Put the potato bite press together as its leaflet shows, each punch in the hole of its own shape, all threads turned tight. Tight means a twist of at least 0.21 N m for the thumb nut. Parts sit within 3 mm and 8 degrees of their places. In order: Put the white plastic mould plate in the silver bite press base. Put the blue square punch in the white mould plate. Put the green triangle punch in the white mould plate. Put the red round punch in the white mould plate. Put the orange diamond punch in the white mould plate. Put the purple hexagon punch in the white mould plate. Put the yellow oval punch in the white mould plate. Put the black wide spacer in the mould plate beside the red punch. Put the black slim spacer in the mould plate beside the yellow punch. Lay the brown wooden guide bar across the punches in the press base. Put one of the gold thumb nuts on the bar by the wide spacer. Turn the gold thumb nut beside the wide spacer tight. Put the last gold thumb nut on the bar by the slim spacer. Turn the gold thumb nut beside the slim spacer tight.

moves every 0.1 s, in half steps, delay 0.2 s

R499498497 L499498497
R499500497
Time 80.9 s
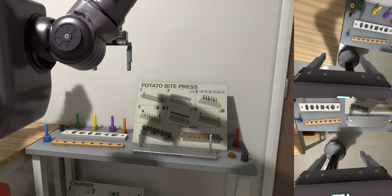C512 R467513458500600500600500490110e507435393 L370526501500600500600500490110e323445443

Re499496508 L499492497e505496504
Re503490509 L499486497e505488504
Re505486512 L501480498e505482504
Re507484513 L499476496e505478504
Re506480514 L499472496e503472503
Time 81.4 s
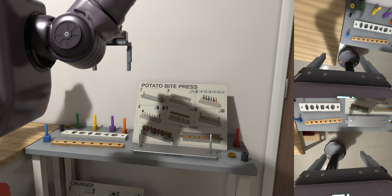C512 R467513458500600500600500490110e508434393 L370524502500600500600500490110e323444443

Re505476516 L499466497e505468504
R499502497e507474519 L498462499e505466504
Re507472519 L499460497e505464504
Re507472519 L499460497e505462504
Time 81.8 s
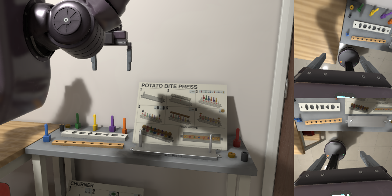C512 R467513458500600500600500490110e510429395 L370518501500600500600500490110e323437443

Re506472521 L499460497e505462504
R499498497e504472520 L501458498e505462504
Re504472520 L499460496e505462504
Re502472521 L499462496e505462504
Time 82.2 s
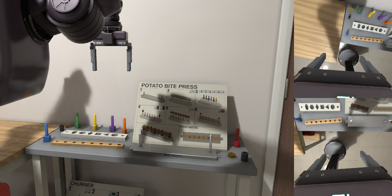C512 R467513458500600500600500490110e511423399 L370509502500600500600500490110e323428443

Re502474520 L499466497e505466506
Re501478517 L499470497e505472506
R499498497e500482515 L499474497e505478504
Re500486513 L499478497e505482504
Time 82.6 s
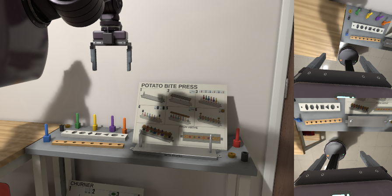C512 R467513458500600500600500490110e512417402 L370501501500600500600500490110e323420443

R499496497 L499484497e505486504
L499492497
hold
hold
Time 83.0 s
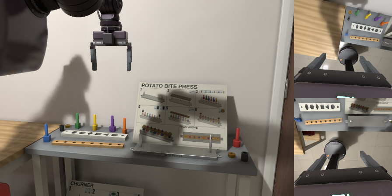C512 R467513458500600500600500490110e512414404 L370496502500600500600500490110e323415443

hold
hold
B504497508
B513492522
B523487538
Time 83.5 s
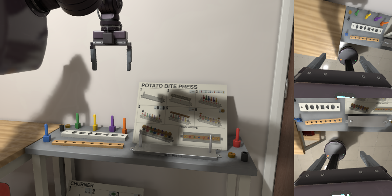C512 R467513458500600500600500490110e512414404 L370496502500600500600500490110e323415443

B531483550
R504504508 B536480559
B540478565
B540478566
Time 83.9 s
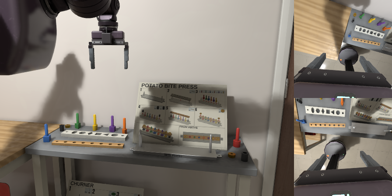C512 R462513472500600500600500501110e513414425 L362496505500600500600500501110e322415443

B537479562
B532482554
B525486543
B516491528
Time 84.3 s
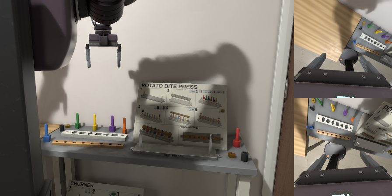C512 R452513500500600499598500521110e511414462 L346496513500600499598500521110e319415442

B507496512
hold
hold
hold
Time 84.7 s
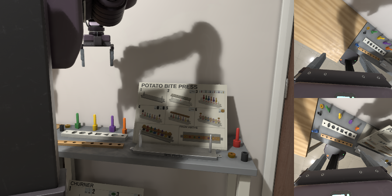C512 R444513511500600499595500530110e507414479 L338496514500600499595500530110e317415441

hold
hold
hold
hold
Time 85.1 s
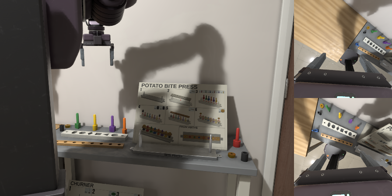C512 R444513510500600500596500530110e507414479 L338496513500600500596500530110e317415441

hold
hold
hold
R500500500
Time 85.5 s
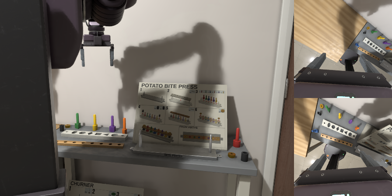C512 R444513511500600500596500530110e507414479 L338496514500600500596500530110e317415441

R505500504
R513500506500502500500
R519498506501504503500
R525498508501504503500e512500489
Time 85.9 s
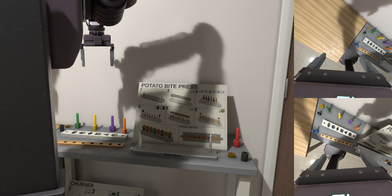C512 R445513511500600500596500530110e507414479 L338496513500600500596500530110e317415441

R532498510501504503500e511498487
R538500514501506503500e516502484
R541502515501506503500e520506483
R545504516501506504500e525510481
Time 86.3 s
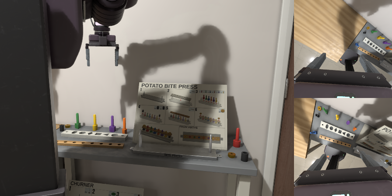C512 R450513514498600500596502527110e511414476 L338496513500600500596500530110e317415441

R550506514502508507500e528512477
R555508511502508507500e531514474
R556512509502508507500e531518474
R554516507501508509500e533524475
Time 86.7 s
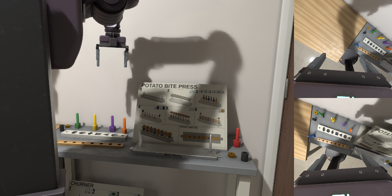C512 R460514518494600501597506522110e518417471 L338496513500600500596500530110e317415441

R553520504501508511500e535532475
R552524502502506513500e536538472 L499500497
R546530502501506515500e540548473
R535534501501506515500e538558479
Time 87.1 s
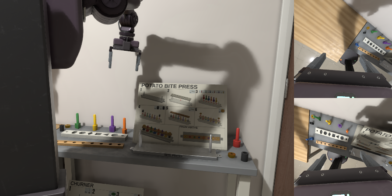C512 R472518521486599502598513516110e527423464 L338496513500600500596500530110e317415441

R522542497501504515500e537568482
R508546496503502518500e531576487
R489550496503498518500e523582499
R472552495501494517500e518588508
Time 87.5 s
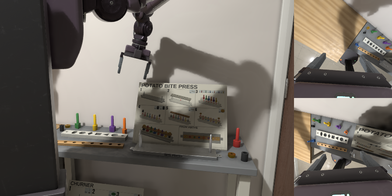C512 R480526522474596504596526512110e536436458 L338496513500600500596500530110e317415441

R458554495499488516500e510592520
R443554495500482515500e502590532
R431552493500478513500e492586537
R421546492503474511500e483578547
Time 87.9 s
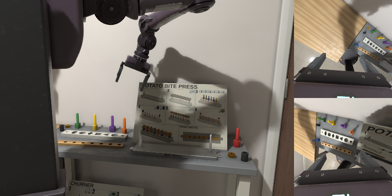C512 R475538522460592502591539517110e540454458 L338496513500600500596500530110e317415441

R417540491504470508500e474562555
R414536492505468504500e466554563
R417532491506464500500e457544568
R424528489507462498500e454530567
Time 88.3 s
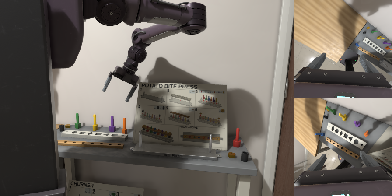C512 R458550520453588494582546535110e536470468 L338496513500600500596500530110e317415441

R432522491510462495500e449520568
R439518493511462491500e448508565
R449514496512460489500e447496563
R460512500514462488500e446490558
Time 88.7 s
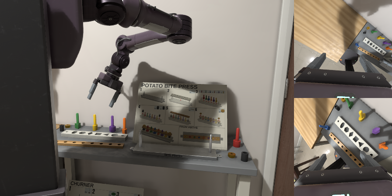C512 R441556518457589485568543559110e526477482 L338496513500600500596500530110e317415441

R470510503515464486500e445484554
R481506509514466483500e447478548
R489502513514468481500e449474543
R495502515516472482500e450470539
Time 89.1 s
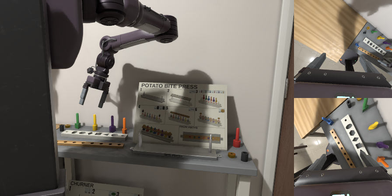C512 R432560518470594484551530581110e515474494 L338496513500600500596500530110e317415441

R500498519516474484500e454468534
R504496520513478485500e461474525
R506494521511482485500e462472521
R509494519511484487500e467476519
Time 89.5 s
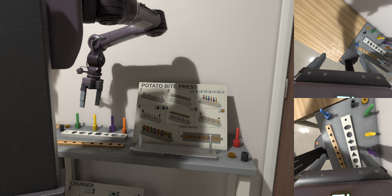C512 R431560522486599490533514593110e505468502 L338496513500600500596500530110e317415441

R507494517510486488500e472480514
R507494513507490492500e480486510
R505492510504494493500e482486509
R505496504504496495500
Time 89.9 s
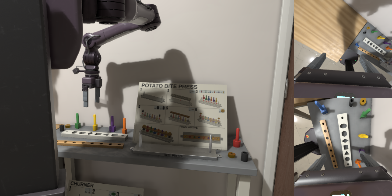C512 R432560527497600497522503598110e498462505 L338496513500600500596500530110e317415441

hold
hold
hold
hold
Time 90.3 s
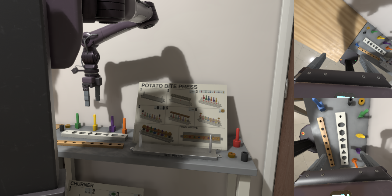C512 R433559529500600500518500598110e496460505 L338496513500600500596500530110e317415441

R501498496
hold
R499498496
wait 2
R501510498500500500460
R501524498
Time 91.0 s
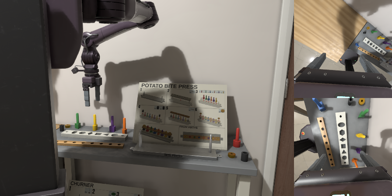C512 R433559529500600500518500598110e497460505 L338496513500600500596500530110e317415441

R500546500
R500568500
R500584500
R501592498e473542506
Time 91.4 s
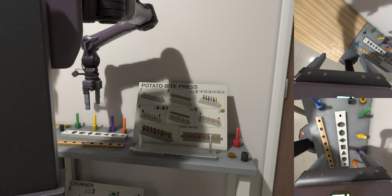C512 R433565529500600500518500598100e495463506 L338496513500600500596500530110e317415441

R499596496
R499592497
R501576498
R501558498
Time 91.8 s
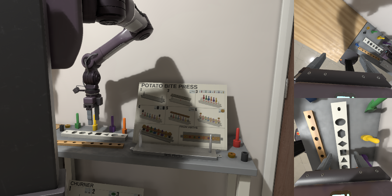C512 R433585529500600500518500598070e490473507 L338496513500600500596500530110e317415441

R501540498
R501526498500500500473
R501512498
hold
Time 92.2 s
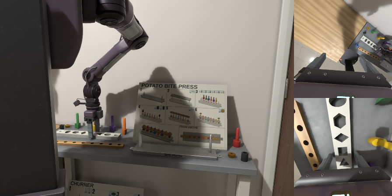C512 R433599529500600500519500598070e485482506 L338496513500600500596500530110e317415441

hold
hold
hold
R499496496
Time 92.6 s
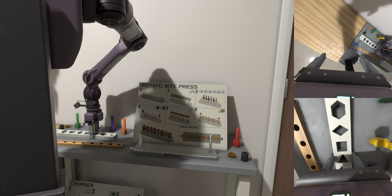C512 R433601529500600500518500598052e484483506 L338496513500600500596500530110e317415441

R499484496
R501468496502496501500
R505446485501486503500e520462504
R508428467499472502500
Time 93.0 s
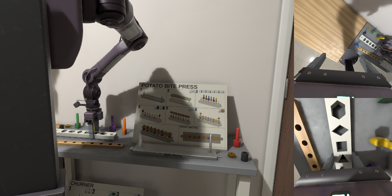C512 R433599529501600500518500598052e485482506 L338496513500600500596500530110e317415441

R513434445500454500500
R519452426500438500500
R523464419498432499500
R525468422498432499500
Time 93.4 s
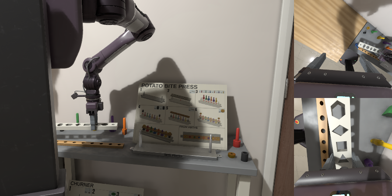C512 R436586520500600500490500599052e492472506 L338496513500600500596500530110e317415441

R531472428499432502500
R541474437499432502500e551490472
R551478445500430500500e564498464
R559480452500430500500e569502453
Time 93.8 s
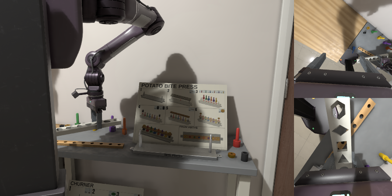C512 R443579504500600500440500580052e502467503 L338496513500600500596500530110e317415441

R568482458500432500500e578504439
R574484467498432499500e577502430
R581486471498430499500e577500415
R585486477499430502500
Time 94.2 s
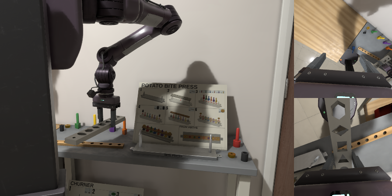C512 R457575495500600500407500537052e518467493 L338496513500600500596500530110e317415441

R591486478500432500500
R593486479500432500500
R595486480500430500500
R594484481498430499500
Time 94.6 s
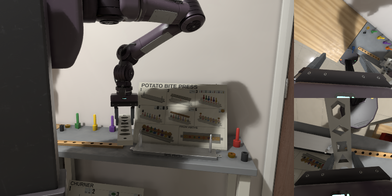C512 R477573491500600500401500484052e535465471 L338496513500600500596500530110e317415441

R596482480498430499500e515496392
R598480481500430500500e507496393
R598480481500432500500e500490408
R598480481499432497500e494488427
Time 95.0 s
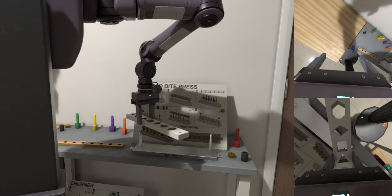C512 R499569488499600500424499434052e544464444 L338496513500600500596500530110e317415441

R593492485499436497500
R580508486501446498500
R556526490501462498500
R530538493499478497500
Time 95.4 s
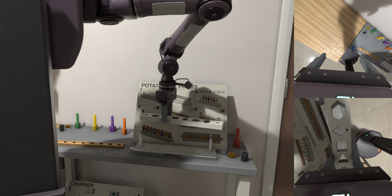C512 R520567485499600500466500406052e544461426 L338496513500600500596500530110e317415441

R512536495e504510520
R503526497501498498500e503510516
R499510497
R499500496
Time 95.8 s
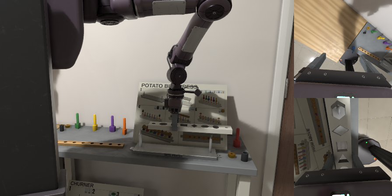C512 R527575484500600500480500402052e544460427 L338496514500600500596500530110e317415441

hold
hold
hold
hold
hold
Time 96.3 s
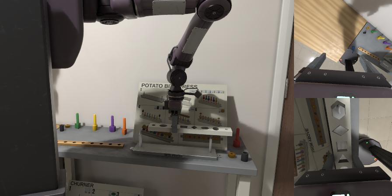C512 R527576484500600500480500402052e544460428 L338496513500600500596500530110e317415441

R496496499
hold
hold
hold
R489496501
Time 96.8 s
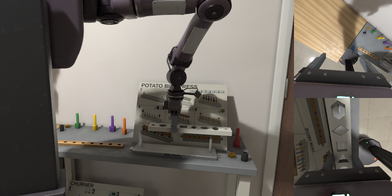C512 R526576484500600500480500402052e544461428 L338496513500600500596500530110e317415441

R478494503
R467494506
R460494506500498500500
R460496506
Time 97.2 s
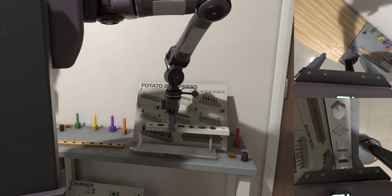C512 R523576485500600500480500402052e544461429 L338496513500600500596500530110e317415441

R464498508
R471500505
R478500503e503510516
R485500500
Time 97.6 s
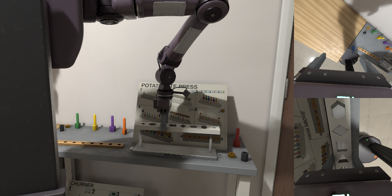C512 R515576487500600500481500402052e544461434 L338496513500600500596500530110e317415441

hold
hold
hold
hold
hold
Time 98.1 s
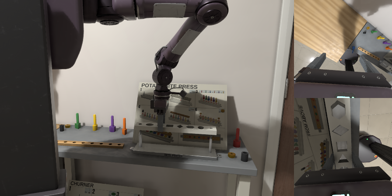C512 R513576487499600500481500402052e544462436 L338496513500600500596500530110e317415441

hold
R501500498
R501502498
R499504497
R499506497
R499508497
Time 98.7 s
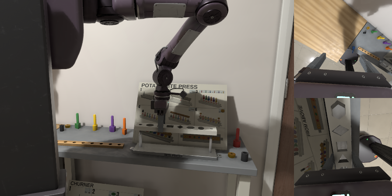C512 R513577487499600500481500402052e544462436 L338496513500600500596500530110e317415441

R499508497e501496517
R501508498e502494520
R499508497e500496519
R499508497e502500513
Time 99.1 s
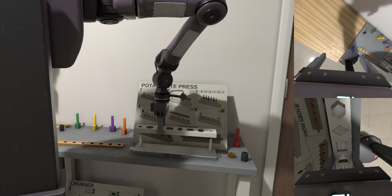C512 R513580488499600500481500402052e544462438 L338496513500600500596500530110e317415441

R499506497e502500513
R499506497e498498518
R499508497e498498518
R499506497e501498517
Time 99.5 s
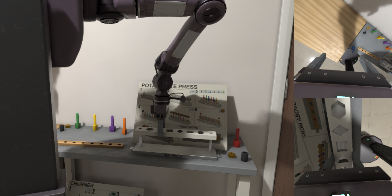C512 R513582487499600500481500402052e544462441 L338496513500600500596500530110e317415441

R498506499e501498517
R499508497e500502515
R501508498502500501500e498504512
R499508497
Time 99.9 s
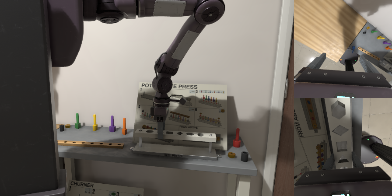C512 R513584487499600500480500402052e544461444 L338496513500600500596500529110e317415442

R499506497
R499506497
R499508497
R499508497
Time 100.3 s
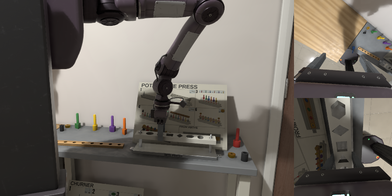C512 R513587487499600501480500402052e544461446 L338496513500600500596500530110e317415441

R499508497
R499508497
R501508498
R501508498
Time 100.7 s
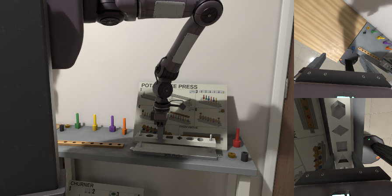C512 R513589487499600501480500402052e543462448 L338496513500600500596500530110e317415441

R499506497
R499506497
R499508497
R499508497
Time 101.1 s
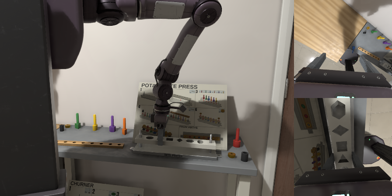C512 R513592487499600501480500402052e543462450 L338496513500600500596500530110e317415441

R499508497
R499508497
R499506497
R499506497
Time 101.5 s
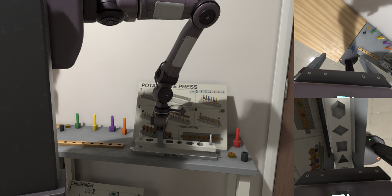C512 R513594487499600501480500402052e542463452 L338496513500600500596500530110e317415441

R501508498
R501508498
R499506497
R499506497
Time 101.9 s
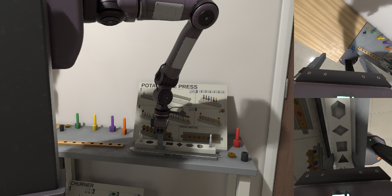C512 R513596487499600501480500402052e542464455 L338496513500600500596500530110e317415441

R499504497
hold
R499496497
hold
hold
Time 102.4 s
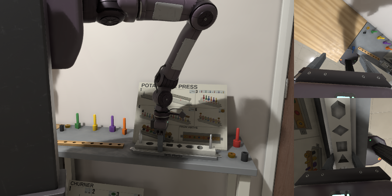C512 R513598487499600501480500402052e541465456 L338496513500600500596500530110e317415441

hold
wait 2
R498500499500500500510
hold
hold
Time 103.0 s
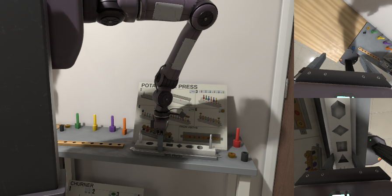C512 R513598487499600501480500402052e541465456 L338496513500600500596500530110e317415441

hold
hold
hold
R499496497
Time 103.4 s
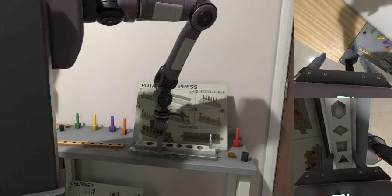C512 R513598488499600500480500402062e541465457 L338496513500600500596500530110e317415441

R499486497
R499474497
R499450497
R497426497
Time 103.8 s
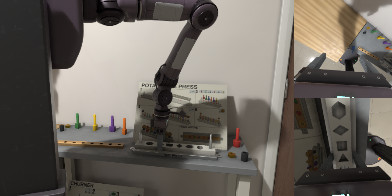C512 R513596488499600500480500402062e541464455 L338496513500600500596500530110e317415441

R482412496500492500500
R462410501503484499500
R434436502504472499500
R408470505506460500470
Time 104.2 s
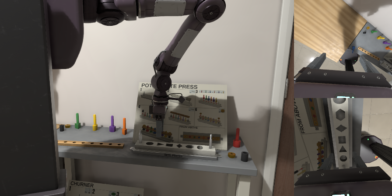C512 R510579488499600501484501401062e544460443 L338496513500600500596500530110e317415441

R395494507506456500500
R393506506506454500500
R393510506507454498500
R394510504507454498500
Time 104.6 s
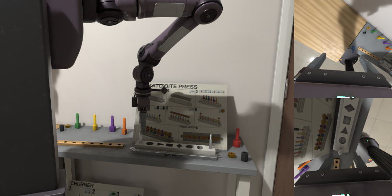C512 R490574488498600505514506401062e543461448 L338496513500600500596500530110e317415441

R394508504507454498500
R394508504509454497500
R393510506509454497500e426542609
R393510506508454496500
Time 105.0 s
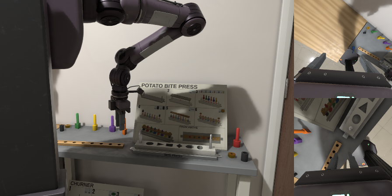C512 R466576489497599510548510413032e536469470 L338496513500600500596500530110e317415441

R393508506508454494500
R394508504508456494500
R394508504508456494500
R392508504508454494500
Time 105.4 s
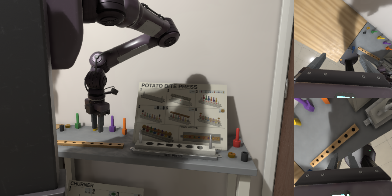C512 R443579490496599515576513437032e516478492 L338496514500600500596500530110e317415441

R394510504508454494500
R396510505509456492500
R396508505509456492500
R394508504509454492500e379496516
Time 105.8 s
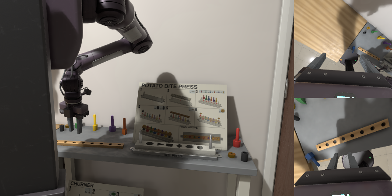C512 R419581491495598520594512468032e490485504 L338496513500600500596500530110e317415441

R396508505509454490500e373480510
R396508505511456491500e375476498
R404510505509460492500e384470488
R415512504507464492500e385456480
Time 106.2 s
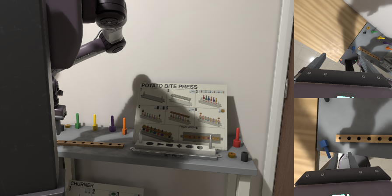C512 R395584492494597525600506503032e462485507 L338496513500600500596500530110e317415441

R444516503506476494500e408458479
R477520501503488499500e450478484
R496514499e483496493
Re496498499
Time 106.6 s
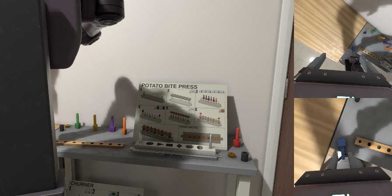C512 R379588492493596529597499526032e437477502 L337496513500600500596500530110e317415441

hold
R503500499
hold
R501506496
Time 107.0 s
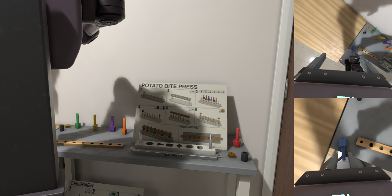C512 R379589493492596528596500527032e435476501 L338496513500600500596500529110e317415441

R503514497502500501500
R503524499e488508492
R503530499e483510488
R503530499e485510489
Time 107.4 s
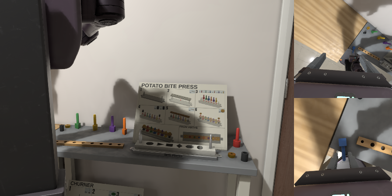C512 R379592492492595529596500526032e435477501 L338496513500600500596500530110e317415441

R503526499500500500500e485512489
R503522497e490510493
R503518497e492508493
R503510499
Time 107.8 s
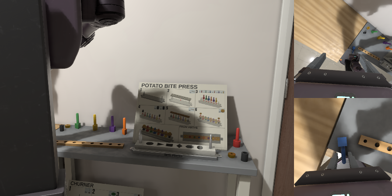C512 R379598493493595529596500526032e431479498 L338496513500600500596500530110e317415441

hold
hold
R503498499500500500476
hold
hold
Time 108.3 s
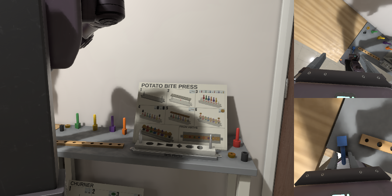C512 R379600492492595529596500526032e430480497 L338496513500600500596500530110e317415441

hold
hold
hold
hold
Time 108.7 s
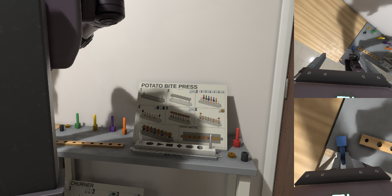C512 R379600492493596529596500526013e430480497 L338496513500600500596500530110e317415441

hold
hold
hold
R504498499
hold
R504498499
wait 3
R503486499
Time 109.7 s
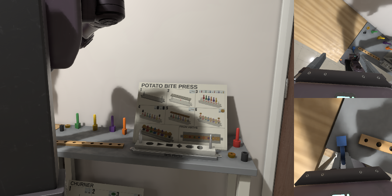C512 R379600492493596529596500526013e430480497 L338496513500600500596500530110e317415441

R504472501501504503500
R506464508503516511500
R508462515504528520500
R510472522505534525500
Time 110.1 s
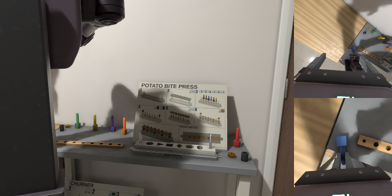C512 R379596493492595529597501524013e431478498 L338496513500600500596500530110e317415441

R512488523504536527500
R510494522504536527500
R510492522504536528500
R510492520501536530500
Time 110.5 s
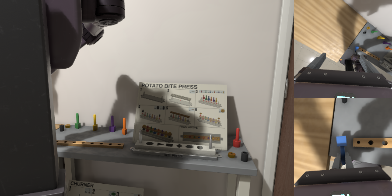C512 R381592498482592535598520498013e440476503 L338496513500600500596500530110e317415441

R512492523501534530500
R512492523501534530500
R512494523500534532500
R512494523498534533500
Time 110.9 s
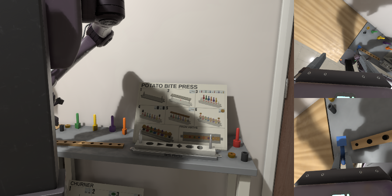C512 R383590503473587542587541472013e449478506 L338496513500600500596500530110e317415441

R510492522496532532500
R510490522496530532500
R512492523498530533500
R510492522495530534500
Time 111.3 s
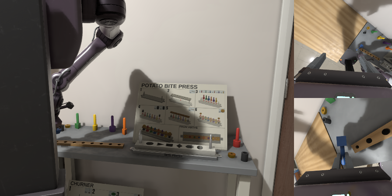C512 R385589509464580548564558450013e459480508 L338496513500600500596500530110e317415441

R510492520493530536500
R512490523493528536500e535514496
R510490522493528536500e547526492
R510492520492526537500e551538485
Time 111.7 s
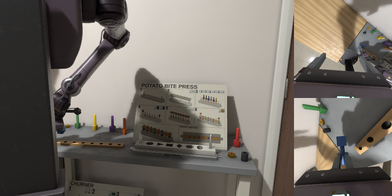C512 R386587514456573553533568435013e466480508 L338496513500600500596500530110e317415441

R512492523492526537500e545536483
R512490523492526537500e542538480
R510490522490524539500e541538477
R510492520490522539500e542540473
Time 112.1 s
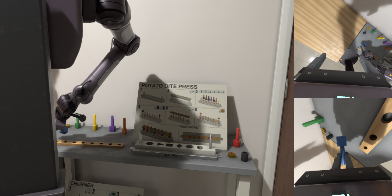C512 R389586520449563558500567426013e477487506 L338496513500600500596500530110e317415441

R510490522490522539500e536536474
R510490520488520538500e529532474
R510490520487520540500e531534470
R510492520487518540500e526532472
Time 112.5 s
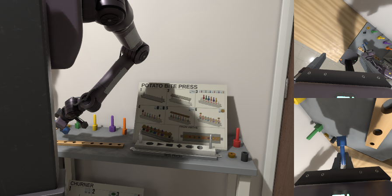C512 R390584525442553562468555423013e486495501 L338496513500600500596500530110e317415441

R512492523487518540500
R510490520485516541500
R510490520485516541500
R510492520485514539500
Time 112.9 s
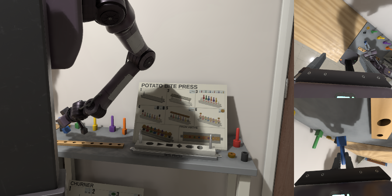C512 R393582530436542565443531424013e492502495 L338496513500600500596500530110e317415441

R509498518486512538500
R507508513490508526500
R503516505496504513500
R502512501
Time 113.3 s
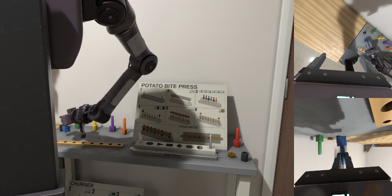C512 R395582535432531567431504428013e494506491 L338496513500600500596500530110e317415441

R501504496
R501498498500500500500
R501498498
R501498498
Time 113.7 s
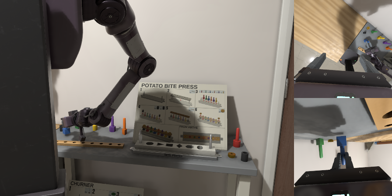C512 R395584535432530567430500429013e493508490 L338496513500600500596500530110e317415441

R501502498
R501506498501500503500
R499508497
R499510496
R501508496
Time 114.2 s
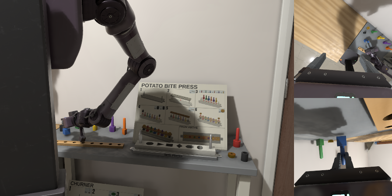C512 R395585536432529567430500429013e493509489 L338496513500600500596500530110e317415441

R503506499
R500504500
hold
hold
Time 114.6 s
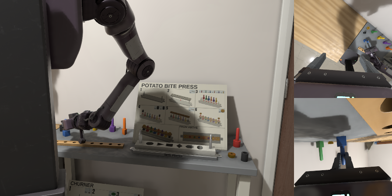C512 R395587535432528567430500429013e492511488 L338496513500600500596500530110e317415441

hold
R501502498500500500513
hold
hold
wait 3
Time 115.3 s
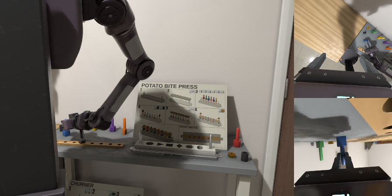C512 R395587536432528567430500429013e491511488 L338496513500600500596500530110e317415441

R501490496
R501478496
R500468500490500491500
R499462502473502479500e537432535
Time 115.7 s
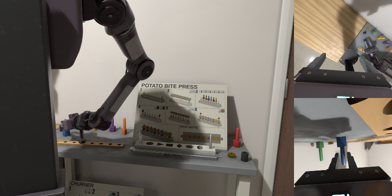C512 R395587535432528567430500429026e492511488 L338496513500600500596500530110e317415441

R498466499463502471506e530416543
R499480497460500466500e515422540
R499488497458502466500e494432538
R501490496458504466500e470436543
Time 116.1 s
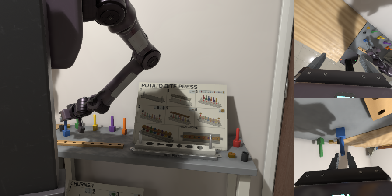C512 R395580536438548562429498430026e498498495 L338496513500600500596500530110e317415441

R502490494459504464500e448438546
R504490495459504464500e430446543
R507486498454504458500e408458538
R508484496449506455500e392470531
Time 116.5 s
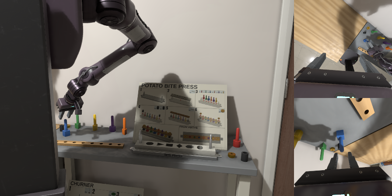C512 R394578535456578543427496432032e493484503 L338496513500600500596500530110e317415441

R507484492451508455500e380478521
R506486489456508459500e373480510
R503498490471506472500e401490500
R502512494485502487500
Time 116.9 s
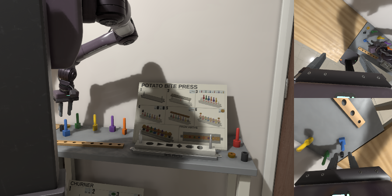C512 R396575535486598514424498436032e472476509 L338496513500600500596500530110e317415441

R504514495
hold
hold
hold
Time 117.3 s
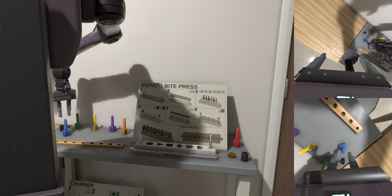C512 R396577534500600500422500437032e459476509 L338496513500600500596500530110e317415441

hold
hold
hold
R501498498
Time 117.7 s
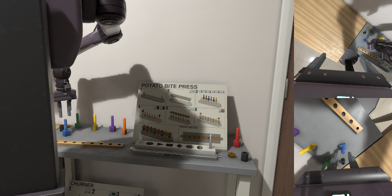C512 R396577534500600500422500437032e459476509 L338496513500600500596500530110e317415441

hold
hold
R503508497
R503522497
R503534497
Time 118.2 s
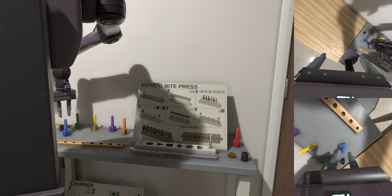C512 R396577534500600500422500437032e458476509 L338496513500600500596500530110e317415441

R503542497
R503536499
R501524498
R501510496500500500500
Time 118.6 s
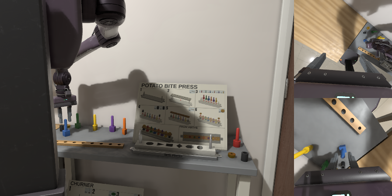C512 R396585534500600500422500437032e457480508 L338496513500600500596500530110e317415441

R503502497
hold
R503498497500500500476
hold
R503498499
hold
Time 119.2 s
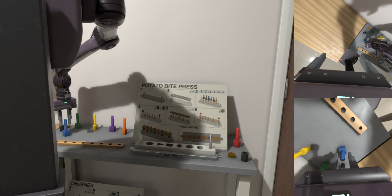C512 R396587534500600500422500437032e455482507 L338496513500600500596500530110e317415441

hold
hold
R501496496
R503486497500500500494
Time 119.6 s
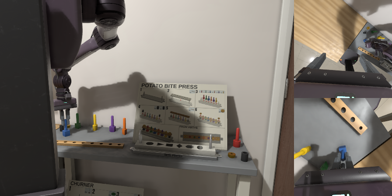C512 R396587534500600500422500438013e455481507 L338496513500600500596500530110e317415441

R509472497500502500500
R531460487500508500500
R554452475500512500500
R578462466500516500500
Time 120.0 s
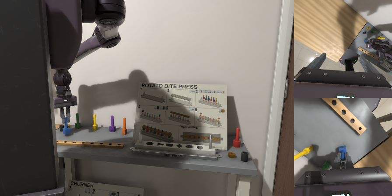C512 R397583533500600500421500439013e457480507 L338496513500600500596500530110e317415441

R592474460500520500500
R600480456500522500500
R597480457498522499500
R595480457498522499500
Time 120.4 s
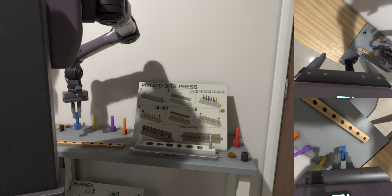C512 R416576526500600501413500450013e477476509 L338496513500600500596500530110e317415441

R595480457500522500500
R595480457500522500500e591480458
R595480457498522499500
R595480457498522499500
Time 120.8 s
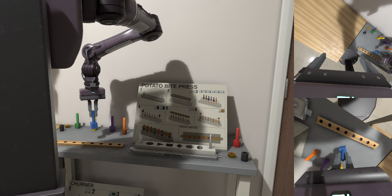C512 R438572518500600501406500466013e501473503 L338496513500600500596500530110e317415441

R597480457500522500500
R597480457500522500500
R595480457498522499500
R594480456498522499500
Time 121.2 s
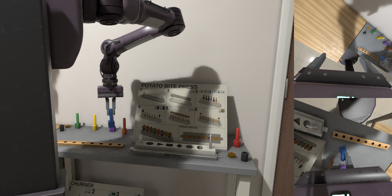C512 R460567510500600501402500482013e521469489 L338496513500600500596500530110e317415441

R594478456501522498500
R595478457501522498500
R595480457500522500500
R593480458500522500500
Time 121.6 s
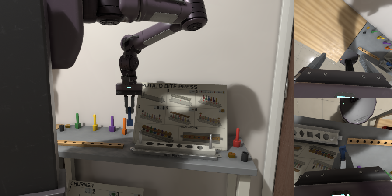C512 R482563501500600500400500500013e537465467 L338496513500600500596500530110e317415441

R593480458500522500500e515488392
R594482456498520499500e505494399
R590488459498520499500e497494411
R579506464501518498500e494492433
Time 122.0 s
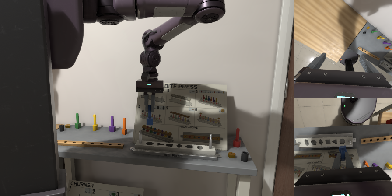C512 R503559493499600500401499517013e544461441 L338496513500600500596500530110e317415441

R562526471501514498500
R539538483501510498500
R520544490
R508540494500502500500
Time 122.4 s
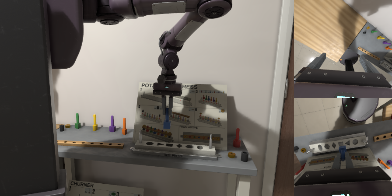C512 R520562486500600500404500529013e543459425 L338496513500600500596500530110e317415441

R501536496
R499534497e503510518
R499532497
R501526498
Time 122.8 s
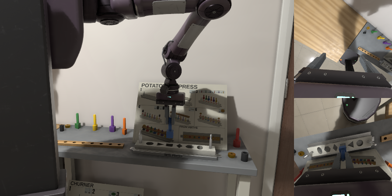C512 R521571486500600499405500530013e544459428 L338496514500600500596500530110e317415441

R499522497
R499512497
hold
hold
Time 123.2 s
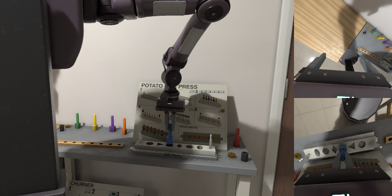C512 R522577486500600500405500530013e544461432 L338496513500600500596500530110e317415441

hold
hold
hold
R497498497
hold
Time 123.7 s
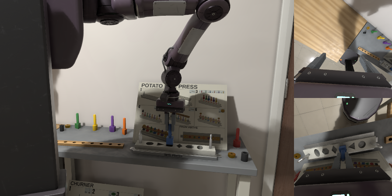C512 R522577486500600500405500530013e544461432 L338496513500600500596500530110e317415441

hold
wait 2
R498500499
R498504499500498500500
R498506499
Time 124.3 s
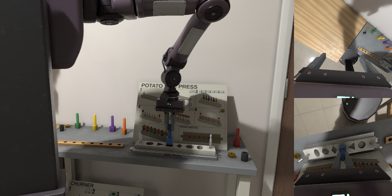C512 R521577486500600500405500530013e544461432 L338496513500600500596500530110e317415441

R499506497
R499506497
R499508497
R499508497
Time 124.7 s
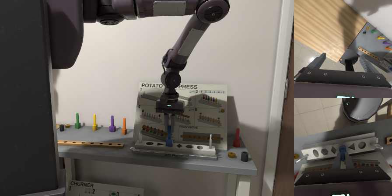C512 R521579486500600500404500530013e544461434 L338496513500600500596500530110e317415441

R499508497
R499508497
R499508497
R499508497
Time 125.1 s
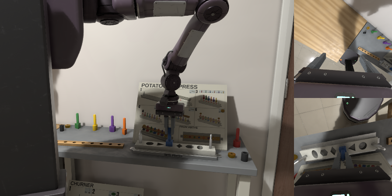C512 R521582486500600500404500530013e544461436 L338496513500600500596500530110e317415441

R499506497
R499506497
hold
R499498497
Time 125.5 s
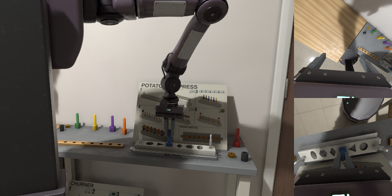C512 R521584486500600500404500530013e544461437 L338496513500600500596500530110e317415441

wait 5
R499498497500500500513
hold
hold
hold
hold
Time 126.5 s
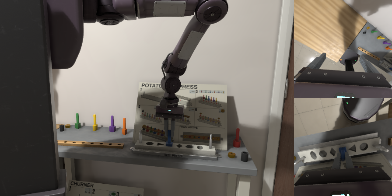C512 R521584486500600500404500530013e544461438 L338496513500600500596500530110e317415441

R498490499
R498480499
R491460503500506500500
R479438512502514501500
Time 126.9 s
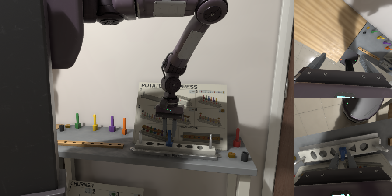C512 R521583486500600500404500530026e544461437 L338496513500600500596500530110e317415441

R458440527503526499500
R434458542504542499506
R420478554504552501500
R416492559503556503500
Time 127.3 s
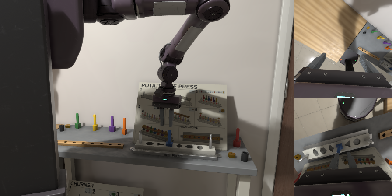C512 R516572489500600501408499540026e544461434 L338496513500600500596500530110e317415441

R414500559503558503500
R415502557505558504500
R414500554505556504500
R414500554505556504500
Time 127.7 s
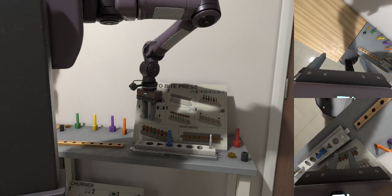C512 R497570502499600504433497574032e542463452 L338496514500600500596500530110e317415441

R413500556505558504500e454502605
R413500556505558506500
R414500559505558506500
R415502557505558506500
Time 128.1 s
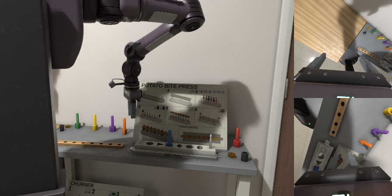C512 R478570514499600508471492595032e534465474 L338496513500600500596500530110e317415441

R415500557504558508500
R415500557506556508500
R415500555506556508500e422512561
R413500556504558508500
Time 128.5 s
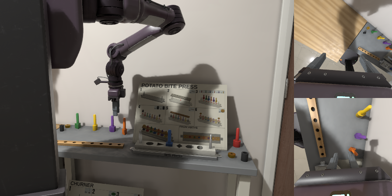C512 R458571527498599511516489598032e519467491 L338496514500600500596500529110e317415441

R415500557503556509500
R415500557505556510500
R415500557505556510500
R415500557505556510500
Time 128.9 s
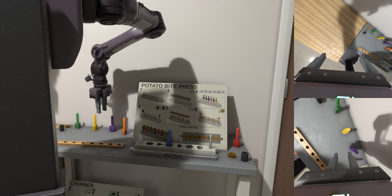C512 R439572540498599514556489582032e502471503 L338496513500600500596500530110e317415441

R417500556505556510500
R417500556505556512500e400518517
R420502554505552512500
R428504549505546510500
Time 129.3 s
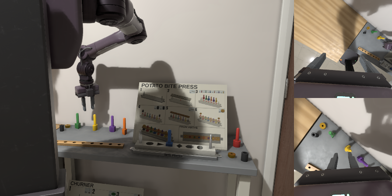C512 R419572553498598518586493550032e482476508 L338496513500600500596500530110e317415441

R452512533504534508500
R478518516503516505500
R497516503
R503506497502500501500
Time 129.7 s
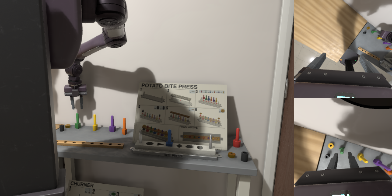C512 R403574563497598521599499517032e463480508 L338496513500600500596500530110e317415441

hold
hold
hold
hold
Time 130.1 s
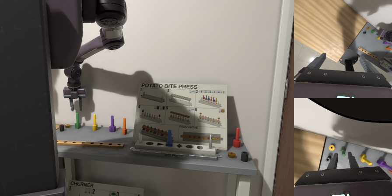C512 R402576563497598522599500515032e461482508 L338496513500600500596500530110e317415441

R503498499
R505498497
hold
hold
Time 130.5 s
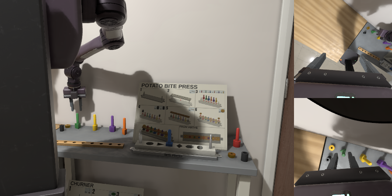C512 R402577564497598522599500515032e461482508 L338496513500600500596500530110e317415441

hold
hold
R501508496
R502520494
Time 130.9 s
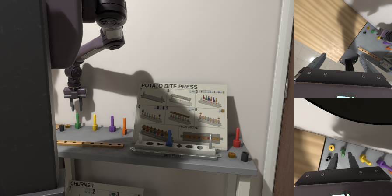C512 R403576564497598522599500515032e462482508 L338496513500600500596500530110e317415441

R502534494
R501540496
R501534496
R501524496500500500475
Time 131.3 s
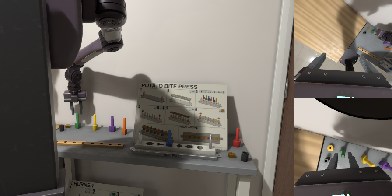C512 R403583563497598522599500515032e460484507 L338496513500600500596500530110e317415441

hold
R503500497
hold
hold
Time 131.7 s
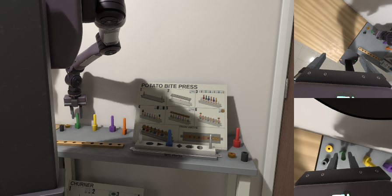C512 R403587563497598522599500515032e458487505 L338496513500600500596500530110e317415441

hold
hold
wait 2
R503486497
R503470497
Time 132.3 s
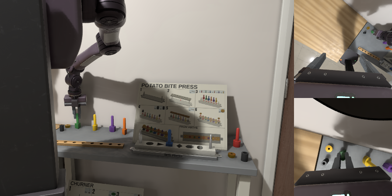C512 R403587563497598522599500515013e458487505 L338496513500600500596500530110e317415441

R501446498
R502424494e517460514
R515412486499490497500e533450515
R531412476495476494500
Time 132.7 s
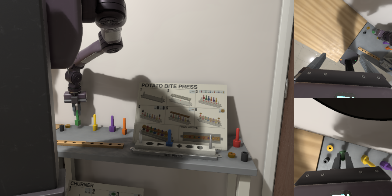C512 R403581563497598522599500515013e461484507 L338496513500600500596500530110e317415441

R553436460494458492500
R572468445493444489500
R582492440492436487500
R583502438490432486500
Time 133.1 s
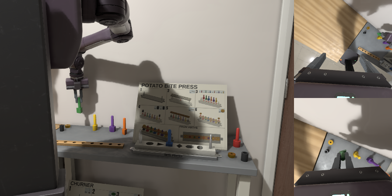C512 R409563558497598520594497533013e474474510 L338496513500600500596500530110e317415441

R581506437489432488500e566480483
R579506437490434491500
R579506437492434493500
R581506437490434493500
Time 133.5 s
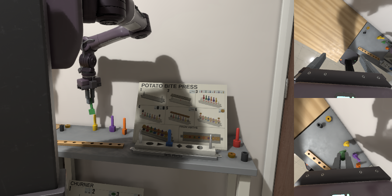C512 R428563546498599512566492575013e492470507 L338496513500600500596500530110e317415441

R581506437489432494500
R580506439491432495500
R578506439490434497500
R578506439490434497500e556486455
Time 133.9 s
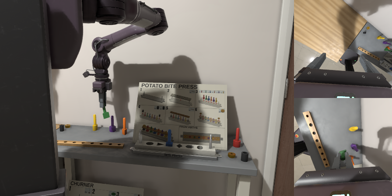C512 R446564533499600504519496598013e508467500 L338496513500600500596500530110e317415441

R579506437492432499500e551484453
R578506439491432501500e548494448
R578506439489432501500
R579504437489432503500
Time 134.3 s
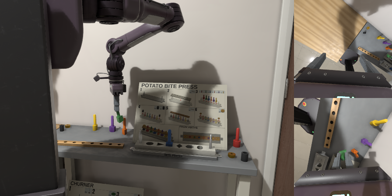C512 R464566520500600498468502595013e522464489 L338496513500600500596500530110e317415441

R578504439490434505500
R578506439490434505500
R578504439490432505500
R578504439491432508500
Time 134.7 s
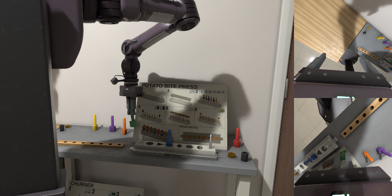C512 R482568508500599490425507566013e533464474 L338496513500600500596500530110e317415441

R576506438491434510500
R574508439489436509500
R562520450491448508500
R542532465494462506500
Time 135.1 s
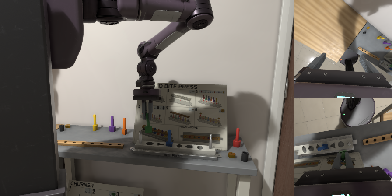C512 R500569495502599483402505520013e541464458 L338496513500600500596500530110e317415441

R523534480497478503500
R506526494499492502500
R501512498
hold
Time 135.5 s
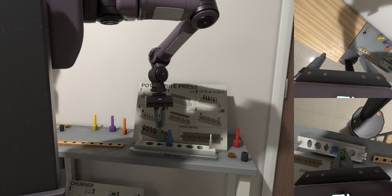C512 R511576487503598478401501489013e542464453 L338496513500600500596500530110e317415441

hold
hold
R499498497
hold
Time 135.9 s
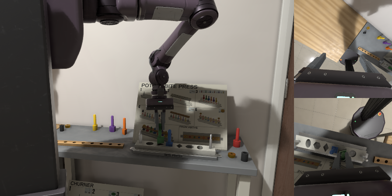C512 R511577487503598478401500489013e542464454 L338496513500600500596500530110e317415441

R496500499
hold
R497498497
hold
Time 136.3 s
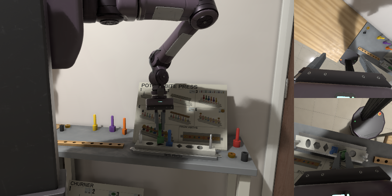C512 R511578487503598478401500489013e542464454 L338496513500600500596500530110e317415441

hold
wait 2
R499500497
R499504497
R499506496500498500500
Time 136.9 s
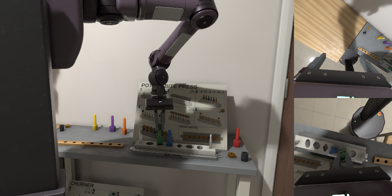C512 R511578487503598478401500489013e542464454 L338496513500600500596500530110e317415441

R499506497
R499506497
R499508497
R499508497
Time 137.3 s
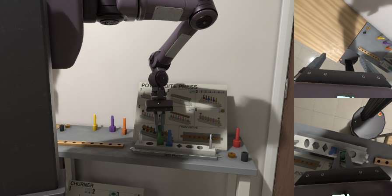C512 R511579487503598478401500488013e542464455 L338496513500600500596500530110e317415441

R499506497
R499508497
R499508497
R499506497
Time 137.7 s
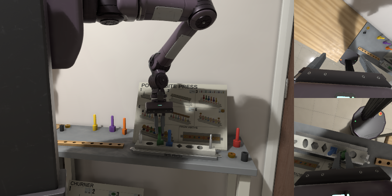C512 R511581487503598478401500488013e541464457 L338496513500600500596500530110e317415441

R499506497
R499506497
R499504497
R499498497
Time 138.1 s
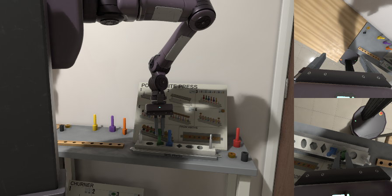C512 R511583487503598478401500488013e541465458 L338496513500600500596500530110e317415441

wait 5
R499498497500500500513
hold
hold
hold
hold
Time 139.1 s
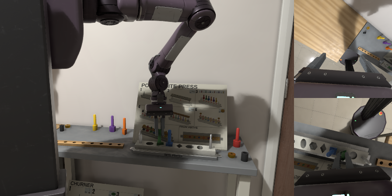C512 R511584487503598478401500488013e541465458 L338496513500600500596500530110e317415441

hold
hold
R501490498
R501478498
R509458499503502499500
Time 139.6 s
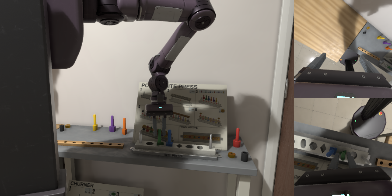C512 R511584487503598478401500488026e541465458 L338496513500600500596500530110e317415441

R525436500505504497500
R549434503509508497500
R577450508514512496506
R597468512516516495500e505494432
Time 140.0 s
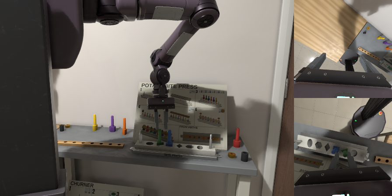C512 R514575488503598480401501490026e543463450 L338496514500600500596500530110e317415441

R605482512517516493500e500500441
R605490512519516493500e498498453
R605490512518516495500e498498461
R605488512518516495500e497500470
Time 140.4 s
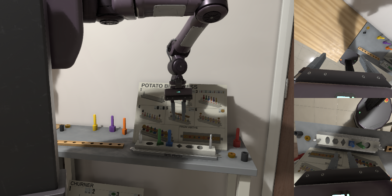C512 R534567491505600492400505501032e544461434 L338496513500600500596500530110e317415441

R605490512520518496500e497502476
R605490512520518496500e499502485
R605488512520516496500e499502496
R605488512520516498500e501506504
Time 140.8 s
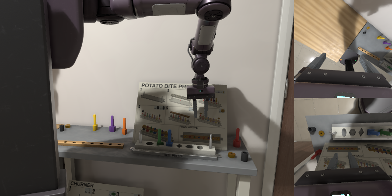C512 R558565495507600505401506515032e544461426 L338496513500600500596500530110e317415441

R605490512520516498500e502510513
R599498512520514498500e505512523
R589514511517514499500e502518534
R569534507515512500500
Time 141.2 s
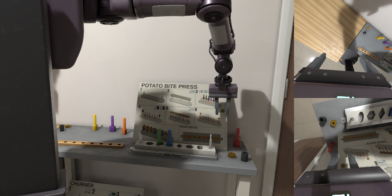C512 R582563499509598519404504528032e544462426 L338496513500600500596500530110e317415441

R544552506511508499500
R523550501
R507536498
R499520497501500498500
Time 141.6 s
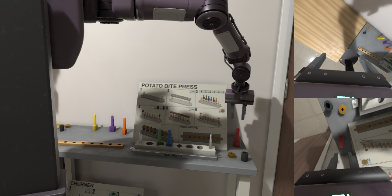C512 R598571502511595529407499536032e544467434 L338496513500600500596500530110e317415441

hold
hold
hold
hold
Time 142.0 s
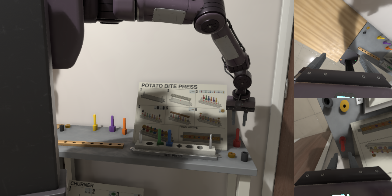C512 R599576502512595529407500537032e544469438 L338496513500600500596500530110e317415441

hold
R496510499
R500518500
R508516502501502496500e501488538
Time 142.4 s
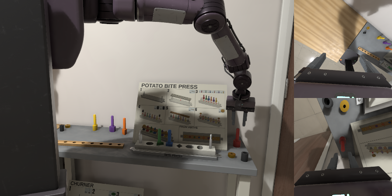C512 R599577502512595529407500537032e544469438 L338496513500600500596500530110e317415441

R504516499501502498500e498472552
R499520497500500500500e494474565
R494522498502498501500e492488567
R489526494
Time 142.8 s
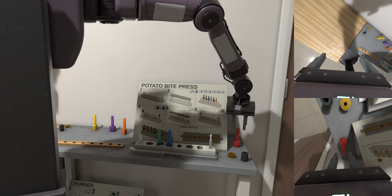C512 R600581503513595529407501537032e543466445 L338496513500600500596500530110e317415441

R491522495500500500476
R494510498
hold
R499496497502500501500
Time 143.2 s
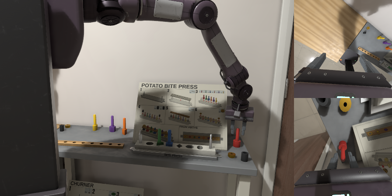C512 R599587503512595529407501537032e541466457 L338496513500600500596500530110e317415441

hold
hold
hold
R499496497500500500494
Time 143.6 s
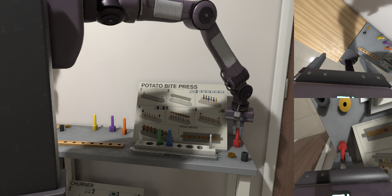C512 R599587503511595530407500537013e541466458 L338496513500600500596500530110e317415441

hold
hold
R497496497
hold
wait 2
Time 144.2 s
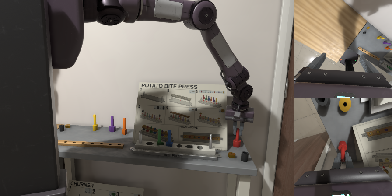C512 R599587503511595530407500537013e541466458 L338496513500600500596500530110e317415441

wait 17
R497492497e498496506
R497480497e507488485
R494462494496504499500e493462527 Le506500506
R483440486491508501500e480432563
R464418476483518501500e461392597
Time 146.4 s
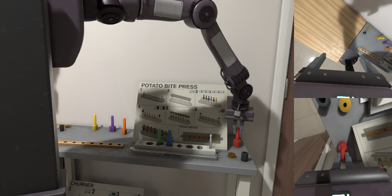C512 R599586503512595530407500537013e541465456 L338496514500600500596500530110e317415441

R430394469470530501500
R389378473460546502500
R336384488453560504500
R287402504453574504500
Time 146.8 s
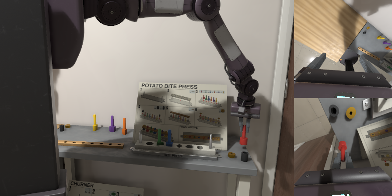C512 R604580493516595526411502546013e542458454 L338496513500600500596500530110e317415441

R247432516458584506500
R230464517467590504500e386382628
R260486504481588500500e417426577
R347490493497572495500e469466513
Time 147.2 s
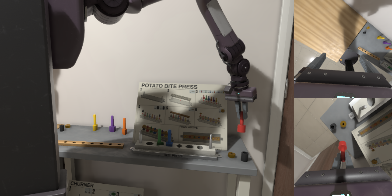C512 R591563489520598509433507574013e533434465 L339496513500600500596500530110e317415441

R398492499509564497500e495482488
R406494498510562495500
R401492500508560494500
R395490507509558492500
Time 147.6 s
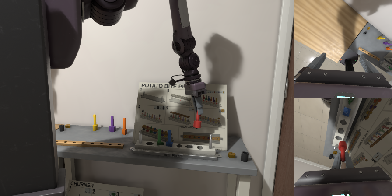C512 R550561490521597491485512598013e521422473 L337496514500600499596500530110e317415441

R393490508507556492500e505512506
R393488506505554491500e503518516
R398488499502550492500e503528522
R407496496501544492500e505540531
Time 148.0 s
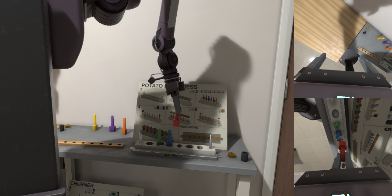C512 R528559490522597488530505595013e522422471 L338496513500600500596500530110e317415441

R422514496501536492500e503554543
R440532498500526494500e494556551
R463542499499516497500
R477544499500508500500
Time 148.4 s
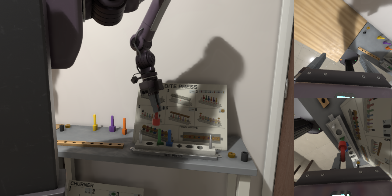C512 R507559489524595481560501580013e522430478 L338496513500600500596500530110e317415441

R488540498502504501500
R497534497
R497532497
R498530499
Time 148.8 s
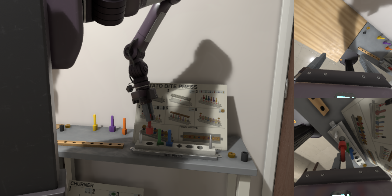C512 R502569489524595479566500575013e520440486 L338496514500600500596500530110e317415441

R498526499
R499518497
R499508497
hold
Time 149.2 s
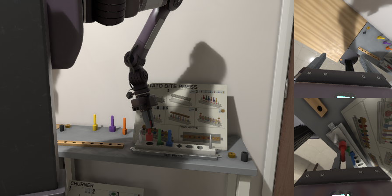C512 R501576489523595479566500575013e518445490 L338496513500600500596500530110e317415441

hold
hold
hold
hold
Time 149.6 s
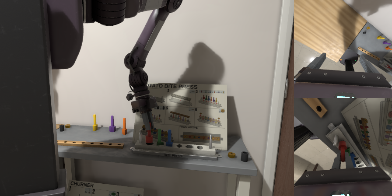C512 R501578489523595479566500575013e518446490 L338496513500600500596500530110e317415441

R501496498
hold
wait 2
R499500496
R501502496
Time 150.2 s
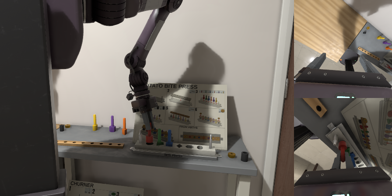C512 R501577489523595479566500575013e518445490 L338496513500600500596500530110e317415441

R501502496
R501504496
R499506496
R499506497
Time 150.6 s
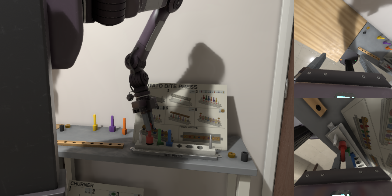C512 R502578489523595479566500575013e518446490 L338496513500600500596500530110e317415441

R499506497
R499508497
R499508497
R499508497
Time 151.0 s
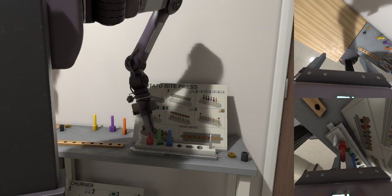C512 R502580489523595479566500575013e518447491 L338496513500600500596500530110e317415441

R499508497
R499506497e485504514
R499506497e466492527
R499506497e451484535
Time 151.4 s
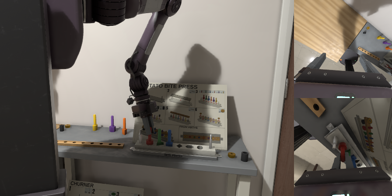C512 R502583489523595479566500575013e517449492 L338496513500600500596500530110e317415441

Re461488525
R499498497
R501498498
hold
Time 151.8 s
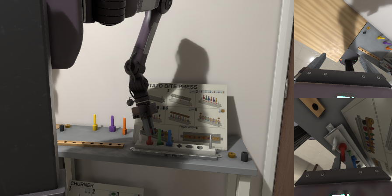C512 R502584489523595479566500575013e509447497 L338496514500600500596500530110e317415441

hold
hold
R499498497501500498513
hold
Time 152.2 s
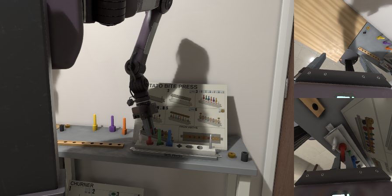C512 R502584489523595479566500575013e509446497 L338496513500600500596500530110e317415441

hold
hold
hold
hold
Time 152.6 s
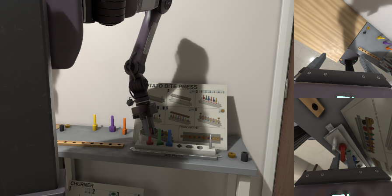C512 R502584489524595479566500575026e509447497 L338496513500600500596500530110e317415441

R498494499
R498482499
R499464497
R499444496
R499436496e508448475
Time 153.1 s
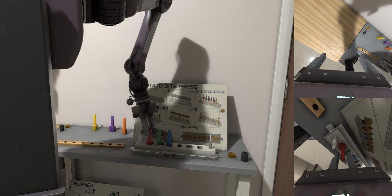C512 R502582489524595479566500575026e509445497 L338496513500600500596500530110e317415441

R499448496e502458482
R499470497500500500500e499476489
R500486500
hold
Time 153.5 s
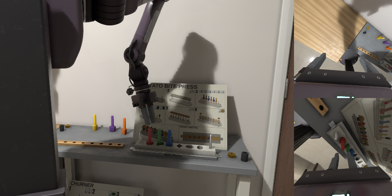C512 R502570488523595480566500575026e512435491 L338496513500600500596500530110e317415441

hold
hold
hold
R501498496
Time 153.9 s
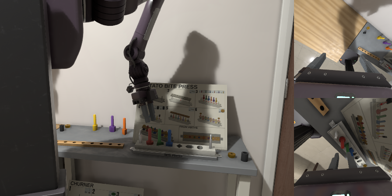C512 R502569489523595479566500575026e512434490 L338496514500600500596500530110e317415441

R504496499503502499500
R507494504503504499500
R511490506503506499500
R515488507504508499500
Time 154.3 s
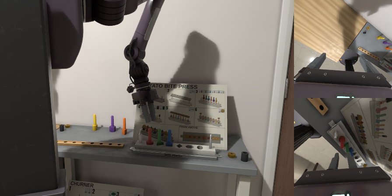C512 R502569489524595480567499575026e513433490 L338496513500600500596500530110e317415441

R519488506507508498500
R522488509507510498500e519496479
R522486509507512498500e522498476
R525484508507514498500e523496474
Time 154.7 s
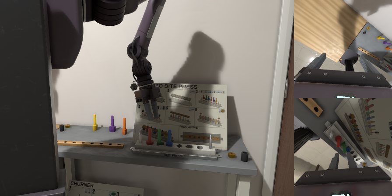C512 R506567491523596482571496571026e515431487 L338496513500600500596500530110e317415441

R525484506507514498500e524496472
R523486505507516498500e524500470
R522488503508516501500e525504466
R521488500508516501500e529506463
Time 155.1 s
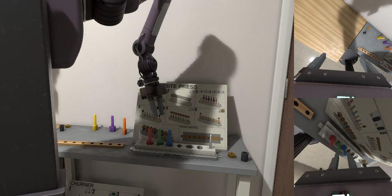C512 R511564494522596484577492563026e521430480 L338496513500600500596500530110e317415441

R517490499508518502500e529510463
R513496498505518504500e531516462
R508498496505518504500e528520465
R499502496505518506500e528526465
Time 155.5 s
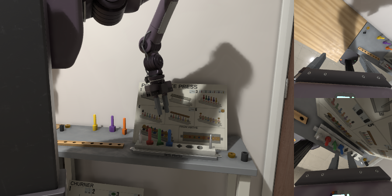C512 R516562495519597487585490551026e527431471 L338496513500600500596500530110e317415441

R493506496504516508500e530534463
R487508496503514509500e527536469
R480510498503512509500e526542471
R471514497503512511500e522548476
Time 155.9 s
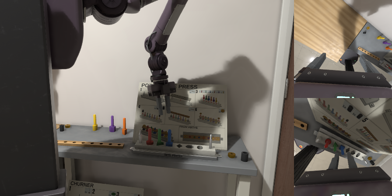C512 R516563495513598488592493539026e534436463 L338496513500600500596500530110e317415441

R464514501503510511500e519550481
R457514503502508513500e514552488
R451514508500504513500e512554495
R446512510500502513500e508556502
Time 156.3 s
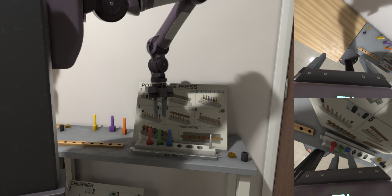C512 R511566495503599489595500530026e539445458 L338496513500600500596500530110e317415441

R444510512500500513500e504554508
R441508515501498511500e501548515
R438504516501494511500e495544522
R440500519501492509500
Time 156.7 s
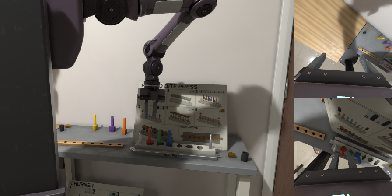C512 R499569497493599489595510528026e541456457 L338496513500600500596500530110e317415441

R441498521502492507500
R445494520502490507500e488536530
R448490524503488505500e487530536
R452488525503488503500e482518543
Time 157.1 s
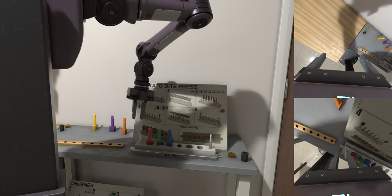C512 R486569501487598489593516533026e539465462 L338496513500600500596500530110e317415441

R456484526504488501500e483508541
R462482526504488499500e480504542
R467482525505488497500e478504541
R473478525506488495500e480498538
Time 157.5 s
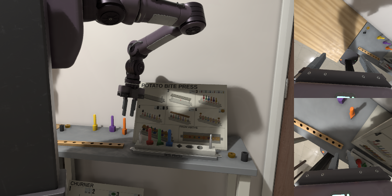C512 R475567507485598489589518542026e536468469 L338496513500600500596500530110e317415441

R478478522506488495500e478496537
R482478524506488494500e478490537
R485480522506490494500e479490533
R489478522504492493500e480488531
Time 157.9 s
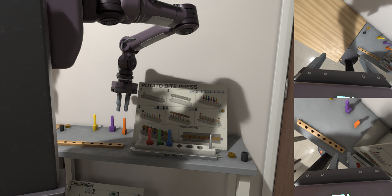C512 R469563513488599492585514551026e532468477 L338496513500600500596500530110e317415441

R492480518504492493500e480484529
R494480519506492494500e481486526
R497480516506494494500e485488520
R498482512504496495500e488488519
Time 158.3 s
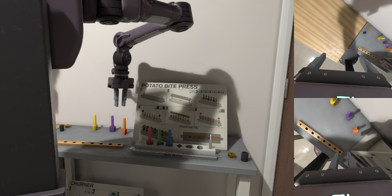C512 R466559518494600495581508558026e528464482 L338496513500600500596500530110e317415441

R498486512504496495500e487486515
R499488510504496495500
R500490506
R499492504503498499500
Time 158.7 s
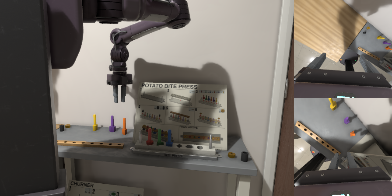C512 R466555522498600499579502561026e525462485 L338496513500600500596500530110e317415441

hold
hold
hold
R501506503500500500506
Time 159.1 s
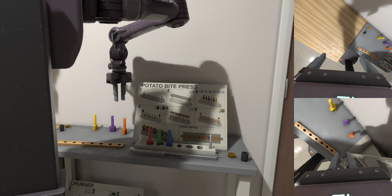C512 R466554523500600500578500562026e525461486 L338496513500600500596500530110e317415441

R503514511
R505528525
R509542537
R513552546
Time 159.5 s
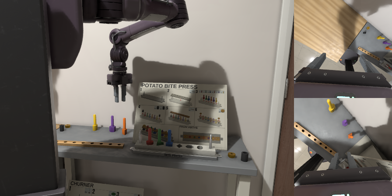C512 R466556525500600500578500562030e524461487 L338496513500600500596500530110e317415441

R513558550e463512537
R511556545
R506548533
R503536516
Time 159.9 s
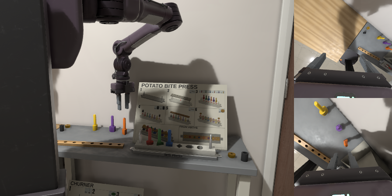C512 R469569536500600499578500562032e519464492 L338496514500600500596500530110e317415441

R501522504
hold
R499500497
hold
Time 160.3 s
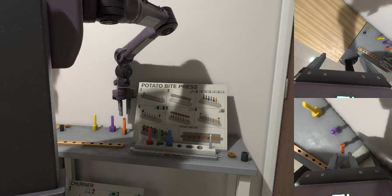C512 R469577540500600500578500562032e514467495 L338496513500600500596500530110e317415441

hold
R497508497
R497520497499500497500
R499534497
R499540497
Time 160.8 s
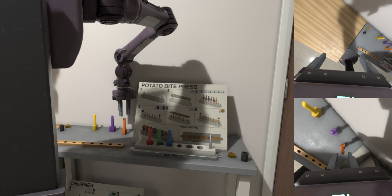C512 R469577540500600500578500562032e514468495 L338496513500600500596500530110e317415441

R499536497
R499524497502500501500
R499510497
hold
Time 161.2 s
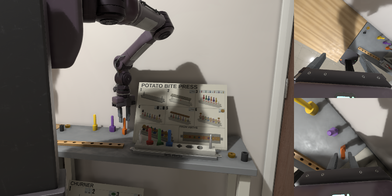C512 R469586540501600499578500562032e511472497 L338496513500600500596500530110e317415441

hold
R499498496500500500475
hold
hold
hold
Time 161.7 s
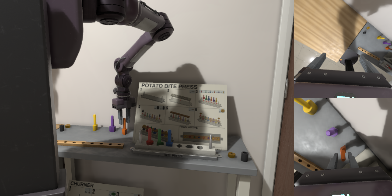C512 R469587540500600500578500562032e510473497 L338496513500600500596500530110e317415441

hold
hold
hold
hold
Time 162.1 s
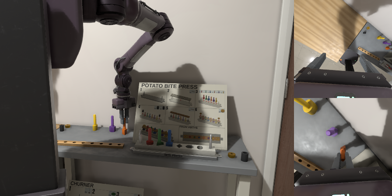C512 R469587540500600500578500562013e510473497 L338496513500600500596500530110e317415441

R499496497
R499486497
R498472493
R496452480
R494434460e526472483
R497434436500502500500e539470470
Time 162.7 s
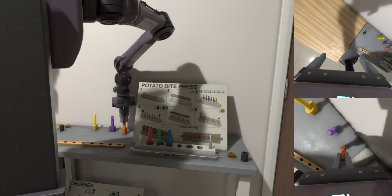C512 R469585539500600500578500562013e512471497 L338496513500600500596500530110e317415441

R504442420e544476461
R525452416498504499500
R548460421498508499500
R563468426500508500500
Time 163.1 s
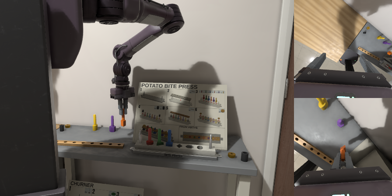C512 R469571527500600501579499562013e522465489 L338496513500600500596500530110e317415441

R571474428500508500500
R576476432498508499500
R577478436498510499500
R580480439500512500500
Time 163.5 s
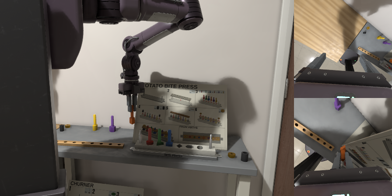C512 R483564511500600500582499557013e536464469 L338496513500600500596500530110e317415441

R582482440500512500500
R583484442500512500500
R587486444500512500500e500480406
R588490448499514497500e493468422
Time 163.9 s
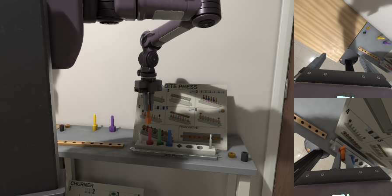C512 R501559498500600500587500550013e544464444 L338496513500600500596500530110e317415441

R585496456499514497500
R572512464500512500500
R558528470500510500500
R538538479501506498500
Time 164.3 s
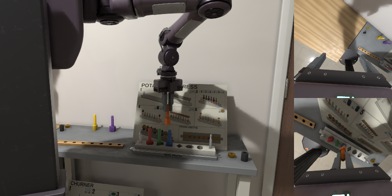C512 R521557488500600499591500540013e543459424 L338496513500600500596500530110e317415441

R519542485501504498500
R509542492e504510514
R503538497
R499532497
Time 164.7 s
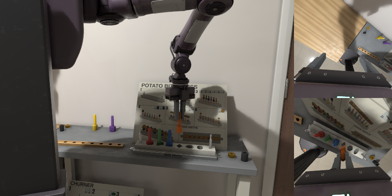C512 R531566483501600499593500535013e543458421 L338496513500600500596500530110e318415441

R499530497
R499526497
R499520497
R499510496
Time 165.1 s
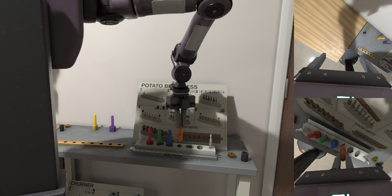C512 R532574483501600499594500535013e543460425 L338496513500600500596500530110e317415441

R499502497
hold
hold
hold
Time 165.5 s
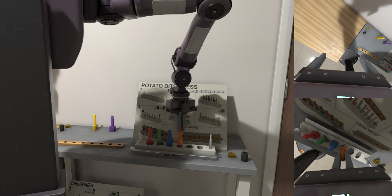C512 R532577483501600500594499535013e544460427 L338496513500600500596500530110e317415441

R499500497
R498502499
R498504499
R499506497502498501500
R499506497
R499506497
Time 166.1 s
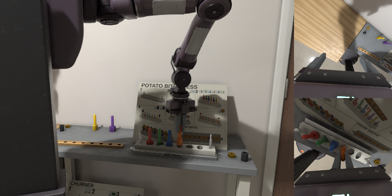C512 R532578483501600499594500535013e544460428 L338496513500600500596500530110e317415441

R499508497
R499508497
R499508497
R499508497
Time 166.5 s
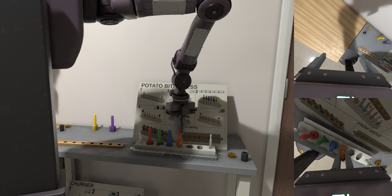C512 R532580483500600500593500536013e544460429 L338496513500600500596500530110e317415441

R499508497
R499508497
R499508497e501508504
R499506497
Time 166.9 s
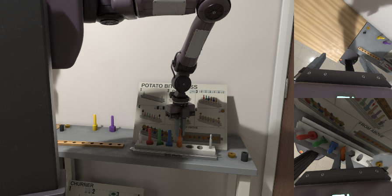C512 R532582483500600500593500536013e544461431 L338496513500600500596500530110e317415441

R499502497
R499500497
hold
hold
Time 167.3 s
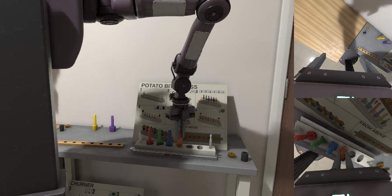C512 R532584483500600500593500536013e544462431 L338496513500600500596500530110e317415441

R499500497500500500513
hold
hold
hold
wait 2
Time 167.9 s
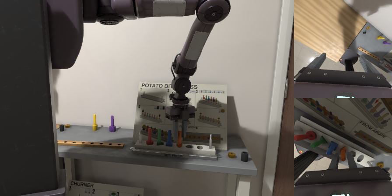C512 R532584483500600500593500536026e544462431 L338496513500600500596500530110e317415441

R499492497
R498480499
R491460503
R477440512
R457438528
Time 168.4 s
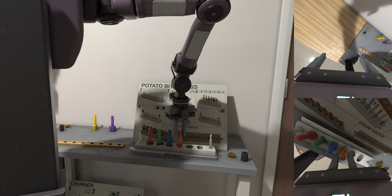C512 R531582484500600500593500536026e544461430 L338496513500600500596500530110e317415441

R437454547
R422474559502500501506
R415486563
R413490563504500501500
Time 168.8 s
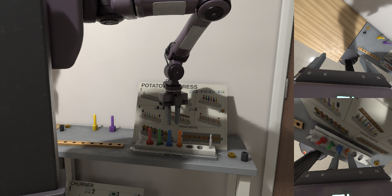C512 R523570490500600500593499536026e544461431 L338496513500600500596500530110e317415441

R412492558506500502500
R410490553506502502500
R407490550506502502500
R408492553508500502500
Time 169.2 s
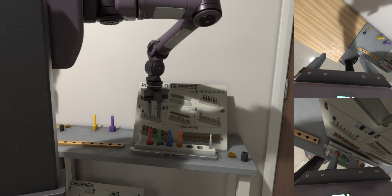C512 R503568504500600503593499536032e543463449 L338496514500600500596500530110e317415441

R412494558507502504500
R419494564505502504500e456502593
R423496570506502502500e447494594
R427496578
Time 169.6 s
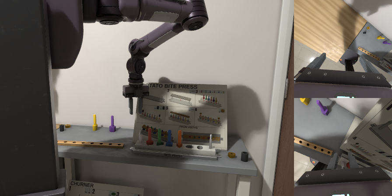C512 R482567516498600508594500534032e536465469 L338496513500600500596500530110e317415441

R433498579502502501500
R437500581
R441502582502502501500
R447514574
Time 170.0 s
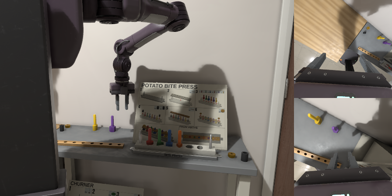C512 R466567533497599510594500533032e523464488 L338496513500600500596500530110e317415441

R459532556e436518545
R475542534502500501500e450518530
R489534515e472518514
R499522502e485512508
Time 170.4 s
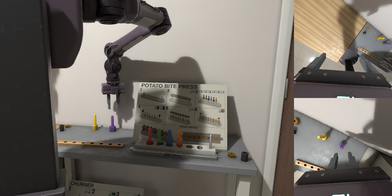C512 R454571549497599510595500532032e508467500 L338496513500600500596500530110e317415441

hold
hold
hold
hold
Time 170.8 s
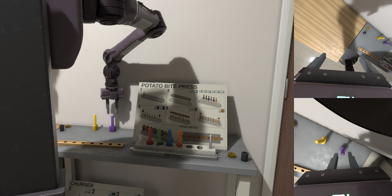C512 R452577551497599511595500532032e504470502 L338496513500600500596500530110e317415441

R499508497
R497520495
R499534496
R499542496
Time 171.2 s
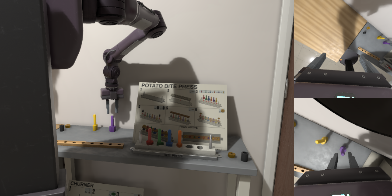C512 R452577551496599511595500532032e504470502 L338496513500600500596500530110e317415441

R499536497
R499524497
R501510496
hold
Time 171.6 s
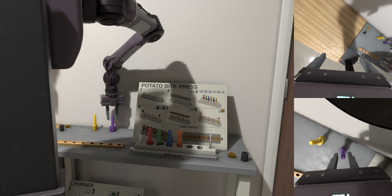C512 R452586551496599511595500532032e501474502 L338496513500600500596500530110e317415441

hold
R499498497502500501476
hold
R501498498
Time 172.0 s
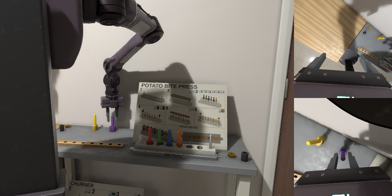C512 R452587551496599511595500532032e501475502 L338496513500600500596500530110e317415441

hold
hold
hold
hold
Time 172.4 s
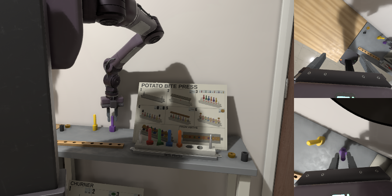C512 R452587551496599512595500532018e501475502 L338496513500600500596500530110e317415441

hold
R499496497500500500494
R499486497
R502470494500502500500
R510452480
R521440460500502500500e540466481
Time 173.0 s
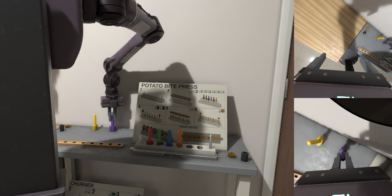C512 R452586551496599512595500532013e502475502 L338496513500600500596500530110e317415441

R534442439500506500500
R546454422499506502500
R550460415497506501500
R552464416497508501500
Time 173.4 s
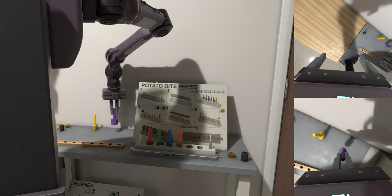C512 R457575543497599512596500529013e512468497 L338496513500600500596500530110e317415441

R555466419500508500500
R559470420500510500500
R564474424498510499500
R571478428498510499500
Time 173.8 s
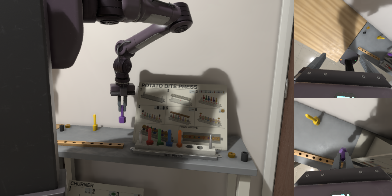C512 R470567525496599512597501524013e529465481 L338496513500600500596500530110e317415441

R578484432500512500500
R583490438500514500500e531498388
R587492444498514499500e520504391
R588492448499512497500e512500397
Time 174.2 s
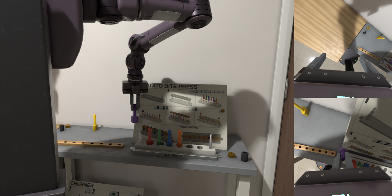C512 R486562510497599512599501515013e541463458 L338496513500600500596500530110e317415441

R588490448501508498500
R588490448501508498500
R590488449
R590486449500504500500
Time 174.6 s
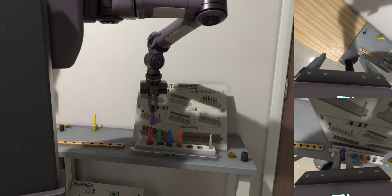C512 R507560499498599512600501507013e544463432 L338496513500600500596500530110e317415441

R589488451500504500500e481492433
R586494454501504498500e481498446
R571510462
R556528469
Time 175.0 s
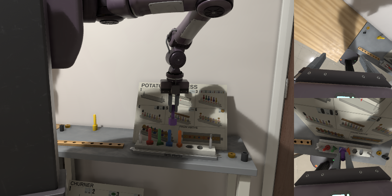C512 R527558489499599512600501503013e541460413 L338496513500600500596500530110e317415441

R536540478
R519542487
R508540494
R501536496
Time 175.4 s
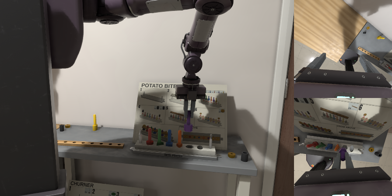C512 R541564483499599512600500502013e539460408 L338496513500600500596500530110e317415442

R499532496
R499530496e507514513
R499526497e504516514 Le506504502
R499520497
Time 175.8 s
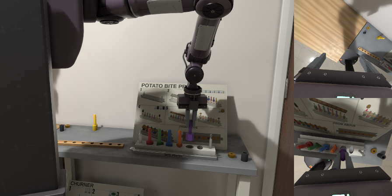C512 R542572482500599512600500502013e540461411 L338496513500600500596500530110e317415441

R499510497
hold
hold
R499498497
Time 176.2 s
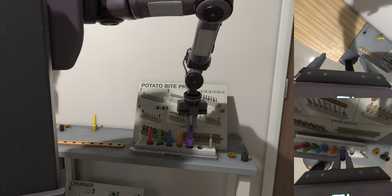C512 R542577482500599512600500502013e541463413 L338496513500600500596500530110e318415441

hold
R499500497
hold
R498502499
R498506499
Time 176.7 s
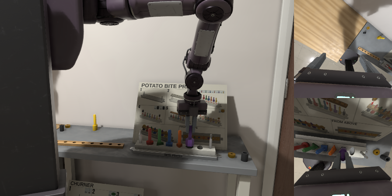C512 R542578482500599512600500502013e541464413 L338496513500600500596500530110e318416441

R499506497
R499506496
R499508497
R499508497
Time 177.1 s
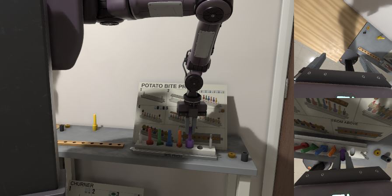C512 R542579482500599512600500502013e541464414 L338496513500600500596500530110e318416441

R499508497
R499508497
R499508497
R499508497
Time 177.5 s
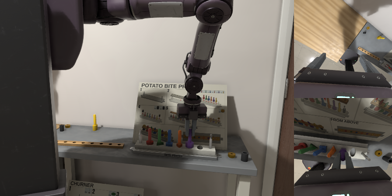C512 R542582482500599512600500502013e541465415 L338496513500600500596500530110e318416441

R499508497
R499506497
R499502497
hold
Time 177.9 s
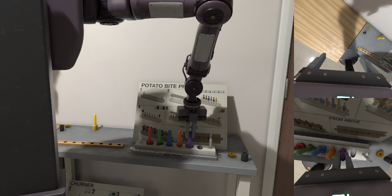C512 R542584482500599512600500502013e542465416 L338496513500600500596500530110e318416441

hold
R499502497500500500513
hold
hold
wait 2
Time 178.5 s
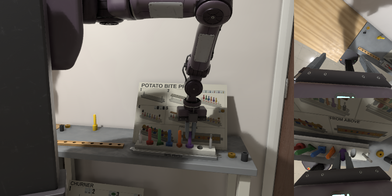C512 R542584482500599512600500502020e542465417 L338496513500600500596500530110e318416441

hold
R499490497
R499476497
R489458503e495494484
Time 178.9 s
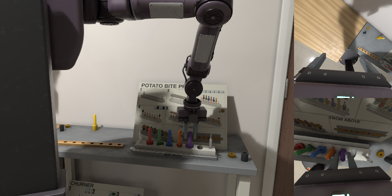C512 R542584482500599512600500502026e542465417 L338496513500600500596500530110e318416441

R472438508e494490479
R448438519500498500500e497494495
R421458530
R404480539500498500506
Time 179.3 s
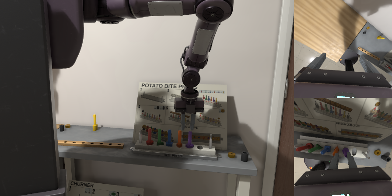C512 R538574484500599513600500502026e541463413 L338496513500600500596500530110e317415441

R399494541500496500500
R399500541500496500500
R399502539500496500500e512514594
R403500543e509504610
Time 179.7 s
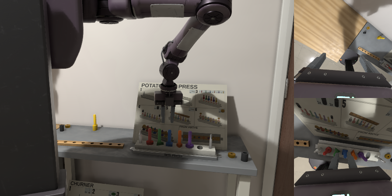C512 R516570492500599512600500504026e543464421 L338496513500600500596500530110e318415441

R403500547500498500500e498494633
R402502551500496500500
R403500555
R408500559499496502500
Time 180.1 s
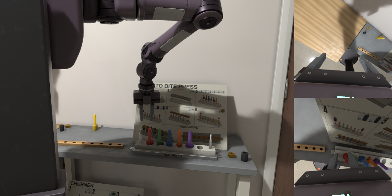C512 R494571502500599512600499506032e543465446 L338496513500600500596500530110e318415441

R412500560
R415500563502496501500
R416500568e425496604
R417500570500498500500e421494597
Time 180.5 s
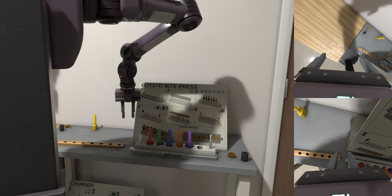C512 R474571515499599512600500509032e533465474 L338496514500600500596500530110e318415441

R420500573500496500500e420500582
R423502572e419506569
R424500575e411508562
R424498575502496501500e410510553
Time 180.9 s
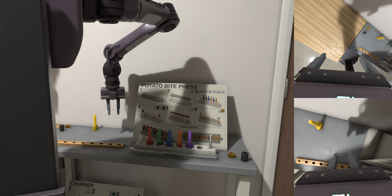C512 R455572531499599512599500511032e516464494 L338496513500600500596500530110e317415441

R424498575e408510546
R427502571500498500500e406512537
R433502567500498500500e406516531
R449510549e425514518
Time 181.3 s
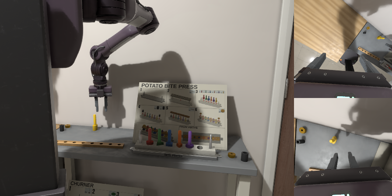C512 R438573548499599512599500513032e496466505 L338496513500600500596500530110e317415441

R476518524502498501500e455518509
R493516508
R503510499
hold
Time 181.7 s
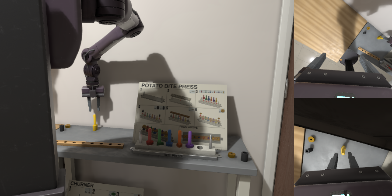C512 R428576557499599511599500515032e481469509 L338496513500600500596500530110e317415441

hold
hold
R499508496
R500520494
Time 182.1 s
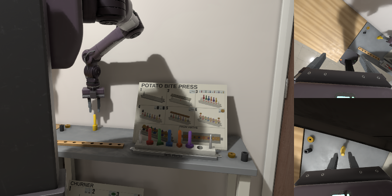C512 R428577557498599512599500515032e481470509 L338496513500600500596500530110e317415441

R500534494
R501540496
R501534498
R501522498
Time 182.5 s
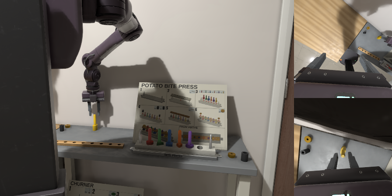C512 R428583556498599512599500515032e480472509 L338496513500600500596500530110e317415441

R499512496
hold
hold
R501498498500500500475
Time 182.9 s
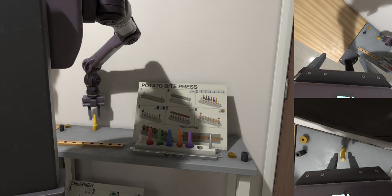C512 R428587556498599512599500515032e478476509 L338496513500600500596500530110e317415441

hold
hold
hold
hold
hold
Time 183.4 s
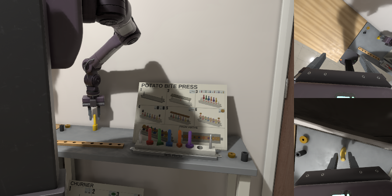C512 R428587556498599512599500515025e477476509 L338496513500600500596500530110e317415441

R501494496
R501484496
R504470495
R517452485
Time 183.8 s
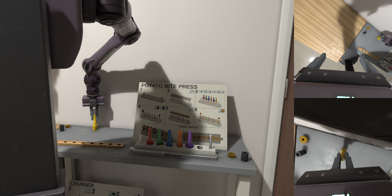C512 R428587556499599512599500515013e478476509 L338496513500600500596500530110e317415441

R533440469e550460495
R552446449e570460484
R569460434e584470474
R577470430e587478465
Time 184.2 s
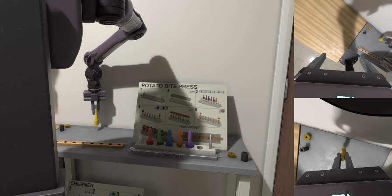C512 R431578553498599512599500515013e486470508 L338496513500600500596500530110e317415441

R577474428e583486457
R574472431e580480452
R575476427498498499500
R576476432
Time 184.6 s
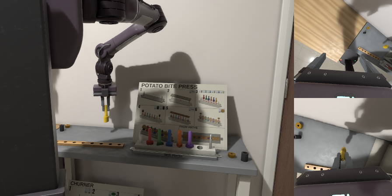C512 R448570539498599512599500515013e507464500 L338496513500600500596500530110e317415441

R579480430
R581480431
R581482436
R584486439
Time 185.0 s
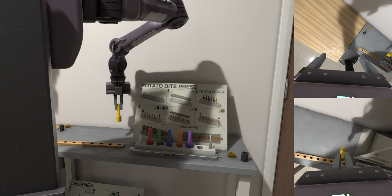C512 R466565524498599512599500516013e526462485 L338496513500600500596500530110e317415441

R584488439
R586490441
R590492442e524514378
R591492445500498500500e510520377
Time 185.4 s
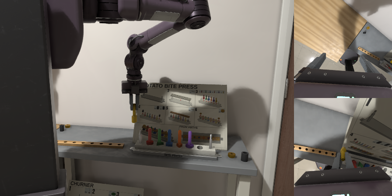C512 R486562511498599512599500516013e540464460 L338496513500600500596500530110e317415441

R590490447e498514386
R592490449
R591492451
R593492452
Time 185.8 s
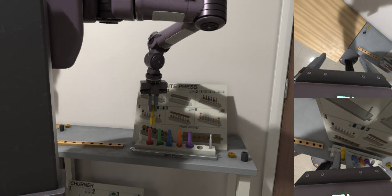C512 R506560500497599512599501517013e544468431 L338496513500600500596500530110e317415441

R595490452e481496435
R592490454e481496446
R592494456e484492457
R585506458501498498500e489494475
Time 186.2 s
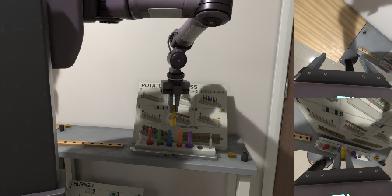C512 R528558490498599512599500517013e540466412 L338496513500600500596500530110e318415441

R572520464
R550534474
R531544482
R516544490
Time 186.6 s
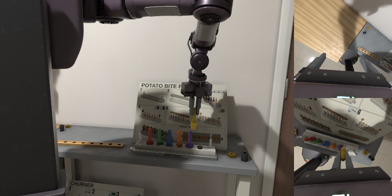C512 R547560482498599512598500518013e538465405 L338496513500600500596500530110e318415441

R506540494500500500500
R499536496e505514512
R499532497e504518514
R499526497
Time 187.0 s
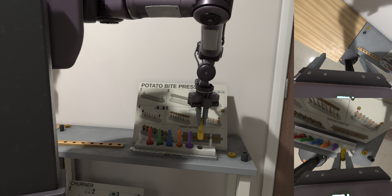C512 R552570480498599512598500518013e539466408 L338496513500600500596500530110e318415441

R499522497
R499512497
hold
hold
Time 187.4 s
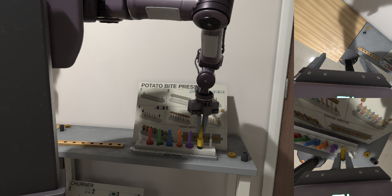C512 R552577480498599512598500517013e539469410 L338496513500600500596500530110e317415441

hold
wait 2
R498502499
R498504499
R499504497
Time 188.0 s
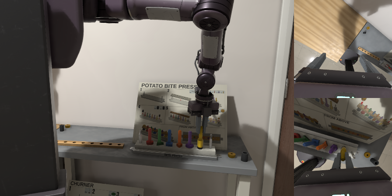C512 R552578480498599512598500517013e539469410 L338496513500600500596500530110e317415441

R499506497
R499506497
R499506497
R499508497
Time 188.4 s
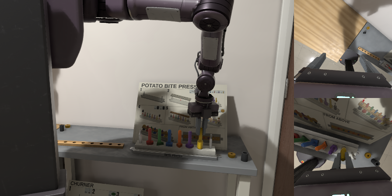C512 R552579480498599512598500518013e539470410 L338496513500600500596500530110e317415441

R499508497
R499508497
R499508497
R499508497
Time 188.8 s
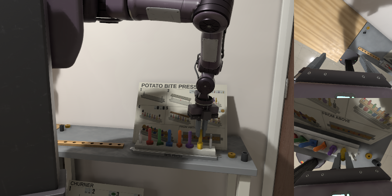C512 R552581480498599512598500517013e540470411 L338496513500600500596500530110e317415441

R499506497
R499506497
R499504497
hold
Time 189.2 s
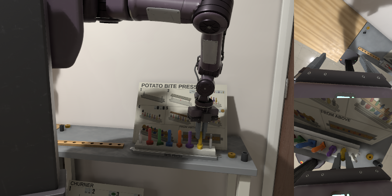C512 R552584480498599512598500518013e540471412 L338496513500600500596500530110e317415441

R499498497
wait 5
R499498497502500501513
hold
hold
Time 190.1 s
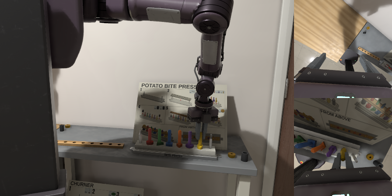C512 R552584480498599512598500518013e540471412 L338496513500600500596500530110e317415441

hold
hold
hold
R499494497
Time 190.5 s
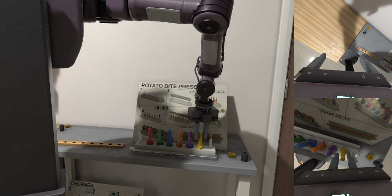C512 R552584480497599513598500518026e540471412 L338496513500600500596500530110e317415441

R499484497
R506468495499498497500
R515448492497492497500
R535448484495482496500
R565468474490470493500
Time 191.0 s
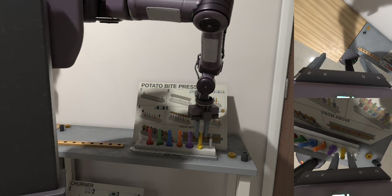C512 R553580480498599512598500518026e540469411 L338496513500600500596500530110e317415441

R584492468488462492518e514480536
R590512468488458492500e517492545
R591522466486458491500
R589524465484458491500
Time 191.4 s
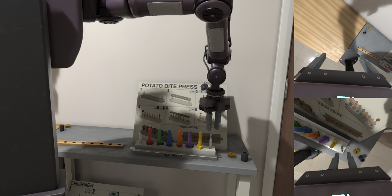C512 R566573475501600506592497539026e541463414 L338496513500600500596500530110e317415441

R582524467485460493500
R570526472489466496500
R551524478491476495500
R527522488495488496500
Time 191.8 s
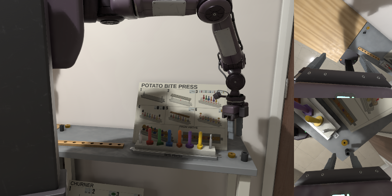C512 R586579469506600496575498566044e544462428 L338496513500600500596500530110e317415441

R508516494499496497500
hold
R497500497500500500500
R497498495
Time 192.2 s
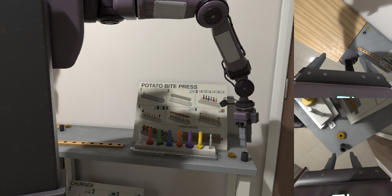C512 R594585467509599492566500575044e544464436 L338496513500600500596500530110e317415441

hold
R499498497
hold
R498508499
R500520500501500498500
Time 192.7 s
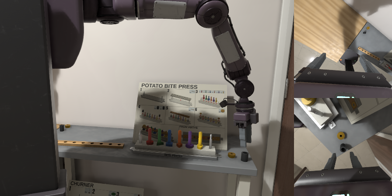C512 R594585466509599492566500575044e544464436 L338496513500600500596500530110e317415441

R511514504502500494500e502494540
R510508503e498474558
R491518495499500502500e495484561
R483522493e494500544
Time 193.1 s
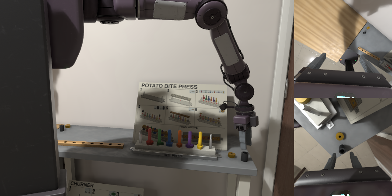C512 R595588467511599493566499575044e544464441 L338496513500600500596500530110e317415441

R492516498501500503500
R499512497
R501512498
R499512497
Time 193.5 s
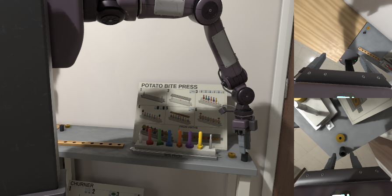C512 R593592467509599492567500575044e543463451 L338496514500600500596500530110e317415441

R498516499
R498520499
R497516497
hold
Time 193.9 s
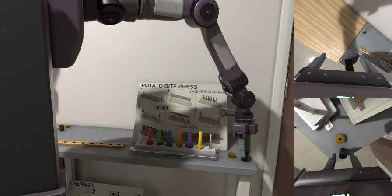C512 R594596467509599492566500575044e541466457 L338496513500600500596500530110e317415441

hold
R499496497500500500473
hold
hold
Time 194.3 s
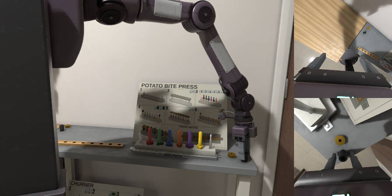C512 R593598467509599492566500575044e540468459 L338496513500600500596500530110e317415441

hold
hold
R499498497
hold
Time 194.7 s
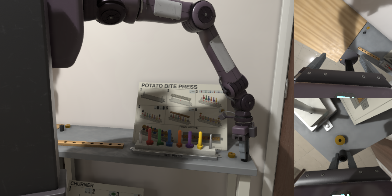C512 R593598467509599492567500575024e540468459 L338496513500600500596500530110e317415441

R499488497
R497474497500500500504
R480454496e514454448 Le503502505
R459436496e511436432
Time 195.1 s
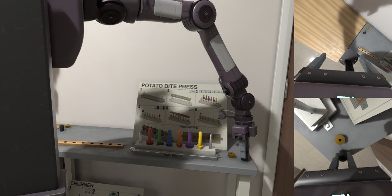C512 R594597467509599492566500575024e540467459 L338496513500600500596500530110e317415441

R436436497
R410452499
R397464501
R394472502
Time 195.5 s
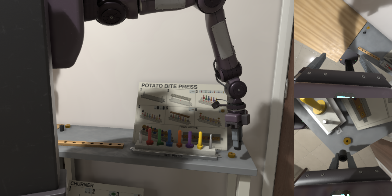C512 R583584466509599492567499575024e543454444 L338496513500600500596500530110e317415441

R393476506
R396476511e496486473
R398476518
R397476526
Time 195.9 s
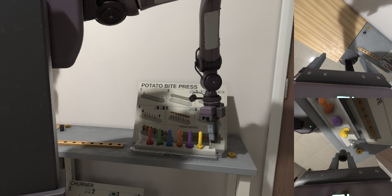C512 R559578467509599492566500575024e542445435 L338496513500600500596500530110e317415441

R398478531500498500500
R401480536
R400482538
R402482538
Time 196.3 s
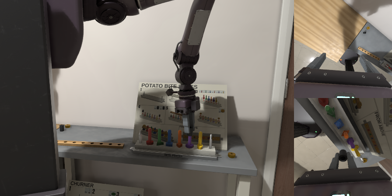C512 R537573472509599492566500575024e542444433 L338496513500600500596500530110e317415441

R403484541
R403484543
R402484544
R404486545
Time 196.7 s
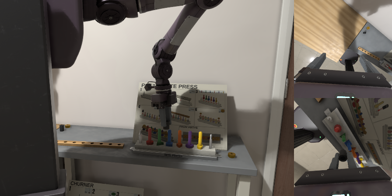C512 R515570481509599492566500575024e543450441 L338496513500600500596500530110e317415441

R416500539
R432516531500502500500
R457526518
R484526505
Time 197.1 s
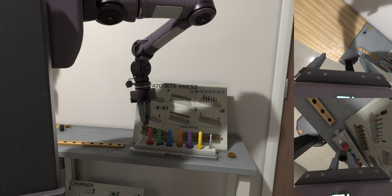C512 R495569490509599492566500575024e541461457 L338496513500600500596500530110e317415441

R497516497
hold
hold
hold
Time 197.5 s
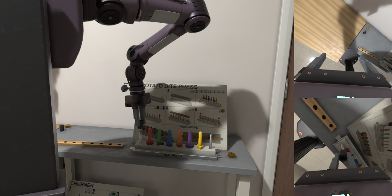C512 R491573492509599492567500575024e538466464 L338496513500600500596500529110e317415441

R498500499
hold
R499502496
R499504496
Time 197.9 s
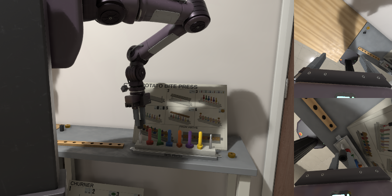C512 R491574492509599492567500575024e538466464 L338496513500600500596500530110e317415441

R499506496
R499508497
R499510497
R499510497
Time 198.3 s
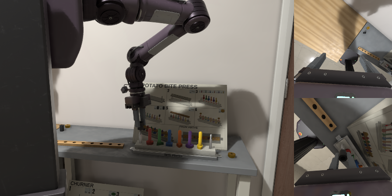C512 R491575492509599492566500575024e538467464 L338496513500600500596500530110e317415441

R499508497
R499508497
R499510497
R499510497
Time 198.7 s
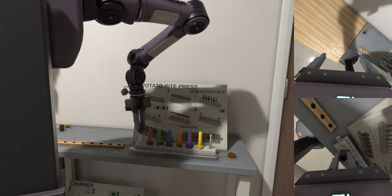C512 R491577492509599492567500575024e538468465 L338496513500600500596500530110e317415441

R499508497
R499508497
R499510497
R499510497
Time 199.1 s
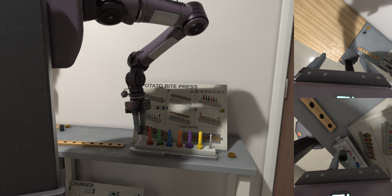C512 R491580492509599492567500575024e537469466 L338496513500600500596500530110e317415441

R499508497
R499508497
R499510497
R499510497
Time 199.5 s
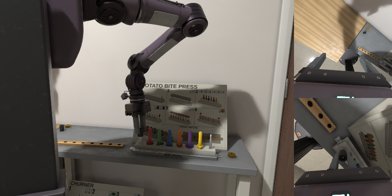C512 R491582492509599492567500575024e537470467 L338496513500600500596500530110e317415441

R499508497
R499508497
R499510497
R499510497
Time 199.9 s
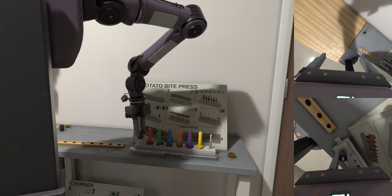C512 R491585492509599492567500575024e536471468 L338496513500600500596500530110e317415441

R499508497
R499508497
R501510498
R501510498
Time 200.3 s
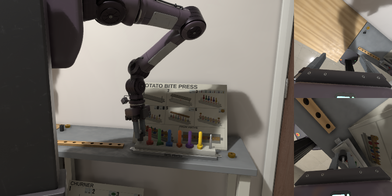C512 R491587492509599492567500575024e536472468 L338496513500600500596500530110e317415441

R499508497
R496508499
R498506499
R499498497
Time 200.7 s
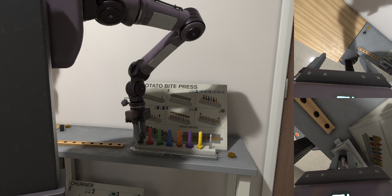C512 R491590492509599492567500575024e535473469 L338496513500600500596500530110e317415441

hold
hold
hold
hold
hold
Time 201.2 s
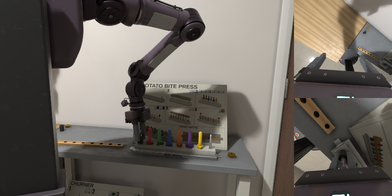C512 R491590492509599492567500575024e535473469 L338496513500600500596500530110e317415441

R499498497500500500512
hold
R500498500
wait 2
R499492497
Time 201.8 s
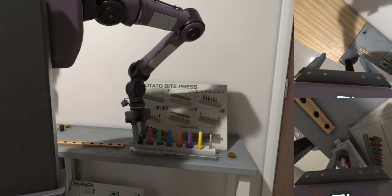C512 R491590492509599492566500575036e535473469 L338496513500600500596500530110e317415441

R497480497
R486462506502500501500
R470446516503500503500
R447452529505500506500
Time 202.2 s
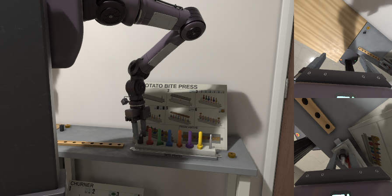C512 R490587492509599492567500575036e536472469 L338496513500600500596500530110e317415441

R423476543505500506504
R410492551506500506500
R409498555508500507500
R410500553508500507500
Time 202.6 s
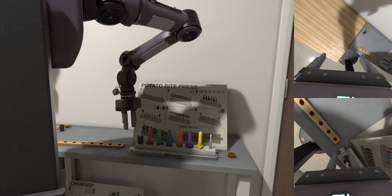C512 R477579500505600496566500575036e533474473 L338496513500600500596500530110e317415441

R408500551508500509500
R408500551508500509500e443528553
R410500553508500507500
R410500553508500507500
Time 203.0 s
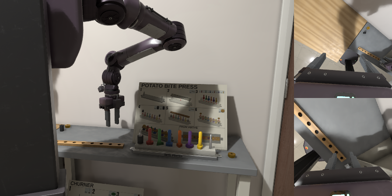C512 R456580511498600501567500575040e523482484 L338496513500600500596500530110e317415441

R410500553508500509500
R410498553508500509500
R410498553510500509500
R410498553510500509500
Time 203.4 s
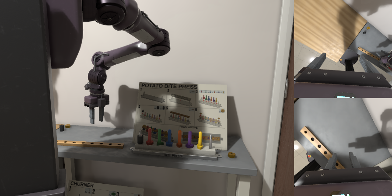C512 R435580523492599507567500575040e509488494 L338496513500600500596500530110e317415441

R410500551508500507500
R410500551508500507500e422506528
R410498553510500509500e423502524
R412498554510500509500
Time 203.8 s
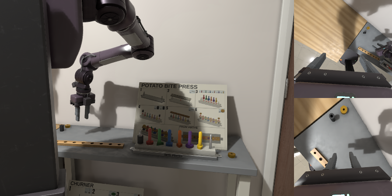C512 R414580535486598512567500575040e493492500 L338496513500600500596500530110e317415441

R412498552508500509500
R417500549508500507500
R425504544508500507500
R447510529
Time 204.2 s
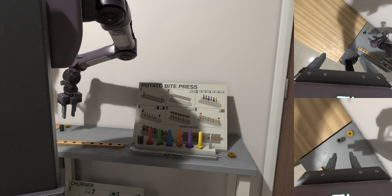C512 R394580547480596518567500575040e476493504 L338496513500600500596500530110e317415441

R477516514503500503500
R494516505
hold
hold
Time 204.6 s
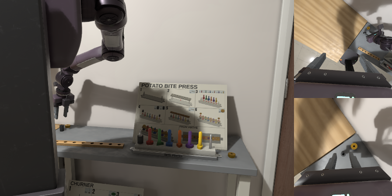C512 R384584552477595521567500575040e463494503 L338496513500600500596500530110e317415441

hold
hold
hold
R503498497
hold
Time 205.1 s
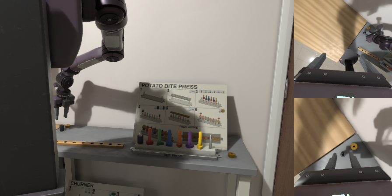C512 R384584553477595521567500575040e462494503 L338496513500600500596500530110e317415441

R503500497
hold
hold
hold
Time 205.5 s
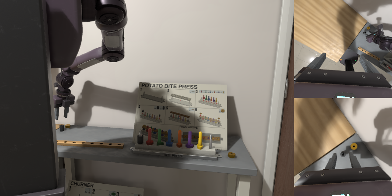C512 R384584552477595521567500575040e463494503 L338496513500600500596500530110e317415441

R501510496
R501524496
R501542496
R501550496
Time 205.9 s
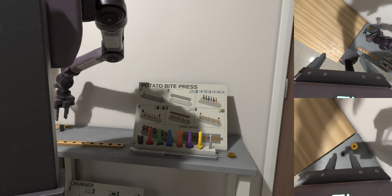C512 R384586552477595521567500575040e462495503 L338496513500600500596500530110e317415441

R501544496
R503528499
R503512497
hold
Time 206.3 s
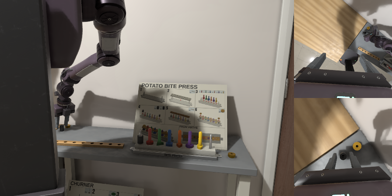C512 R384596552477595521567500575040e458499500 L338496513500600500596500530110e317415441

hold
R503498499500500500473
hold
hold
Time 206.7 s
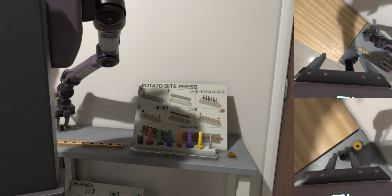C512 R384598552477595521567500575040e457499499 L338496513500600500596500530110e317415441

hold
hold
hold
R501494496
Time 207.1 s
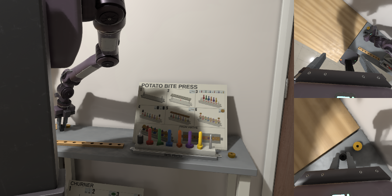C512 R384598552477595521567500575021e457499499 L338496513500600500596500530110e317415441

R503484497
R508474494500498500500
R532462485501492498500e543480516
R555456473501486498500
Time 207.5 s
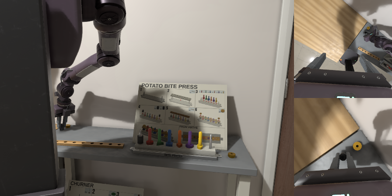C512 R384596552477595521566500575021e458499500 L338496513500600500596500530110e317415441

R579466462499480497500
R594480456497478497500
R599486454497476495500
R597488451497474495500
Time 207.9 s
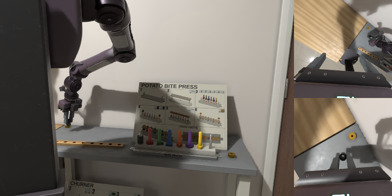C512 R398588546476595518557498582021e475495503 L338496513500600500596500530110e317415441

R597488451497474495500
R597486453497476495500e581470475
R597486453497476497500e576466472
R596486455497476497500
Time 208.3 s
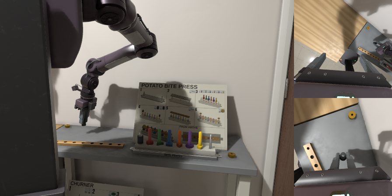C512 R420585537477596513540497592021e496490499 L338496513500600500596500530110e317415441

R596486455499474497500
R595486452499474497500
R595486452497476497500
R594486454496476499500
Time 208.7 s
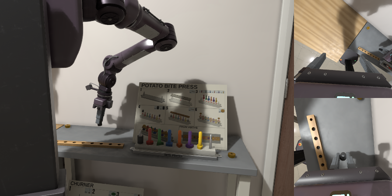C512 R442582528477597507521498598021e515483491 L338496513500600500596500530110e317415441

R594486454498476499500
R595486452498476499500
R595486452498474499500
R594484454498474499500
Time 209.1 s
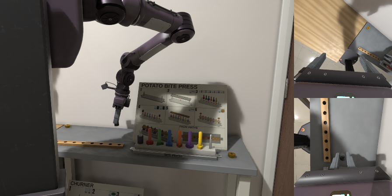C512 R464579518477597501503499600021e529475479 L338496513500600500596500530110e317415441

R594484454498476499500
R594486454498476499500
R594486454498476499500
R594484454499476502500
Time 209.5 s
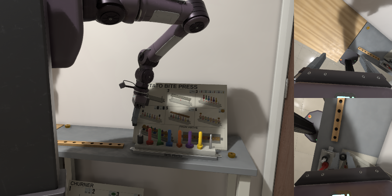C512 R485576509478597496483501599021e538466465 L338496513500600500596500530110e317415441

R594484454499474502500
R595486452497474501500e509482457
R594486454497476501500
R592484454499476502500
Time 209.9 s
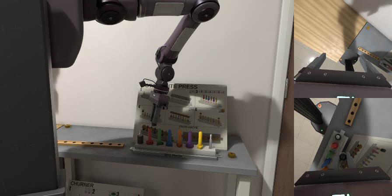C512 R507573500478597490464501593021e542458453 L338496513500600500596500530110e317415441

R595484452497476503500
R594484454497476503500
R594484454499474504500
R594484454499474504500
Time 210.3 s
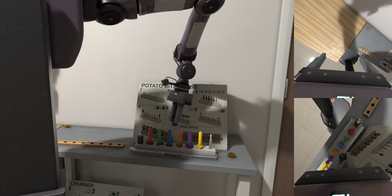C512 R529570491478596484448502585021e543454445 L338496513500600500596500530110e317415441

R595484452499476504500
R590488453499476504500
R576504459499480502500
R558520470499484502500
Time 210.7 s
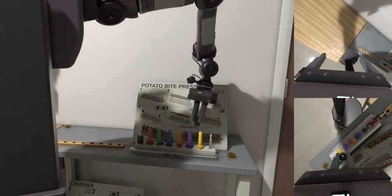C512 R551567481478595479432500574021e543451443 L338496513500600500596500530110e317415441

R533528483
R511526493500496500500
R501514496
hold
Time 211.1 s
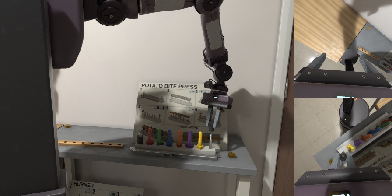C512 R562572477479595477425500567021e543453448 L338496513500600500596500530110e317415441

hold
hold
hold
hold
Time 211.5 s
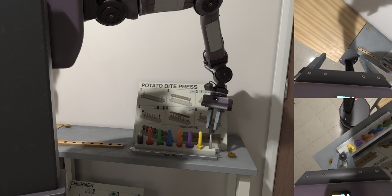C512 R562573477479595477425500566021e543454449 L338496513500600500596500530110e317415441

R496498499
hold
hold
hold
R498500499
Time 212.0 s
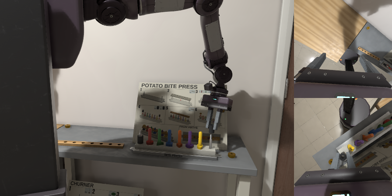C512 R562573477479595477425500566021e543454449 L338496513500600500596500530110e317415441

R498502499
R498504499
R499506497
R499506497
R499508497
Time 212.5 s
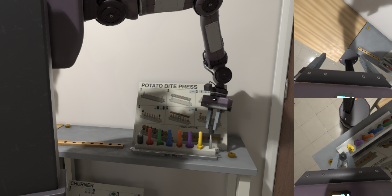C512 R562573477479595477425500566021e543454449 L338496513500600500596500530110e317415441

R499508497
R499508497
R499508497
R497510497
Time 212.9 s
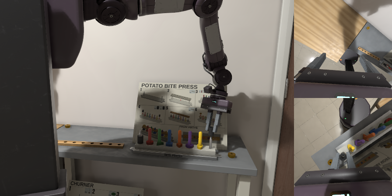C512 R562576477479595477425500566021e543455450 L338496513500600500596500530110e317415441

R497510497
R499508497
R499508497
R499508497
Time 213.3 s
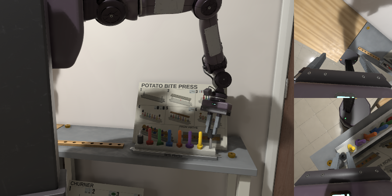C512 R562578477479595477425500566021e542457451 L338496513500600500596500530110e317415441

R499508497
R499508497
R499510497
R499510497
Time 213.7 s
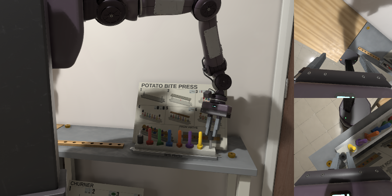C512 R562580477479595477425500566021e542458453 L338496513500600500596500530110e317415441

R499508497
R498508499501500498500
R498508499
R499508497
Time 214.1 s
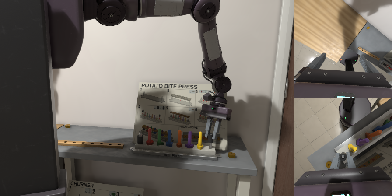C512 R562583477479595476425500566021e542459454 L338496513500600500596500530110e317415441

R499508497
R499510497
R499510497
R499508497
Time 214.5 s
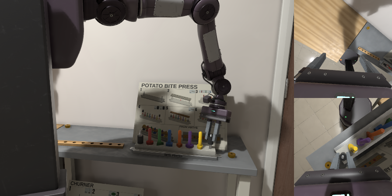C512 R562585477479595477425500566021e542460455 L338496513500600500596500530110e317415441

R499508497
R499508497
R499508497
R499508497
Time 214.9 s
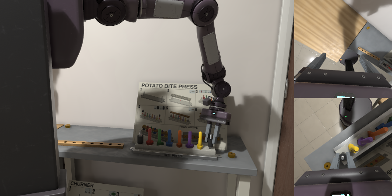C512 R562588477479595477425500566021e541462456 L338496513500600500596500530110e317415441

hold
R499500497
hold
hold
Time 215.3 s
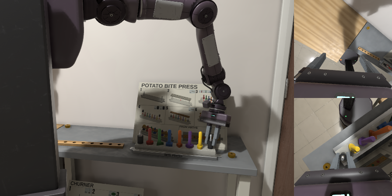C512 R562590477479595477425500566021e541463457 L338496513500600500596500530110e317415441

R499498497500500500511
hold
hold
hold
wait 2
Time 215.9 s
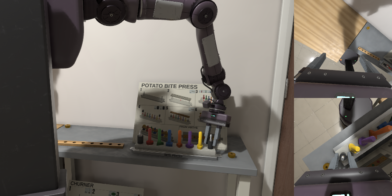C512 R562590477479595477425500566032e541463457 L338496513500600500596500530110e317415441

R499492497
R499480497
R496458499
R494434500
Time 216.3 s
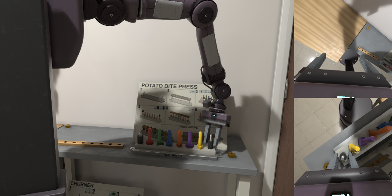C512 R562589477480595476425500566032e541463457 L338496513500600500596500530110e317415441

R481422500502492501500e509462452
R456422505507480504500e505460445
R431440514511470506500
R413468516511460504500
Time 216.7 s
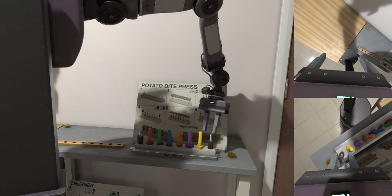C512 R559574478480595478422498563032e543455449 L338496513500600500596500529110e317415441

R400492523513454504519
R399502522513454506500
R399504522513454506500
R399506521513454504500
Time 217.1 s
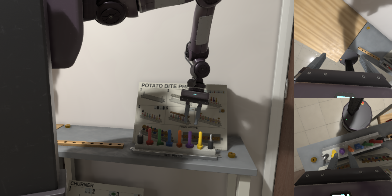C512 R539568482483597481407491535032e543449441 L338496513500600500596500530110e317415441

R399506521511454504500
R399504521511454504500
R397504522512454502500
R399504522512454502500
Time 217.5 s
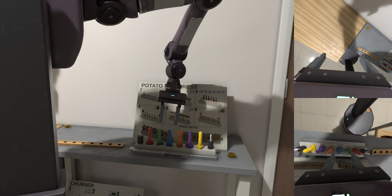C512 R516570486486598484401486499051e543450444 L338496513500600500596500530110e317415441

R401504521510452501500
R399504521510452501500
R399504521510454501500
R399504521510454501500
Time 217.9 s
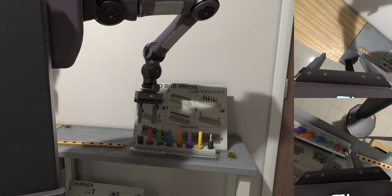C512 R494571491490599488409487462051e542457453 L338496513500600500596500530110e317415441

R399504521509452499500
R399504522509452499500e454558584
R400504523509454499500
R400504523509454499500
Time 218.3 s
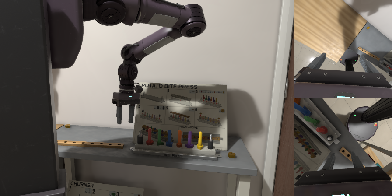C512 R471573495494599492429490430051e536470468 L338496513500600500596500530110e317415441

R400506519507454498500
R399504521508452496500
R406514519506456495500e407524575
R419530516505462497500e409516561
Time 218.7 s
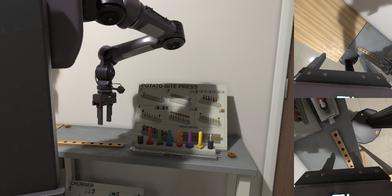C512 R449574500497600497459496409051e522481485 L338496513500600500596500530110e317415441

R439544514505470497500
R462556507503482499500
R480552502502490501500
R494538498
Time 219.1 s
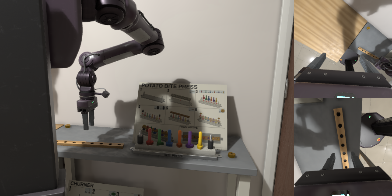C512 R432582503500600500485500401051e503487498 L338496513500600500596500530110e317415441

R499522497
R501508498
hold
hold
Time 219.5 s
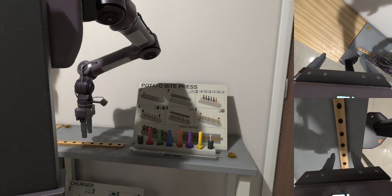C512 R430590503500600500487500401051e499491498 L338496513500600500596500530110e317415441

hold
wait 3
R503500497
hold
R501498498
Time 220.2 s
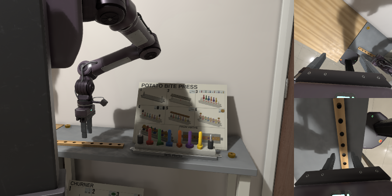C512 R431590503500600500487500401051e499491498 L338496513500600500596500530110e317415441

hold
R499500497
R501510498
R501522496
R499534496
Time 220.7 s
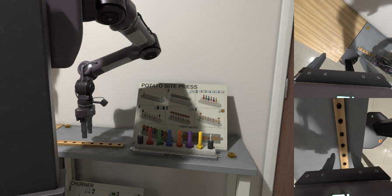C512 R431590503500600500487500401051e499491498 L338496513500600500596500530110e317415441

R499542496
R499538497
R501526498500500500472
R503512499
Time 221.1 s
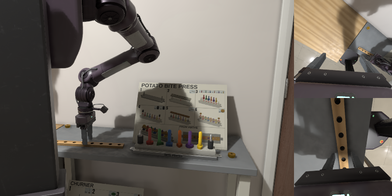C512 R431598503500600500487500401051e497494497 L338496513500600500596500530110e317415441

hold
hold
hold
hold
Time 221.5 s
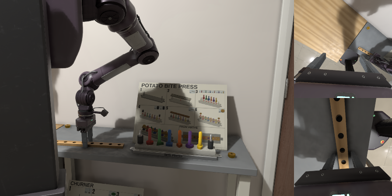C512 R431601503500600500487500401049e497496496 L338496513500600500596500530110e317415441

hold
hold
R499496497
R499486497
R501472496500502500500
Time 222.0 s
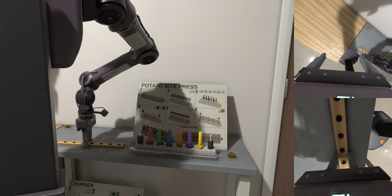C512 R431601503500600500487500401031e497496496 L338496513500600500596500530110e317415441

R506450489500514500500
R512432481501528498500
R518436468501544498500
R526452458500560500500
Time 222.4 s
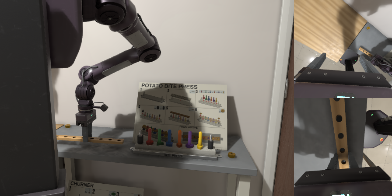C512 R431593501500600500479500402031e499494496 L338496513500600500596500530110e317415441

R529464455500566500500
R528470457500568500500
R532474458500568500500
R540476460500568500500
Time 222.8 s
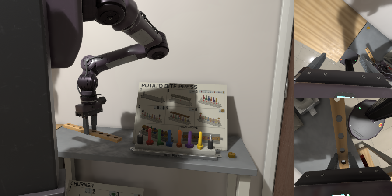C512 R437582493500600500438500421031e507491493 L338496513500600500596500530110e317415441

R547478465500568500500
R555480467500566500500
R562484471500566500500
R566486477500568500500
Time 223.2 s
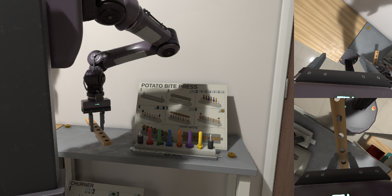C512 R447577485500600500407500463031e517488487 L338496513500600500596500530110e317415441

R574490479498568499500
R579492481500566500500
R585492485500566500500
R588492488500566500500
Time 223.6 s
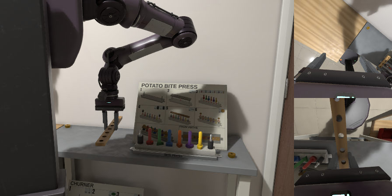C512 R463575481500600500401500515031e530479476 L338496513500600500596500530110e317415441

R587490490500566500500
R588488492500566500500
R590484495500566500500e513432433
R591478497500568500500e507442431
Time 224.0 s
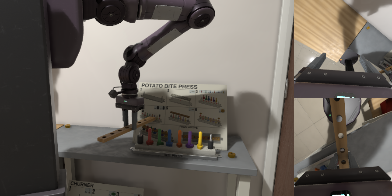C512 R483573480500600500422500563031e540463460 L338496513500600500596500530110e317415441

R590474501501568498500
R591470506501566498500
R592468506500564500500
R589470509500562500500
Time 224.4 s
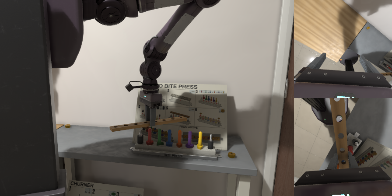C512 R504568481500600500464500593031e543449444 L338496513500600500596500530110e317415441

R577492510501554498500
R560514509501544498500
R538532506500530500500e506520508
R521538500500514500500e506526521
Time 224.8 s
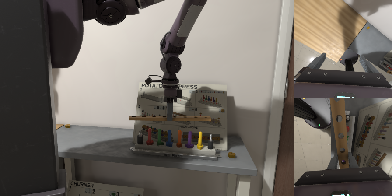C512 R522565484500600500509500600031e542442435 L338496513500600500596500530110e317415441

R507534498501506498500e505518523
R501524496e503514516
R499512497e502510507
Re501502504
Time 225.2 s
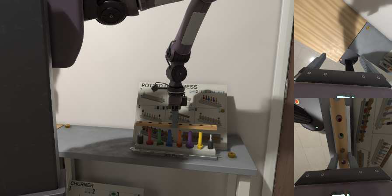C512 R527573485500600500520500598031e543446438 L338496514500600500596500530110e317415441

hold
hold
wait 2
R497498497
hold
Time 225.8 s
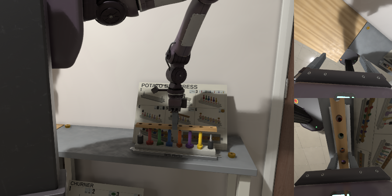C512 R527574485501600500520500598031e543447439 L338496513500600500596500530110e317415441

hold
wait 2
R498500499502500501500
R496504499
R497506497
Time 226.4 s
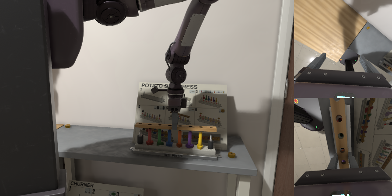C512 R526574485500600500520500598031e543447439 L338496513500600500596500530110e317415441

R499508497500502500500
R501508498
R499508497
R499508497
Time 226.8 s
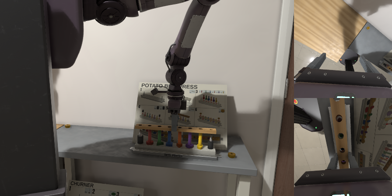C512 R526576485500600500521500598031e543447440 L338496513500600500596500530110e317415441

R499508497
R499508497
R499508497
R499508497
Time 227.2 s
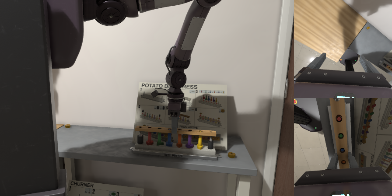C512 R526579485500600500521500598031e543449442 L338496513500600500596500530110e317415441

R499510497
R499510497
R499508497
R499508497
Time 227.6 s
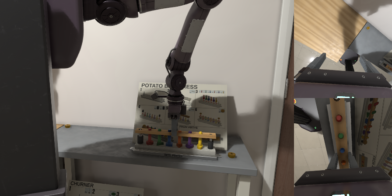C512 R526581485500600500521500598031e543450444 L338496513500600500596500530110e317415441

R499508497
R499508497
R499508497
R499508497
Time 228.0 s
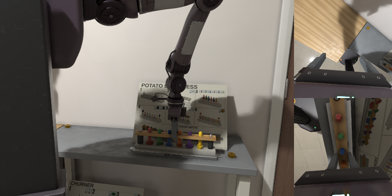C512 R526583485500600500521500598031e543451445 L338496513500600500596500530110e317415441

R499504497
R499500497
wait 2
R499500497500500500511
hold
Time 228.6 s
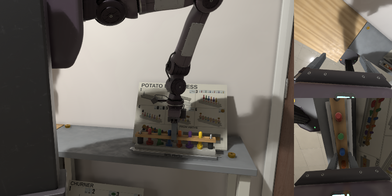C512 R526585485500600500520500598031e543452446 L338496513500600500596500530110e317415441

hold
hold
hold
hold
R498492499
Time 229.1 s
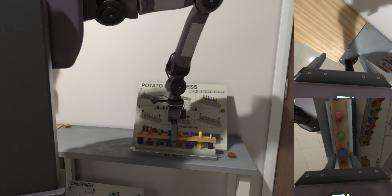C512 R526585485500600500520500598042e543452447 L338496513500600500596500530110e317415441

R498478499
R488458505502502501500
R473438512502504501500
R452440527503506503500
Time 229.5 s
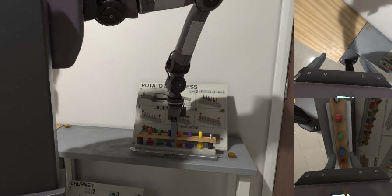C512 R526582485500600500521500598042e543451445 L338496513500600500596500530110e317415441

R428462542505510504500
R412484554505514504504
R406498558506514506500
R406506558506514506500
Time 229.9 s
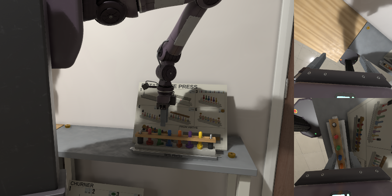C512 R513572492498600504527497596042e543449443 L338496513500600500596500530110e317415441

R407506556506514506500
R407506556506514506500
R407504556506514506500
R405504556506514506500
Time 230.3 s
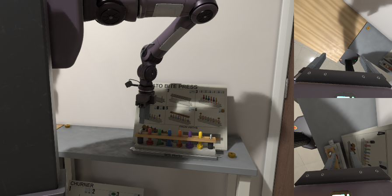C512 R492573505494599509538494592046e542459455 L338496514500600500596500529110e317415441

R405506556506514506500
R406506558506514506500e455544576
R409506557506514506500
R409504557506514506500
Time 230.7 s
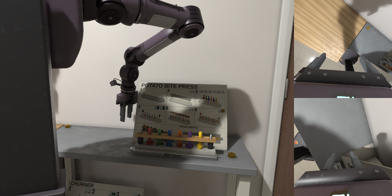C512 R470575518490599514548493587046e535471470 L338496513500600500596500530110e317415441

R407504555505514506500
R405504556506514508500
R407504556506514508500
R407504555506514508500
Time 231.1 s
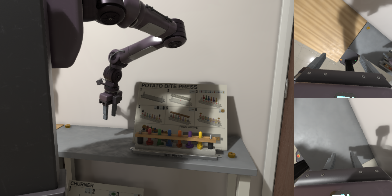C512 R449576530487597518558493581046e523480485 L338496513500600500596500530110e317415441

R407504555506514508500
R407506556506512508500e418522546
R407504556506512508500
R409502557506514508500
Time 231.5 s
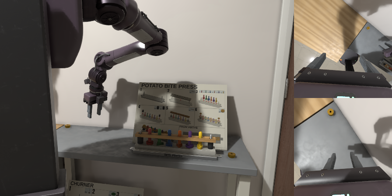C512 R428578543483596523567494574046e507487495 L338496513500600500596500530110e317415441

R409504555504514508500
R409504555503514509500
R407504556505514510500
R415512551506512508500
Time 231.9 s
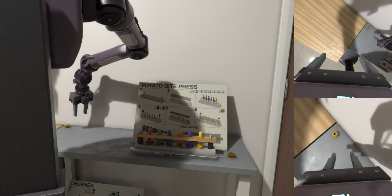C512 R407580555480594528574496567046e488492502 L338496513500600500596500530110e317415441

R430524543504510508500
R453532529505506506500
R479532512
R497522503
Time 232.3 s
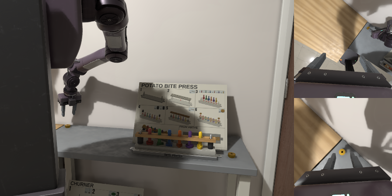C512 R388584566477592532580500560046e466495503 L338496513500600500596500530110e317415441

R504508499
hold
hold
hold
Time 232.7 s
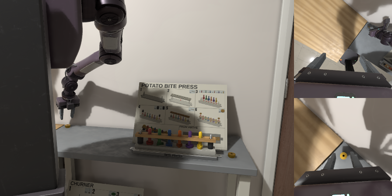C512 R387588567476591533580500560046e460497501 L338496513500600500596500530110e317415441

hold
R503498497
R506498495
hold
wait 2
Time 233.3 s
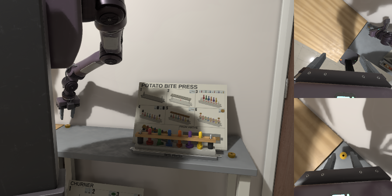C512 R387588567476591533580499560046e461497501 L338496513500600500596500530110e317415441

R501508496500502500500
R501522496
R501536496500502500500
R501542496
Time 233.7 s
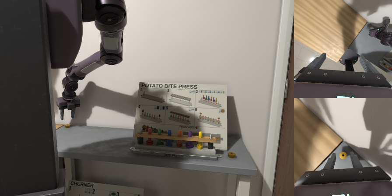C512 R387589567476591533581500559046e461497501 L338496513500600500596500530110e317415441

R501536496
R503524497500502500474
R503510497
hold
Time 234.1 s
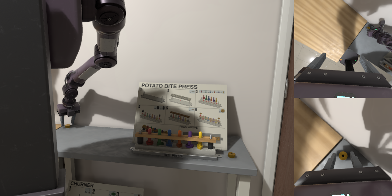C512 R387598566477591533581500558046e455501498 L338496513500600500596500530110e317415441

hold
hold
hold
hold
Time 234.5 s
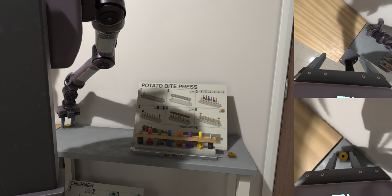C512 R387600566477591533582500558032e453501498 L338496513500600500596500530110e317415441

hold
R503494497
R503484497500498500500e499490504
R506472494501494498500e513484511
R523460480501480490500e540476519
R545454464502464482500
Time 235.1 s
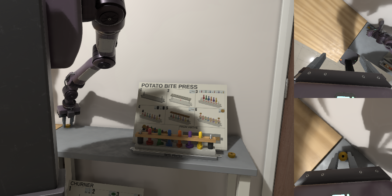C512 R387599566477592533581500558028e454500498 L338496513500600500596500530110e317415441

R562464450500448475500
R572480445498438472500
R574486444496436472500
R573486443496436472500
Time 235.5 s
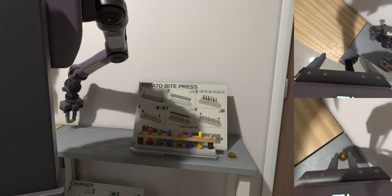C512 R396590560481594529563489577028e468494503 L338496513500600500596500530110e317415441

R571484443494434473500
R573484441493432475500e540460506
R573484441491432476500
R573484441490432478500
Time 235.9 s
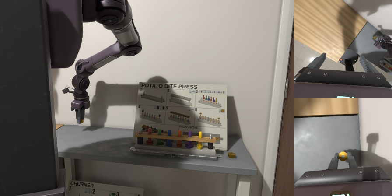C512 R412587548489597519515482597028e481487505 L338496513500600500596500530110e317415441

R573484443489432482500
R573484443486432483500
R573484443486432483500
R573484443486432485500e532468493
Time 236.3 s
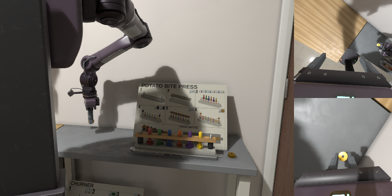C512 R429584536498599510462490592028e491479505 L338496513500600500596500530110e317415441

R571484443483432488500
R571484443480434490500
R571484443480434490500
R573482443480432491500
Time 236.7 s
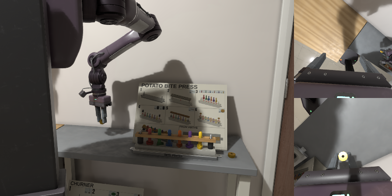C512 R445581524506600500420505559028e500472503 L338496513500600500596500530110e317415441

R573482443478434495500
R571484443476434497500
R571484443473434498500e524480484
R570482445473434500500
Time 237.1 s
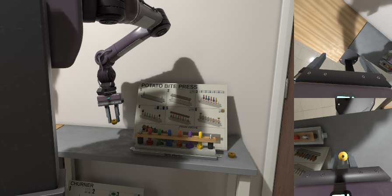C512 R462577513515598490402516510028e509468499 L338496513500600500596500530110e317415441

R571482443472434502500
R571484443472436502500
R565486447472442504500
R556490455475450505500
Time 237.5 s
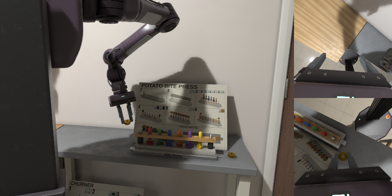C512 R478574501524595480410513458028e517464493 L338496513500600500596500530110e317415441

R537504470484466503500
R516516484491484501500
R504512493
hold
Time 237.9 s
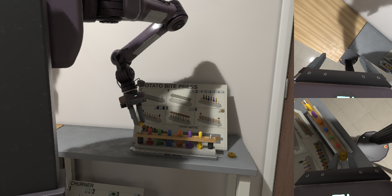C512 R491573492530592474432501427028e523463488 L338496513500600500596500530110e317415441

hold
R499498497
hold
hold
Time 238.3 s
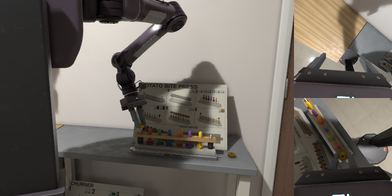C512 R492575491530591473434500425028e522464489 L338496514500600500596500530110e317415441

R496498499
hold
hold
hold
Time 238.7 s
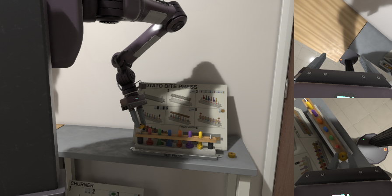C512 R491575491530591473434500425028e522464489 L338496513500600500596500530110e317415441

R499498497
hold
R499500497
R499502496
R499504496
R499506496
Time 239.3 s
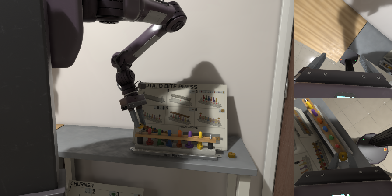C512 R491575491530591473434500425028e522464489 L338496513500600500596500530110e317415441

R499508497
R499508497
R499508497
R499508497
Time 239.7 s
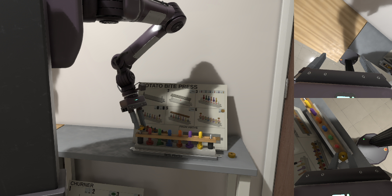C512 R491577491530591473434500425028e521465490 L338496513500600500596500530110e317415441

R499508497
R499508497
R499506497
hold
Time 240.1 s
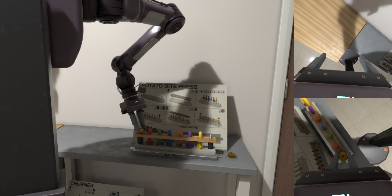C512 R491579491530591473434500425028e520466490 L338496513500600500596500530110e317415441

hold
R497500497502518501500
R497500497502534501500
R497500497500538500504e506500494
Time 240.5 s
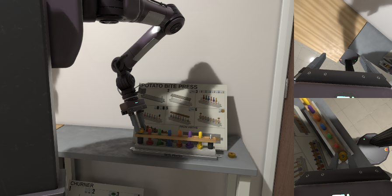C512 R491580491531591473434500425027e520466491 L338496513500600500596500530110e317415441

R497500497502540501500
R497500497502540501500
R497500497500536500500
R497500497500522500500
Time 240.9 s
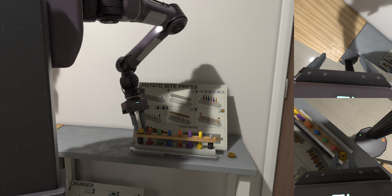C512 R491580491522591466416500446027e523466488 L338496513500600500596500530110e317415441

hold
hold
hold
hold
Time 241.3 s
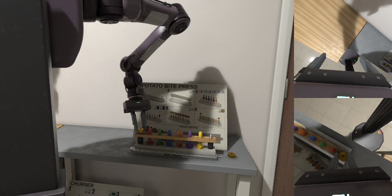C512 R491580491516591462408500461027e524466486 L338496513500600500596500530110e317415441

R499498497
hold
hold
hold
R499498497500500500510
R499498497500500500509
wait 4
R499500497504484508500
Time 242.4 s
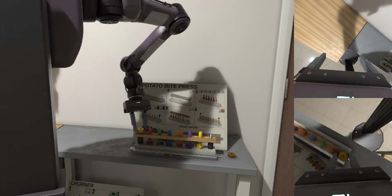C512 R491580491516591462408500461036e525466486 L338496513500600500596500530110e317415441

R498502499512444527500
R499504497519412540500e546504433
R499502496523398539500
R501500498526396531500
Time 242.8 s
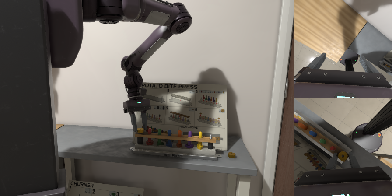C512 R491580491513594469418493444036e528466482 L338496514500600500596500530110e317415441

R497500501526398523500
R497500501524402518500
R496498501513408511500
R498498499503422503484
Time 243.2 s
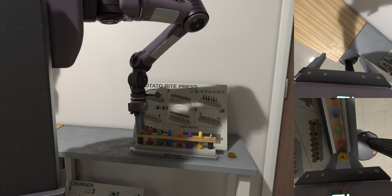C512 R491581491504600493484494401036e538465465 L339496513500600500596500530110e317415441

R499498497500456500500
hold
hold
hold
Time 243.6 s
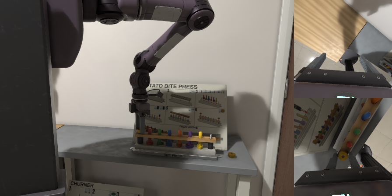C512 R490581492500600500538500407036e540464460 L338496513500600500596500530110e317415441

hold
R499498497500510500500
R499500497500552500500
R501500498500592500504
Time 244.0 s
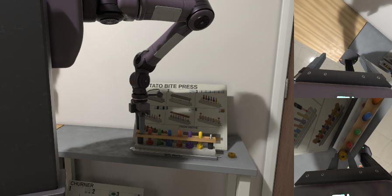C512 R490581492500600500538500408027e540464460 L338496513500600500596500530110e317415441

R501500496500608500500
R499500496502610501500
R499500496502610501500
R499500496500610500500
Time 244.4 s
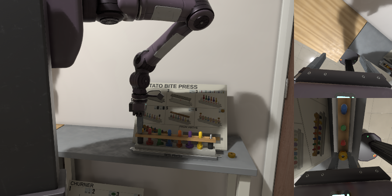C512 R490581492500600500480500402027e540464460 L338496513500600500596500530110e317415441

R499500496500610500500
R499500496500610500500
R499500496500610500500
R499500496500610500500
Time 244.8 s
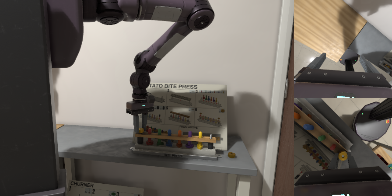C512 R491581492500600500413500450027e540464460 L338496513500600500596500530110e317415441

R497500495500610500500
R497500495500610500500
R497500495500608500500
R497500495500610500500
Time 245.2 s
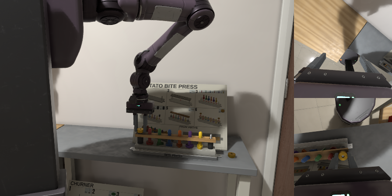C512 R491581492500600500406500533027e540464460 L338496513500600500596500530110e317415441

R497500495500610500500
R497500495500610500500
R497500495500610500500
R497500497500610500500
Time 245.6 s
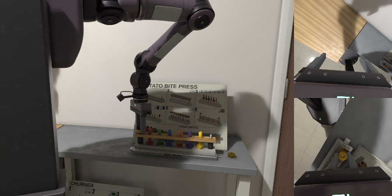C512 R491581492500600500462500593027e540464460 L338496513500600500596500530110e317415441

R497500497500610500500
R497500497500610500500
R497500497500610500500
R497500497500610500500
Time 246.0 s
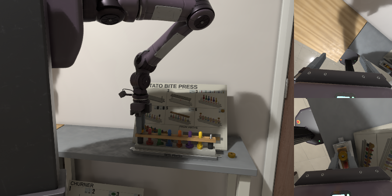C512 R491581492500600500545500589027e540464460 L338496513500600500596500530110e317415441

R497500497500610500500
R497500497500610500500
R499500497500610500500
R499500497500598500500
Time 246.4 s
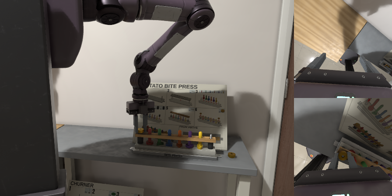C512 R491581491500600500597500525027e540464460 L338496513500600500596500530110e317415441

R499500497500558500500
hold
hold
R499500497501500498510
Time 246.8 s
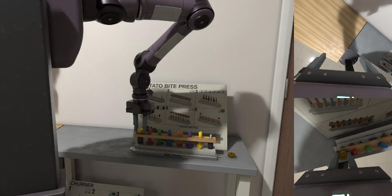C512 R491581491500600500592500460027e540464460 L338496513500600500596500530110e317415441

R499500497501500498509
R499500497500500500500
hold
hold
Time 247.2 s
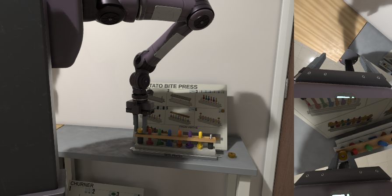C512 R491581491500600500591500459027e540464460 L338496513500600500596500530110e317415441

R498498499500470500500
R498498499500424500500
R501498498500398500500
R501498498500392500500
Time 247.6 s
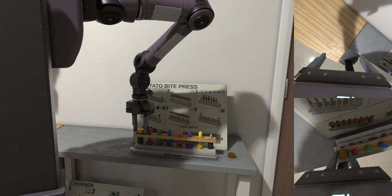C512 R490581492500600500594500467036e540464460 L338496513500600500596500530110e317415441

R499498497500392500500
R499498497500392500500
R499498497500390500500
R499498497500390500500
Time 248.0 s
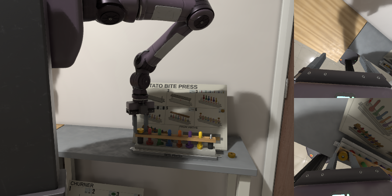C512 R491581492500600500589500546036e540464460 L338496513500600500596500530110e317415441

R499498497500392500500
R499498497500392500500
R499498497502390501500
R499500497502390501500
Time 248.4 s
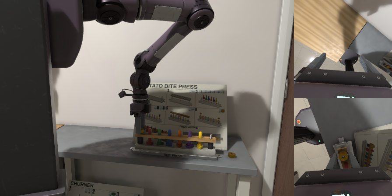C512 R491581492500600499525501597036e540464460 L338496513500600500596500530110e317415441

R499500497501390498500
R499498497501392498500
R499498497500392500500
R501498498500390500500
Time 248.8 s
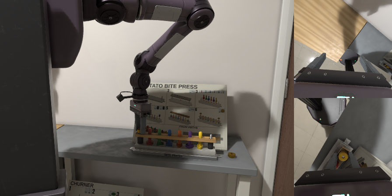C512 R491581491500600500444500583036e540464460 L338496513500600500596500530110e317415441

R501498498500390500500
R499498497500390500500
R499498497500392500500
R499498497500392500500
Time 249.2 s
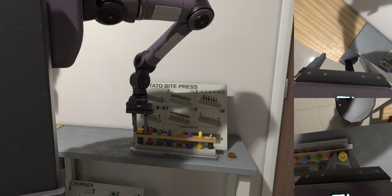C512 R491581492500600500401500512036e540464460 L338496513500600500596500530110e317415441

R499498497500390500500
R499498497500390500500
R499500497500392500500
R499500497500392500500
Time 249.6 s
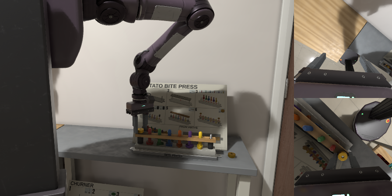C512 R491581491500600500425500434036e540464460 L338496513500600500596500530110e317415441

R499498497500390500500
R499498497500390500484
R499498497500420500500
R500498500500466500500
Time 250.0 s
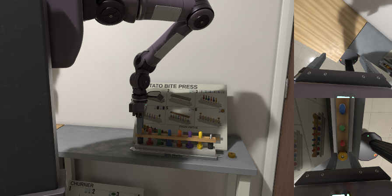C512 R491581491500600500499500400036e540464460 L338496513500600500596500530110e317415441

hold
R499498497
hold
hold
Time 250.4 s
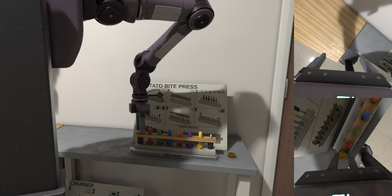C512 R491581492500600500535500406027e540464460 L338496513500600500596500530110e317415441

R499498497500530500500
R499498497500578500504
R499498497500606500500
R499498497500612500500
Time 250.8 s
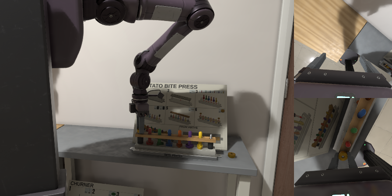C512 R491581492500600500518500402027e540464460 L338496513500600500596500530110e317415441

R499498497500614500500
R499498497500614500500
R499498497500614500500
R499498497501614498500
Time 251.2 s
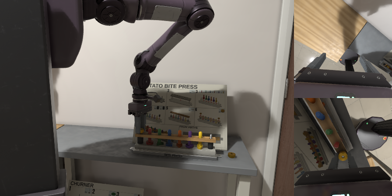C512 R491581492500600500436500423027e540464460 L338496513500600500596500530110e317415441

R499498497501614498500
R499498497500614500500
R499498497500614500500
R499498497501614498500
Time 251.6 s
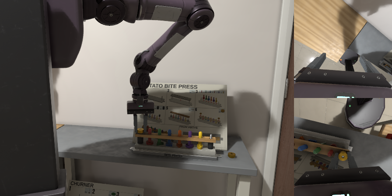C512 R491581492500600500400500500027e540464460 L338496513500600500596500530110e317415441

R499498497501614498500
R499498497500614500500
R499500497500614500500
R499500496501614498500
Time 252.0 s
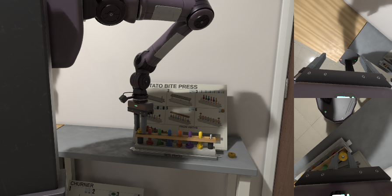C512 R491581492500600500437500577027e540464460 L338496513500600500596500530110e317415441

R499500497500614500500
R499500497500614500500
R499500497500614500500
R499500497500612500500
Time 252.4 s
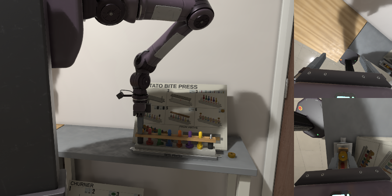C512 R491581492500600500519500598027e540464460 L338496513500600500596500530110e317415441

R499500497500614500500
R499500497500614500500
R499500497500614500500
R499500497500614500500
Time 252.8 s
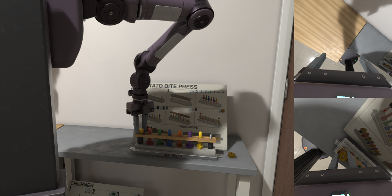C512 R491581492500600500588500548027e540464461 L338496513500600500596500530110e317415441

R499500497500614500500
R499500497500612500500
R499500497500584500500
R499498497500536500500
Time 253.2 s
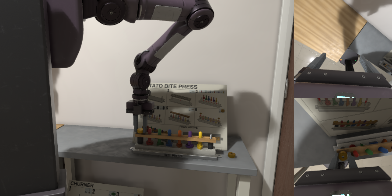C512 R491581492500600500593500463027e540464461 L338496513500600500596500530110e317415441

R499498497501508498500
hold
hold
R499498497500500500510
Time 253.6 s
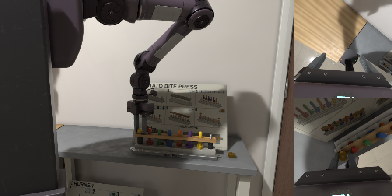C512 R491581492500600500579500439027e540464461 L338496513500600500596500530110e317415441

R499498497500500500509
hold
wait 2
R499500497500470500500
R499500497500424500500
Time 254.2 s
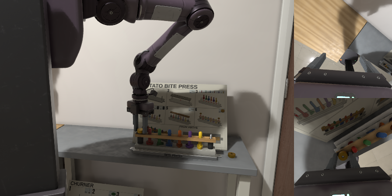C512 R491581492500600500579500439036e540464461 L338496513500600500596500530110e317415441

R499498497500398500500
R499498497500392500500
R499498496500392500500
R499498497500390500500
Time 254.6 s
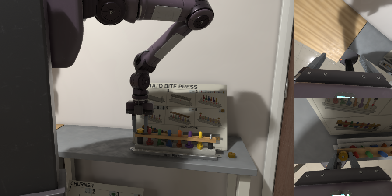C512 R491581492500600500600500494036e540464461 L338496513500600500596500530110e317415441

R499498497500390500500
R499498497500392500500
R501498498500392500500
R501500498500390500500
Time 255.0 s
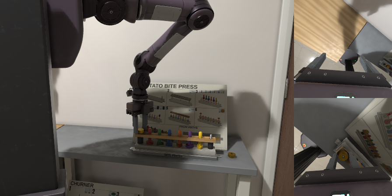C512 R491581491500600500571500571036e540464461 L338496513500600500596500530110e317415441

R499500497500390500500
R497498497502390501500
R499498497502392501500
R501498498501392498500
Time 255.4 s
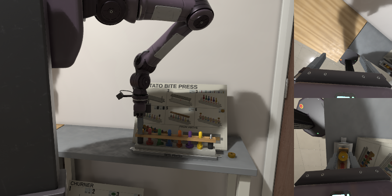C512 R491581492500600500494500600036e540464461 L338496513500600500596500530110e317415441

R499498497501390498500
R499498497500390500500
R499498497500390500500
R499498497500392500500
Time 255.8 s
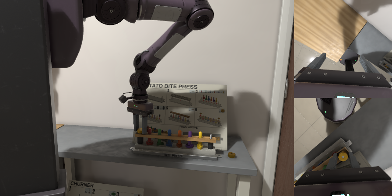C512 R491581491500600500421500562036e540464461 L338496513500600500596500530110e317415441

R499498497500392500500
R499498497500390500500
R501498498500390500500
R501500498500392500500
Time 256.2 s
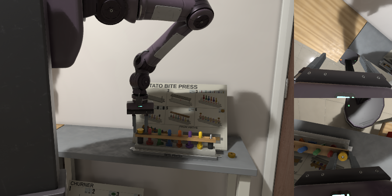C512 R491581491500600500402500482036e540464461 L338496513500600500596500530110e317415441

R499500497500390500500
R499498497500390500500
R499498497500392500500
R499498497500392500484
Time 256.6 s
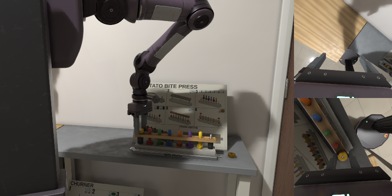C512 R491581492500600500448500414036e540464461 L338496513500600500596500530110e317415441

R499498497500420500500
R499498497500464500500
hold
hold
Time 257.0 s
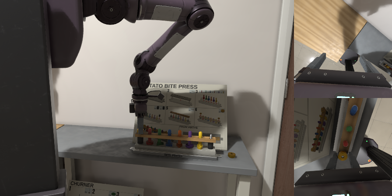C512 R491581491500600500513500401036e540464461 L338496513500600500596500530110e317415441

hold
hold
R499498496500530500500
R499500496500576500504
R499500496500602500500
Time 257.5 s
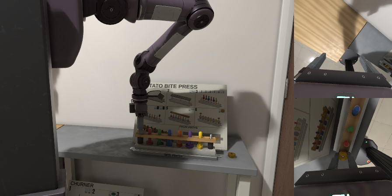C512 R491581492500600500514500401027e540464461 L338496513500600500596500530110e317415441

R499500496500608500500
R499500496500610500500
R499500496500608500500
R499500496500608500500
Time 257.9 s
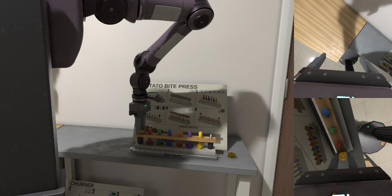C512 R491581492500600500447500415027e540464461 L338496513500600500596500530110e317415441

R499500496500610500500
R499500496500610500500
R497500495500610500500
R497500495500608500500
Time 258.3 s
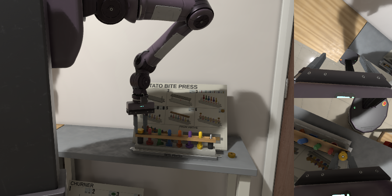C512 R491581492500600500401500483027e540464461 L338496513500600500596500530110e317415441

R497500495500608500500
R497500495500610500500
R497500495500610500500
R497500495500608500500
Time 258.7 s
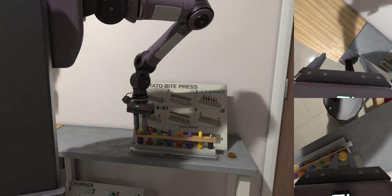C512 R491581492500600500422500562027e540464461 L338496513500600500596500530110e317415441

R497500495500608500500
R497500497500610500500
R497500497500610500500
R497500497500608500500
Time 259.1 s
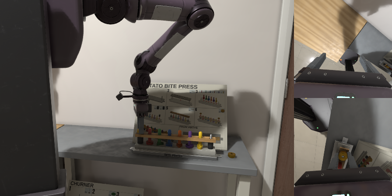C512 R491581492500600500495500600027e540464461 L338496513500600500596500530110e317415441

R497500497500608500500
R497500497500610500500
R497500497500610500500
R497500497500610500500
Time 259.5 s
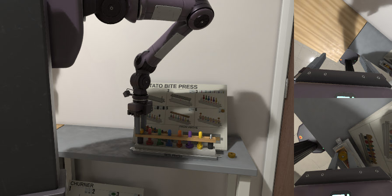C512 R491581492500600500571500570027e540464461 L338496513500600500596500530110e317415441

R499500497500608500500
R499500497500608500500
R499500497500608500500
R499500497500580500500
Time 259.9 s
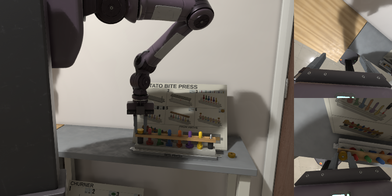C512 R491581492500600500600500493027e540464461 L338496513500600500596500530110e317415441

R499500497500536500500
hold
hold
R499500497500498500510
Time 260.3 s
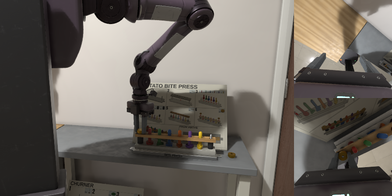C512 R491581492500600500580500440027e540464461 L338496513500600500596500530110e317415441

R499500497500498500509
hold
hold
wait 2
R499498497500490500500
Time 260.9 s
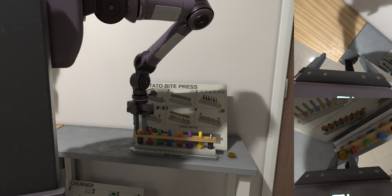C512 R491582491500600500580500440036e540464461 L338496513500600500596500530110e317415441

R499498497500448500500
R499498497500408500500
R499498497500392500500
R499498497500390500500
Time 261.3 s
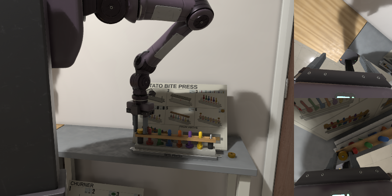C512 R491582491500600500589500455036e540464461 L338496513500600500596500530110e317415441

R501498498500388500500
R501498498500388500500
R499498497502390501500
R499498497502390501500
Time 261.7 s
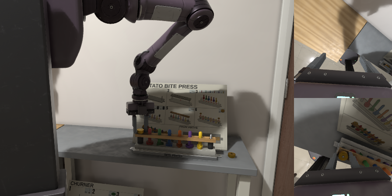C512 R491582491500600500593500537036e540464461 L338496513500600500596500530110e317415441

R499498497501388498500
R499498497501388498500
R499498497500390500500
R501498498500390500500
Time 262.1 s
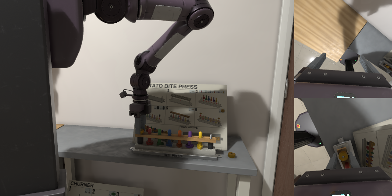C512 R491582492500600500532500595036e540464461 L338496513500600500596500530110e317415441

R501500498500390500500
R499500497500390500500
R499498497500388500500
R499498497500390500500
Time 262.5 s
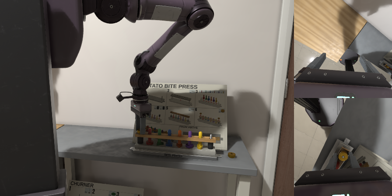C512 R491582492500600500450500587036e540464461 L338496513500600500596500530110e317415441

R499498497500390500500
R499498497500388500500
R499498497500388500500
R499498497502390501500
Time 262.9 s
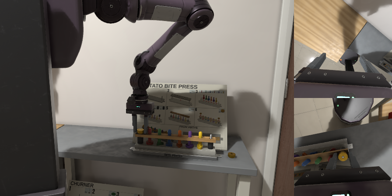C512 R491582492500600500402500519036e540464461 L338496513500600500596500530110e317415441

R499498497502390501500
R499498497500400500484
R499498497500442500500
R499500497500482500500
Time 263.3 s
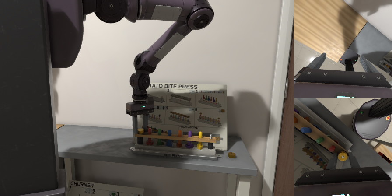C512 R491582492500600500422500438036e540464461 L338496513500600500596500530110e317415441

hold
hold
hold
R499498496500512500500
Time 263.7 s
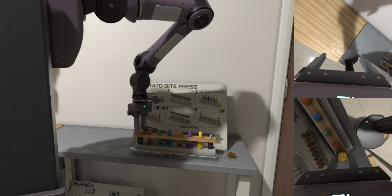C512 R491582492500600500440500420028e540464461 L338496513500600500596500530110e317415441

R499498496500552500500
R499498496500592500500
R499498496500608500504
R499498496500612500500
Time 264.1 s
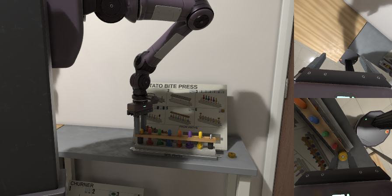C512 R491582492500600500427500432027e540464461 L338496513500600500596500530110e317415441

R499498496500612500500
R497498495500610500500
R497498495500610500500
R497498495500612500500
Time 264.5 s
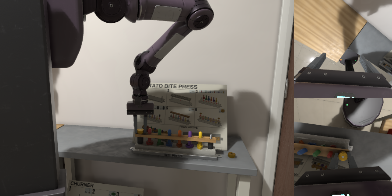C512 R491582492500600500400500509027e540464461 L338496513500600500596500530110e317415441

R497498495500612500500
R497498495500610500500
R497498495500610500500
R497498497500612500500
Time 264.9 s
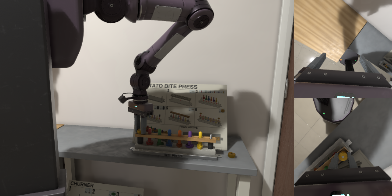C512 R491582492500600500442500581027e540464461 L338496513500600500596500530110e317415441

R497498497500610500500
R497498497500610500500
R497498497500612500500
R497498497500612500500
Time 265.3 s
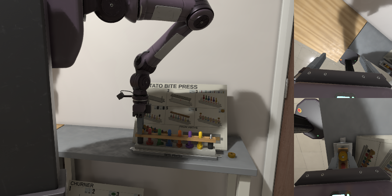C512 R491582492500600500523500597027e540464461 L338496513500600500596500530110e317415441

R497498497500610500500
R499498497500610500500
R499498497500610500500
R499498497501610498500
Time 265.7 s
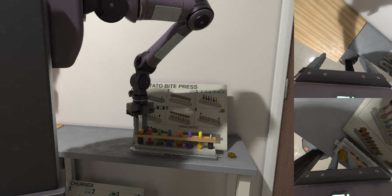C512 R491582492500600500589500546027e540464461 L338496513500600500596500530110e317415441

R499498497501612498500
R499498497500600500500
R499498497500558500500
R499498497500520500500
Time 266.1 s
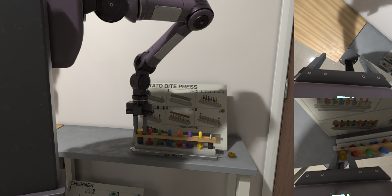C512 R491582492500600500593500463027e540464461 L338496513500600500596500530110e317415441

hold
hold
R499498497500498500510
R499498497500498500509
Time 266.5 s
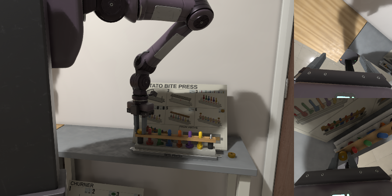C512 R491582492500600500580500440027e540464461 L338496513500600500596500530110e317415441

hold
hold
hold
hold
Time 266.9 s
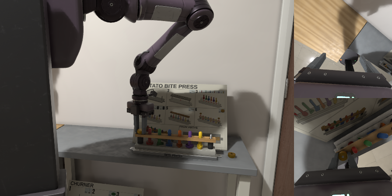C512 R491582492500600500580500440031e540464461 L338496513500600500596500530110e317415441

R499498497500490500500
R499498497500448500500
R499498497500408500500
R499498497500392500500
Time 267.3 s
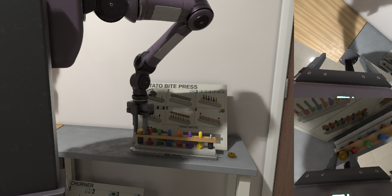C512 R491582492500600500585500448036e540464461 L338496513500600500596500530110e317415441

R499498497500390500500
R499500497500390500500
R499500497502390501500
R499498497502390501500
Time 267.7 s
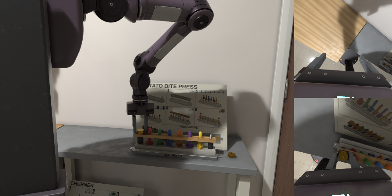C512 R491582492500600499596500527036e540464461 L338496513500600500596500530110e317415441

R501498496501388498500
R501498498501388498500
R499498497500390500500
R499498497500390500500
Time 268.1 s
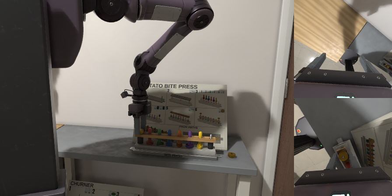C512 R491582492500600500542500591036e540464461 L338496513500600500596500530110e317415441

R501498498500390500500
R499498497500390500500
R499498497500388500500
R499498497500388500500
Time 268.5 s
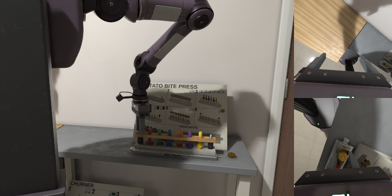C512 R491582492500600500460500591036e540464461 L338496513500600500596500530110e317415441

R499498497501390498500
R499498497500390500500
R499498497500390500500
R501500498500390500500
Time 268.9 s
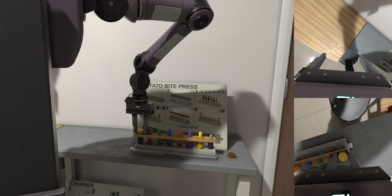C512 R491582492500600500404500529036e540464461 L338496513500600500596500530110e317415441

R499500497500390500500
R499498497500388500500
R499498497500400500484
R499498497500442500500
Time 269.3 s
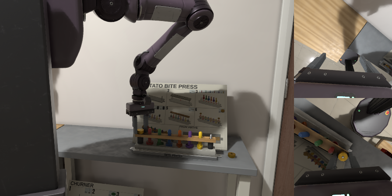C512 R491582492500600500415500447036e540464461 L338496513500600500596500530110e317415441

R499498497500482500500
hold
hold
hold
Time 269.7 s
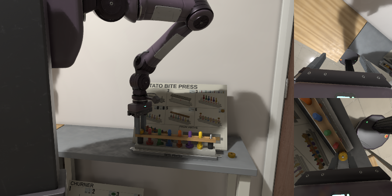C512 R491582492501600500440500420027e540464461 L338496513500600500596500530110e317415441

R497498497500510500500
R497498497500550500504
R497498497502590501500
R499498497502604501500
R499498497502606501500
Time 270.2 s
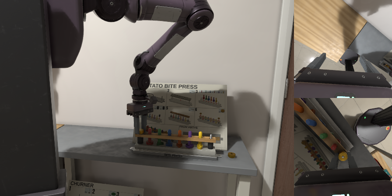C512 R491582492501600500421500438027e540465461 L338496513500600500596500530110e317415441

R499498497502608501500
R499498497500608500500
R499498497500606500500
R499498497500606500500
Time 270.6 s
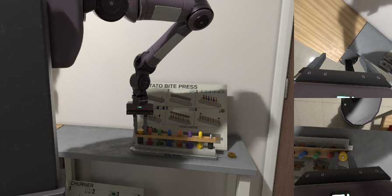C512 R491582492500600500401500516027e540464461 L338496513500600500596500530110e317415441

R499498497500608500500
R499498497502608501500
R499498497502606501500
R499498497500606500500
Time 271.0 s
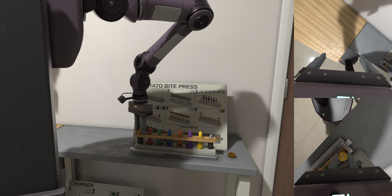C512 R491582492500600500445500584027e540464461 L338496513500600500596500530110e317415441

R499498497500608500500
R499498497500608500500
R499498496500606500500
R499498496500606500500
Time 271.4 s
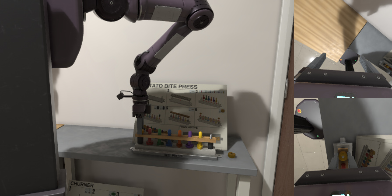C512 R491582492500600500524500597027e540464461 L338496513500600500596500530110e317415441

R499498496500606500500
R499498496500598500500
R499498497500558500500
R497498497500520500490
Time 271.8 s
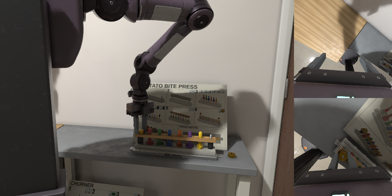C512 R491582492500600500587500550028e540464461 L338496513500600500596500530110e317415441

hold
hold
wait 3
R499498497500502500510
R499498497500502500508
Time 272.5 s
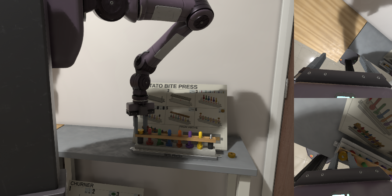C512 R491582492500600500594500535029e540464461 L338496513500600500596500530110e317415441

hold
hold
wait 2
R499496497
R501486496
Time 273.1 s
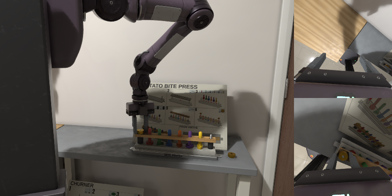C512 R491582492500600500594500535037e540464461 L338496513500600500596500530110e317415441

R508470496500498500500
R528454492500490500500
R550448487500480500510e502418475
R576468478500472500500
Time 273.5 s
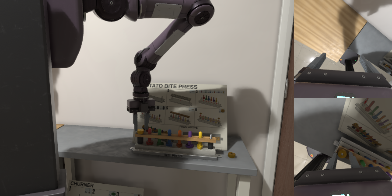C512 R492578491500600500593500536037e540461461 L338496513500600500596500530110e317415441

R594492475500466500500
R603506474500462500500
R605508474502462501500
R605506474500462500500
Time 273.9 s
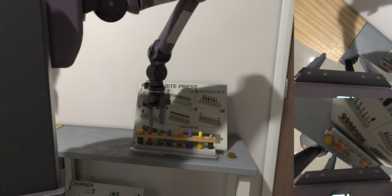C512 R510572488500600500582500557047e539443456 L338496513500600500596500530110e317415441

R603506474500460500500
R601506473500460500500
R601506473501462498500
R603506474503462499500
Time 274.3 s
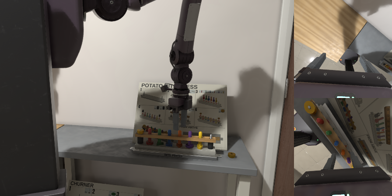C512 R534575483500600500562501579047e537435455 L338496513500600500596500530110e317415441

R603506474502462501500
R603506474500462500500
R602508476501464498500
R598512474501464498500
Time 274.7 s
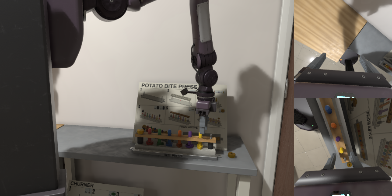C512 R558576479499600500536500593047e537436456 L338496513500600500596500530110e317415441

R589520476500466500500
R567538481500474500500
R544550487501484498500
R521544494501492498500
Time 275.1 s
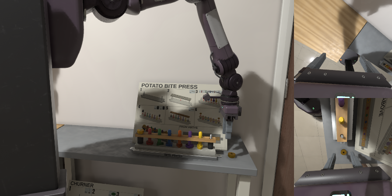C512 R579581474499600500510500600047e539444458 L338496513500600500596500530110e317415441

R505530497
R499514497
hold
hold
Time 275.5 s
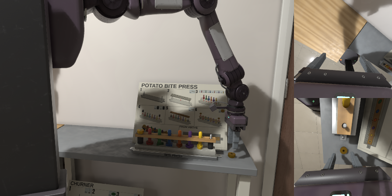C512 R583590474499600500504500600047e540456458 L338496513500600500596500530110e317415441

hold
R500508500
R500522500
R497536501500498500500
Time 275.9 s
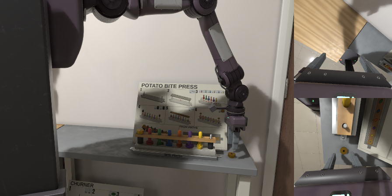C512 R583590474500600500504500600047e541456458 L338496513500600500596500530110e317415441

R497542501
R498536499
R499524497501500498470
R499510497
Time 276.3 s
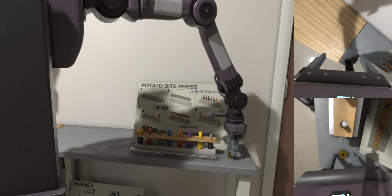C512 R583598474500600500503500600047e541464458 L338496513500600500596500530110e317415441

hold
hold
hold
hold
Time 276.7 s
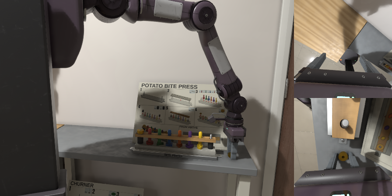C512 R583601474500600500503500600029e541467458 L338496513500600500596500530110e317415441

hold
R499486497
R499470497502498501500
R497444497500494500500
R490424499500488500500
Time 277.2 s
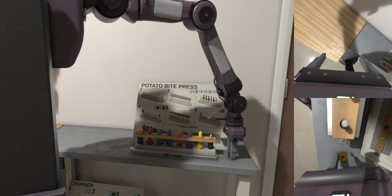C512 R583600474500600500503500600028e541466458 L338496513500600500596500530110e317415441

R476418503500470500500
R461424502499450502500
R455444504499438502500
R452466506500432500500
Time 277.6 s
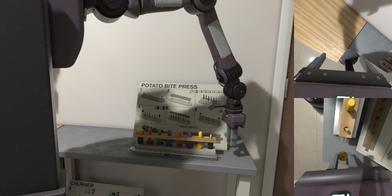C512 R581585475501600500491500600028e540451459 L338496513500600500596500530110e317415441

R452476506500432500500
R455478504499434502500
R456480505499438502500
R461486504500446500500
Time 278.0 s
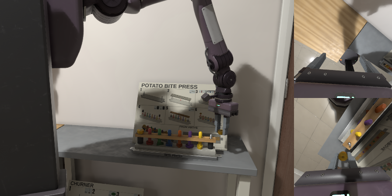C512 R571576476501600500444500583028e536439461 L338496513500600500596500530110e317415441

R475502500500464500500
R486516498500484500500
R494514498
hold
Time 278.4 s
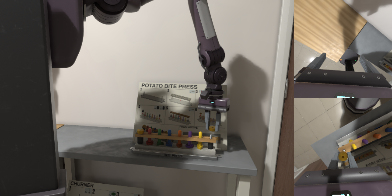C512 R563574477500600500416500554028e533435464 L338496513500600500596500530110e317415441

hold
R499496497
hold
hold
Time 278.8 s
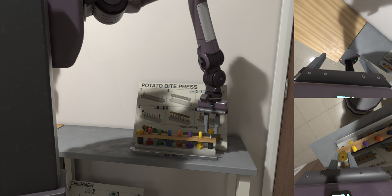C512 R562576477500600500415500553028e534436464 L339496513500600500596500529110e317415441

hold
R500502500
R498504499
R499506497
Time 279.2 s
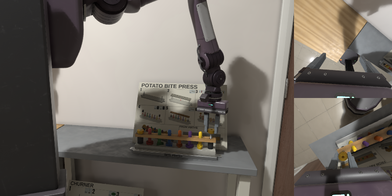C512 R562576477500600500415500553028e534436464 L338496513500600500596500530110e317415441

R499506497
R499508497
R499508497
R499508497
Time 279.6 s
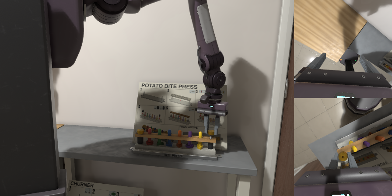C512 R562578477500600500415500553028e534438464 L338496513500600500596500530110e317415441

R498508499
R499508497
R499504497
R499502497
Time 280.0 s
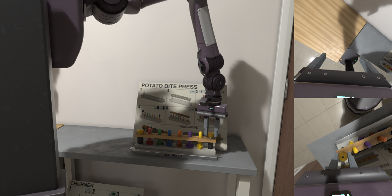C512 R562580477500600500415500553028e535440464 L338496513500600500596500530110e317415441

hold
hold
R499502497502548501500
R499502497502598501500
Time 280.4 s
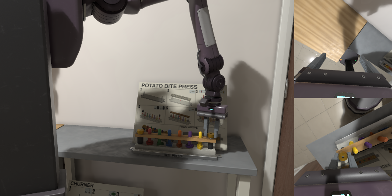C512 R562581477500600500415500553028e535440464 L338496513500600500596500530110e317415441

R499500497500614500500
R499500497500616500500
R499500497500616500500
R499500497500614500500
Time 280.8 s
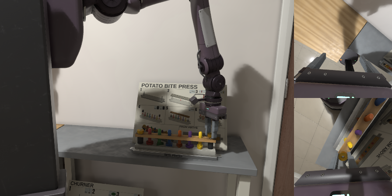C512 R562581477500600500469500595027e537440461 L338496513500600500596500530110e317415441

R499500497500614500500
R499500497500614500500
R499500497500614500500
R499500497500614500500
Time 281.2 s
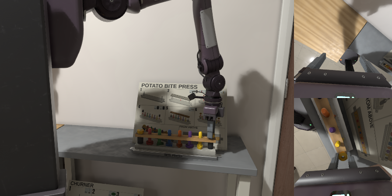C512 R562581477500600500554500584027e538441457 L338496513500600500596500530110e317415441

R499500497501614498500
R499500497501614498500
R499500497502614501500
R499500497500614500500
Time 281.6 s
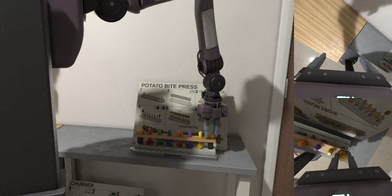C512 R562581478500600499599500512027e539442453 L338496513500600500596500530110e317415441

R499500497501614498500
R499500497501606498500
R499500497500566500500
hold
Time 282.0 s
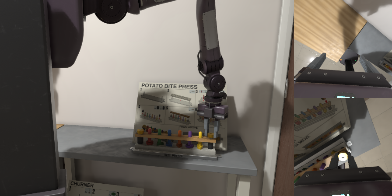C512 R562581478500600500573500431027e541443450 L338496513500600500596500530110e317415441

hold
hold
R499500497500500500510
R497500497500500500509
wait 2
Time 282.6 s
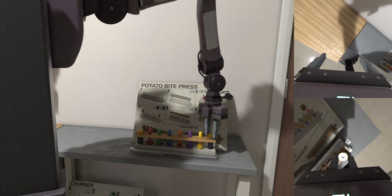C512 R562581477500600500558500419027e541443449 L338496513500600500596500530110e317415441

R499500497
hold
R501498498500474500500
R501498498500430500500
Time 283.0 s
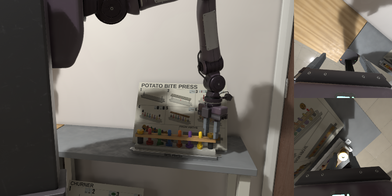C512 R562581477500600500558500419036e541444449 L338496513500600500596500530110e317415441

R499498497502400501500
R499498497502392501500
R499496497501392498500
R499496497501390498500
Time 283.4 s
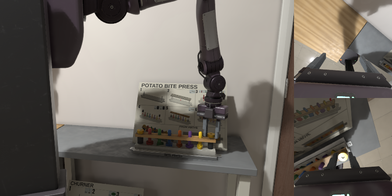C512 R562581477499600500589500454036e540443451 L338496513500600500596500530110e317415441

R499498497500390500500
R499498497500392500500
R499498497500392500500
R499498497500390500500
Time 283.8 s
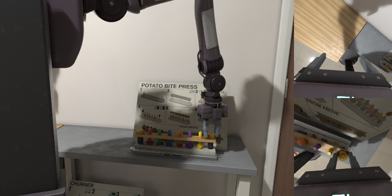C512 R562581477500600500593500536036e539442454 L338496513500600500596500530110e317415441

R499498497500390500500
R499498497500392500500
R498498499500392500500
R499498497500390500500
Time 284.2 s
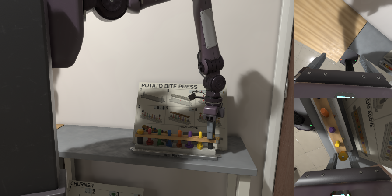C512 R562581477500600500535500593036e538441457 L338496513500600500596500530110e317415441

R499498497502390501500
R499498497500392500500
R499498497500392500500
R497498497500390500500
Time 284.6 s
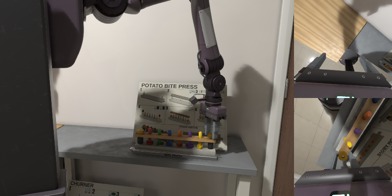C512 R562581477500600500453500588036e537441461 L338496513500600500596500530110e317415441

R499498497500390500500
R499498497500392500500
R499498497502392501500
R499498497502390501500
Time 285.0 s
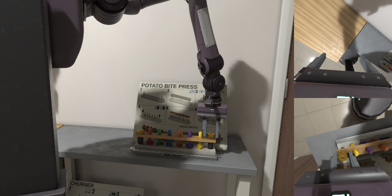C512 R562581477500600499403500524036e535440465 L338496513500600500596500530110e317415441

R501498498500390500500
R499496497500392500500e487504529
R499496497500392500500
R499498497500392500500
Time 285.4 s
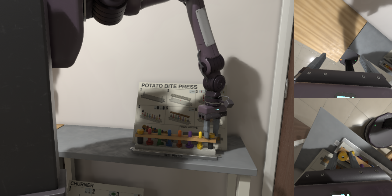C512 R562581477500600500418500443036e533441470 L338496513500600500596500530110e317415441

R499498497500416500481
R499498497500460500500
hold
hold
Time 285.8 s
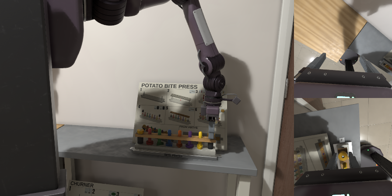C512 R562581477500600500480500402036e530442475 L338496513500600500596500530110e317415441

hold
hold
hold
hold
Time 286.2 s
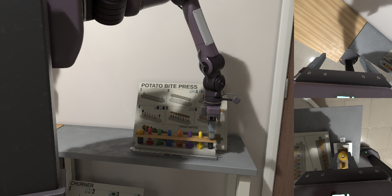C512 R562581477500600500484500401027e530442475 L338496513500600500596500530110e317415441

R499498497501526498500
R499498497501574498500
R499498497500604500500
R499498497500612500500
R499498497501614498500
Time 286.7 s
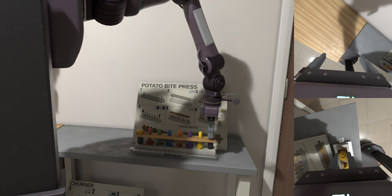C512 R562581477500600500459500409027e531441474 L338496513500600500596500530110e317415441

R499498497501614498500
R499498497500614500500
R499498496500614500500
R499498496501614498500
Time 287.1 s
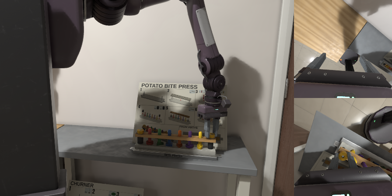C512 R562581477500600500404500473027e534440468 L338496513500600500596500530110e317415441

R497498497501612498500
R497498497501612498500
R497498497500614500500
R497498497500614500500
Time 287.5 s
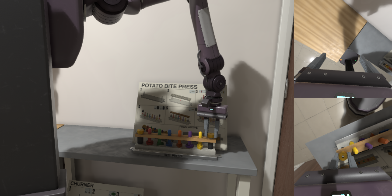C512 R562581477500600500418500557027e536440463 L338496513500600500596500530110e317415441

R497498497501614498500
R497498497500614500500
R497498497500614500500
R497498497500612500500
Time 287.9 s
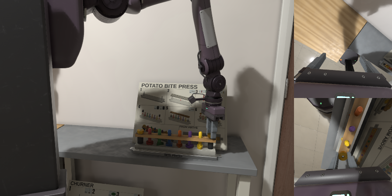C512 R562581477500600500492500600027e538441459 L338496513500600500596500530110e317415441

R497498497500612500500
R497498497500614500500
R497498497500614500500
R497498497500614500500
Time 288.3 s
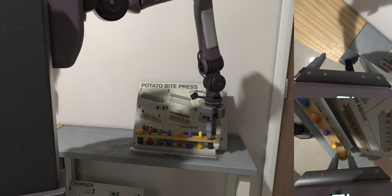C512 R562581477500600500571500570027e539441455 L338496513500600500596500530110e317415441

R499498497500614500500
R499498497500614500500
R499498497501614498500
R499498497501614498500
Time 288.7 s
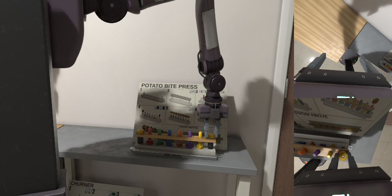C512 R562581477500600500599500489027e540442452 L338496513500600500596500530110e317415441

R499498497500612500500
R499498497500586500500
R499498497501542498500
hold
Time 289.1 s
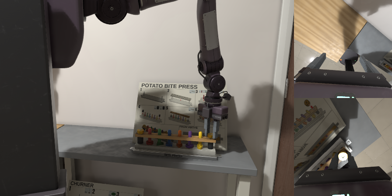C512 R562581477500600500556500417027e541444449 L338496513500600500596500530110e317415441

hold
R499498497500500500510
R499498497500500500509
hold
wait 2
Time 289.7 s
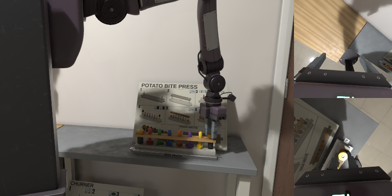C512 R562581477500600500539500408027e541444448 L338496513500600500596500530110e317415441

hold
R499498497500492500500
R499498497500452500500
R499498497500412500500
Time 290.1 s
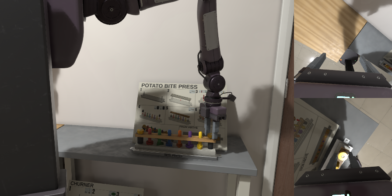C512 R562581477500600500539500408036e541444448 L338496513500600500596500530110e317415441

R498498499500394500500
R499498497500390500500
R499498497500390500500
R499498497500392500500
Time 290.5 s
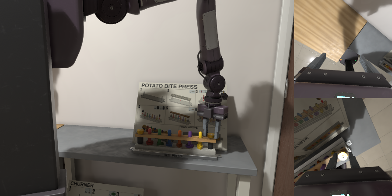C512 R562581477500600500583500444036e541443450 L338496513500600500596500530110e317415441

R499498497502392501500
R499498497500390500500
R499498497501390498500
R498498499500392500500
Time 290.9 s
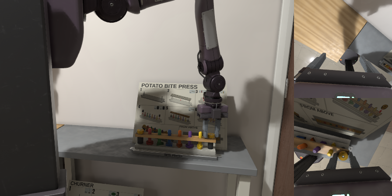C512 R562581477500600500597500524036e539442453 L338496513500600500596500530110e317415441

R501498498500392500500
R501498498500390500500
R499498497500390500500
R499498497500392500500
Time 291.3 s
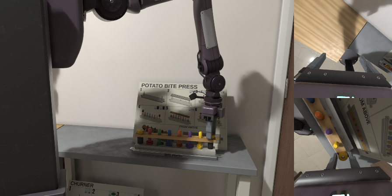C512 R562581477500600500546500589036e538441457 L338496513500600500596500530110e317415441

R499498497500392500500
R499498497500390500500
R497498497500390500500
R497498497502392501500
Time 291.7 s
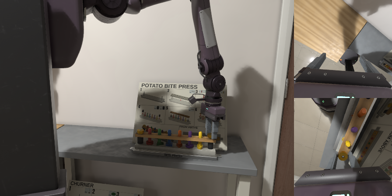C512 R562581477500600500464500593036e537441460 L338496513500600500596500530110e317415441

R499498497502392501500
R501498498500392500500
R501498498500390500500
R499498497500390500500
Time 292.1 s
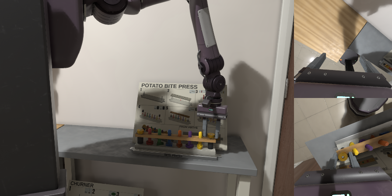C512 R562581477500600500406500535036e535441464 L338496513500600500596500530110e317415441

R499498497500392500500e489504528
R499498497500392500500
R499498497500390500500
R498498499500398500481
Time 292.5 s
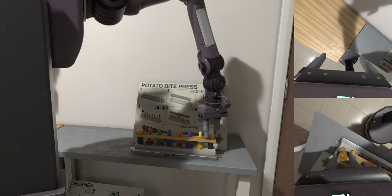C512 R562581477500600500412500453036e533441469 L338496513500600500596500530110e317415441

R499498497500438500500
hold
hold
R499498497500500500500
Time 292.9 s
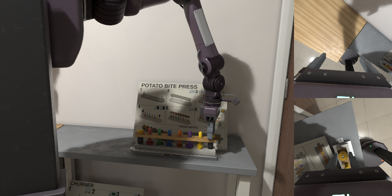C512 R562581477500600500462500408036e531442474 L338496513500600500596500530110e317415441

hold
R499498497500508500500
R499498497502548501500
R499498497502588501500
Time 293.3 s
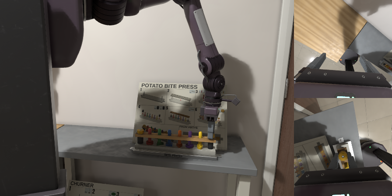C512 R562581477500600500462500407027e531442474 L338496513500600500596500530110e317415441

R499498497500606500500
R499498497501610498500
R499498496501610498500
R499498496500610500500
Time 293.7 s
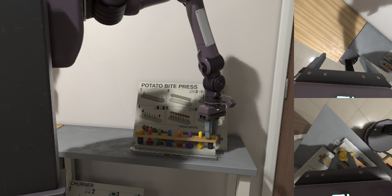C512 R562581478500600500413500451027e533441470 L338496513500600500596500530110e317415441

R499498496500608500500
R497498497501608498500
R497498497501610498500
R497498497500610500500
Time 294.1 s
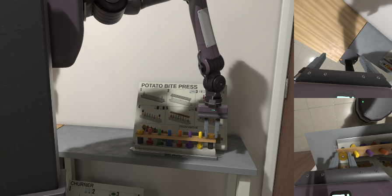C512 R562581478500600500405500532027e535441465 L338496513500600500596500530110e317415441

R497498497500610500500
R497498497501610498500
R497498497500610500500
R497498497500608500500
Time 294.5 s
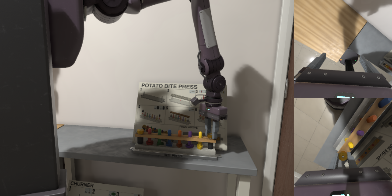C512 R562581477500600500462500593027e537441461 L338496513500600500596500530110e317415441

R497498497500608500500
R497498497500610500500
R497498497500610500500
R497498497500610500500
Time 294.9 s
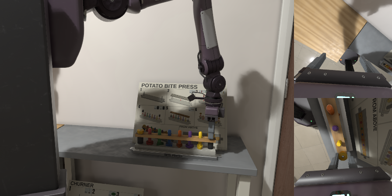C512 R562581477500600500544500590027e538441457 L338496513500600500596500530110e317415441

R497498497500610500500
R496498499500610500500
R498498499500610500500
R498498499500608500500
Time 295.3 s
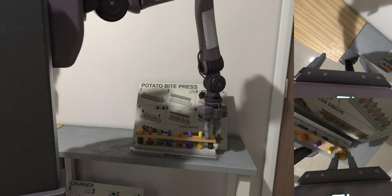C512 R562581477500600500597500526027e539442454 L338496513500600500596500530110e317415441

R499498497501608498500
R499498497501610498500
R499498497500610500500
R499498497500602500500
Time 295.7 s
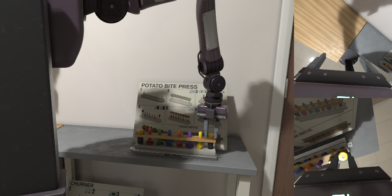C512 R562582477500600500584500445027e540443451 L338496513500600500596500530110e317415441

R499498497501562498500
R499498497501520498500
hold
hold
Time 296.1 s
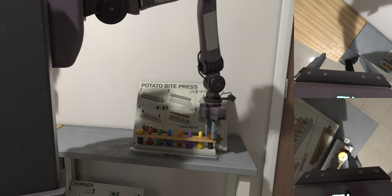C512 R562582477500600500539500408027e541444448 L338496513500600500596500530110e317415441

R499498497500500500510
R499498497500500500509
hold
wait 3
R499498497500492500500
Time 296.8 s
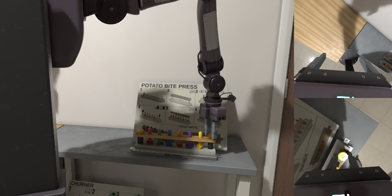C512 R562582477500600500538500408037e541444448 L338496513500600500596500530110e317415441

R499498497500454500500
R501498498500412500500
R499498497500394500500
R499498497500390500500
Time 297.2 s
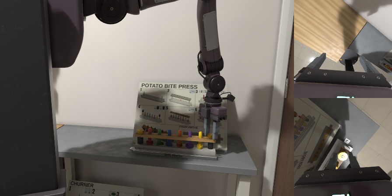C512 R562582477500600500552500415036e541444449 L338496513500600500596500530110e317415441

R499498497500390500500
R498498499500392500500
R498498499500392500500
R499498497500390500500
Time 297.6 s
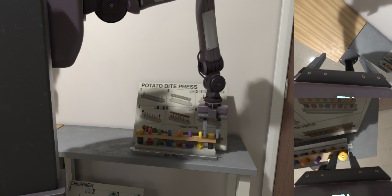C512 R562581477500600500598500481036e540443452 L338496513500600500596500530110e317415441

R499498497500390500500
R499498497500392500500
R499498497502390501500
R499498497502390501500
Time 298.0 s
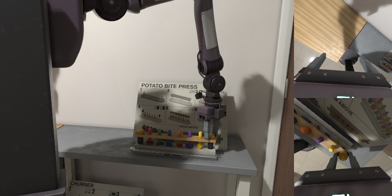C512 R562582477500600500579500561036e539442455 L338496513500600500596500530110e317415441

R499498497501392498500
R499498497501392498500
R499498497500390500500
R499498497500390500500
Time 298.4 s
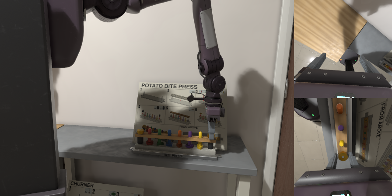C512 R562582477500600500507500600036e538441459 L338496513500600500596500530110e317415441

R499498497500392500500
R499498497500392500500
R499498497500390500500
R499498497500390500500
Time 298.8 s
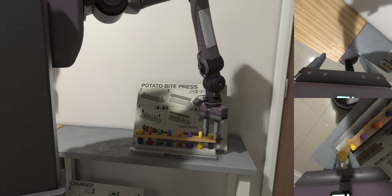C512 R562582477500600500430500571036e536441462 L338496513500600500596500530110e317415441

R499498497500392500500
R499498497500392500500
R499498497500392500500
R499498497500390500500e487504527
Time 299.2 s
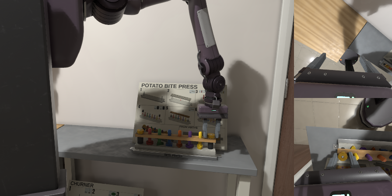C512 R562582477500600500400500495036e535441466 L338496513500600500596500530110e317415441

R499498497500390500500
R499498497500400500481
R499498497500438500500
hold
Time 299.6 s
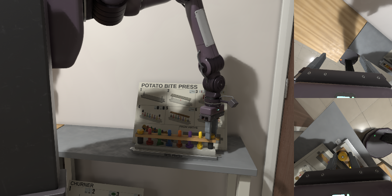C512 R562582477500600500438500422036e532441472 L338496513500600500596500530110e317415441

hold
hold
hold
R499498497500508500500
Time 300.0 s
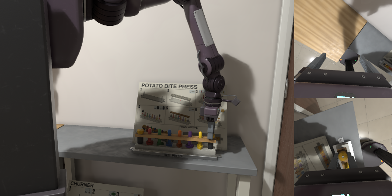C512 R562582477500600500462500408027e531442473 L338496513500600500596500530110e317415441

R499498497500546500500
R499498497500588500500
R499498497502606501500
R499498496502608501500
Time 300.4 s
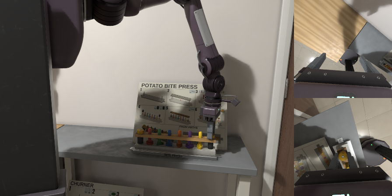C512 R562582477500600500448500415027e532442472 L338496513500600500596500530110e317415441

R499498496500610500500
R499498496500610500500
R499498497500610500500
R497498497500608500500
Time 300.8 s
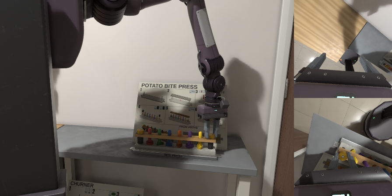C512 R562582478500600500402500481027e534441467 L338496513500600500596500530110e317415441

R497498497501608498500
R497498497501610498500
R497498497500610500500
R497498497500608500500
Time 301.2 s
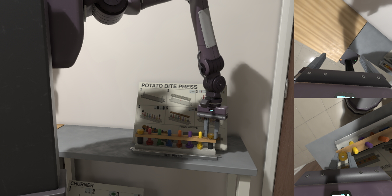C512 R562582478500600500421500561027e536441462 L338496513500600500596500530110e317415441

R497498497500608500500
R497498497500610500500
R497498497501610498500
R497498497501608498500
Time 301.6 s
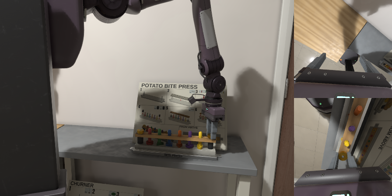C512 R562582477500600500493500600027e538441459 L338496513500600500596500530110e317415441

R497498497500608500500
R497498497500610500500
R497498497500610500500
R496498499502608501500
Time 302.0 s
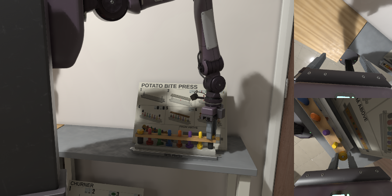C512 R562582477500600500570500571027e539442455 L338496513500600500596500530110e317415441

R498498499502608501500
R498498499500610500500
R498498499501610498500
R499498497501610498500
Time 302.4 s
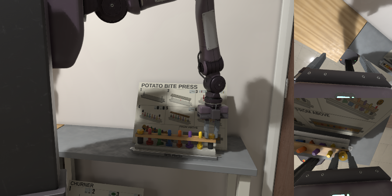C512 R562582477500600500600500495027e540443452 L338496513500600500596500530110e317415441

R499498497501610498500
R499498497501600498500
R499498497501562498500
hold
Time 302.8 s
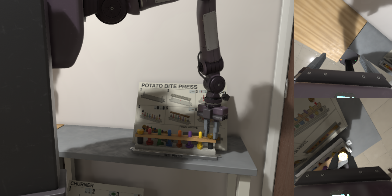C512 R562582477500600500562500422027e541444449 L338496513500600500596500530110e317415441

hold
R499498497500500500500
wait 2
R499498497500500500510
R499498497500500500509
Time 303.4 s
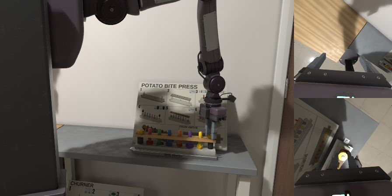C512 R562582477500600500538500408027e541444448 L338496513500600500596500530110e317415441

hold
hold
R499498497500492500500
R499498497500454500500
R499498497500412500500
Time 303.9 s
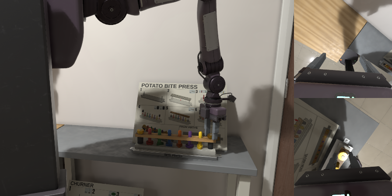C512 R562582477500600500538500408037e541444448 L338496513500600500596500530110e317415441

R499498497500394500500
R499498497500392500500
R498498499500390500500
R499498497500390500500
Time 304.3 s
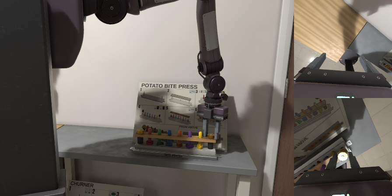C512 R562582477500600500582500443036e541444450 L338496513500600500596500530110e317415441

R499498497502390501500
R499498497500392500500
R499498497501392498500
R498498499500392500500
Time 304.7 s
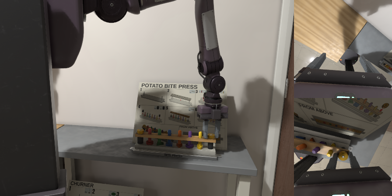C512 R562582477500600500597500524036e540443453 L338496513500600500596500530110e317415441

R501498498500390500500
R501498498500390500500
R499498497500392500500
R499498497500392500500
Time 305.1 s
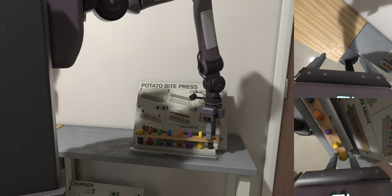C512 R562582477500600500547500588036e538442457 L338496513500600500596500530110e317415441

R499498497500390500500
R499498497500392500500
R499498497500392500500
R499498497502390501500
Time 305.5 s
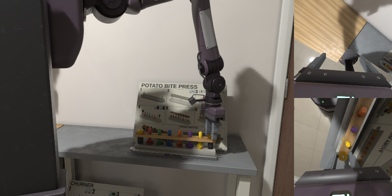C512 R562582477500600500465500594036e537441460 L338496513500600500596500530110e317415441

R499498497502390501500
R499498497500392500500
R499498497500392500500
R499498497500392500500
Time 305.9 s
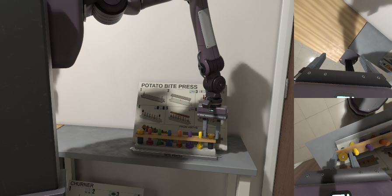C512 R562582477500600500407500536036e536441464 L338496513500600500596500530110e317415441

R499498497500390500500
R499498497500390500500
R499498497500390500500
R499498497500400500481
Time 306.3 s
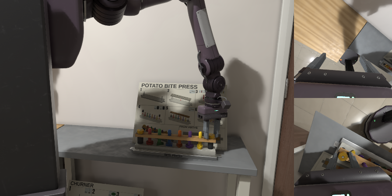C512 R562582477500600500411500454036e534441468 L338496513500600500596500530110e317415441

R499498497500438500500
hold
hold
hold
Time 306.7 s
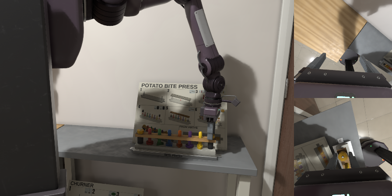C512 R562582477500600500461500408036e532442472 L338496513500600500596500530110e317415441

hold
R499498497500508500500
R499498497502546501500
R499498497502586501500
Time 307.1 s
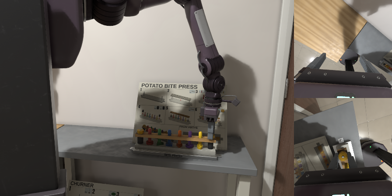C512 R562582477500600500462500408027e532442472 L338496513500600500596500530110e317415441

R499498497500602500500
R499498497500606500500
R499498497503608499500
R499498497501606498500
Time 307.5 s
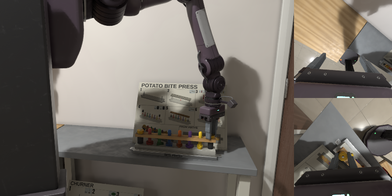C512 R562582477500600500419500441027e533441469 L338496513500600500596500530110e317415441

R499498497500606500500
R499498497500606500500
R499498497501606498500
R499498497501606498500
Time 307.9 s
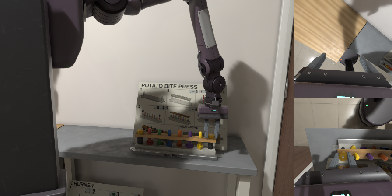C512 R562582477500600500402500520027e536441464 L338496513500600500596500530110e317415441

R499498497501608498500
R497498497501606498500
R497498497501606498500
R497498497500608500500
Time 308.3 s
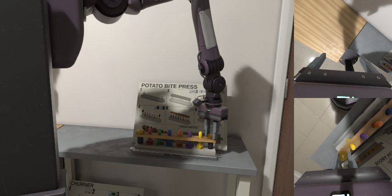C512 R562582477500600500448500586027e537442460 L338496513500600500596500530110e317415441

R497498497500608500500
R497498497500606500500
R497498497500606500500
R499498497500606500500
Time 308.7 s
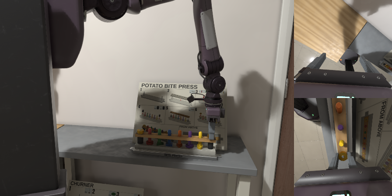C512 R562582477500600500528500596027e538442457 L338496513500600500596500530110e317415441

R499498497500606500500
R499498497500606500500
R499498497500606500500
R499498497500606500500
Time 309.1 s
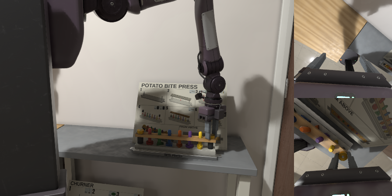C512 R562582477500600500589500545027e540443454 L338496513500600500596500530110e317415441

R499498497501606498500
R499498497501608498500
R499498497500608500500
R499498497500598500500
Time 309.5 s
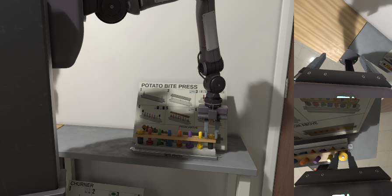C512 R562582477500600500594500465027e540444451 L338496513500600500596500530110e317415441

R499498497501562498500
hold
hold
hold
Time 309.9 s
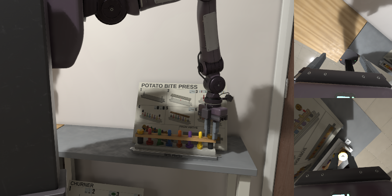C512 R562582477500600500553500415028e541445449 L338496513500600500596500530110e317415441

R499498497500504500510
R499498497500504500509
hold
hold
hold
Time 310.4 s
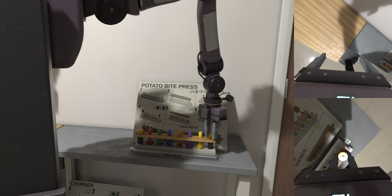C512 R562582477500600500551500414029e541445449 L338496513500600500596500530110e317415441

hold
R499492497
R499482497
R499464497
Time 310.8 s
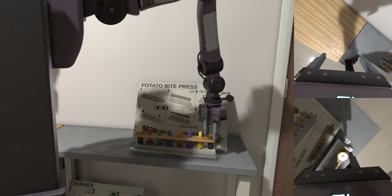C512 R562582477500600500550500414037e541445448 L338496513500600500596500530110e317415441

R498444499e490458486
R508426496e485446483
R521416492
R535422488500500500533
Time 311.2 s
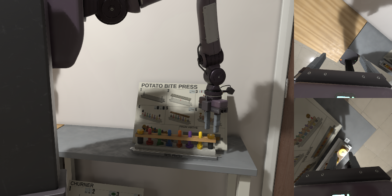C512 R562572477500600500550500414037e540438446 L338496513500600500596500530110e317415441

R547438485
R544458487
R530474491
R514486494
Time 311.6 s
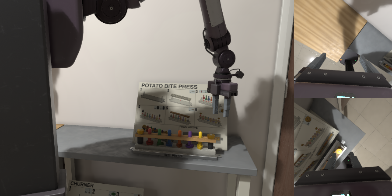C512 R571557475501600500550500414050e536428441 L338496513500600500596500530110e317415441

R504494495
hold
R499498497
hold
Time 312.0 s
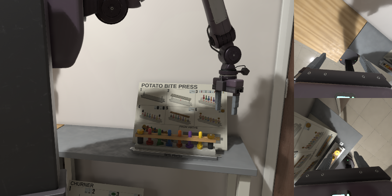C512 R574555475500600500550500414070e536427440 L338496513500600500596500530110e317415441

hold
hold
hold
hold
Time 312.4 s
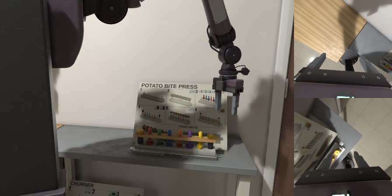C512 R574555475500600500550500414070e536427440 L338496513500600500596500530110e317415441

hold
hold
hold
hold
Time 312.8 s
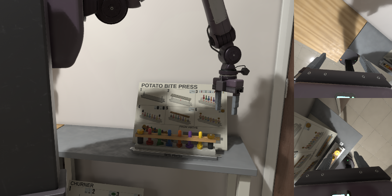C512 R574555475500600500550500414070e536427440 L338496513500600500596500530110e317415441

done
